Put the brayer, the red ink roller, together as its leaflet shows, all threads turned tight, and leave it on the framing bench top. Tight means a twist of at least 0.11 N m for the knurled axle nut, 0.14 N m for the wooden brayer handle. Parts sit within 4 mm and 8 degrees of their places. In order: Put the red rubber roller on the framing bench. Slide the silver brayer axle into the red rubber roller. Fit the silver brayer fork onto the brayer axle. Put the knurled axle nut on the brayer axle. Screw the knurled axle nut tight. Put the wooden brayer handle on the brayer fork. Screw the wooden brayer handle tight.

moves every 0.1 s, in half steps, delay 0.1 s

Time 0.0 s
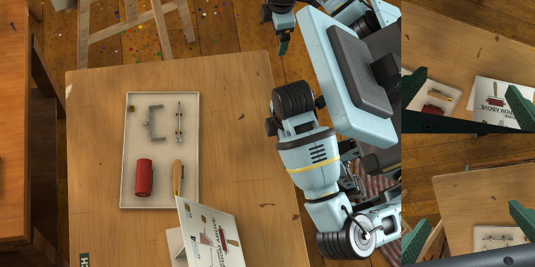C565 R546829480499600499522500402110e556811548 L545824399500600500522500402110e574805338

hold
R500502500 L500502500
Re500496503 Le502494496
Re503490506 Le503490494
Re504486507 Le502488493
Re504484507 Le500486492
Re505480509 Le502482490
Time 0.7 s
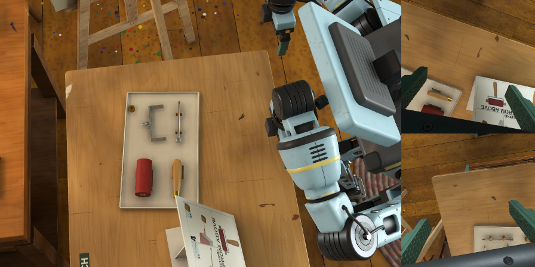C565 R546829480499600499522500402110e556808549 L545824400500600500522500402110e574803337

Re507480510 Le502482490
Re507480510 Le502482490
Re505480509 Le503482492
Re504480507 Le503482492
Re504482507 L500500500e502484493
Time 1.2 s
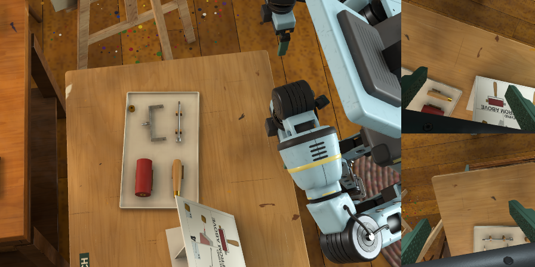C565 R546829480499600500522500402110e558803551 L545824399500600500522500402110e575798335

R500498500e503486506 L500498500e502488496
Re503492503 Le500492497
hold
hold
hold
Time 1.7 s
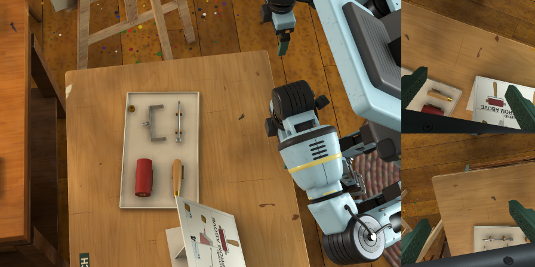C565 R546829480500600499522500402110e558801552 L545824399500600500522500402110e575796334

hold
B500498501
B502493505
B504485510
B506477515
B508472519
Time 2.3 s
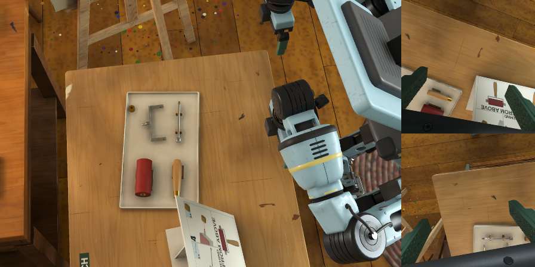C565 R544828482499600500524500403110e553801555 L544824401500600500524500403110e575796337

B508471520
R500500500 L500500500 B507473518
B506478514
B504486509
B502494504
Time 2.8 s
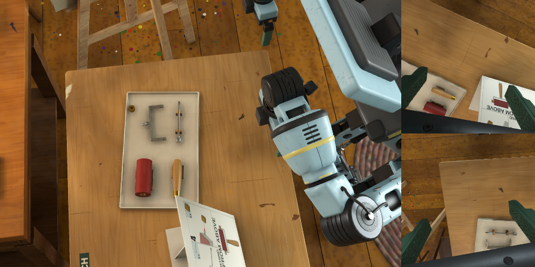C565 R534829488500600499530499405110e539801561 L539824408500600500530500405110e575796345

hold
B500500501
B500499502
B501497502
B501495502
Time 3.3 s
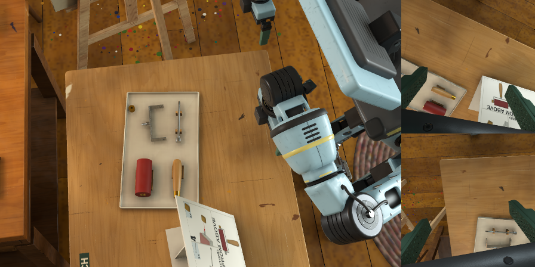C565 R533828488499600499531500405110e538801561 L539824408500600500531500405110e575796345

B501494503
B501494504
B502494504
B502493505
B502492505
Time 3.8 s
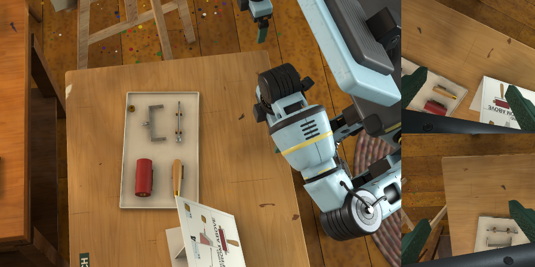C565 R531828490499600499532500405110e535801563 L538824409500600500532500405110e575796347

B502492506
B502491506
B503491506
B503490506
B503490507
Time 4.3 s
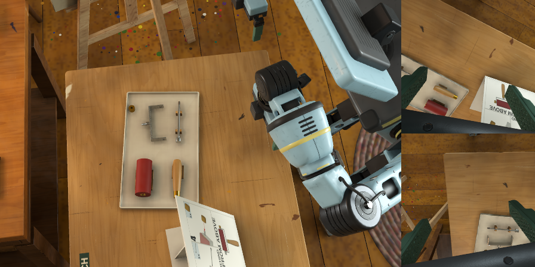C565 R528828491499600499534500406110e530801565 L537824411500600500534500406110e574796350

B502490507
B502490507
B503489507
B503489507
B503490507
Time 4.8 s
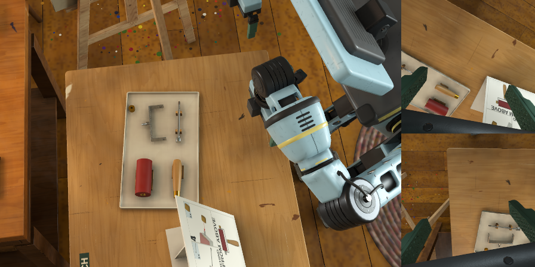C565 R524828494499600499536500407110e524801567 L535824414500600500536500407110e574796354

B503490507
B503490507
B502490506
B502491506
B502492506
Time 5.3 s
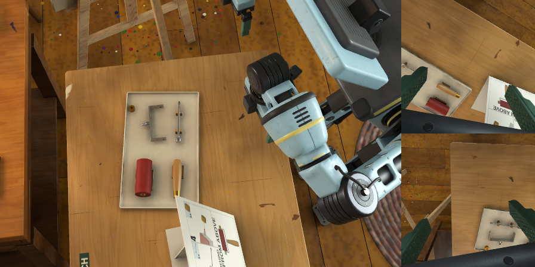C565 R520829496500600499539500408110e518801569 L533824416500600500539500408110e574796357

B502492506
B502492505
B502493504
B502494504
B502495504
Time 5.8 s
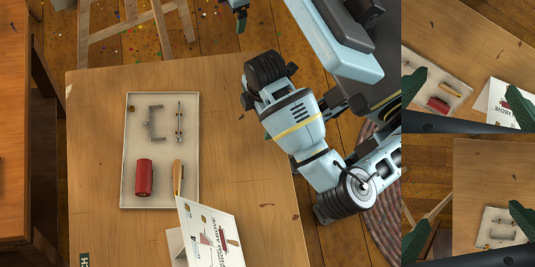C565 R517829497500600499541499409110e514801570 L531824418500600500541500409110e574796359

B501495503
B501496502
B501497502
hold
B500499501
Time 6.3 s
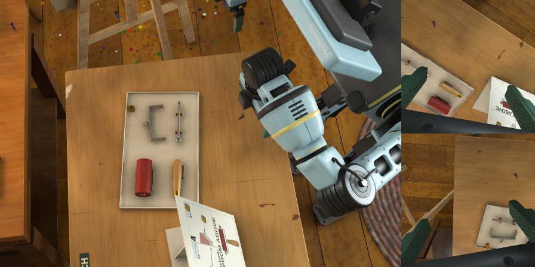C565 R515829498500600499541500409110e512801570 L531824418500600500541500409110e573796360

hold
hold
hold
hold
hold
hold
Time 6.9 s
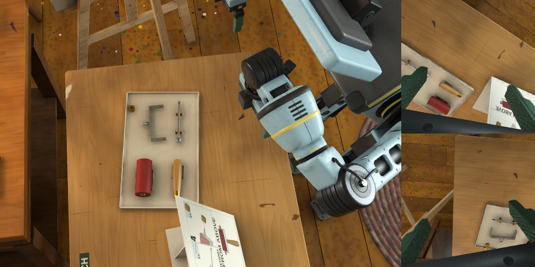C565 R515828497500600499542500409110e512801570 L531824418500600500542500409110e573796360

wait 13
R500500500500546500460
R500500500500592500460e510486505
R500500500500610500468
R497502497499606499500
R487512479496574496500
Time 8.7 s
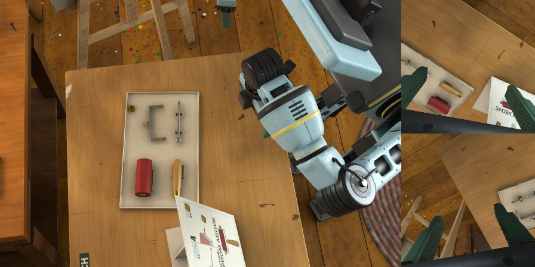C565 R515829497500600499470499405068e513798571 L531824418500600500542500409110e573796360

R472522457490538492500e480516481
R461532438485524489500e473524476
R451538428481526488500e476520473
R450542424479528489500
R450540424479528489500
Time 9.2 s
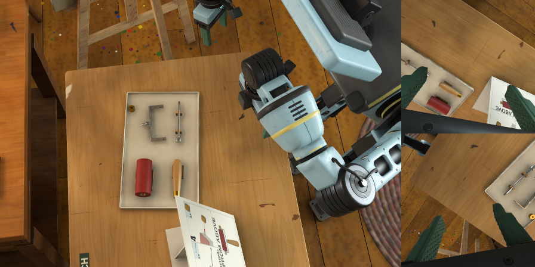C565 R504837481508598484442492419068e507803564 L531824418500600500542500409110e573796360

R449540422478528488500
R447540424478528488500
R447540424479528486500
R449540422481528488500e479522462
R449540422479528489500e481522461
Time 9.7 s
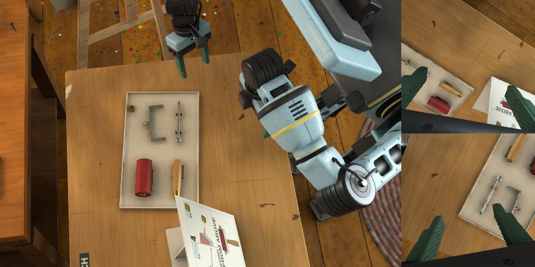C565 R490848460513592464421488440068e501810555 L531824418500600500542500409110e573796360

R447538424479528489500e482526462
R446538422478528488500e482530459
R446538422478528488500
R445538423479528489500
R445538423479528489500
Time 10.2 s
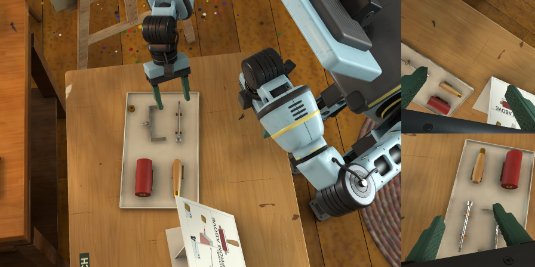C565 R476858439512582444407489465068e496818543 L531824418500600500542500409110e573796360

R446538422479528489500
R445538423479528489500
R445538423478528488500
R447542424479528489500
R456554427483524491500
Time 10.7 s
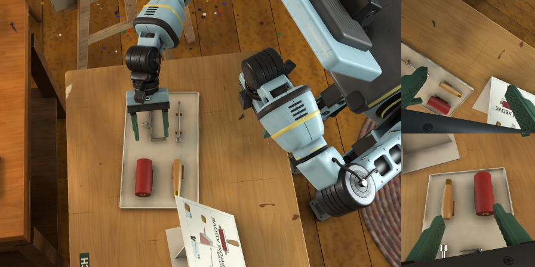C565 R461869419505569428400497491068e494830528 L531824418500600500542500409110e573796360

R468562435488518495500
R483558451493510498500e505534449
R493546468e506524465
R499526484e504514483
R500510494499500501500e502506496
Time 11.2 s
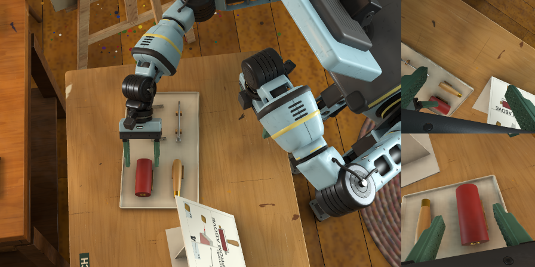C565 R457882408500565424400500499068e495839516 L531824418500600500542500409110e573796360

hold
R500500500
R500504497500500500496
R501520486
R501538475
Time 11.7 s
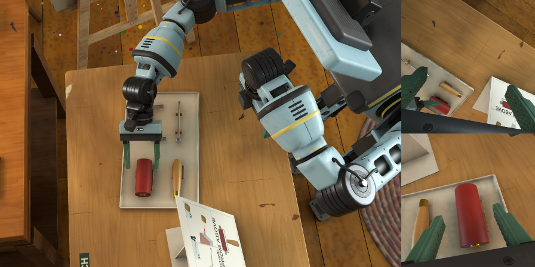C565 R456884406500564423400500499064e495840514 L531824418500600500542500409110e573796360

R501546475
R501538480
R499524490
R499510496
hold
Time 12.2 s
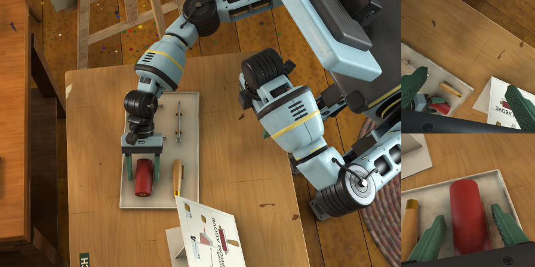C565 R456892402500564423400500499064e497845508 L531824418500600500542500409110e573796360

hold
R500500500500500500460
R500500500500500500460
R500500500500500500460
R500500500500500500460
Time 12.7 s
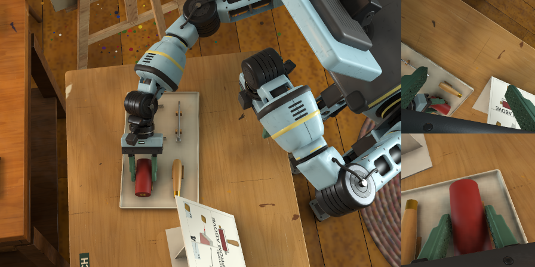C565 R457892402500564423400500500044e497845508 L531824418500600500542500409110e573796360

R500500500500500500490
R500500500500500500490
R500500500500500500490
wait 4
R500468500 L490512504504492496460e501496501
R506440503 L480526507510482493460e501496501
R530434521500494500500 L473536511515476492460e494510500
R560452543501486499500 L468540512516472491460
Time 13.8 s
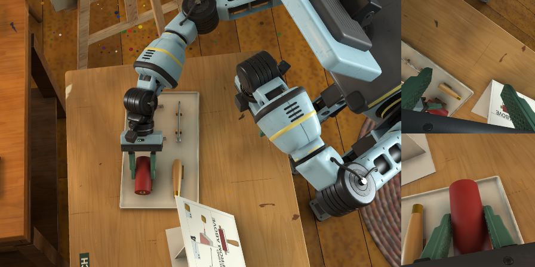C565 R458884402500564423400500499043e496839513 L528827419503600505549503413083e573796360

R581472557499482499500 L465544512516470488460
R592490563499480499500 L464544514518470490500
R596500564500478500500e499490582 L464544514518470490500
R596500564500478500500e503490575 L465544512516470491500
R597500566499478499500e506496570 L465544512516470491500
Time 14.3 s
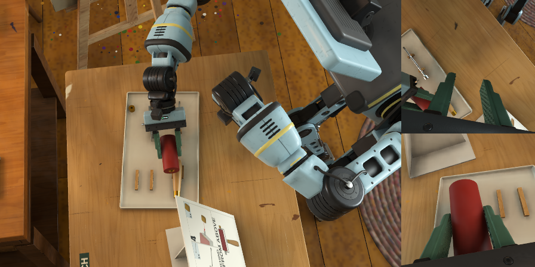C565 R481880418513565425402499482043e494835536 L518839423509597522572509431036e568805361

R597502566500478497500 L464542514518470490500
R597502566501478499500 L464542514518470490500
R594504563500478500500 L463542512518472490500
R581520554499480499500 L463542512518472490500
R562538541500484497500 L461542514516470491500
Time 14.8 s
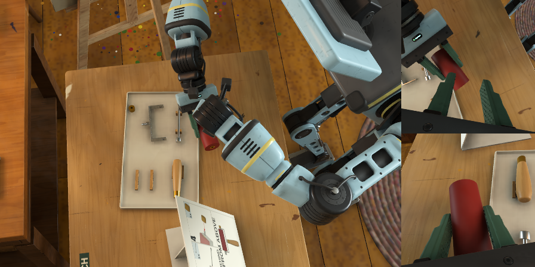C565 R506881435527564429407499464043e498836552 L508851426510591540589510455036e564815362

R536552525e506520513 L461542514516470491500
R514554509 L461542514518470490500
R501538501 L461544511518470490500
R499520501 L460544512518470490500
R500512500 L454552509516470491500
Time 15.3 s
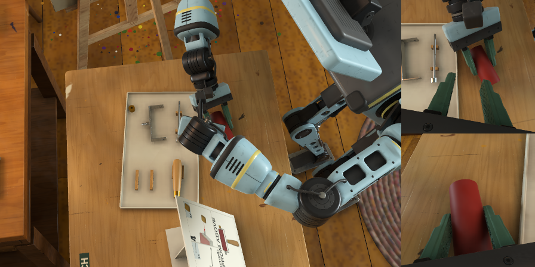C565 R512892439532564430409501459043e499841553 L497863430505582556598505483036e562826363

R500510500 L447560507515474492500
L443570500509482495500
L444572494506490497500
L452562492
L466546493
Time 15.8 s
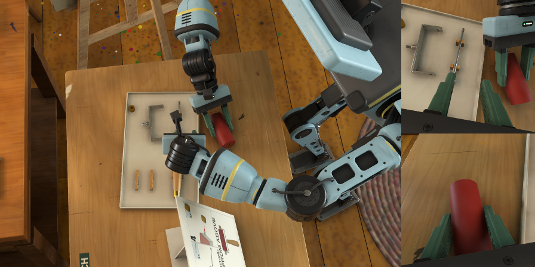C565 R512894439532564430409501459043e499841553 L483880430500576565600499501036e556838373

L483524496
hold
L499500499
hold
hold
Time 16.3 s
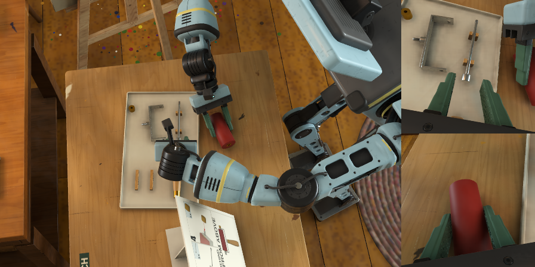C565 R512894439532564430409501459043e499841553 L480884429500576565600500501036e555839375

R500500500 L500522506499500499496
L500546508
R500498500 L499552511
L498540510
L500524508
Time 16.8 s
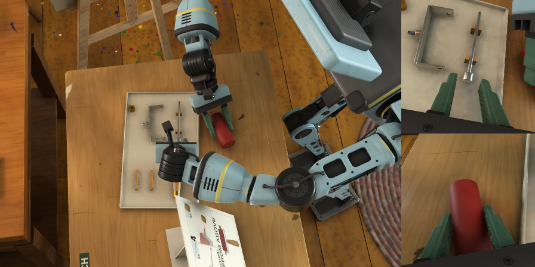C565 R512894439532564430409501459043e499841553 L480893431500577564600499500032e554844378

L500510506
hold
hold
R500500500499500501510 L501500499499500501468
hold
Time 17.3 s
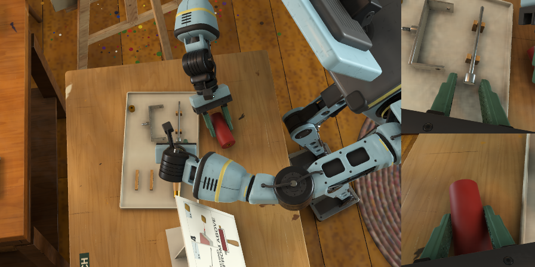C565 R512893439532564430409500459044e499841553 L480895432500577564600500500031e554844379

L499500499
hold
hold
hold
hold
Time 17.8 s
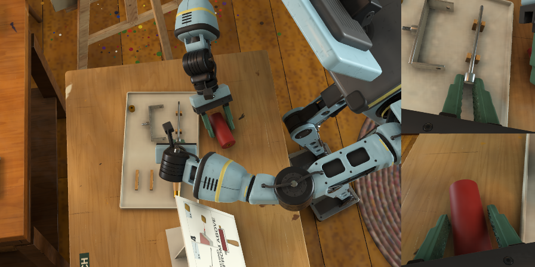C565 R512893439531564430409500459053e499841553 L480895432500577564600500500015e554844379

R497468508501500499509
R492440521501498501500
R485438540504488507500
R480452558508478515500 L501494501
R474464569510472518500e512468535 L500468500
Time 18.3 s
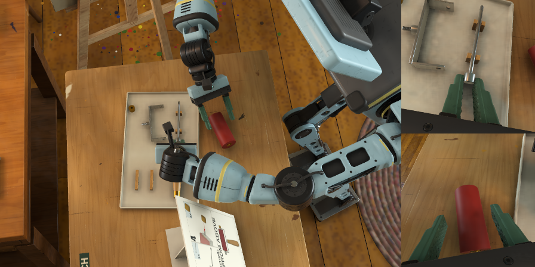C565 R510883446533567433411498454062e501835560 L480895432500577564600500500015e554844378

R474474572512470519500 L503438497
R475478574513468521500 L523426493501494499500
R474478572513468521500 L549436486501490499500
R473482562512470519500 L572460478500486500500
R472484552512472519478 L586486473501482499500
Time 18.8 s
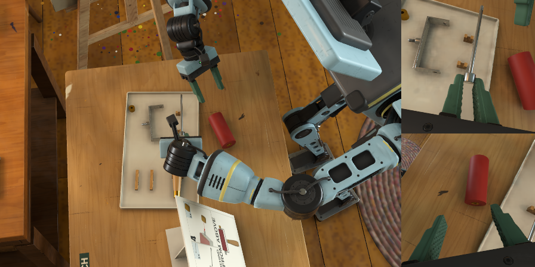C565 R503876465535580451429488431062e504829568 L487880430496577563600500506015e562837363

R464492535512472519500 L596498470501480499500e584488405
R453498513513470521500 L602500467501480499500e592484411
R445506487513468521500e473484443 L601500457501480499500
R439512469513468521500e470486428 L594502443501480499500
R434514460512470522500e470486416 L582506426501482499500
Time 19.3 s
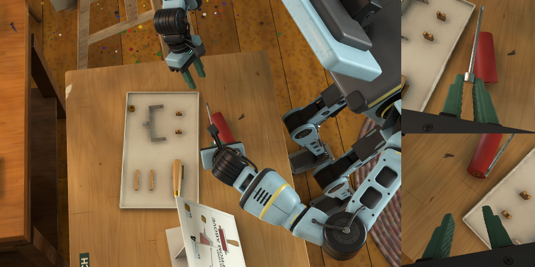C565 R491875469530590469453486413040e499826557 L513879420484577562597500525015e587833340

R434516457512470522500 L570508413500484500500
R434516457512470522500 L562510407500486500500
R434516457512470522500 L559510407501486499500
R433514458512470522500 L545526430501488499500
R433514458512470522500 L525548464
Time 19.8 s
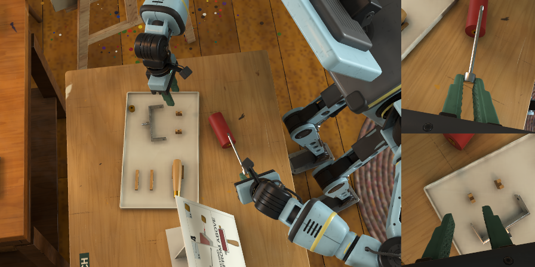C565 R473879458518597487482490402040e494824534 L530882397475577559592500540015e615835330

R433516458512470522500 L508560490499498499500e506514500
R433516458512470522500 L499556501
R447520465509476519500 L498536504
R464526475506484513500 L500516503
R479522489504492507500
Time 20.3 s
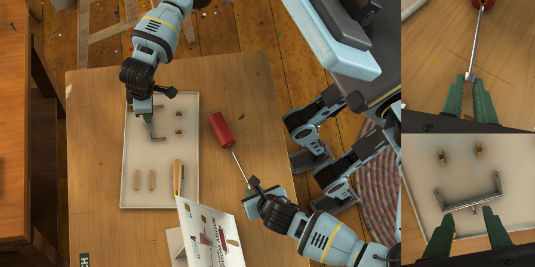C565 R457883448502600499509499400040e495825514 L532895395474577558591499541015e615838331

R492510497
hold
hold
R500524500499500501492
R500546500
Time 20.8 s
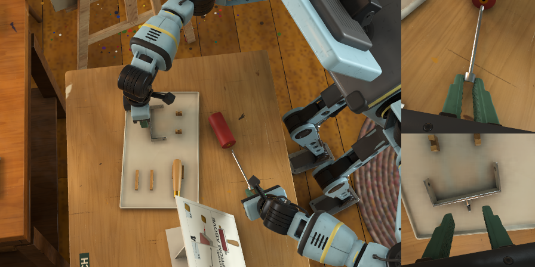C565 R455886447500600500511500401040e495827513 L532894395474577558591500541015e615838331

R500552500
R500542500
R501526499
R500512500
hold
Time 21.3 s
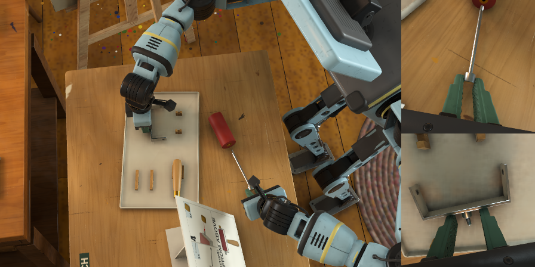C565 R456896447500600500511500401032e495831513 L532894395474577558591500541015e615838331

hold
R500500500500500500468
hold
hold
hold
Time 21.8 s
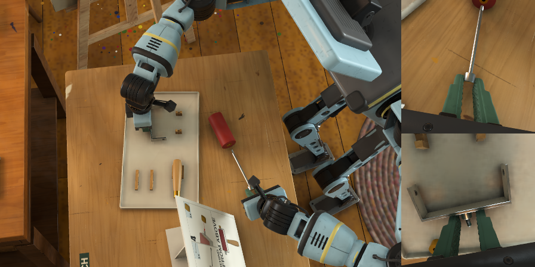C565 R455897447500600500511500401013e495832513 L532894395474577558591500541015e615838331

R500496500
R500472500
R503446500e498466504
R521432500500506500500e499456517
R543436499500516500500
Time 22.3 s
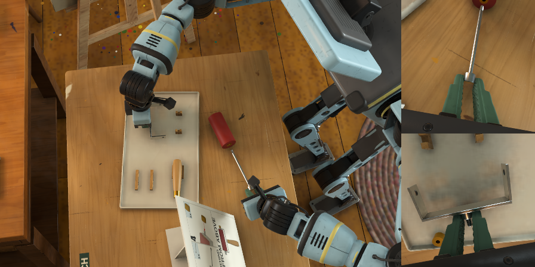C565 R456889447500600500510500401013e495826514 L532895395474577558591500541015e615838331

R568456498500524500500
R588480499501530499500
R594492499501532499500
R588494499499530499500
R569496499499524499500
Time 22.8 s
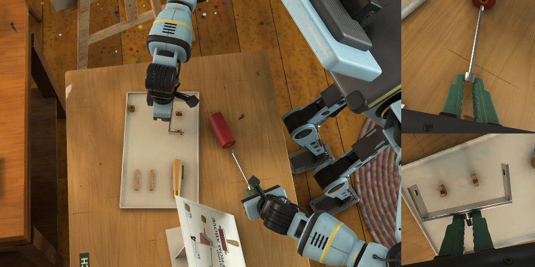C565 R477881446499600500486500401013e494820522 L532894395474577558591500541015e615838331

R550496498500526500500
R526498499501554499500e501486499
R510500499500588500500e501486499
R500500500500604500500e501490499
R500498500500606500500
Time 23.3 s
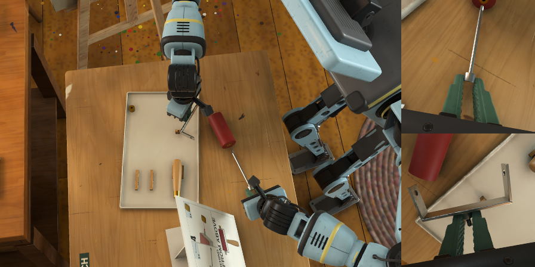C565 R486881446500600500437500422013e495817523 L532895395474577558591500541015e615838331

R500498500499606501500
R500500500499606501500
R500500500500608500500e501488499 Le500502500
R500500500500608500500
R500498500501606501500
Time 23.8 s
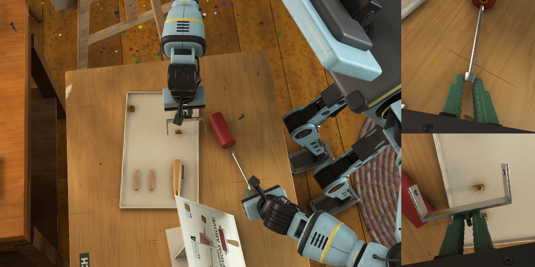C565 R486881446500600500401500511013e495815523 L532895395474577558591500541015e615838331

R504498499501600501500
R524500500500570500500
R548500500500538500500
R567500499500528500500e504480499
R581500497500530500500
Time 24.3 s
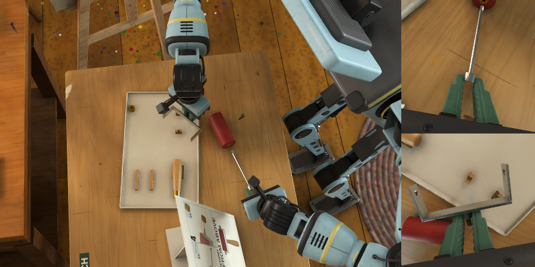C565 R493881446500600500429500570013e496812522 L532894395474577558591500541015e615838331

R588498499500530500500
R588500499500530500500
R584502500500530500500
R577508498500528500500
R558514499500520500500
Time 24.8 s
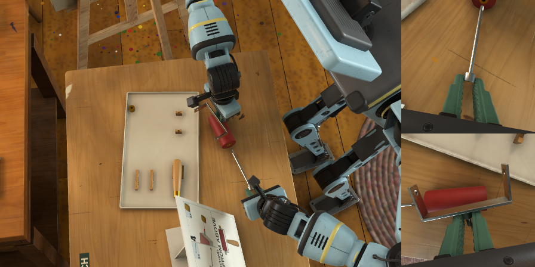C565 R516881446500600500451500587013e497809518 L532894395474577558591500541015e615838331

R537520499500512500500
R518514500500506500500
R506506500
hold
hold
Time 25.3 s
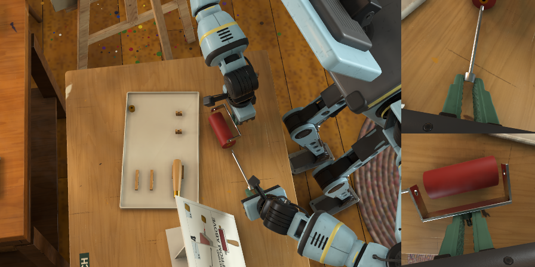C565 R523885446499600500458500591013e497810516 L532894395474577558591500541015e615838331

R501510501499502499500 L500500500501500501500
R503524503497504497500 L500502503
R503532503 L498502504
R500532500e499510493 L498502504
R500532500 L500502503
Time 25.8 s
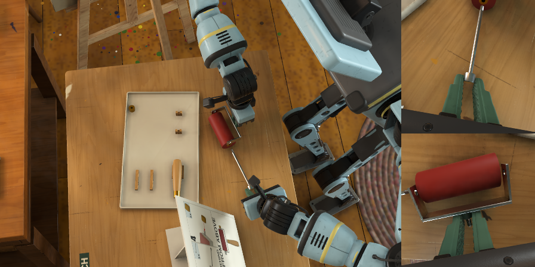C565 R523891446501600499460501592013e496813516 L532895396474577559591500541015e614839331

R500528500499500501500 L500504503501500501500
R501518501
L501500501
hold
hold
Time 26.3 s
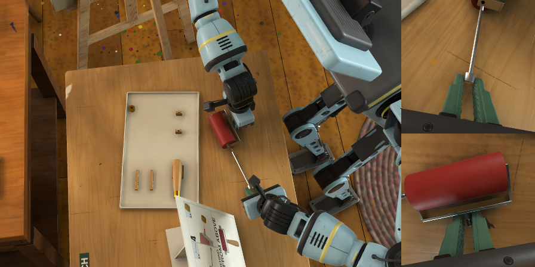C565 R523895446501600498460502592013e496815515 L532895396473576559591500541015e615839331

R500498500500498500500 L497498506499500499500
L495496512
R500498500501498501500 L495496512499500499500
L497498508
hold
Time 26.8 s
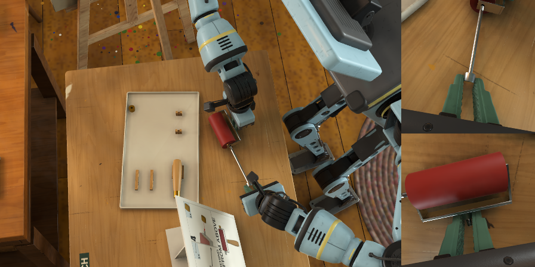C565 R523895446500600499458501591013e496814515 L531895398474577558591500541015e612839331

L498498504
L498500504
L498502504
L498500504
L498496504
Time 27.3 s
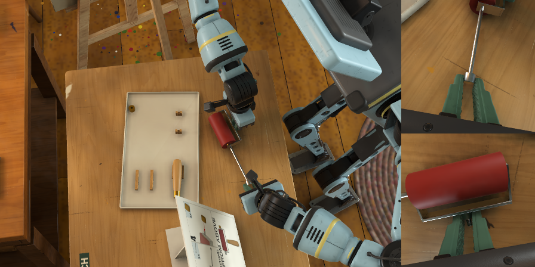C565 R523895446500600499459501591013e496814515 L531895399474577558591500541015e611839331

L500498503
L500502503
L498502504
L497500506
hold
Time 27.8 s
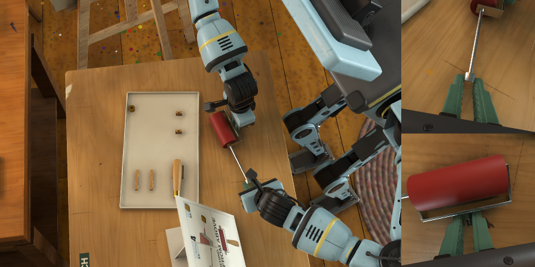C565 R523895446500600499459501591013e496814515 L530895400474577558591500541015e611839332

hold
hold
L501500501
R503500500 L504500502
R504500502 L504498502
L501498501
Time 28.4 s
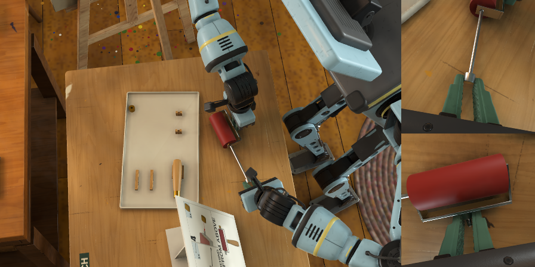C565 R524895446500600499459501591013e496814515 L531895401474577558591500541015e611839332

L497500503
hold
L499500501
L499498501
L498498504
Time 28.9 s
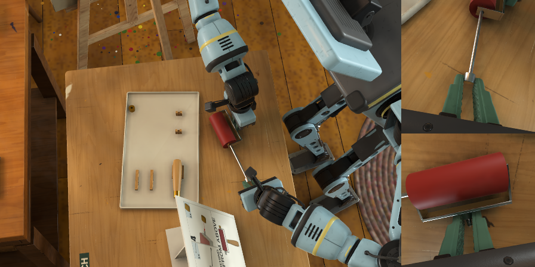C565 R524895446500600499459501591013e496814515 L530895401474577558591500541015e610839332

L498500504
hold
L501500501
hold
hold
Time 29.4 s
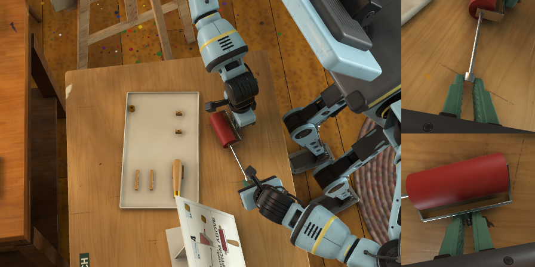C565 R524895446500600499459501591013e496814515 L530895402474577558591500541015e610839332

R500500500 L500500500
L499502501
hold
R500500500 L500502503
L500500503497500500500
L500498503
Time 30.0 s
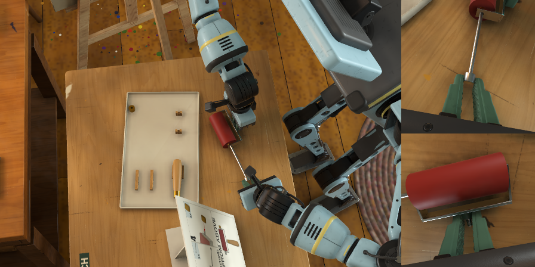C565 R524895446500600499459501591013e496815515 L530895402474577558591500541015e609839332

R500498500
L498498504
L497500506
L497500508
R500500500 L498502504
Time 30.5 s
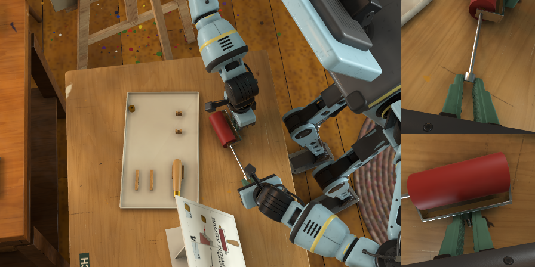C565 R524895446500600499459501591013e496814515 L529895403474578557591500541015e608839332

hold
hold
hold
L489500523
L478500550e453498513
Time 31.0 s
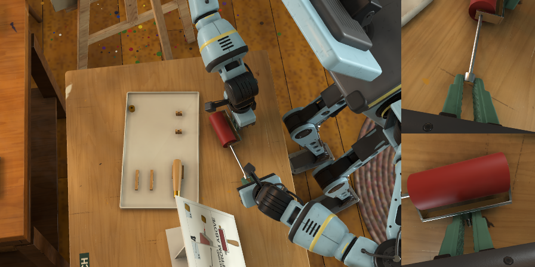C565 R524895446500600499459501591013e496815515 L528895405474578557591500541015e606839333

L471500564e441496518
L473500562e442502522
L476500557e449504521
L481502547e458502519
L487502528e475500511
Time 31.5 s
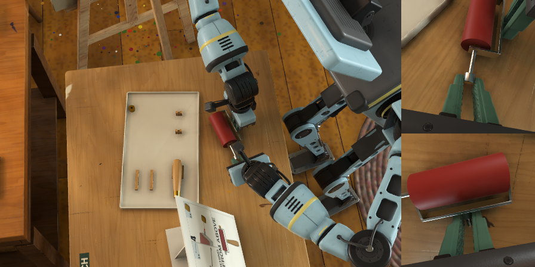C565 R524895446500600499459501591013e496815515 L521895421474578557591500541015e592839338

L495500510e488496505
hold
hold
R500498500499502499500 L498500504
L497500508
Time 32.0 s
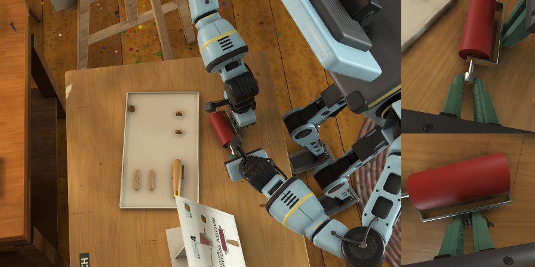C565 R524895446500600499459501591013e496815515 L521895422474578557591500541015e590839339

R500500500 L497500508
L497500506
L497500506
L497500506
L497500506
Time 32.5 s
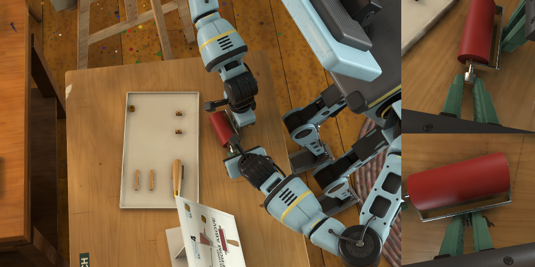C565 R524895446501600498459502591013e496815515 L520895424474578557591500541015e589839340

hold
hold
hold
L498500504
R501498499501502501500 L497500508
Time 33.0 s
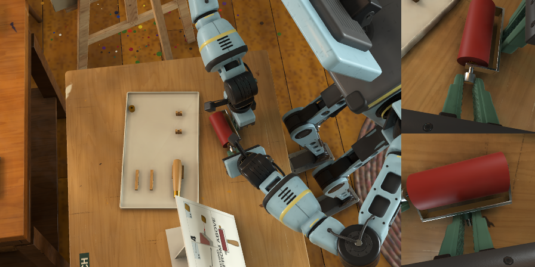C565 R524895446501600499459502591013e496815515 L520895424474578557591500541015e588839340

R500500500500500500500
R499500501499498499500 L498500504
R500500500
R501498499501500501500
L498500504
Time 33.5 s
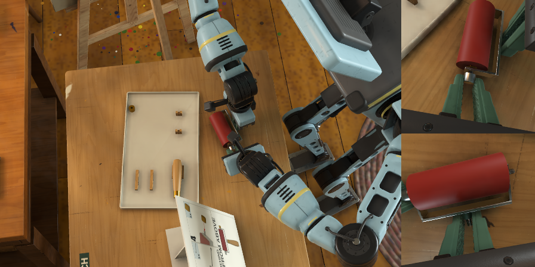C565 R524895446501600499459501591013e496815515 L519895426474578557591501541015e587839341

R500500500500500500500 L497500506
hold
hold
hold
L499500501501500499540
L499500501501500499540
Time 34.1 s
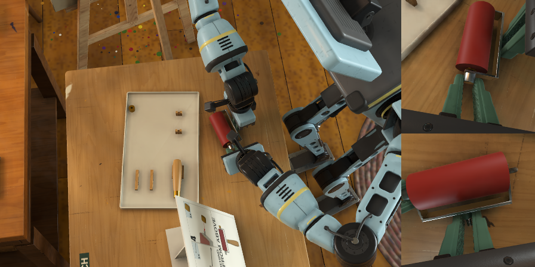C565 R524895446501600499459501591013e496815515 L519895426474578557591500541015e586839341

L501502501500500500540
L500502500500500500540
L500500500500500500527
hold
hold
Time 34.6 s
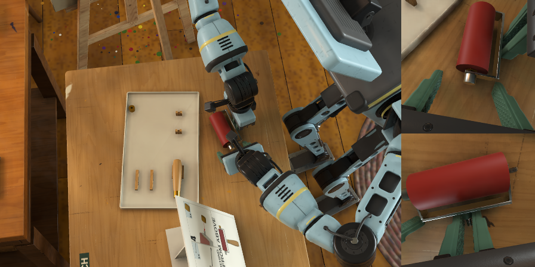C565 R524895446501600499459501591013e496815515 L519895427474578557591500541076e586839341

hold
L500502506504500502500
L502502517510500505500
L499504525515500508500
L494504529518500508500
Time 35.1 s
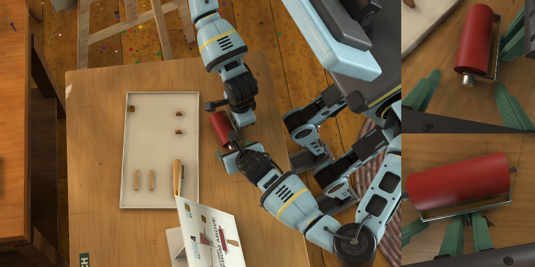C565 R524895446501600499459501591013e496815515 L519896429473574561591500541076e587842341

L492506526518500508500
L492504521514500506500
L494502514510498505500
hold
hold
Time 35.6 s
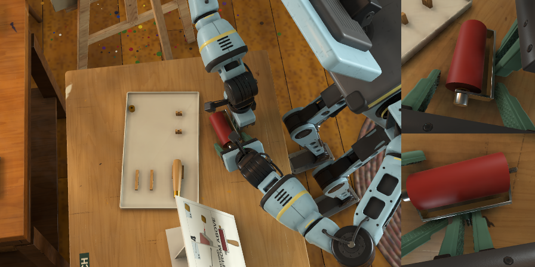C565 R524895446501600499459501591013e496815515 L517897435468564570591500542076e587848342

hold
L500500500500500500460
L500500500500500500460
L500500500500500500460
L500500500500500500460
L499500499500500500460
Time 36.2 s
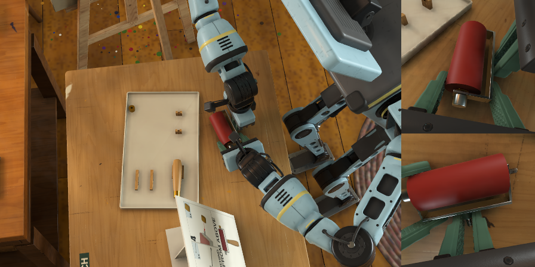C565 R524895446500600499459501591013e496815515 L517897435468564570591500541056e587848342

L499500499500500500460
L499500499500500500460
hold
hold
hold
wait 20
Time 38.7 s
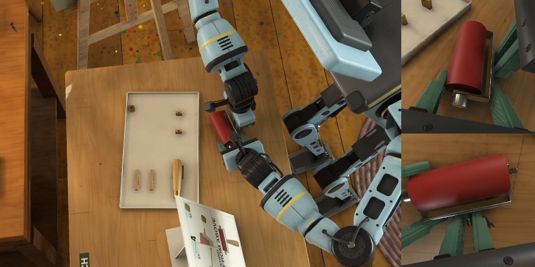C565 R524895446500600499459501591013e496815515 L517897435469564570591500541055e587848342

hold
hold
hold
hold
hold
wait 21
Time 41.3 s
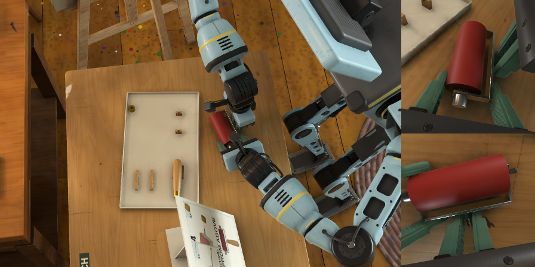C565 R524895446500600499459501591013e496815515 L517897435469564570591500541055e587848342

hold
hold
hold
hold
hold
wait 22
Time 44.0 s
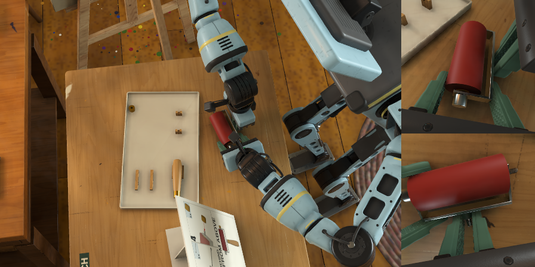C565 R524895446500600499459501591013e496815515 L517897435469564570591500541055e587848342

hold
hold
hold
hold
hold
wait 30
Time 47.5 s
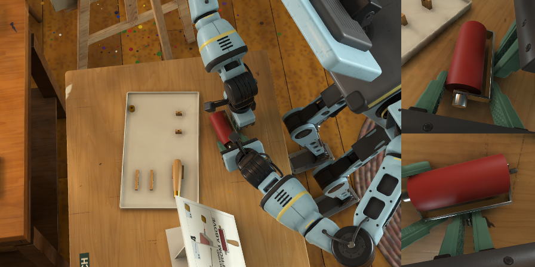C565 R524895446500600499459501591013e496815515 L517897435469564570591500541055e587848342

hold
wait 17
R501500501500500500510
hold
R500500500
hold
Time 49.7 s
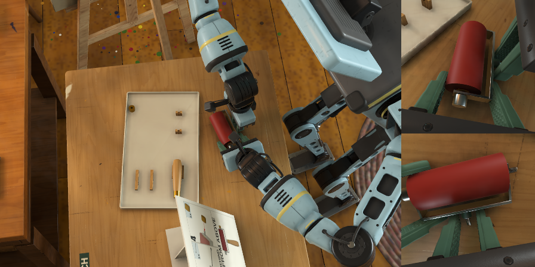C565 R524895446500600499459501591023e496815515 L517897435469564570591500541055e587848342

R500484500
R503456503
R484448506500502500507
R446460511500508500500
R414478515501514499500
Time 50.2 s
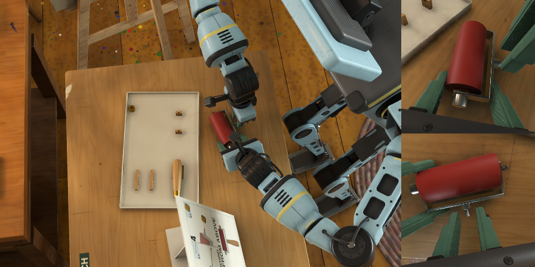C565 R521887447500600499461501592030e496811520 L517897434468564570591500541055e587848342

R400490515501516499500e498496540
R399496516500514500500e498502531 L502486496
R397496517501514501500 L505460490
R399498516501516501500 L490442504507506502500
R399500516500516500500 L466444534518514505500
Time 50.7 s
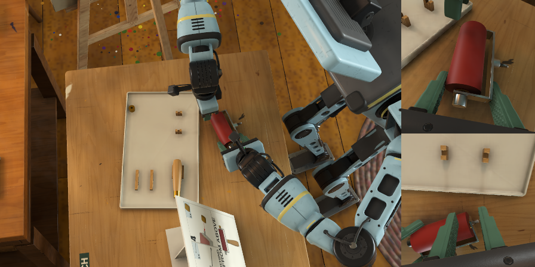C565 R494884452501600499474501597030e496812528 L517891433469564570591500541056e588845342

R397500517500516500500 L446454557525518507500
R397500517501516501500 L436462566526518508500
R397498514501514501500 L436466566528518510500e443548562
R399496513501514501500 L441468563528518507500e445546568
R400498515501516501500 L449472554525516507500e453536564
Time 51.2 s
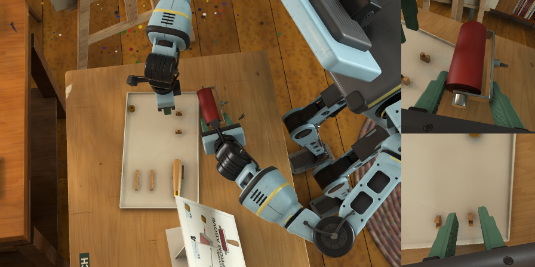C565 R466884456501600500488500599030e495817526 L502881449479545587597498524056e573857356

R401498516499514501500 L460478542518512505500e465528553
R417504513499512501500 L475486526511506503500
R444516507501508501500 L491492511
R472518501501504501500
R489510499 L501498499501500501500
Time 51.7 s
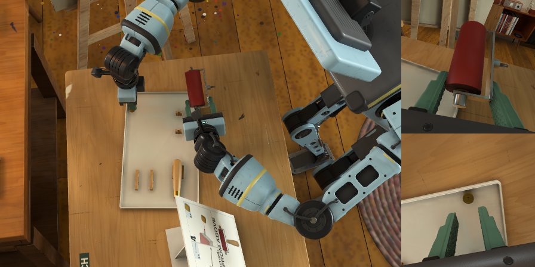C565 R445886459502600500499500600030e495822518 L495877457485534593599499516056e568860364

hold
hold
hold
hold
hold
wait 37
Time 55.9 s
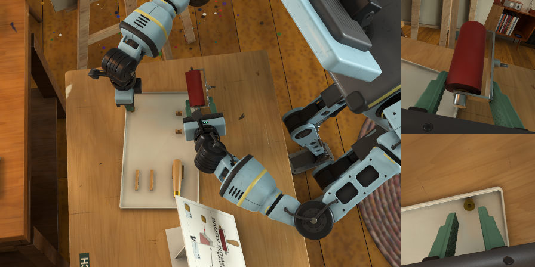C565 R445886459501600500499500600030e495822517 L495877457485534593599499516056e568860364

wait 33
R500520503
R500542503501500501500
R500548503
R500536500
R500522500
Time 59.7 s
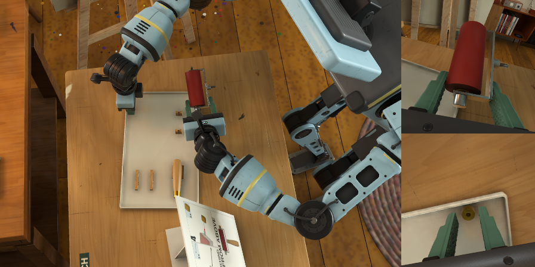C565 R444895460500600500499500600030e494827517 L495877457485534593599499516056e568861364

R500510500
hold
hold
R500500500500500500470
hold
hold
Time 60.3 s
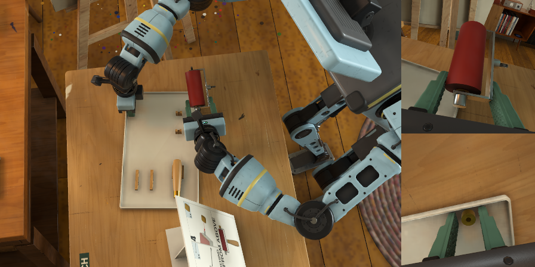C565 R444896460500600500499500600021e494827517 L495877457485534593599499516056e568860364

hold
hold
hold
hold
R500470500 L497494503508506500500
R504442502496498501500 L491492505514514501500
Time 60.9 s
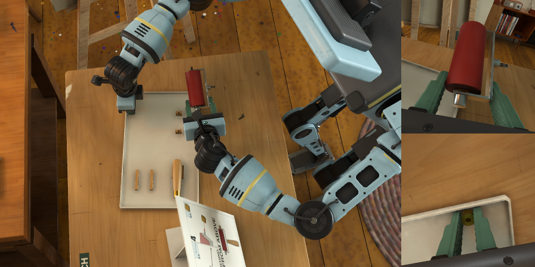C565 R444896460500600501499499600017e495826517 L495877457486534593599499516056e568861365

R519428512488492505500 L485490508518518500500
R534434523481488509500e500452599 L484488509520522498500
R545442529474484510500e507460612 L485486511521522500500
R551452532473482508500 L487486509521520500500
R554456533471482510500 L488492505518516500500
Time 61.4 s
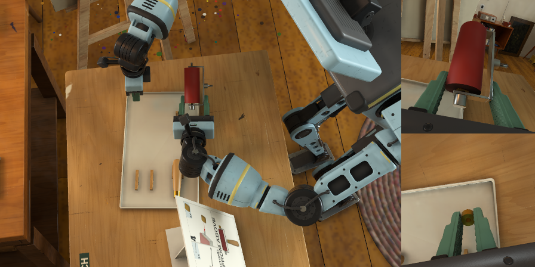C565 R452879465494599485489514598017e496816542 L491874459504517598600498496056e560865380

R554456530470482511500 L491492505513510499500
R554456530470482511500 L496494504507506499500
R555456531471482510500 L499496501503502500500
R554456533471480510500 L500498500
R552456531471480513500
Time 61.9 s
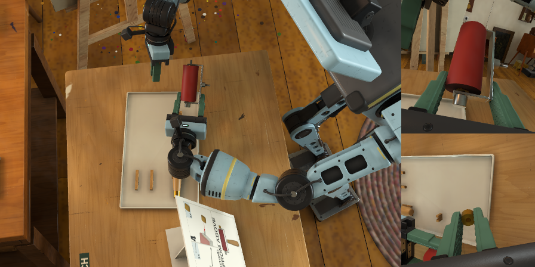C565 R467867473488590458470537588017e506818570 L490873460511509599599498489056e558864385

R554456533471482513500
R555456531471482510500
R554456530471482510500
R554460527471482510500
R551472518473482511500
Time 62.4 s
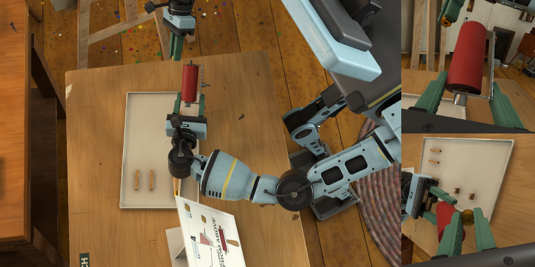C565 R481855482488573433451554569017e522824590 L490873459511509599599498489056e558864385

R546484509474482510500
R537494502478486509500
R527500497484486512500
R514502498495468537500
R504500499504448567500
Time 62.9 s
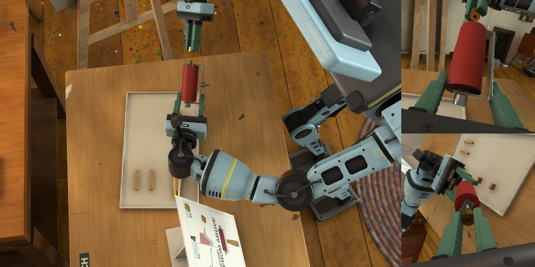C565 R491852483491558419434558548017e531828597 L490873459511509599599498489056e558864385

R500500500509440581500
R500500500508440584500
R500500500507440585500
R500498500507438585500
R500500500508438584500
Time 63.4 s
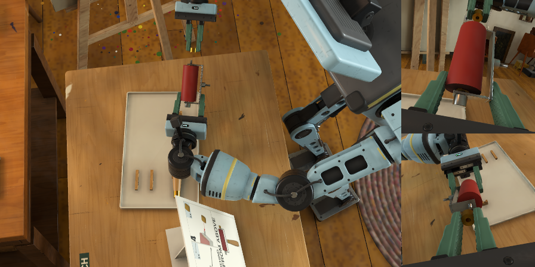C565 R491852483492558419401487501017e531828597 L490873459511509599599498489056e558864385

R500500500508438584500
R500500500507438585500
R501500501507440585500e500496503
R501500501508440584500
R500498500508438584500
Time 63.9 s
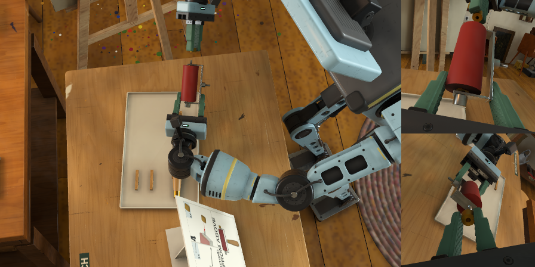C565 R491852483492558419453426452017e531828597 L490873459511509599599498489056e558863386

R500500500508438584500
R500500500507438585500
R500500500507438585500
R500500500507444580500
R500500500504466550500
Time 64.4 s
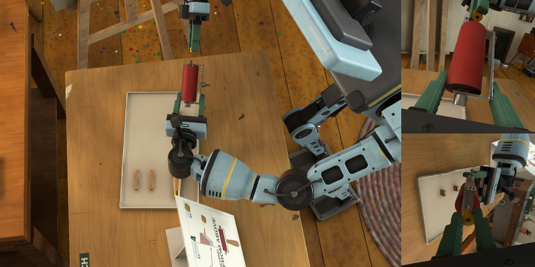C565 R491852483492558419546430446017e531828597 L490873459511509599599498489056e558864386

R500500500502488517500
hold
hold
R500498500500500500500
hold
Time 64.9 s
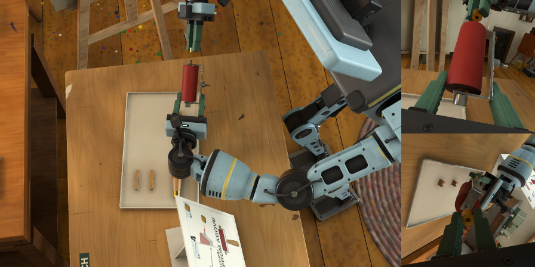C565 R491852483492558419561439450017e531828597 L490873459511509599599498489056e558864385

hold
hold
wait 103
R499510490499500501500
R497518479494500503500
R496518477
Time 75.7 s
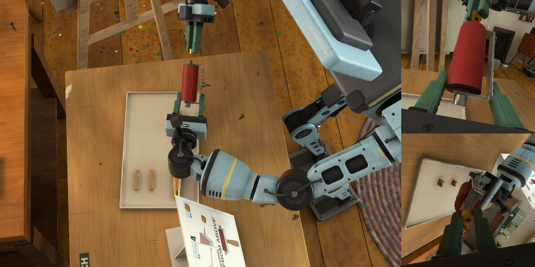C565 R491854481491556418562438451017e530829596 L490873459511509599599498489056e558864385

R497512484
R498510489
R499508490
hold
hold
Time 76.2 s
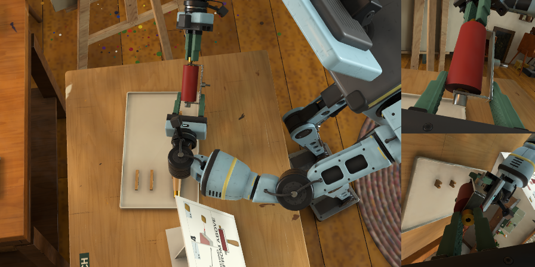C565 R490856478491556417562438452017e527829594 L490873459511510599599498489056e558863386

hold
R500500500
R499502496
R499504493497504494500
R500502494495526461500
R502500496492550429500
R501500499490560412500
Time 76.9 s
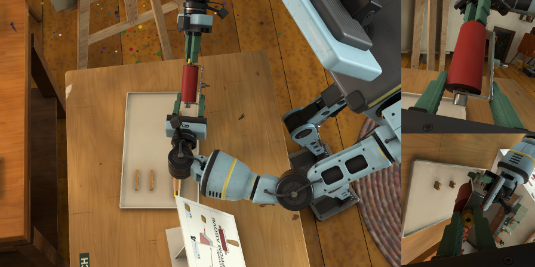C565 R490857477491555417542427447017e526829593 L490873459511510599599498489055e558863385

R501500499489562407500
R501500499489562407500
R500500497491562409500
R500500497489562407500
R500500497489562407500
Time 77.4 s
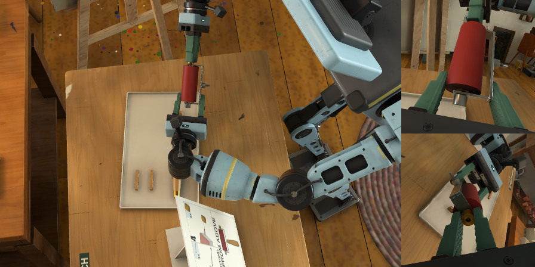C565 R490856477491555417444428458017e526830593 L490873459511510599599498489055e558863385

R501500499489562407500e497492500
R501500499491562409500
R499500499491562409500
R499500499491562406500
R499500499491562406500
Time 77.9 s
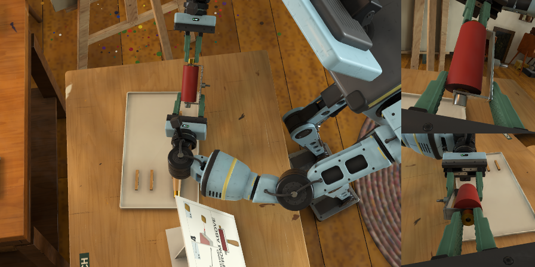C565 R490856477491555417401501512017e526829593 L490873459511509599599498489055e558864385

R501500499491564409500
R501500499491564409500
R500500500489562407500
R499500499489562407500
R500500500491562409500
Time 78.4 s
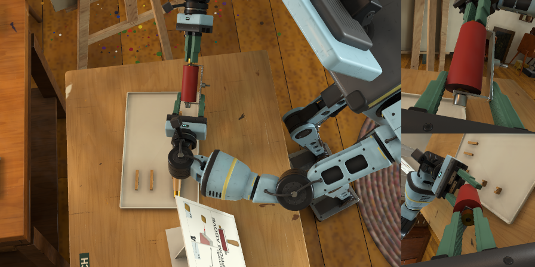C565 R490856477491555417457573553017e526829593 L490873459511510599599498489055e558863385

R501500499491562409500e500492500 Le500502503
R500500500489562407500
R500500500489562407500
R500502500491562409500
R501500499491562409500
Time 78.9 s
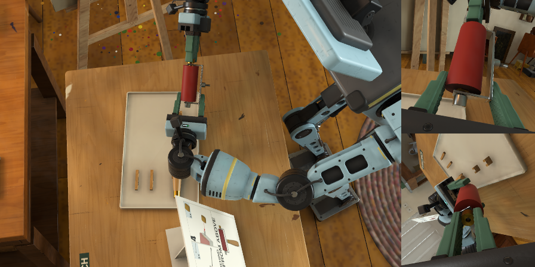C565 R490857477491555417556572542017e526828594 L490873459511510599599498489056e558864386

R501500499489562407500
R501500499489562407500
R500500500492558413500
R500500500494536446500
R501500499498514480500
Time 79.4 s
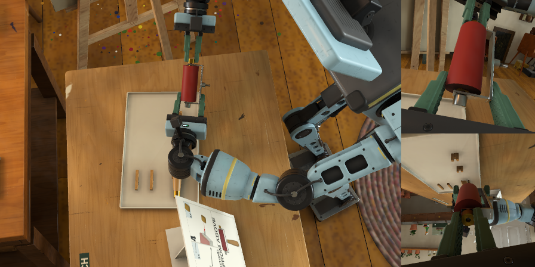C565 R490857477491555417600505492017e527828594 L490873459511509599599498489056e558864386

hold
hold
R500500500
R500500500500498500511
hold
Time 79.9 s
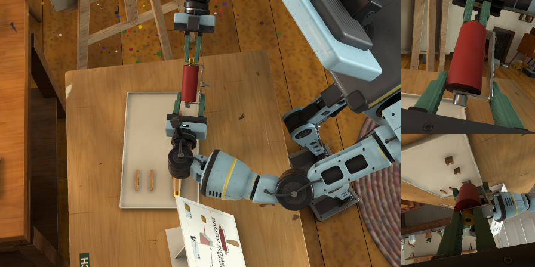C565 R490857477491555417599501490017e526828594 L490873459511509599599498489056e558864386

R500500500500500500500
R500500500
R500500500500494508500
R500500500504474540500
R500500500508452571500e499496499
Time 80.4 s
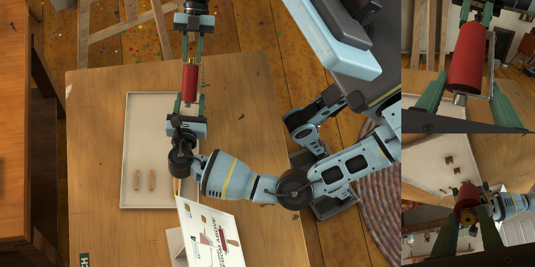C565 R490857477491555417600507494028e526828594 L490873459511510599599498489056e558864386

R500500500510442585500
R499498499508442587500
R500500500508442587500
R500500500508442587500
R500500500510442588500
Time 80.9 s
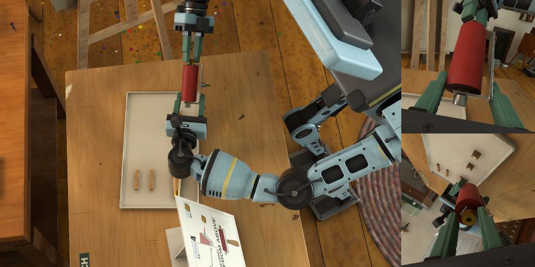C565 R490857477491555417556572542028e526828594 L490873459511510599599498489056e558863386

R500498500510442588500
R501498499508440587500
R501500501510440585500
R500500500510442585500e497496500
R500500500508442587500
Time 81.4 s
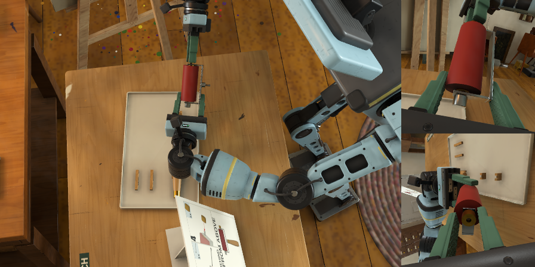C565 R490856477491555417462575554028e526828593 L490873459511510599599498489056e558863386

R501498499508440587500
R501500501508442587500
R500500500508442587500
R500500500510442588500
R500500500510440588500
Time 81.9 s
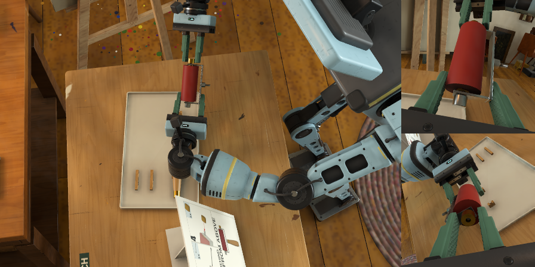C565 R490856477491555417402511518028e526829593 L490873459511510599599498489056e558863386

R500500500508440587500
R501500501510442585500
R501500501508442587500
R500500500508440587500e497496500
R500500500508442587500
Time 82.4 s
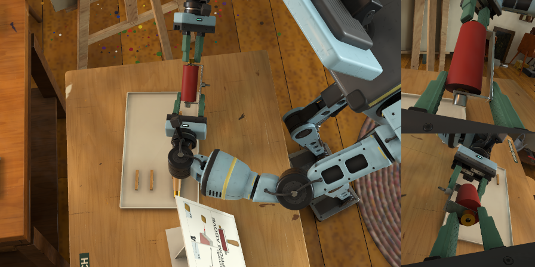C565 R490857477491555417431437466028e526829594 L490873459511510599599498489056e558863386

R500498500510442588500
R500500500511442587500
R500500500510440585500
R500502500508440587500
R500500500508442587500
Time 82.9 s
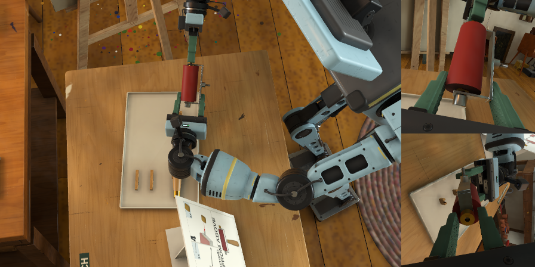C565 R490857477491555417521420444028e526830593 L490873459511510599599498489056e558864386

R501500499509448578500
R500498500506468548500
R500500500
hold
hold
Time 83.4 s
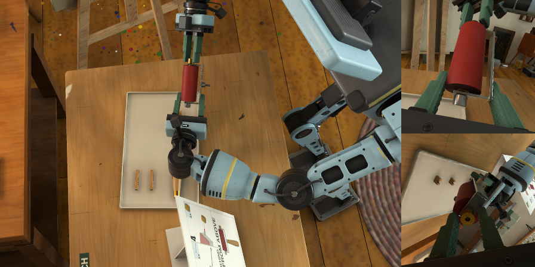C565 R490857477491555417569444455028e526830593 L490873459511510599599498489056e558864386

hold
R500500500500500500472
hold
hold
hold
R501500501498506491500
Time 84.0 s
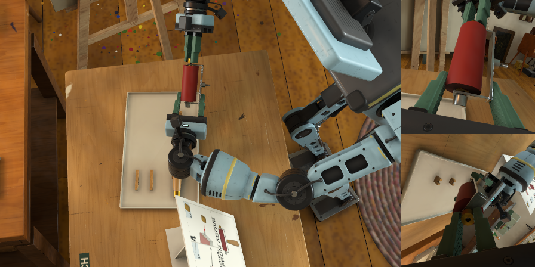C565 R490857477491555417569444455017e526830593 L490873459511510599599498489056e558864386

R500500500495528459500
R501500499493550426500e497492500
R501498499492560410500
R500498500489562407500
R500500500489562407500
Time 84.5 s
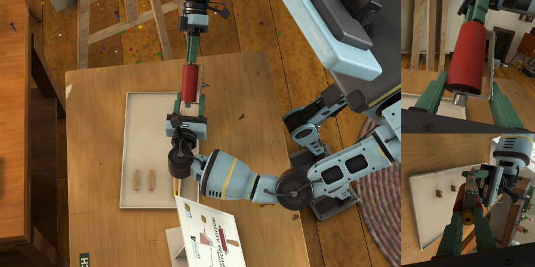C565 R490856477491556417510418444017e526829593 L490873459511509599599498489055e558864386

R500500500489562407500
R501500499489562407500
R501498499491562409500
R501498499491562409500
R500500500489562407500
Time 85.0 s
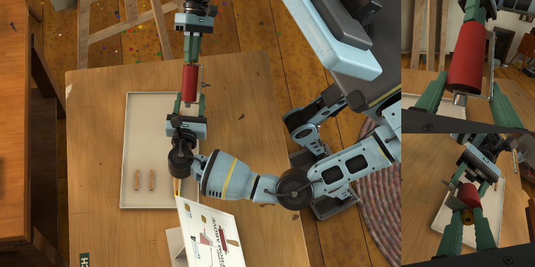C565 R490857477491556417419447473017e526829593 L490873459511509599599498489055e558864386

R500500500489564407500
R500498500491564409500e501492501 Le500502500
R501498499491562409500
R500498500491562409500
R500500500489564407500
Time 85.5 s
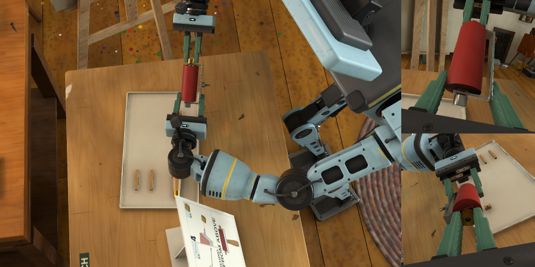C565 R490857477491556417409529529017e526828593 L490873459511509599599498489055e558864386

R500500500489564407500
R500500500491562409500
R500498500491562409500
R500500500491564409500
R500500500491564409500e500494500
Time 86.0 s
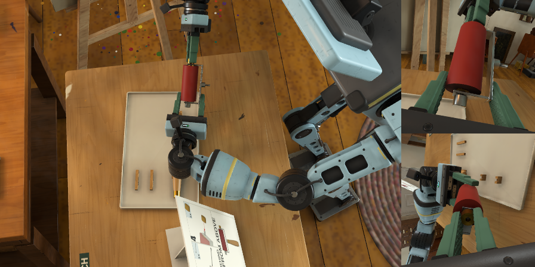C565 R490857477491556417490582556017e526829593 L490873459511509599599498489055e558864386

R500500500491562409500
R500498500491562409500
R500500500489562407500
R500498500489564407500
R500498500491564409500
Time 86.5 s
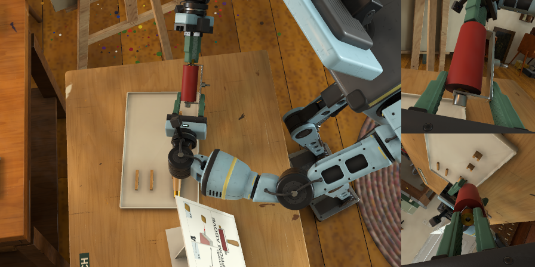C565 R490857477491555417580553527017e526828593 L490873459511510599599498489056e558863386

R500500500490556417500
R500500500493534450500
R500500500498512483500
hold
hold
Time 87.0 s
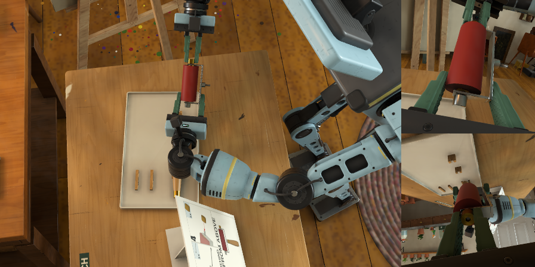C565 R490857477491555417599509495017e526828593 L490873459511510599599498489055e558863386

hold
R500500500500500500511
hold
hold
hold
R500500500502492511500
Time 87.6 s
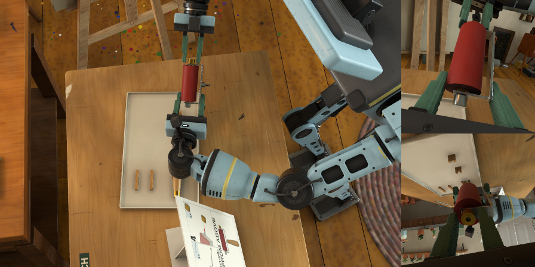C565 R490857477491555417599509495028e526828593 L490873459511510599599498489055e558863386

R500500500505468547500
R500500500507448577500
R501500501508440590500
R503498500509438591500
R500500500511438593500
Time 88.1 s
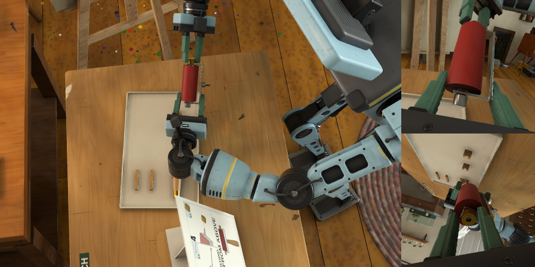C565 R490857477491555417574560531028e526829593 L490873459511510599599498489055e558863386

R500500500511438593500
R500500500509438591500
R500498500508438592500
R500500500509438591500
R500500500511438593500
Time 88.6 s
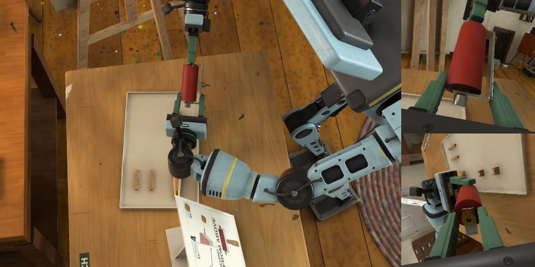C565 R490856477491555417479581555028e526829593 L490873459511510599599498489055e558863386

R500500500511438593500e500496503
R500500500509436591500
R500500500509436591500
R501502501509438591500
R503498500508438592500
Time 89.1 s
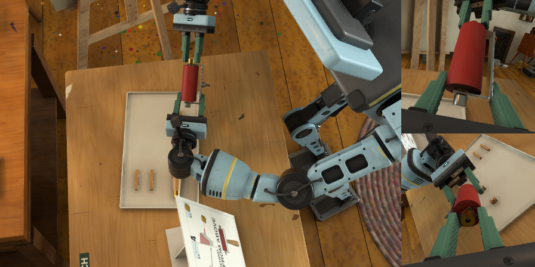C565 R490857477491555417405521524028e526830593 L490873459511510599599498489055e558863386

R500498500508438592500
R500500500509438591500
R500500500511438593500
R500500500511436593500
R500500500509436591500e499494501
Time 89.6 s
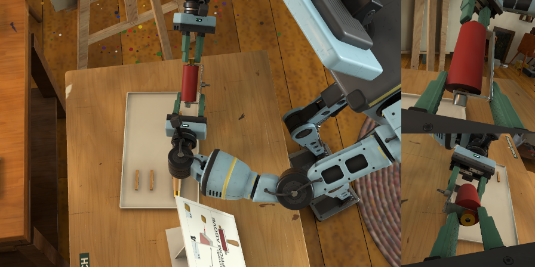C565 R490857477491555417426441469028e526830593 L490873459511510599599498489055e558863386

R500500500509438591500
R500498500508438592500
R501500499509438591500
R500500500509438591500
R500500500509438594500
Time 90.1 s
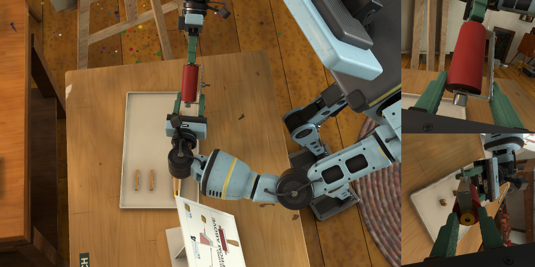C565 R490856477491555417520419444028e526830593 L490873459511510599599498489055e558863386

R500500500509446581500
R500500500506468546500
hold
hold
R501500501500500500500
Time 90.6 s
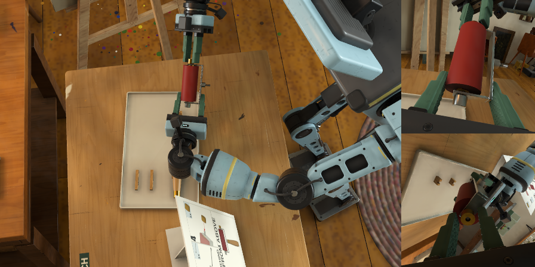C565 R490857477491555417569444455028e526831593 L490873459511510599599498489056e558863386

R501500501499500501472
hold
hold
hold
R501498499500500497500
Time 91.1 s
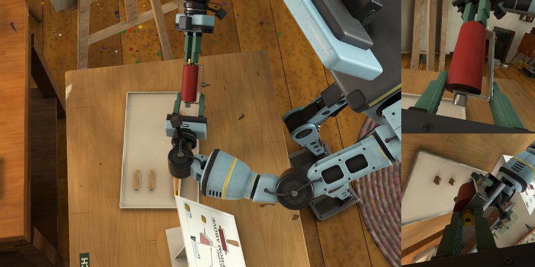C565 R490857477491555417569444455017e526831593 L490873459511510599599498489055e558863386

R501498499499518472500
R500500500493544436500
R500500500490558415500
R500500500491562409500
R500500500491562409500
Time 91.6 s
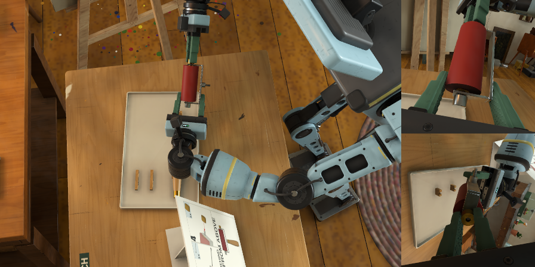C565 R490857477491555417518419444017e526831593 L490873459511509599599498489055e558863386

R500500500491562409500
R500500500489562407500e499494499
R501500499489562407500
R501498499491562409500
R501498499491562409500
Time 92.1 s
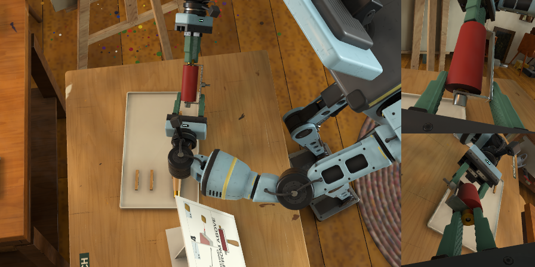C565 R490857477491555417424442470017e526830593 L490873459511510599599498489055e558863386

R500500500489562407500
R500500500489564407500
R500500500489564407500
R500498500491562409500
R500500500491562409500e499492501
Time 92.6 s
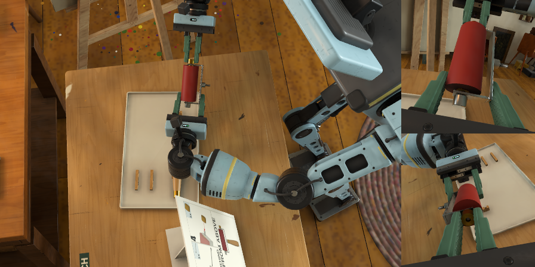C565 R490857477491555417406523526017e526830593 L490873459511509599599498489055e558863386

R501500499489562407500
R501498499489562407500
R500500500491562409500
R500500500491562409500
R500500500489562407500
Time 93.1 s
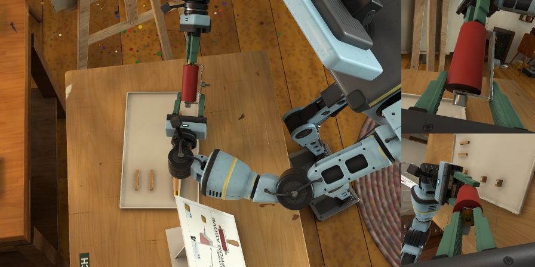C565 R490857477491555417481581556017e526829593 L490873459511509599599498489055e558863386

R500500500489562407500
R501498499489562407500
R501498499489562407500
R501500499489562407500e499492501
R500500500489562407500
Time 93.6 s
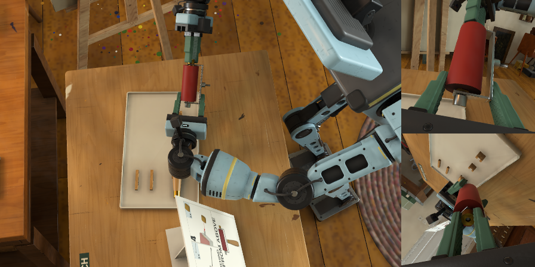C565 R490857477491555417575559531017e526828593 L490873459511509599599498489055e558863386

R500498500491562409500
R500500500495544435500
R500500500497518473500
hold
hold
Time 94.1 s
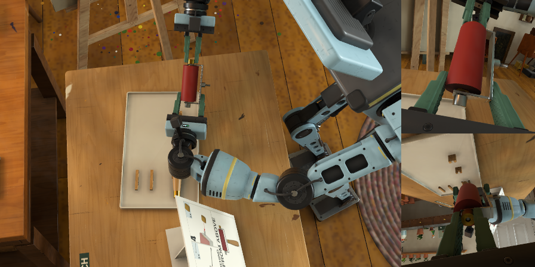C565 R490857477491555417599509495017e526828593 L490873459511509599599498489055e558863386

R501500499500500500500
R501500499500500500511
hold
hold
hold
R500500500502488517500
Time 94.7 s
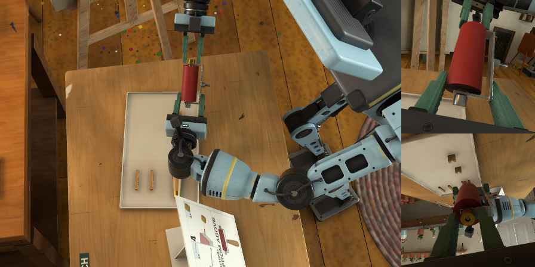C565 R490857477491555417599509495028e526828593 L490873459511510599599498489055e558863386

R500500500504464553500
R500500500507446580500
R500498500509440591500
R500498500511438593500
R500500500511438593500
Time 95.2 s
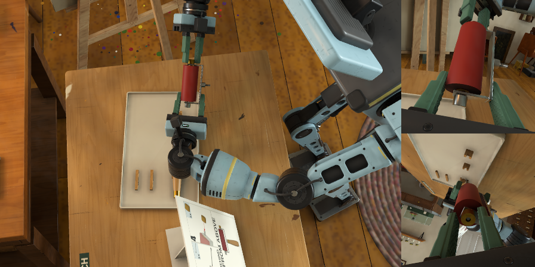C565 R490857477491555417571562533028e526829593 L490873459511510599599498489055e558863386

R500500500509438591500
R501500501509438591500
R500500500509438591500
R500500500509436594500e500496503
R500500500509436594500
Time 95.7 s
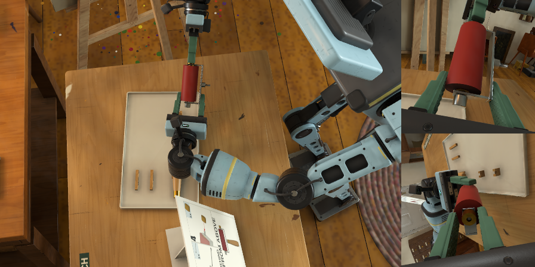C565 R490857477491555417475579556028e526829593 L490873459511510599599498489055e558863386

R500500500509438591500
R500500500509438591500
R500500500509438591500
R500500500508438592500
R501500501508438592500
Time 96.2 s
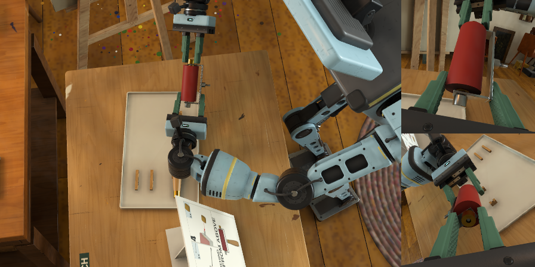C565 R490857477491555417404518522028e526830593 L490873459511510599599498489055e558863386

R501500501511438593500
R500500500511438593500
R501500499509438591500
R500500500509438591500e499498499
R500500500509436591500
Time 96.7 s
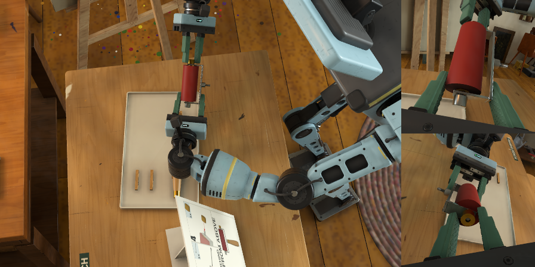C565 R490857477491555417429438467028e526830593 L490873459511510599599498489056e558863386

R500498500508436592500
R500500500509438591500
R500500500511438593500
R500500500511438593500
R500500500508438592500
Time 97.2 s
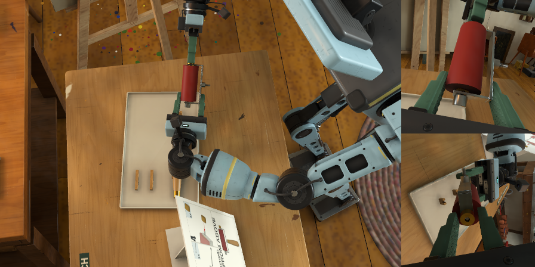C565 R490857477491555417524421444028e526831593 L490873459511510599599498489056e558863386

R500500500507450574500e501494504
R500500500505474539500
hold
hold
R501500501500500500500
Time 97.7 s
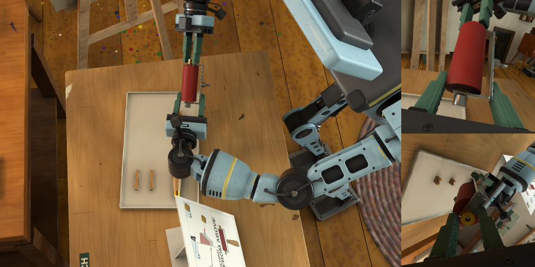C565 R490857477491555417569444455028e526830593 L490873459511510599599498489056e558863386

hold
hold
hold
R500500500500500500472
hold
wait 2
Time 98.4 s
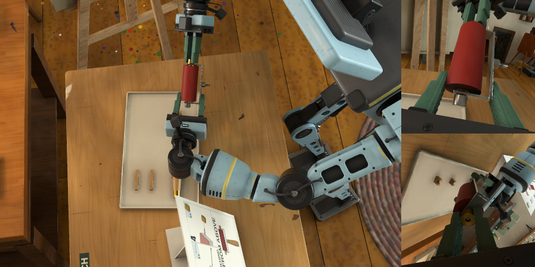C565 R490857477491555417569444455017e526830593 L490873459511510599599498489056e558863386

R501500499497514479500
R501500499493538442500
R500498500490556417500
R500498500491562409500
R500498500491562409500
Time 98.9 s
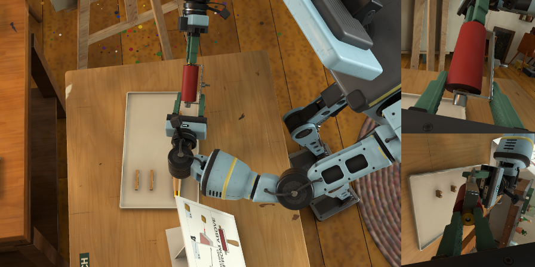C565 R490857477491555417511418444017e526830593 L490873459511509599599498489055e558863386

R501500499491562409500
R501500499489562407500
R500500500489562407500
R500498500491562409500
R500498500491562409500
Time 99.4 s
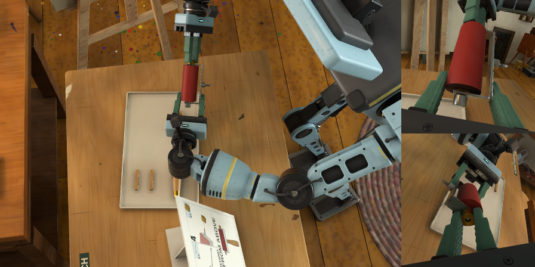C565 R490857477491555417420446472017e526830593 L490873459511509599599498489055e558863386

R501500499491564409500e500492503
R500500500489564407500
R500498500491562409500
R500500500491562409500
R500500500491564409500
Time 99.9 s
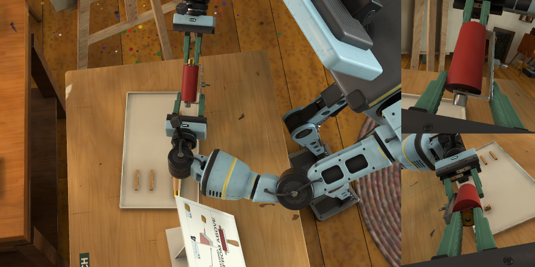C565 R490857477491555417408527528017e526829593 L490873459511509599599498489055e558863386

R500500500489562407500
R500500500489562407500
R500500500491562409500
R501498499491562409500
R501498499489562407500e497494497
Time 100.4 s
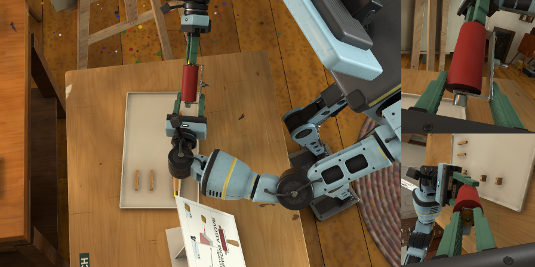C565 R490857477491555417487582556017e526829593 L490873459511509599599498489055e558863386

R500500500489562407500
R500500500489562407500
R500500500491562406500
R501498499492562408500
R501500499491562409500
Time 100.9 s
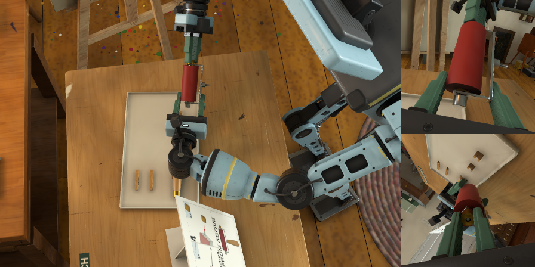C565 R490857477491555417579555528017e526829593 L490873459511509599599498489056e558863386

R501500499489562407500
R500500500491548427500
R500500500498524464500
R500500500499506490500
hold
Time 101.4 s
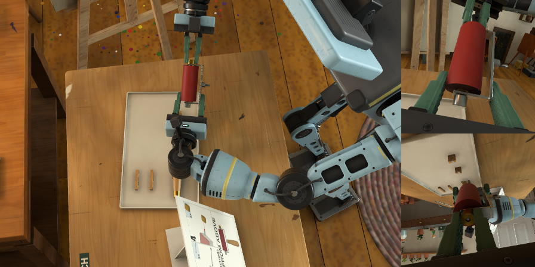C565 R490857477491555417599509495017e526829593 L490873459511509599599498489056e558863386

hold
R501500499500500500511
hold
hold
hold
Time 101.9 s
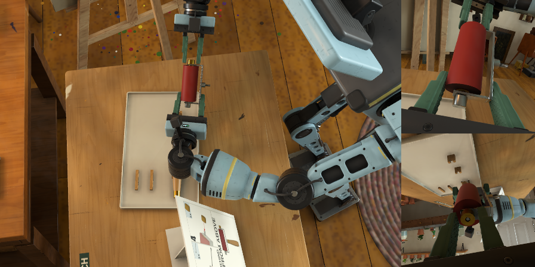C565 R490857476491555417600509495028e526829593 L490873459511510599599498489056e558863386

R500498500500500503500
R500498500503482527500
R500500500507456564500e499494501
R500502500508442587500
R500498500509438591500
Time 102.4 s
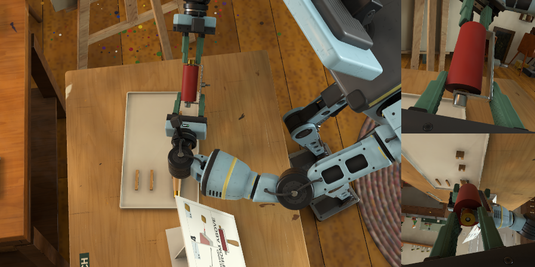C565 R490857476491555417586547521028e526828593 L490873459511510599599498489055e558863386

R501500501511438593500
R500500500509438594500
R500500500509438591500
R500500500509438591500
R500500500509438591500
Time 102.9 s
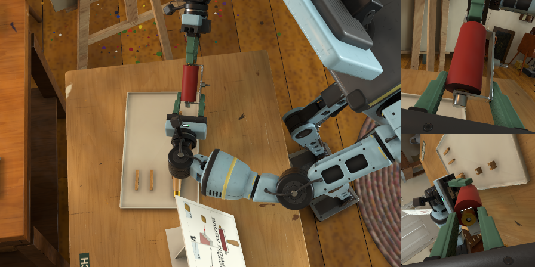C565 R490857476491555417500583555028e526829593 L490873459511510599599498489055e558863386

R500500500511438593500
R500498500509438594500
R501500501509436591500
R500500500509438591500e499498499
R500500500509438591500
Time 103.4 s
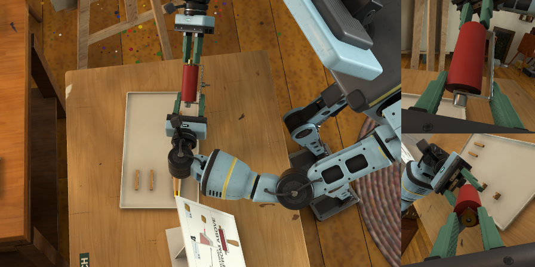C565 R490857477491555417414537534028e526830593 L490873459511510599599498489055e558863386

R501500499508438592500
R500500500509438591500
R500500500511438593500
R500500500511436593500
R501500501509436591500
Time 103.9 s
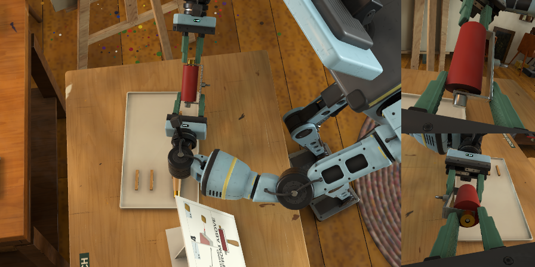C565 R490857476491555417414454479028e526830593 L490873459511510599599498489055e558863386

R500498500509438591500e500494503
R500500500507456564500
R500498500501482528500
R500500500500496506500
hold
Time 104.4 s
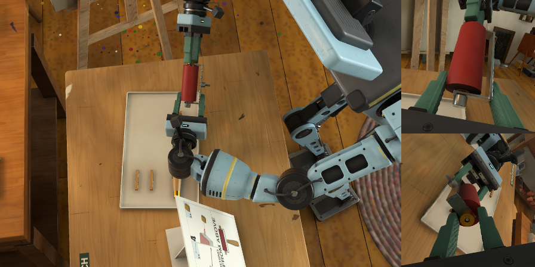C565 R490857476491555417454424455028e526830593 L490873459511510599599498489055e558863386

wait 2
R501500501500500500472
hold
R500500500
hold
R500500500500502497500
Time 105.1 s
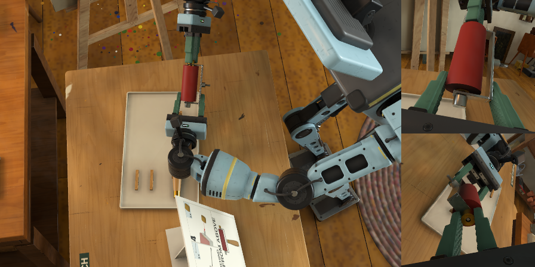C565 R490857477491555417454424455018e526830593 L490873459511509599599498489055e558863386

R500500500497518473500
R500500500494540443500
R501500499493552426500
R501500499491554422500
R500500500491554422500
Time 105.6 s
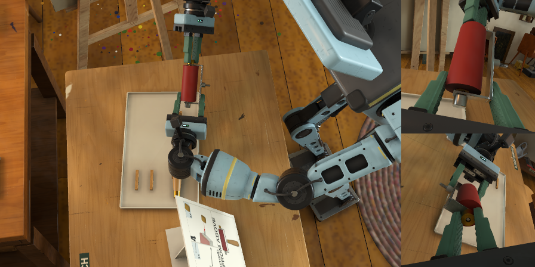C565 R490857477491555417416451477018e526830593 L490873459511509599599498489056e558863386

R500500500491554419500
R500500500491554419500
R501500499491554422500
R501500499491554422500
R500500500493554420500
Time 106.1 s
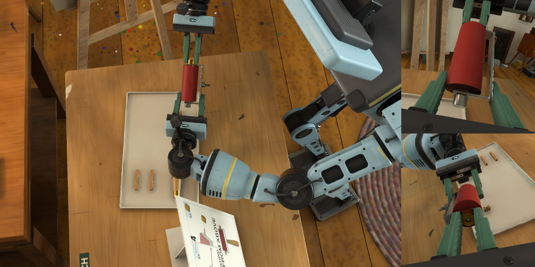C565 R490857476491555417406523526017e526830593 L490873459512509599599498489055e558863386

R500500500493554420500
R501500499491554419500e499492501
R501500499490554420500
R501500499493552423500
R501500499496534447500
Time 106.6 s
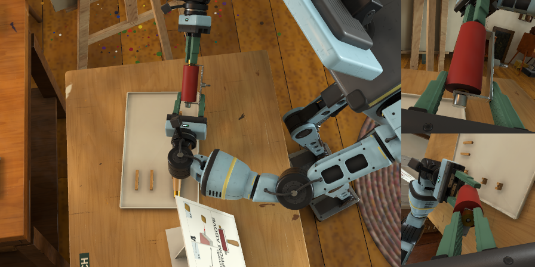C565 R490857477491555417468577555017e526829593 L490873459512509599599498488055e558863386

R500500500497514479500
hold
R501500499
hold
R501500499499504496500
R501500499496522469500
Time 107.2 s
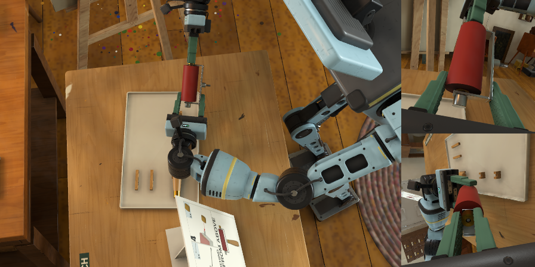C565 R490857477491555417488582556017e526829593 L490873459512510599599498488055e558863386

R500500500493540439500
R500500500493550426500
R501500499492548429500
R501500499495530456500
R500498497498510483500
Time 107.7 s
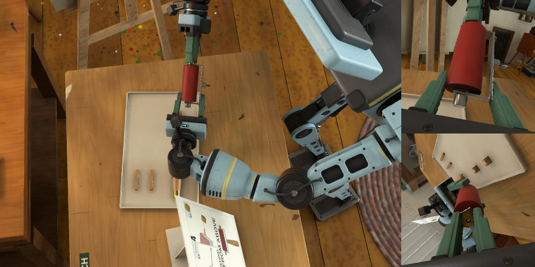C565 R490857477491555417551574544017e526829593 L490873459512509599599498488055e558863386

hold
R501500499
R501500499
R501500499499502499500
R501500499496520471500
R501500499493540442500
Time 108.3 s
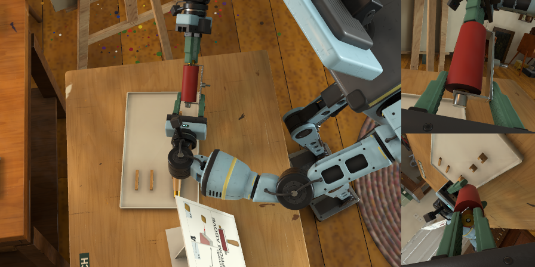C565 R490857477491555417557571541017e526829593 L490873459512509599599498488055e558863386

R500500500491548427500
R500498500491548427500
R500498497494532452500
hold
R501500499500502497500
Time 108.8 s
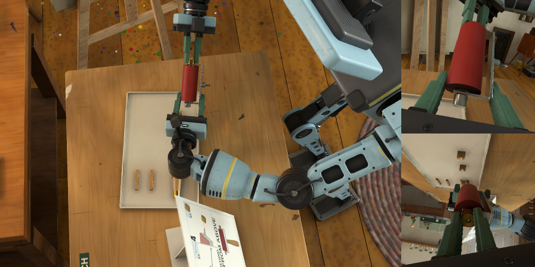C565 R490857477491555417595530509017e526829593 L490873459511509599599498489056e558863386

hold
hold
hold
R499500499500500500511
hold
hold
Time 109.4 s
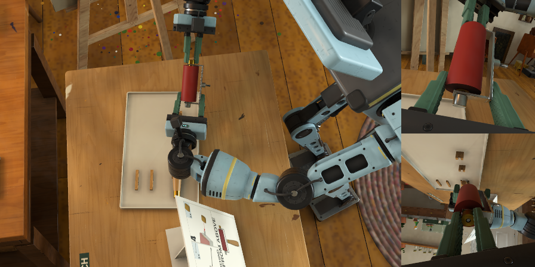C565 R490857476491555417595529509028e526829593 L490873459511509599599498489055e558863386

hold
R501500501500496506500
R501500501502474538500e501496501
R500500500507450574500
R500498500510440588500
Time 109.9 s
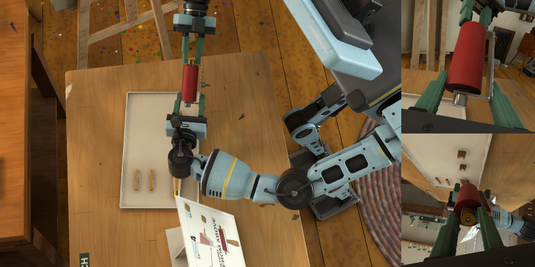C565 R490857477491555417586547522028e526829593 L490873459511510599599498489055e558863386

R500500500509438591500
R500500500509438594500
R500500500509438594500
R501500499509438591500
R500500500509438591500
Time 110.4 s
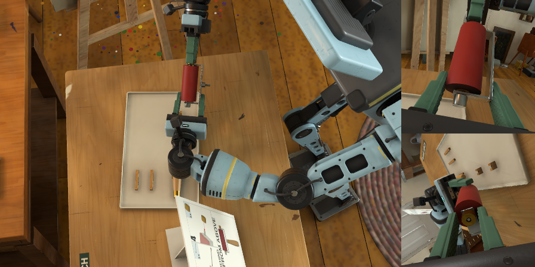C565 R490857476491555417499583555028e526830593 L490873459511510599599498489055e558863386

R500500500509438591500e499494501
R500500500511438593500
R500498500509438594500
R501500501509438591500
R501500501509438591500
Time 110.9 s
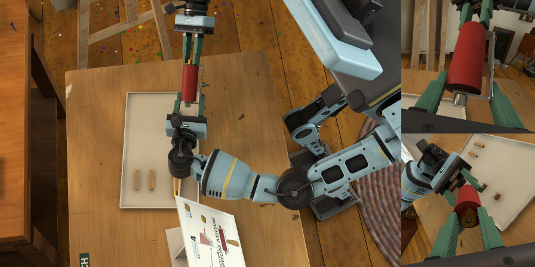C565 R490857476491555417413537534028e526829593 L490873459511510599599498489055e558863386

R500500500510442585500
R500500500506462554500
R500500500502486520500
hold
hold
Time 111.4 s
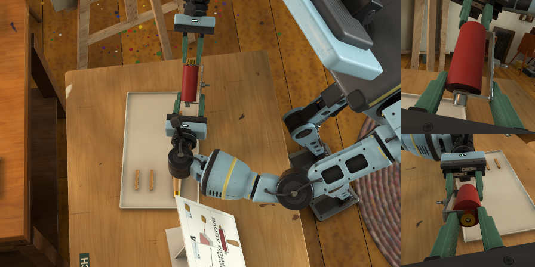C565 R490857476491555417401487503028e526830593 L490873459511510599599498489055e558863386

hold
R500500500500500500472
hold
hold
hold
R500500500499510484500
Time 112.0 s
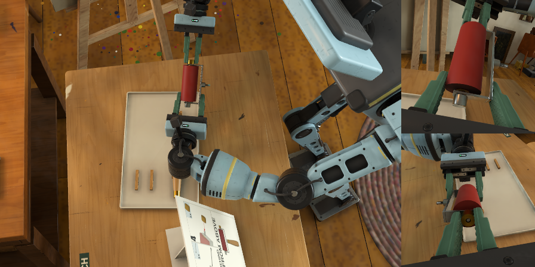C565 R490857476491555417401487503018e526830593 L490873459511510599599498489055e558863386

R500500500495530456500
R501500499492546432500
R501500499491552424500
R500500500493542439500
R500500500497522467500
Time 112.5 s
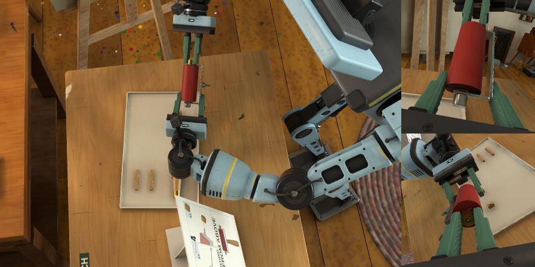C565 R490857476491555417413536534017e526830593 L490873459511510599599498489056e558863386

R500500500499506490500
hold
hold
R501500499496522469500
R501500499493544436500
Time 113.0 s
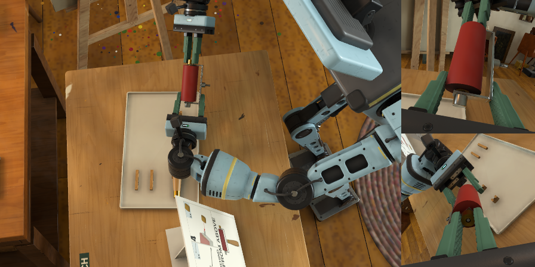C565 R490857476491555417420546539017e526830593 L490873459511510599599498489056e558863386

R500500500491550424500e500492503
R500500500492548429500
R501498499497530455500
R501500499498510483500
hold
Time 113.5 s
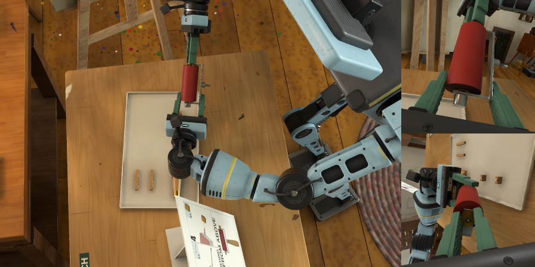C565 R490857476491555417474579556017e526829593 L490873459512509599599498489055e558863386

hold
R501500499500500500500
R501500499498510486500
R500500500494534452500
R500498500493544436500
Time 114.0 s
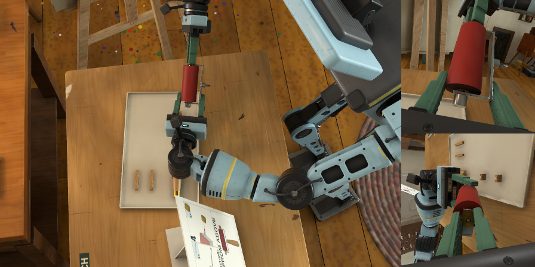C565 R490857476491555417485582556017e526829593 L490873459512509599599498489055e558863386

R500498500495528459500
hold
hold
hold
R501500499496518474500
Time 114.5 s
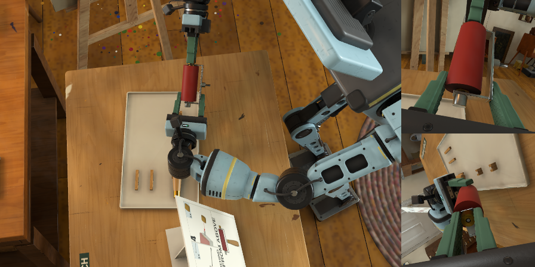C565 R490857477491555417515583554017e526829593 L490873459512509599599498489055e558863386

R501500499495532453500
R500500500495524464500
hold
hold
R501498499500500500500
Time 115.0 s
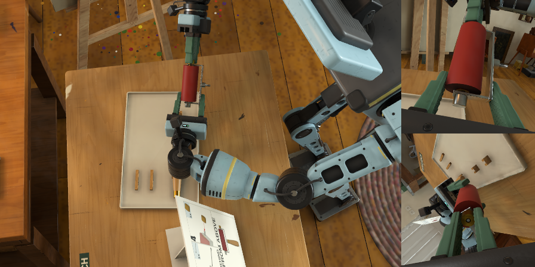C565 R490857477491555417542578547017e526829593 L490873459512509599599498489055e558863386

hold
hold
hold
R500500500495526461500
R500500500492548429500
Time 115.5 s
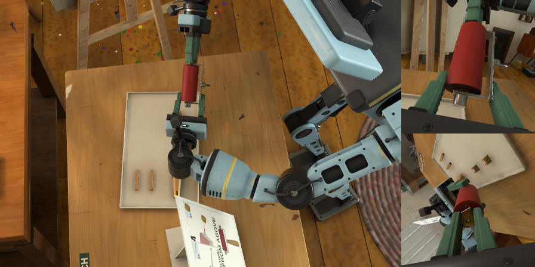C565 R490857476491555417545576546017e526829593 L490873459512509599599498489055e558863386

R500498500494536446500
hold
hold
R501500499
hold
R501500499498508489500
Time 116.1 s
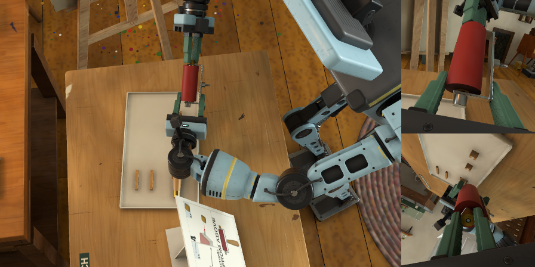C565 R490857476491555417575559531017e526829593 L490873459512509599599498489055e558863386

R500500500496526463500
R500498500495530456500
R500498500496518474500
hold
hold
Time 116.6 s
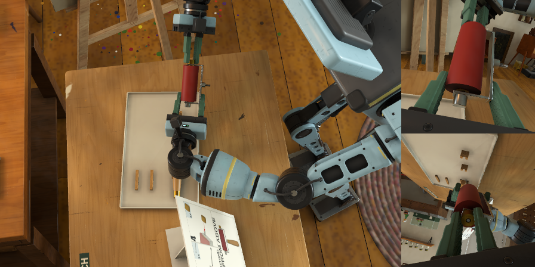C565 R490857477491555417590540517017e526829593 L490873459512509599599497488055e558863386

hold
R500500500498508486500
R500500500497516476500
R500498500498514483500
R500498500499506493500
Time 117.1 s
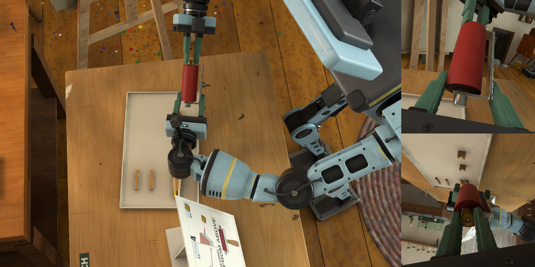C565 R490857476491555417595531510018e526829593 L490873459512509599599497489055e558863386

hold
hold
hold
R501500499498510486500
R500500500497516476500
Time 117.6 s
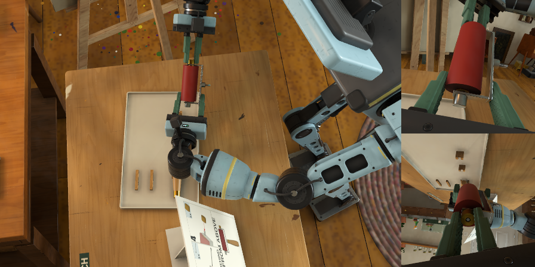C565 R490857476491555417596526507018e526829593 L490873459511509599599497489055e558863386

R500500500498512483500
hold
hold
hold
R500500500498510486500
R500500500497516476500
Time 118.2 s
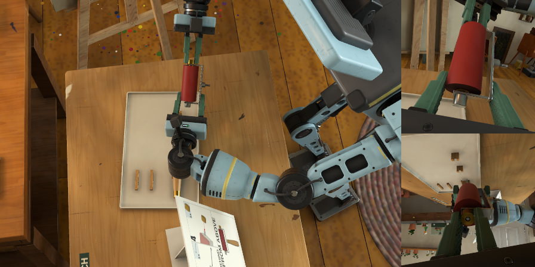C565 R490857476491555417598518501018e526829593 L490873459511509599599497489055e558863386

R500500500498512483500
hold
hold
R500500500500500500500
R500500500499504493500e499492501
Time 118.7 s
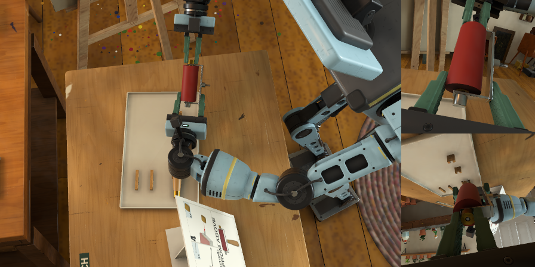C565 R490857476491555417600507494017e526829593 L490873459511510599599498489055e558863386

R500500500498514480500
R500500500498514477500
hold
R500500500500502497500
hold
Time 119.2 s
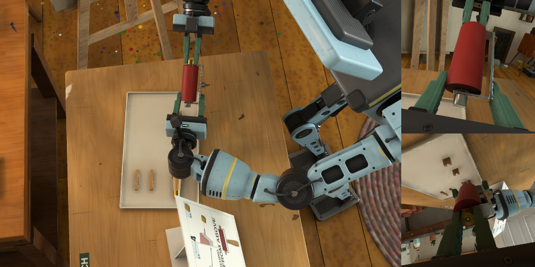C565 R490857476491555417599495486017e526828593 L490873459511510599599498489055e558863386

hold
hold
R500500500500500500511
hold
hold
hold
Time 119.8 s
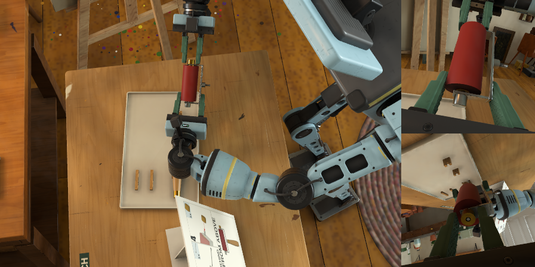C565 R490857476491555417599495486028e526828593 L490873459511510599599498489055e558863386

R501500499500498503500
R501500499503480533500
R501498501506456567500
R501498501510442585500
R500500500509438591500
R500500500509438594500
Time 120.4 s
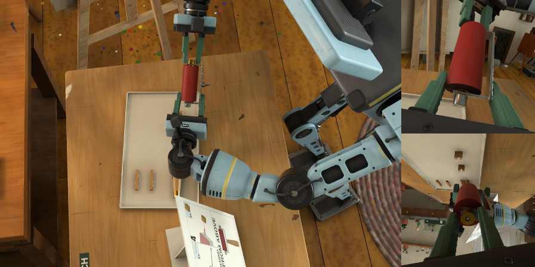C565 R490857476491555417588543519028e526828593 L490873459511510599599498489055e558863386

R499500501509438594500
R500500500509438591500
R500500500510440588500
R500500500507458561500
R500500500503482524500
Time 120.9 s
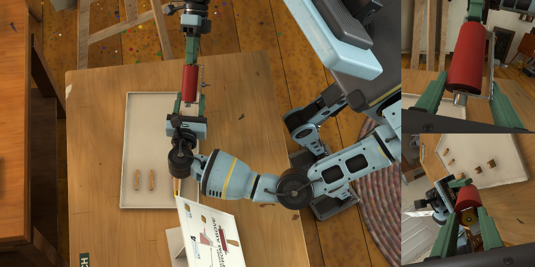C565 R490857476491555417508583554028e526829593 L490873459511510599599498489055e558863386

hold
R500500500500500500500
hold
R501500501500500500472
hold
R501500499
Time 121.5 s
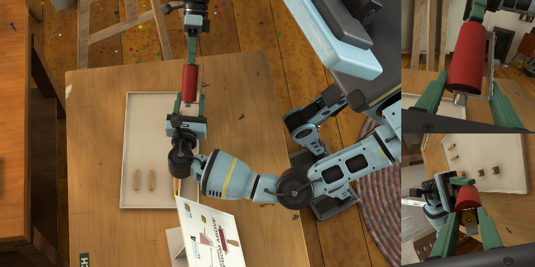C565 R490857477491555417502583555018e526829593 L490873459511509599599498489055e558863386

hold
R501500499500502497500
R500500500498510486500
R500500500497516479500
R500500500498512486500
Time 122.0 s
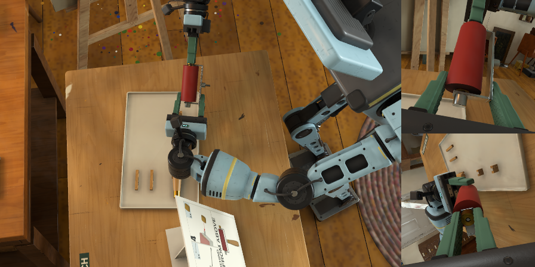C565 R490857476491555417513583554017e526829593 L490873459511509599599498489055e558863386

hold
hold
R500498500499502496500
R500500500498508486500
R499500499498514477500
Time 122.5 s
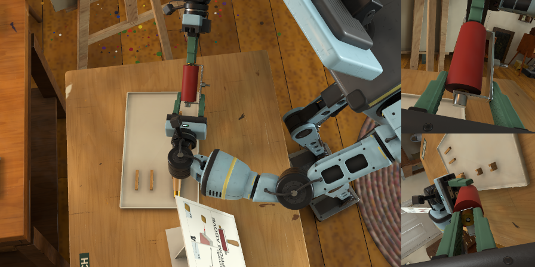C565 R490857477491555417520583553017e526829593 L490873459512509599599497489055e558863386

R501500499498512483500
R501498499498506491500
hold
hold
hold
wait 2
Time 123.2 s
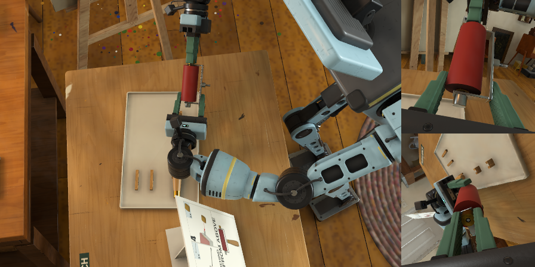C565 R490857476491555417529581551017e526829593 L490873459512509599599497488055e558863386

hold
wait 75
R500500500499502499513
hold
hold
hold
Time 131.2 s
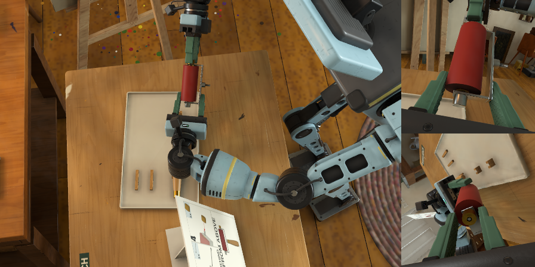C565 R490857476491555417529581550030e526829593 L490873460511510599599498489055e558863386

R501494510500500500512
R504480529
R504476534 L507496499500496497500
R503486521 L523494496499490490500
R501496504502488514500 L537494491497484481500
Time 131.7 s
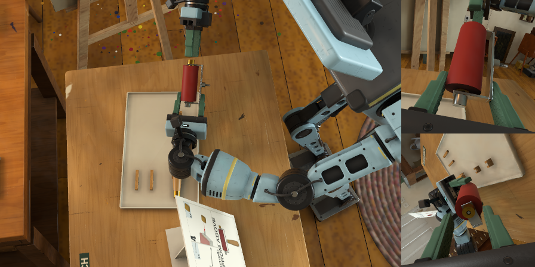C565 R490853482490555417529581550042e531828597 L491873460509510599600496491055e561865382

R500500497506468546500 L550492487497478476500
R500500500508452571500 L556492487499476474500
R501500501509448578500 L557492486499476474500
R500500500507446580500 L553494482497476473500
R500500500507446580500 L545494473496476474500
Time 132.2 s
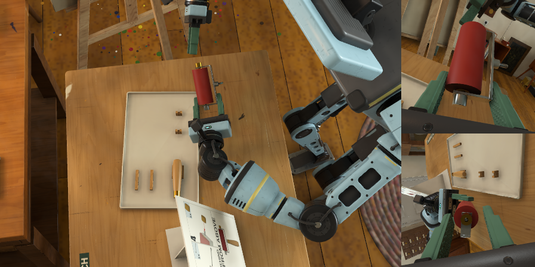C565 R490853482491555417467577555042e530829596 L504871456490515598595474514055e577867360

R500500500509446578500 L537496467496476474500
R500500500509446578500 L530498459496476474500
R498504486506454567500e488494492 L522502453496476474500e527480470
R495514461504472540500 L517502447496474474500e542452451
R491522433502486517500 L516504446497474473500e541436450
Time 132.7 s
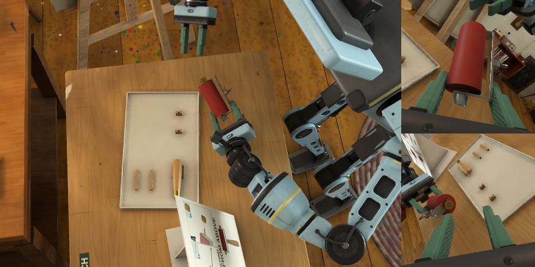C565 R490854480491555417409530529042e527828594 L512872446472525593580453537055e589857345

R489532413501488510500 L516502443497474476500e538434458
R487534404502488511500 L516506446496476474500e540444464
R487536402502488511500 L516504446496476474500e537440469
R487536402501488513500 L517504447496476474500e535438474
R487536402501488513500 L517504444496474474500
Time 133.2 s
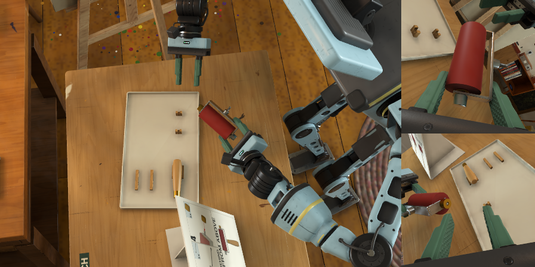C565 R487863455495556417404519518042e508831573 L517873430458538582554438556055e599840335

R485534400501488513500 L517504444496474474500
R485536400501488513500 L518504446496476474500
R487536402502488511500 L518504446494476476500
R487536402502488511500 L518504446494474476500
R485536403501488513500 L518504446496474474500
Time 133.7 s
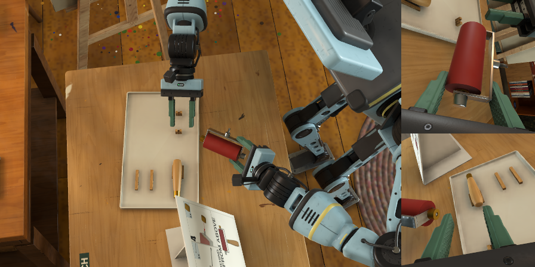C565 R483873428499557418400508506042e497836547 L521875415450553568522432570055e608823332

R486538407499488511500 L519504443496476474500
R490542423500492508500 L520504444496476474500
R494542449501496504500 L520504447494476476500
R497534473 L518502454495478480500
R498518491 L513500464497482484500
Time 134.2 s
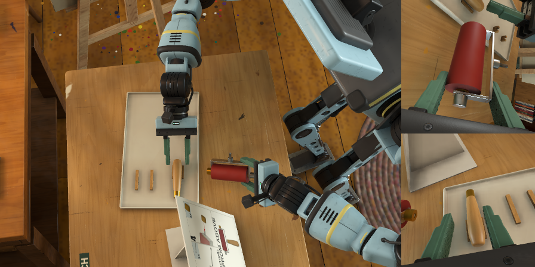C565 R481883408502558418400500498042e495843528 L527876400451569553488434574055e616816331

L508500476498490489500e513484499
L503500489499496496500e506488500
Le504500499
hold
hold
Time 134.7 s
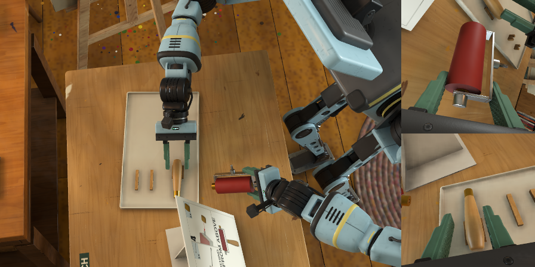C565 R480885408502558418400500498042e495844528 L528877396453573549478436574055e617815331

hold
R500500500
hold
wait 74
R499518484499500501497
R499536469499502501497
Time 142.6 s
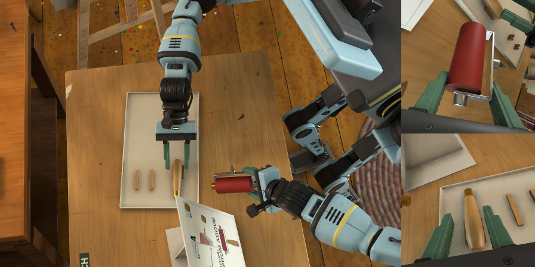C565 R480885407501557418400500498042e496845527 L528877396453573549479436574055e617815331

R500540465
R500532473
R501520486
R500510494
hold
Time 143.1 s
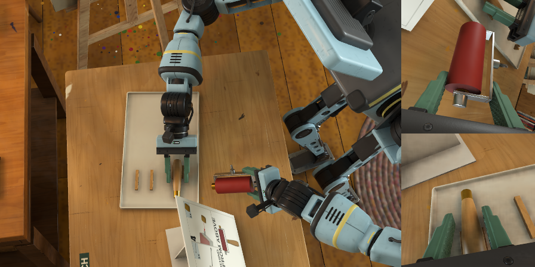C565 R480893401501557418400500499039e497849520 L528877396453573549479436574055e617815331

hold
R500500500500500500461
hold
hold
hold
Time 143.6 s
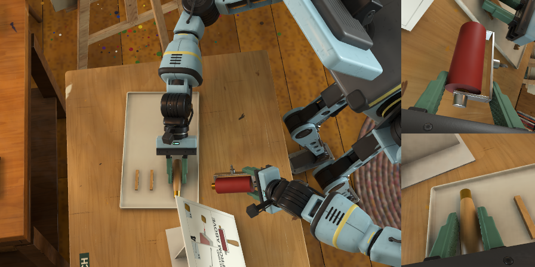C565 R480894400501557418400500499025e497849520 L528877396453573549479436574055e617815331

hold
hold
R500476518
R504452537503500500500e489462539
R513434547508498500500e486442542
R532428547516494499500e488434535
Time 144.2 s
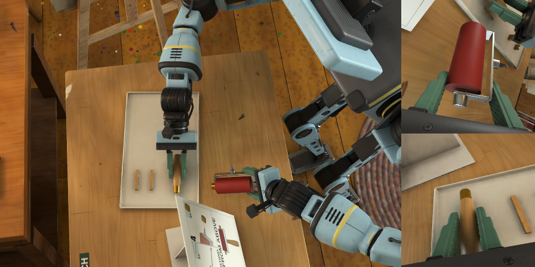C565 R481887406500558419400500499024e495842527 L528877396453573549479436574055e617815331

R548432538526490499500
R559438527534488499500
R564440523535488500500
R565440525535488500500
R565440525536488498500
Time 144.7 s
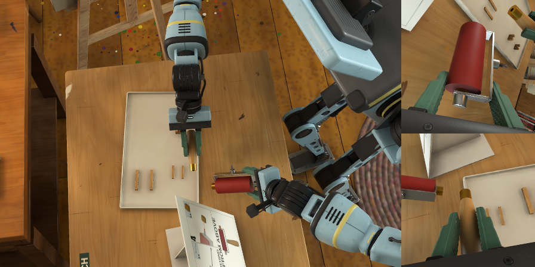C565 R495870414507577437400501491024e494823526 L528877396453573549479436574055e617815331

R565442525536488498500
R564446518534488499500e514434455
R562456509531488499500
R544484490521492500500
R524512473510496499500
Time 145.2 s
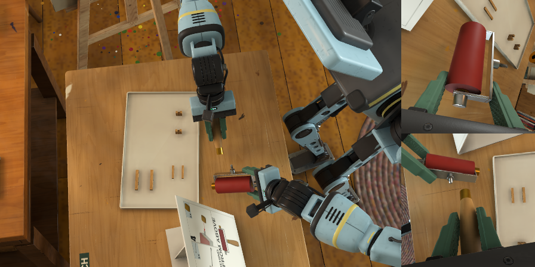C565 R511856419513592463402506481024e497809515 L528877396453573549479436574055e617815331

R510516478
hold
hold
hold
hold
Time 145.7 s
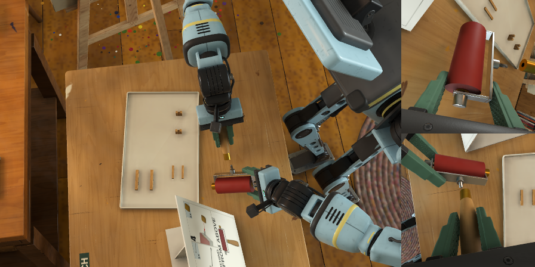C565 R513859415513593465402507481024e498810511 L528877396453573549479436574055e617815331

hold
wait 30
R507510496503498500500
R513520491504496499500
R512522489
R508516490501500499500
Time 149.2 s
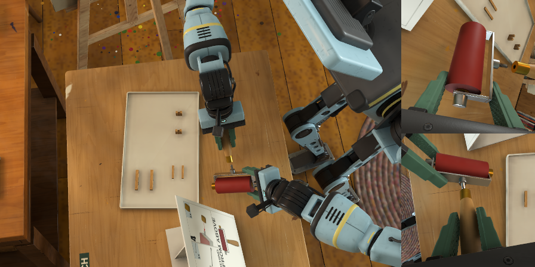C565 R515862414514593468403508479024e498812509 L528877396453573549479436574055e617815331

R505510490501500499500
R503506492
hold
hold
R500500500
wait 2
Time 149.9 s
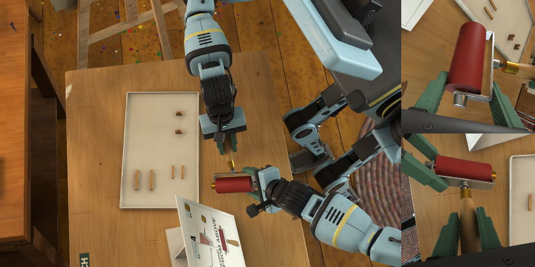C565 R516864412515594468403509479024e498813506 L528877396453573549479436574055e617815331

R503504494
R505508490
hold
hold
R500500500
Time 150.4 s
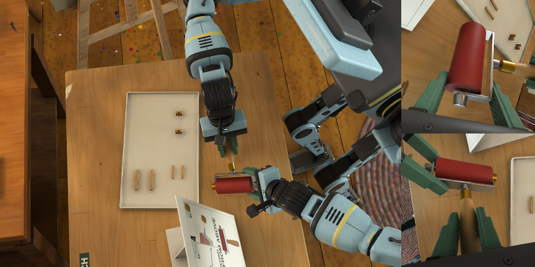C565 R516865411515594468403509479024e499813505 L528877396453574549478437574055e617815331

hold
hold
R501502499500500500514
hold
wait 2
R499500501499500501500
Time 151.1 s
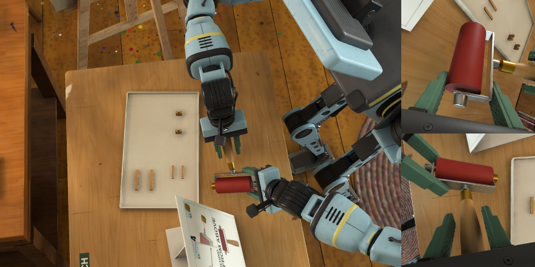C565 R516865410515594468403509479038e499813505 L528877396453573549479436574055e617815331

R500498503490500498500
R498498504480502496500
R497496506472504496500
R498494507466504493500
R500494508464504492500
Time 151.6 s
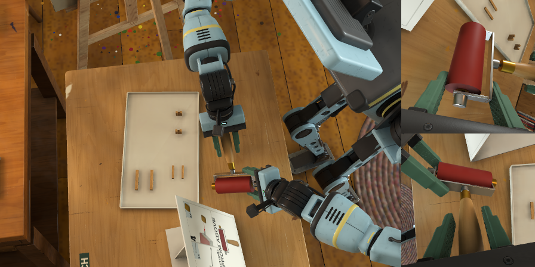C565 R516864412517585450402508479038e495818516 L528877396453573549479436574055e617815331

R500494508464502492500e491532562
R498494507465502494500
R498494507466504493500
R500496506472502493500
R498494504477498499497
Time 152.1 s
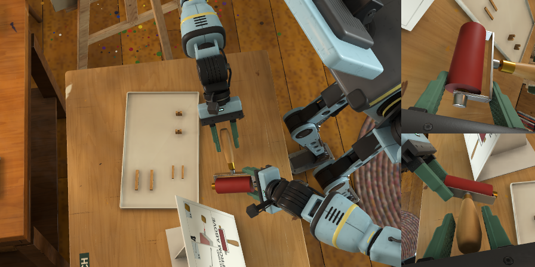C565 R515862413520564426402508480038e494827531 L528877396453573549478437574055e617814331

R500498503482476527500 L500496500
R501500501480452561500
R500500500479440575500
R500500500479436578500e499500501
R500500500477436580500
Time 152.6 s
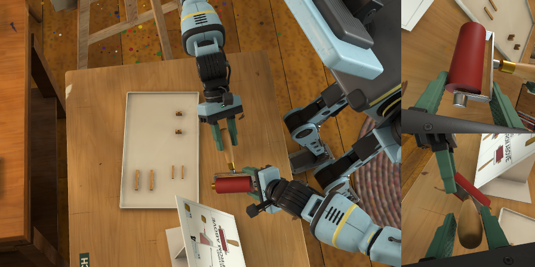C565 R515862414520560423429455446035e494830533 L528877396453573549479437574055e617815331

R501500501477436580500
R500498500479436581500
R500500500480436580500e500498497
R500500500479436578500
R500500500477436580500
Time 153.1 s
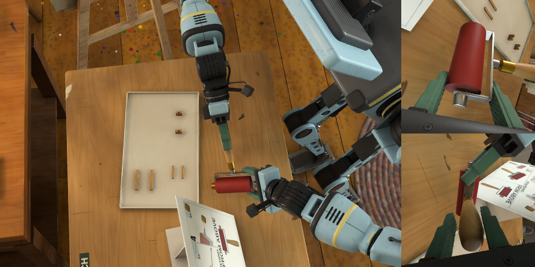C565 R515862414521560423516420442035e494831533 L528877396453573549479437574055e617815331

R501502501477436580500e500500503
R501498501479438581500
R500498500479438581500
R500500500479440575500
R500502500488460549500
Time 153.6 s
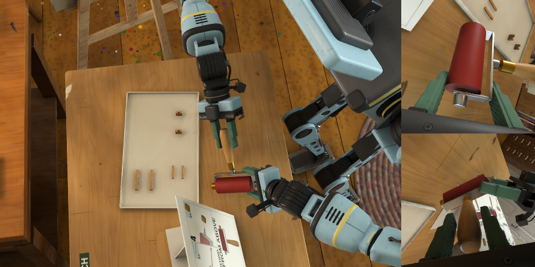C565 R515862414520560423588454488035e494832533 L528877396453573549478437574055e617815331

R500500500496484520500
hold
hold
hold
R500500500499500499465
R500500500502506493500
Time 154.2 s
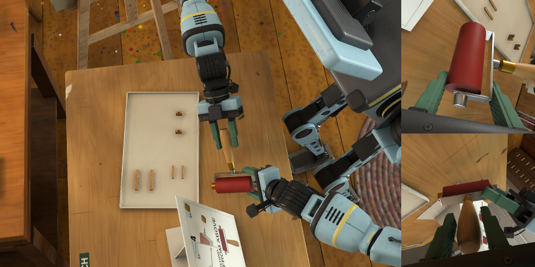C565 R515862414521560423592462495031e494832533 L528877396453573549478437574055e617815331

R500500500510530464500
R500500500518554433500e500492500
R500500500523564418500
R500498503523568415500
R501500501522568413500
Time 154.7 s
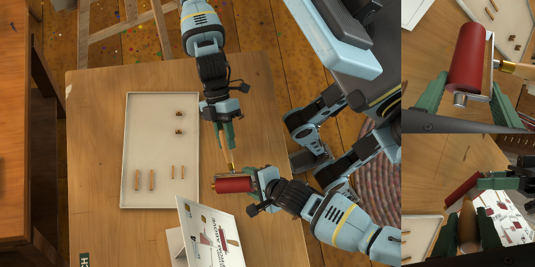C565 R515862414520561423545425452026e494831533 L528877396453574548477437574055e617814331

R500500503522568413500e500496506
R499498501523568412500
R499498501522568413500
R499498501522568413500
R500500503522568413500e501496501
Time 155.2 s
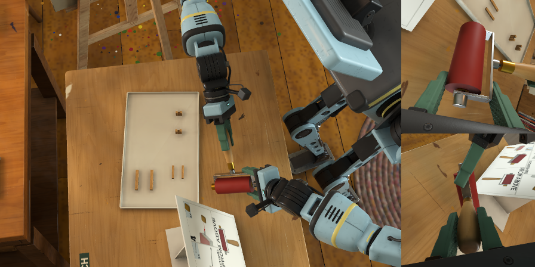C565 R515862414520561423448441439026e494830533 L528877396453574548478438575056e617814331

R499500501522568413500
R499500501523568415500
R500502503523568415500
R500500503523568415500e500492503
R500500503523568412500
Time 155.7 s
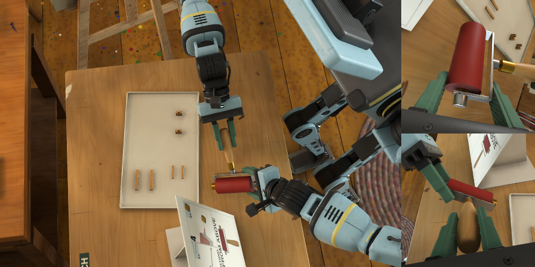C565 R515862413520560423402515486026e494829533 L528877396454574548478438575056e616814331

R501500501523568412500
R501500501523568415500
R503500503523568415500e500492503
R503500503523568412500
R504500502522566413500
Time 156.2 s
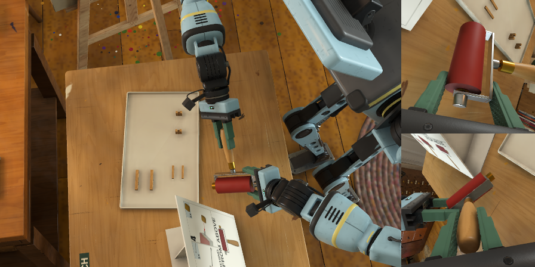C565 R515862414520561423455575548026e494827533 L528877396454574549479437575056e617815331

R503498500522566413500e500492503
R503498500522568413500
R504498499522568413500
R504498499522568413500
R503498500522568413500e500494503
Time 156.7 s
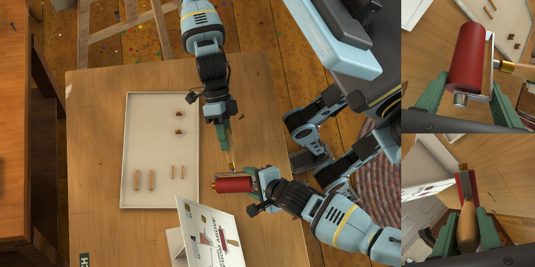C565 R515862414520561424552559561026e494825533 L528877396453573549479437575056e617815331

R503498500520562420500
R501498499511540450500
R501498499
hold
hold
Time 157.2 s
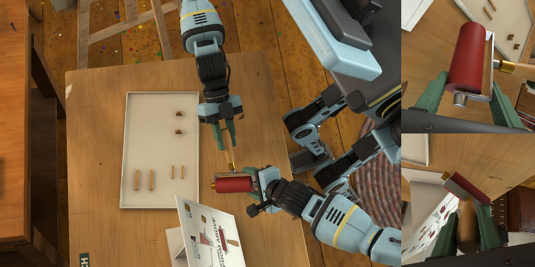C565 R515862414521561424585527545026e494824533 L528877396453573549479436574055e618815331

hold
R500498500497500500510
hold
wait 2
R501500499
hold
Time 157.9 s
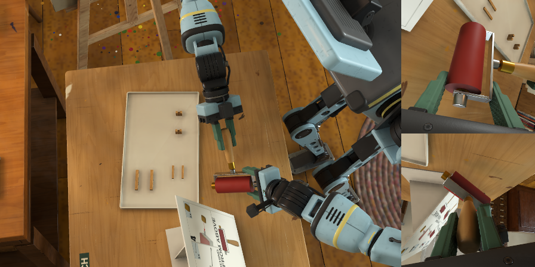C565 R515862414521560423585527544033e494824533 L528877396453573549479436574055e618815331

hold
hold
R499500501496488517500
R500500500488460549500e500500503
R500500500481440574500
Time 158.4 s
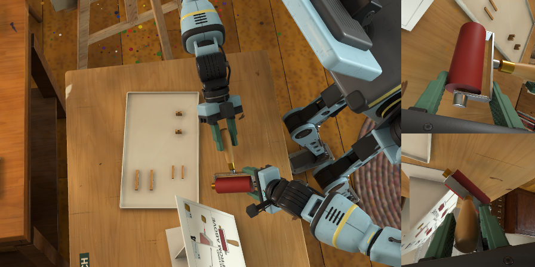C565 R515862414521560423573543553036e494825533 L528877396453573549478437574055e617815331

R500500500476434584500
R500500500477432585500
R500500500477432585500e500504500
R500500500477432585500
R500500500477432585500
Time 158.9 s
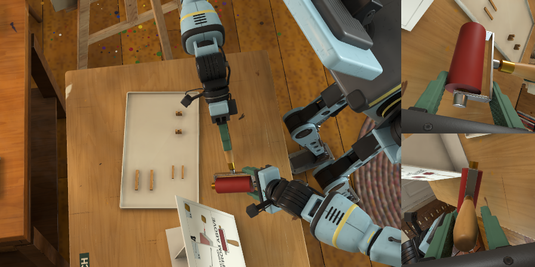C565 R515862414521561423481580558036e494827533 L528877396453573549479437574055e617814331

R501500501477432585500
R500500500474432585500e500504503
R500500500474432585500
R500498500477432585500
R501498501477432585500
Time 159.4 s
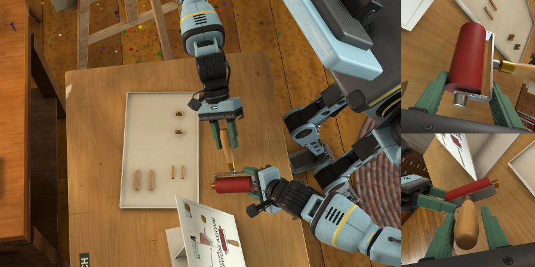C565 R515862414521560423408538505036e494829533 L528877396453573549478437574055e617815331

R500500500477432585500
R500502500477432585500e500502500
R500500500477432585500
R500500500477432585500
R500500500477432585500
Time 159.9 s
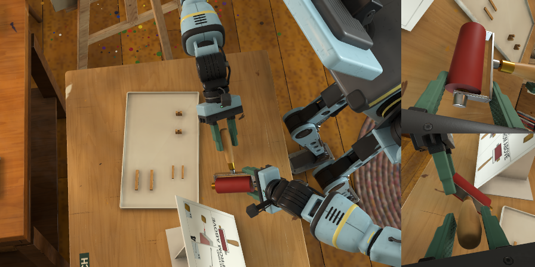C565 R515862414520561423426458448036e494830533 L528877396453573549478437574055e617815331

R500498500477432585500e500500500
R501500501477430585500
R501500501477430585500
R500502500477432585500e500502500
R500500500476432584500
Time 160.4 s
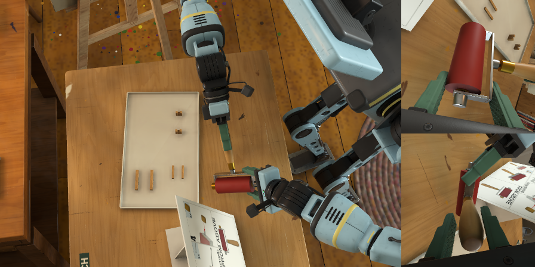C565 R515862414520561423518420442036e494831533 L528877396453573549478437574055e617815331

R500498500477432585500
R500500500481444568500
R500500500490470536500
R500500500
hold
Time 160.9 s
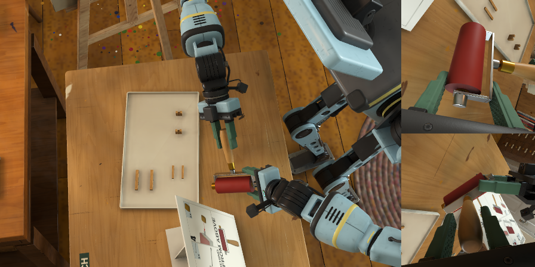C565 R515862414521560423571437470036e494832533 L528877396453573549478437574055e617815331

hold
hold
R500500500500500500464
hold
hold
hold
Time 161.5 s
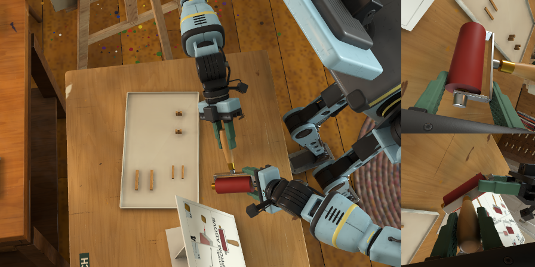C565 R515862414521560423571437470026e494832533 L528877396453574549478437574055e617814331

R500500500504512486500e500492500
R500500500512538454500
R501500501521558427500
R501500501523566418500e500496500
R501500501523568415500
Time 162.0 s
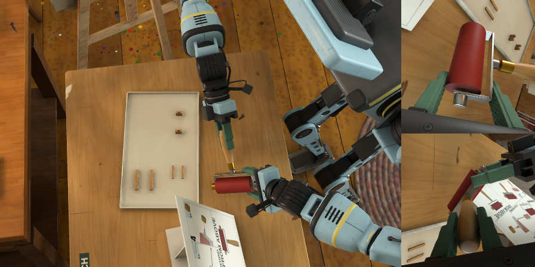C565 R515862414520561423520421443026e494831533 L528877396453574548478437574055e617814331

R500500500522568413500
R500500500522568413500e500498500
R499500501522568413500
R501498501522568413500
R501500501522568413500e500496503
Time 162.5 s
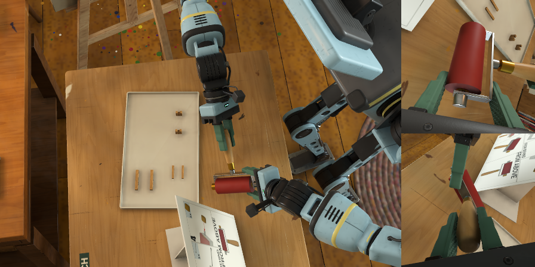C565 R515862413520561423427457447026e494830533 L528877396453574548478437575056e617814331

R501500501523568415500
R500500503523568415500
R501500501523568415500
R501500501522568413500e500494503
R501500501522568413500
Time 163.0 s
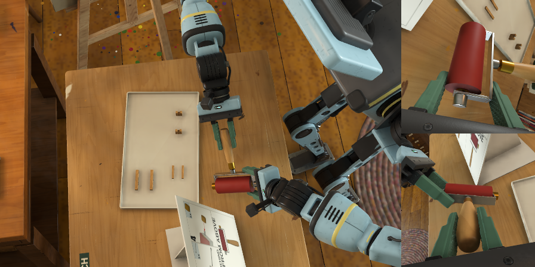C565 R515862414520560423407536504026e494829533 L528877396454574549478437575056e617814331

R501500501523566415500
R501500501524566413500e500494500
R503500500523568412500
R503500500522568413500
R503498500522566413500
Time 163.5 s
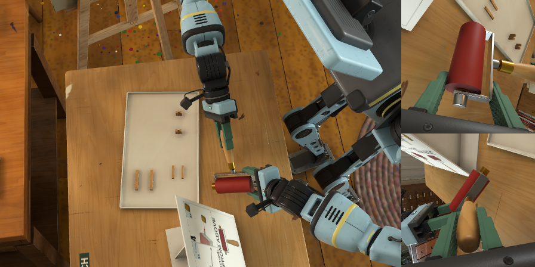C565 R515862414520561423480579558026e494827533 L528877396453574549479437575056e617814331

R503498500522566413500e500492503
R503498500522568413500
R503498500523568415500
R501498499523568415500
R501500499518558427500
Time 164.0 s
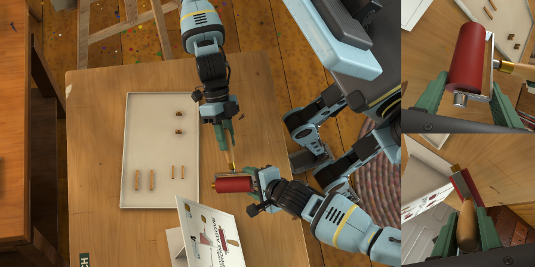C565 R515862414520561424572543554026e494825533 L528877396453573549479437574056e617815331

R501500499508532461500
hold
hold
hold
R500500500500500500510
hold
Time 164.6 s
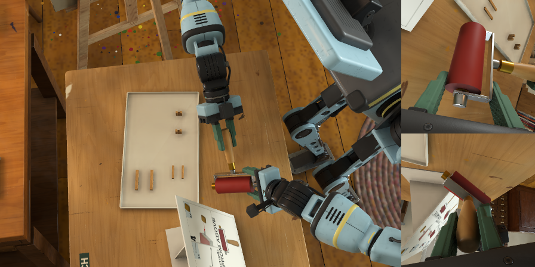C565 R515862414520561423585527544026e494825533 L528877396453573549479437574055e617815331

hold
hold
R500500500499498501500
R500500500493480525500e500498503
R500500500483454559500
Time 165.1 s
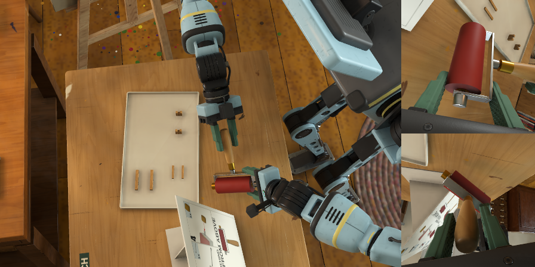C565 R515862413521560423584530546036e494825533 L528877396453573549478437574055e617815331

R500498500477436580500
R499500501477432585500
R500500500477432585500e500502500
R500500500477432585500
R500500500477432585500
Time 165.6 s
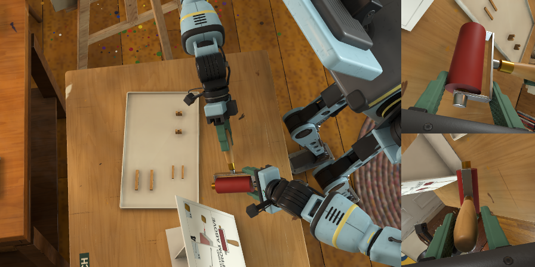C565 R515862414521561423506578563036e494827533 L528877396453573549478437574055e617815331

R501500501477432585500
R500500500476432587500e500504500
R500500500474432585500
R500500500476432584500
R500500500477432585500
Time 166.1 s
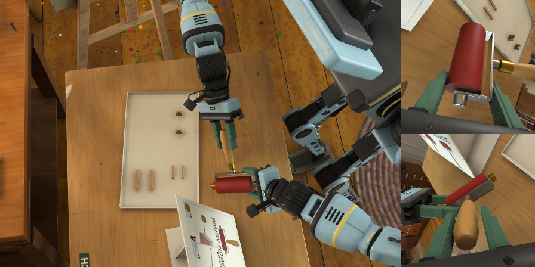C565 R515862414521560423418554520036e494829533 L528877396453573549478437574055e617815331

R500500500477432585500e500498500
R501500501477432585500
R500498500477432585500
R500500500477432585500
R500500500477432585500
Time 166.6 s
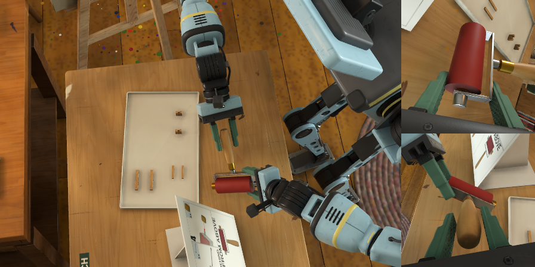C565 R515862414521561423412476458036e494830533 L528877396453573549478437574055e617815331

R501500501477432585500e500500500
R501500501477432585500
R500500500477432585500
R500500500477430585500
R500500500477430585500e500500500
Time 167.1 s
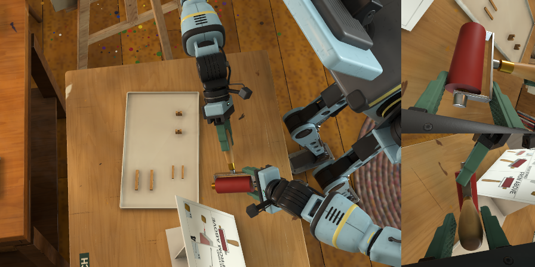C565 R515862414520561423494422437036e494831533 L528877396453573549478437574055e617815331

R500500500476432584500
R500498500476434584500
R500500500484452560500
R500500500494478527500
hold
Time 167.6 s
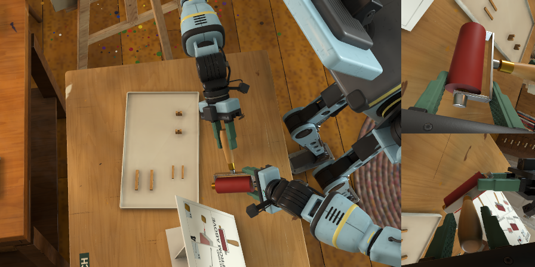C565 R515862414521560423570436469036e494832533 L528877396453573549478437574055e617815331

hold
hold
R500498500500502500464
hold
R500500500500500500500
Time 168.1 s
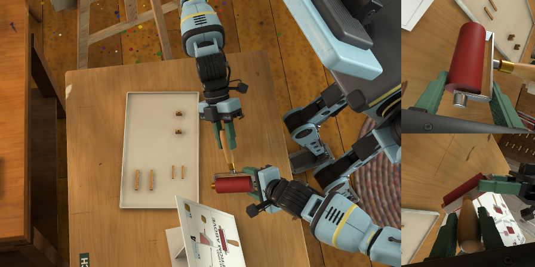C565 R515862413520561423571437469026e494832533 L528877396453573549478437574055e617815331

hold
R501500501500502497500
R501500501507522472500e500494503
R500500500516550437500
R500500500521564419500
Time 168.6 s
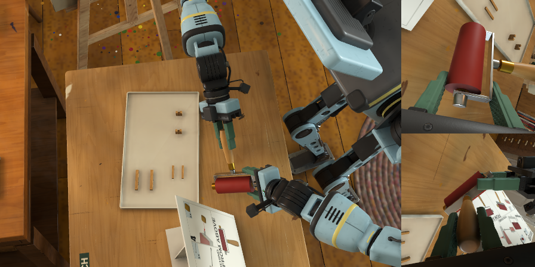C565 R515862413520561423548426454026e494831533 L528877396453574549478437574055e617814331

R501500501523566415500e500498500
R501500501522568413500
R500500500522568413500
R501500501522568413500e500498503
R501500501522568413500
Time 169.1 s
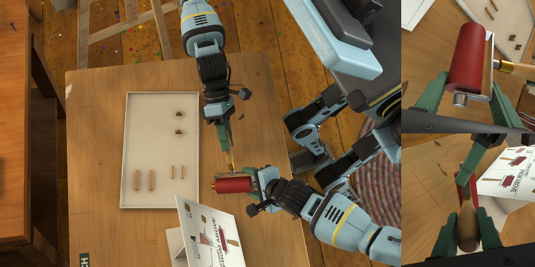C565 R515862413520561423451438438026e494830533 L528877396453574548478437575056e617814331

R500498500522568413500
R500500500522568413500e500496503
R500500500523568415500
R501500501523568415500
R501500501523568415500
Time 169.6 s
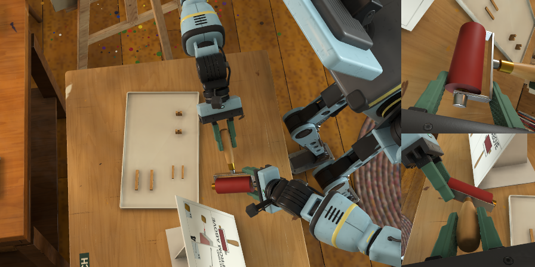C565 R515862413520561423402512484026e494829533 L528877396453574549478437575056e617814331

R501500501523568415500e500494500
R501500501523566415500
R503500500522566413500
R503500500523568412500e500494500
R503500500522568413500
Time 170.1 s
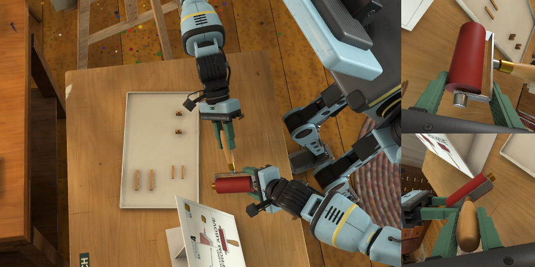C565 R515862413520561423451574546026e494828533 L528877396453574549478437575056e617814331

R503498500522568413500
R503498500522566413500e500496503
R503498500522566413500
R501500499522568413500
R501500499523568415500
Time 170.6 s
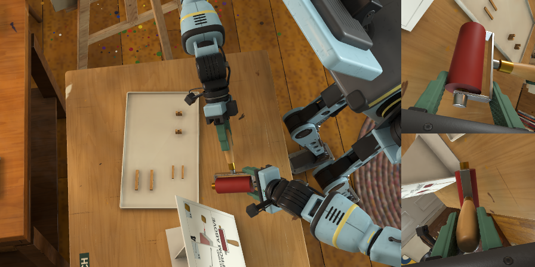C565 R515862413521561423549562562026e494826533 L528877396453573549479437575056e617815331

R501498499521566416500e500490503
R501498499514546444500
R500498500504518478500
hold
R500500500
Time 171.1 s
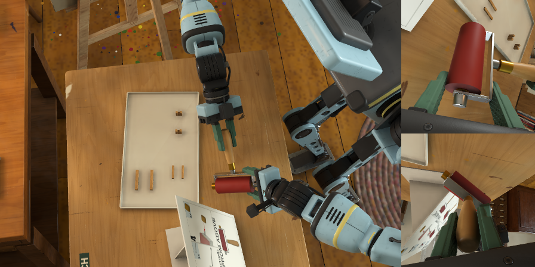C565 R515862413521561423585527545026e494825533 L528877396453573549479437574055e617815331

hold
R501500499500500500510
hold
R500500500
hold
R500500500499500501500
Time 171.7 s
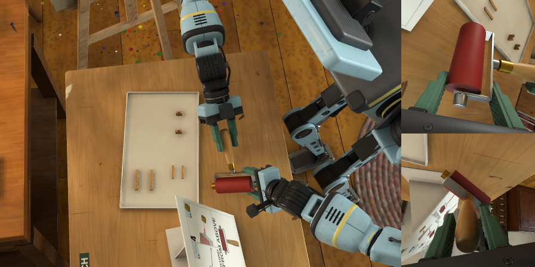C565 R515862413521561423585527545036e494825532 L528877396453573549478437574055e617815331

R500500500493480525500
R500500500484452560500
R500500500477436580500
R500500500476432584500e500506503
R499500501477432585500
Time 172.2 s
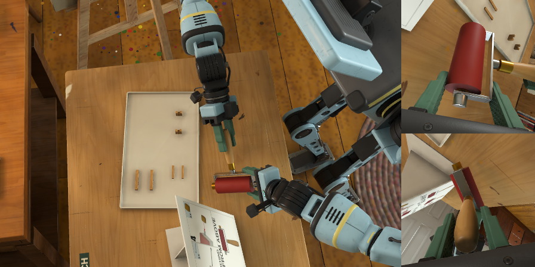C565 R515862413521560423535569564036e494827533 L528877396453573549478437574055e617815331

R500500500477432585500
R501500501477432585500
R500500500474432585500e500502506
R500500500474432585500
R500498500477432585500
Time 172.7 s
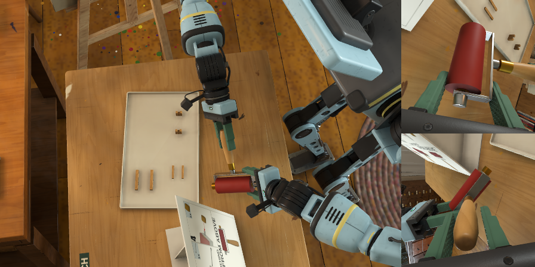C565 R515862413521560423439570538036e494828533 L528877396453573549478437574055e617815331

R501500501477432585500
R500500500477432585500
R500500500477432585500e500502500
R500498500477432585500
R500500500476432584500
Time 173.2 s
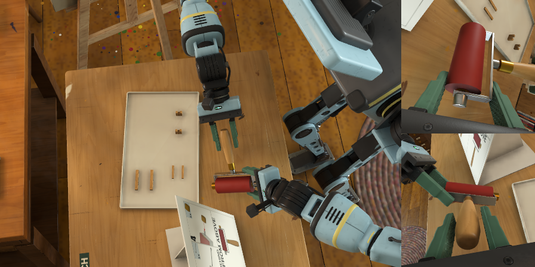C565 R515862413520561423403501475036e494829533 L528877396453573549479437574055e617815331

R500502500476432584500e500502503
R500500500476432587500
R501498501477432585500
R501500501477432585500
R500500500477432585500
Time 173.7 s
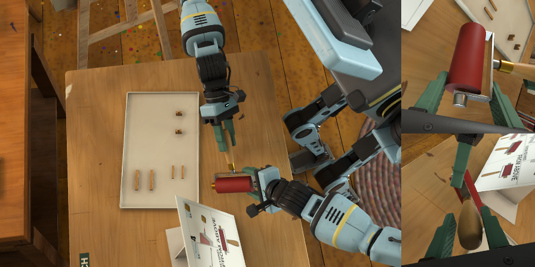C565 R515862413520560423464431437036e494831533 L528877396453573549478437574055e617815331

R500500500477432585500e500500500
R500500500477432585500
R500500500477432585500
R500500500479432584500
R500498500484452560500e500498500
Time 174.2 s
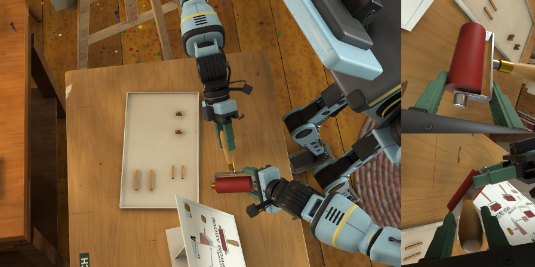C565 R515862413520561423560430461036e494832533 L528877396453573549478437574055e617815331

R500500500493478525500
hold
R500500500500500500500
hold
hold
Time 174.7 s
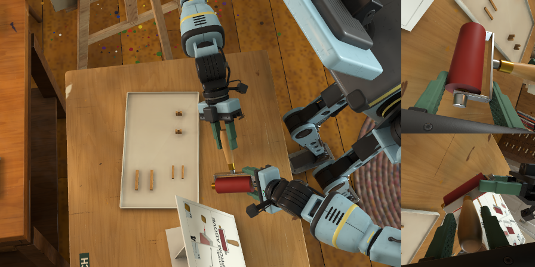C565 R515862413521561423571437469036e494831533 L528877396453573549478437574055e617815331

hold
R501500501500500500464
hold
hold
hold
R500500500502504496500
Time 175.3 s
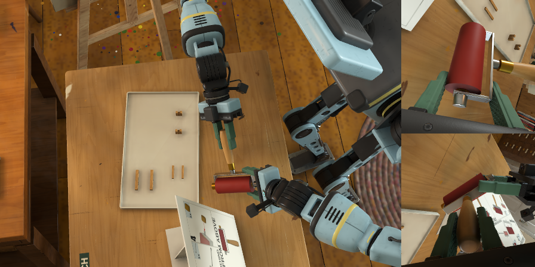C565 R515862413521561423571437469026e494831533 L528877396453574549478437574055e617814331

R500500500509526468500
R500500500518552436500
R500500500521566419500e500494500
R500500500523568415500
R500500500522568413500
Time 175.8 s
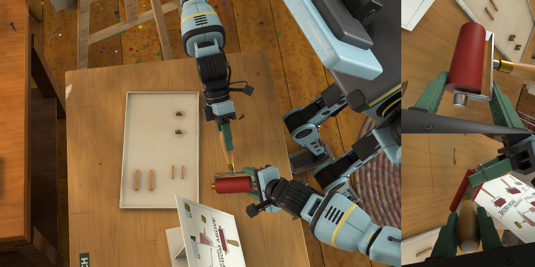C565 R515862413520561423508421439026e494830532 L528877396453574548478437574055e617814331

R501500501522568413500e500498503
R501500501522568413500
R500498500522568413500
R500500500522568413500e500498503
R500500500523568415500
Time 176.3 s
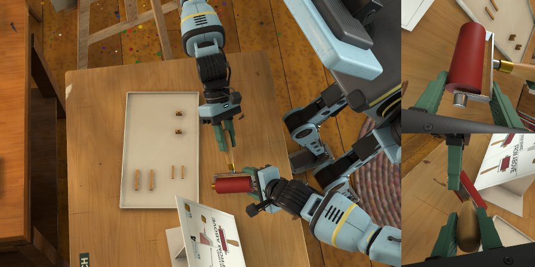C565 R515862413520561423419466452026e494830532 L528877396453574548478437575056e617814331

R501500501523568415500
R501500501523568415500
R501500501523568415500e500494503
R501500501522568413500
R501500501522568413500
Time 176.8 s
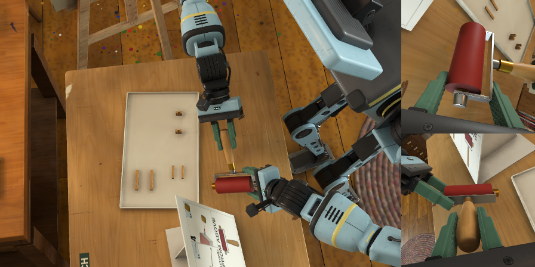C565 R515862413520561423411545512026e494829533 L528877396453574549478437575056e617814331

R503500500523566415500e500494497
R503500500523566415500
R503500500522568413500
R503500500522568413500e500496500
R503498500522566413500
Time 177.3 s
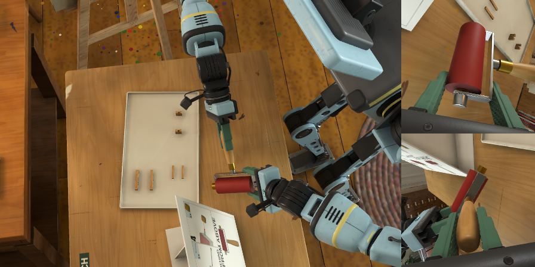C565 R515863413520561423491579561026e494827533 L528877396453574549479437575056e617814331

R503498500522566413500
R501498499522568413500e500492500
R501500499522568413500
R501498499521566419500
R501500499514544447500
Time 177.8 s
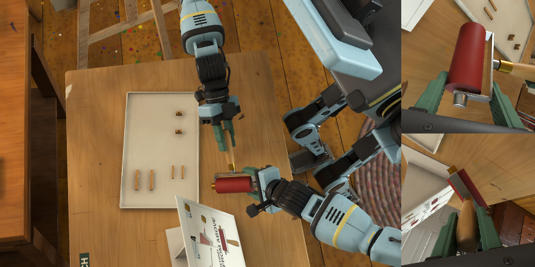C565 R515863413521561423579535550026e494825532 L528877396453573549479437574055e617815331

R501500499504516480500
hold
hold
hold
R500498500497500500510
hold
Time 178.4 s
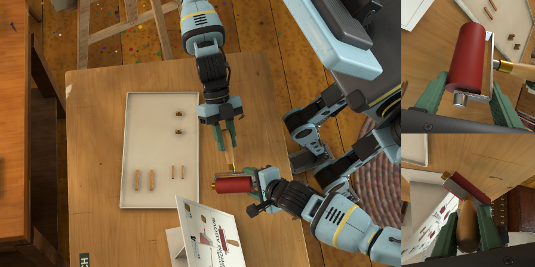C565 R515863413521561423586527544027e494825533 L528877396453573549479437574055e617815331

hold
R500500500
R500500500500496506500
R500500500491474532500
R500500500482448564500
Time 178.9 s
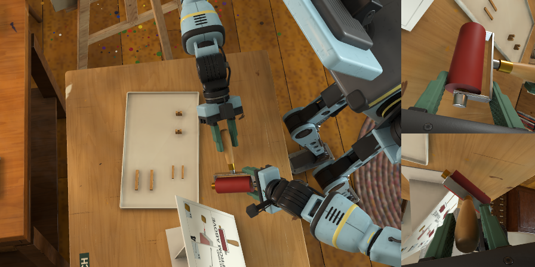C565 R515862413521560423579537550036e494826533 L528877396453573549478437574055e617815331

R500502500479436581500e500502500
R500500500477432585500
R500498500476432587500
R500500500477432585500
R500500500477432585500e500502497
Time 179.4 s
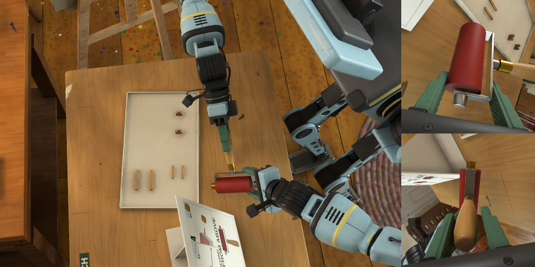C565 R515862413520561423491579560036e494828532 L528877396453573549478437574055e617814331

R500500500477432585500
R501500501476432584500
R501500501476432584500
R500500500476432587500e500502500
R500500500476432587500
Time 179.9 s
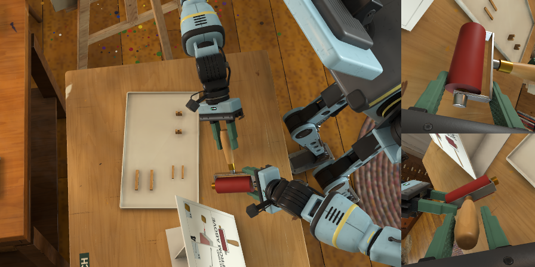C565 R515863413520560423411545512036e494829533 L528877396453573549478437574055e617815331

R500500500477432585500
R500500500477432585500
R500500500477432585500e500500500
R501500501477432585500
R500498500477432585500
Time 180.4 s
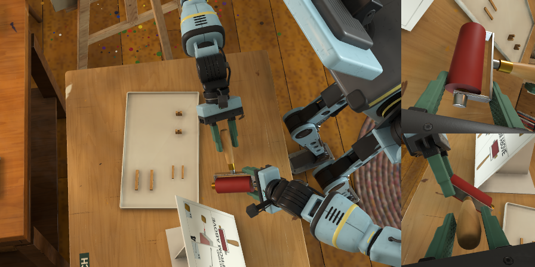C565 R515862413520560423420465452036e494830533 L528877396453573549479437574055e617814331

R500500500477432585500
R500500500477432585500
R501500501477432585500e500498500
R500500500477432585500
R500500500477430585500
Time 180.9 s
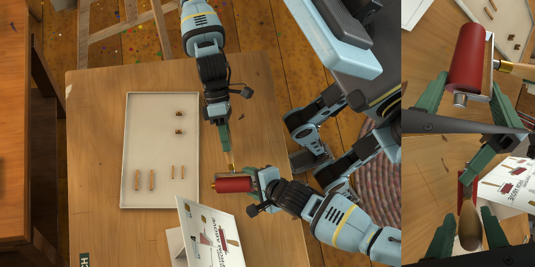C565 R515862413520560423508421440036e494831533 L528877396453573549478437574055e617815331

R500500500477430585500
R500500500479436581500e500498500
R500500500486458553500
hold
R500500500498498504500
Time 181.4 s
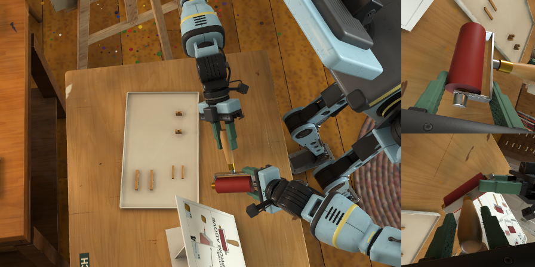C565 R515863413521561423571437469036e494831532 L528877396453573549478437574055e617814331

R500500500500500500500
hold
hold
hold
R500498500500500500464
hold
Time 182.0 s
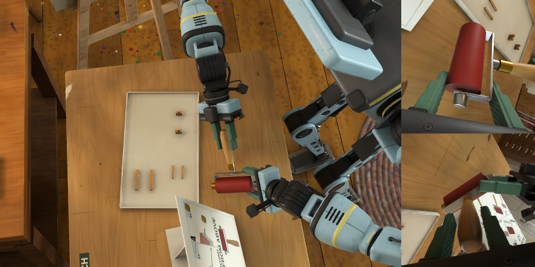C565 R515863413521561423571437469036e494831532 L528877396453573549478437574055e617814331

hold
hold
R501500501500502497500
R501500501509524471500
R500500500516548440500
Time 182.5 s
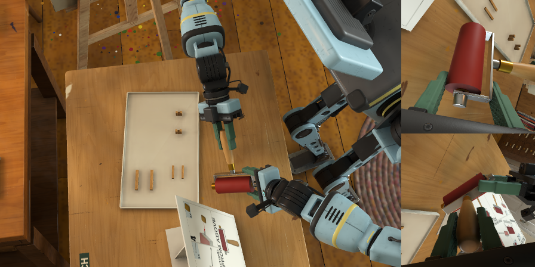C565 R515862413521561423568435467026e494831532 L528877396453574549478437574055e617814331

R500500500520560423500e500496500
R501500501520562420500
R501500501520562420500
R501500501521564419500
R500500500521564419500e500498500
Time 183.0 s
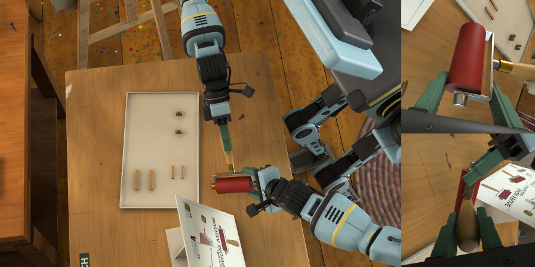C565 R515863413520561423485424436026e494831532 L528877396453574548478437575056e617814331

R500500500520562420500
R500498500520562420500
R501500501520564420500e500496503
R501500501521564422500
R501500501521562422500
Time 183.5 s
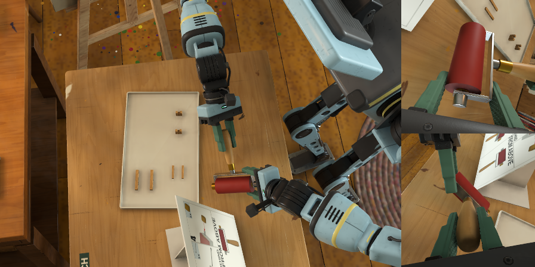C565 R515863413520561423411478459026e494830532 L528877396453574548478437575056e617814331

R500500500521562419500e500496500
R500500500521564419500
R501500501521562422500
R501500501520562420500
R501500501521562419500
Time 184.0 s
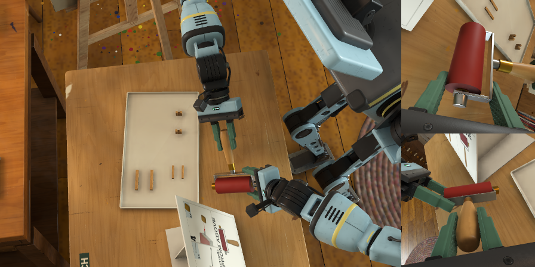C565 R515863413520561423415550517026e494829532 L528877396453574549478437575056e617814331

R503498500521562419500e500492500
R503498500521562419500
R503498500520562420500
R503500500520562420500
R503500500520562420500
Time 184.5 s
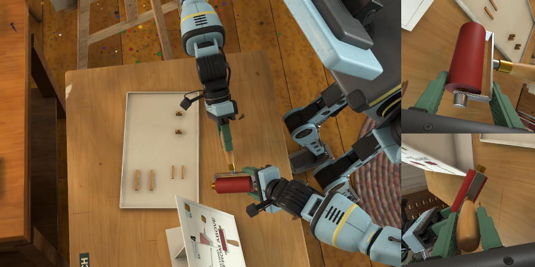C565 R515863413520561423492579561026e494827532 L528877396453574549479437575056e617814331

R503498500520564420500e500494503
R501498499518560424500
R501498499511540450500
R500498500503516479500
hold
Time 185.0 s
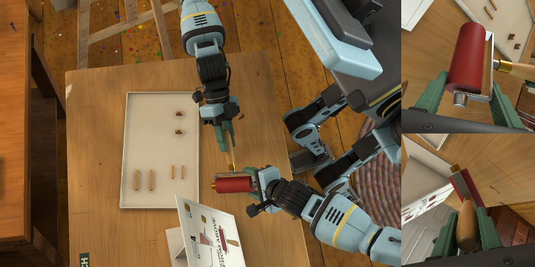C565 R515863413520561424562552558026e494827532 L528877396453573549479437575056e617815331

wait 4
R500500500499502499500
hold
R500500500500506492500
R499498499502510487500
R499498499
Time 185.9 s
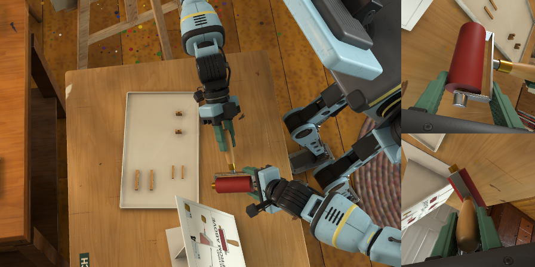C565 R516863413521561423565549557026e494827532 L528877396453574549479437574055e617815331

hold
R500500500
hold
hold
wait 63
R500500500502510490500e500492503
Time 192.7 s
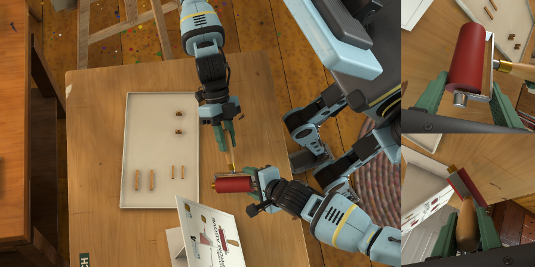C565 R515863413521561423567548556026e494827532 L528877396453574549479437574055e617815331

R500500500504516483500
R500498500502512487500
hold
R499500499500502497500
hold
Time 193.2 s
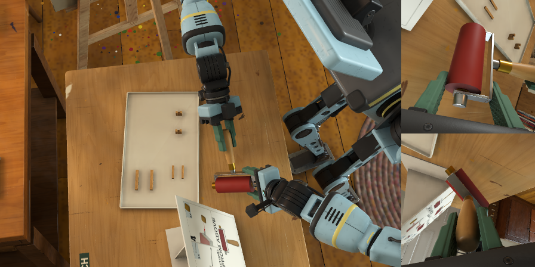C565 R516863413521561423574541553026e494826532 L528877396454574549479437574055e617815331

hold
hold
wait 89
R500498500499502499518
hold
hold
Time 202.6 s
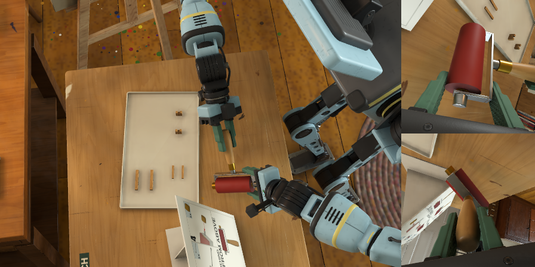C565 R515862413521561423575541552041e494826532 L528877396453573549479437574055e617815331

hold
R498496507500500500526 L500502494500500503500
R494480527 L504516480497502506500
R486462550 L507526472492506510500
R479454570 L507520483486512515500
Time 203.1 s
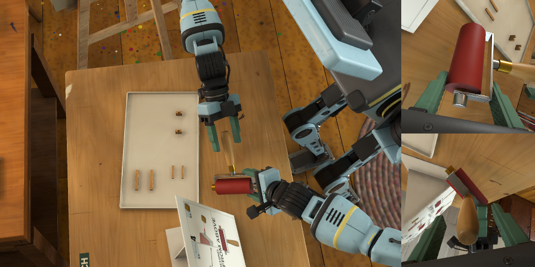C565 R514860417521560423575541552070e495825538 L529880393452573548481438576055e619817330

R472454582 L500512497482518522500
R466462585 L498510504480520523500e507516496
R466470579 L500512503480518523500
R473480562 L499510501479518524500
R482486543 L499510501479518524500
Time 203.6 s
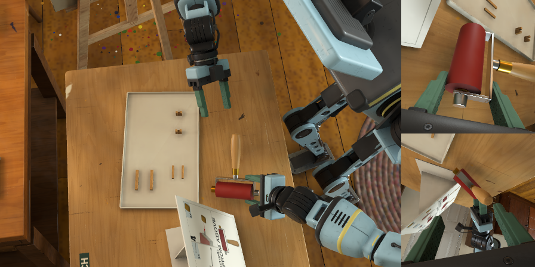C565 R506849438520560423575541552070e500824559 L529884392446572543505451587055e621820330

R490492519 L499510501480518523500
R498498504 L500510503480518523500
L500510503479518524500
L498510504480518523500
L498508504480518523500
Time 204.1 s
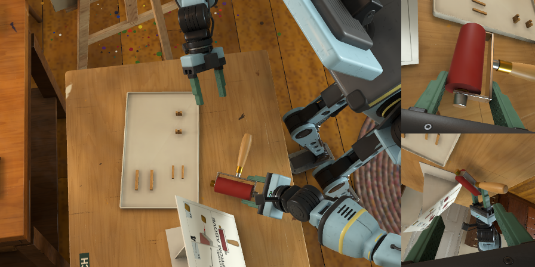C565 R505848442521560423575541552070e501825561 L528887393438568539529473592055e621824330

L498508504479518524500e503514500
L500510503480518523500
L500512503481516520500
L500522503485512516500
L500528503492510512500
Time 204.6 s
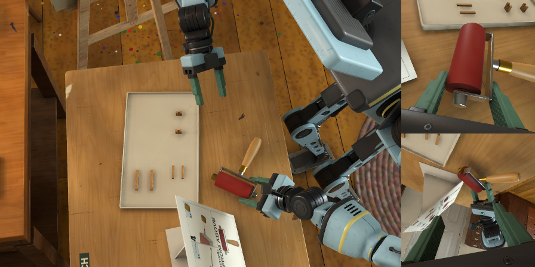C565 R505848442521560423575541552070e501825561 L528891394431563537546498589055e622829329

L500528500
L500520500500500503500e506526500
L501508501e504518502
Le506508500
hold
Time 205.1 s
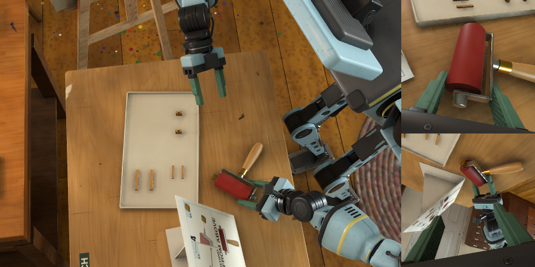C565 R505848442521560423575541552070e501825561 L527896394430561537549503587055e622834330

hold
hold
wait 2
L503500500500500500525
L504494499
L516472491
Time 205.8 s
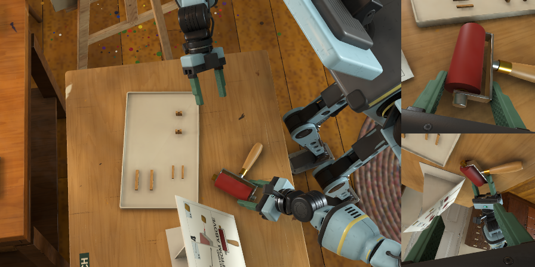C565 R505848442521560423575541552070e501825561 L528896394430561537549503587072e623834329

L531450483
L544434474
L550428471
L544436477
L532454485
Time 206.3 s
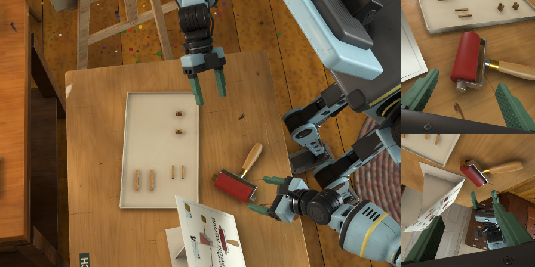C565 R505848442521560423575541552070e501825561 L538881388429560537548503587080e642826330

L516478491
hold
hold
L499500501
hold
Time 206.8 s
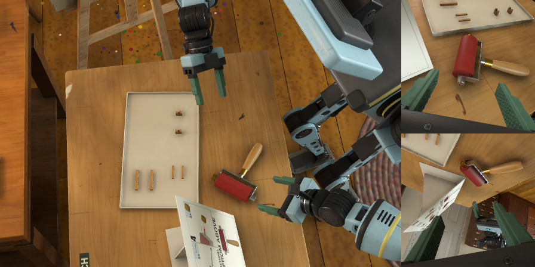C565 R505848442521560423575541552070e501825561 L541877387430561537549503587080e645826331

hold
hold
hold
hold
hold
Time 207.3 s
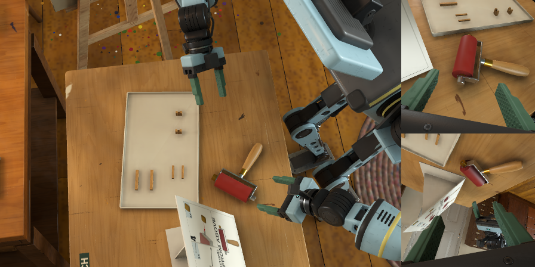C565 R505848442521560423575541552070e501825561 L541876387430561537549503587080e645826331

hold
hold
hold
hold
hold
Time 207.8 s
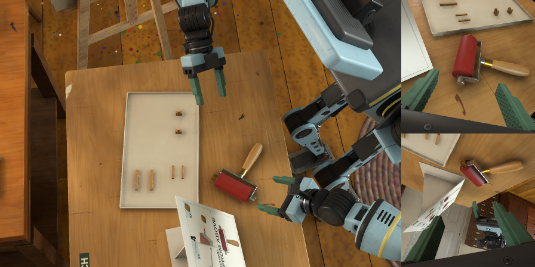C565 R505848442521560423575541552070e501825561 L541877387430561537549503587080e645826331

done
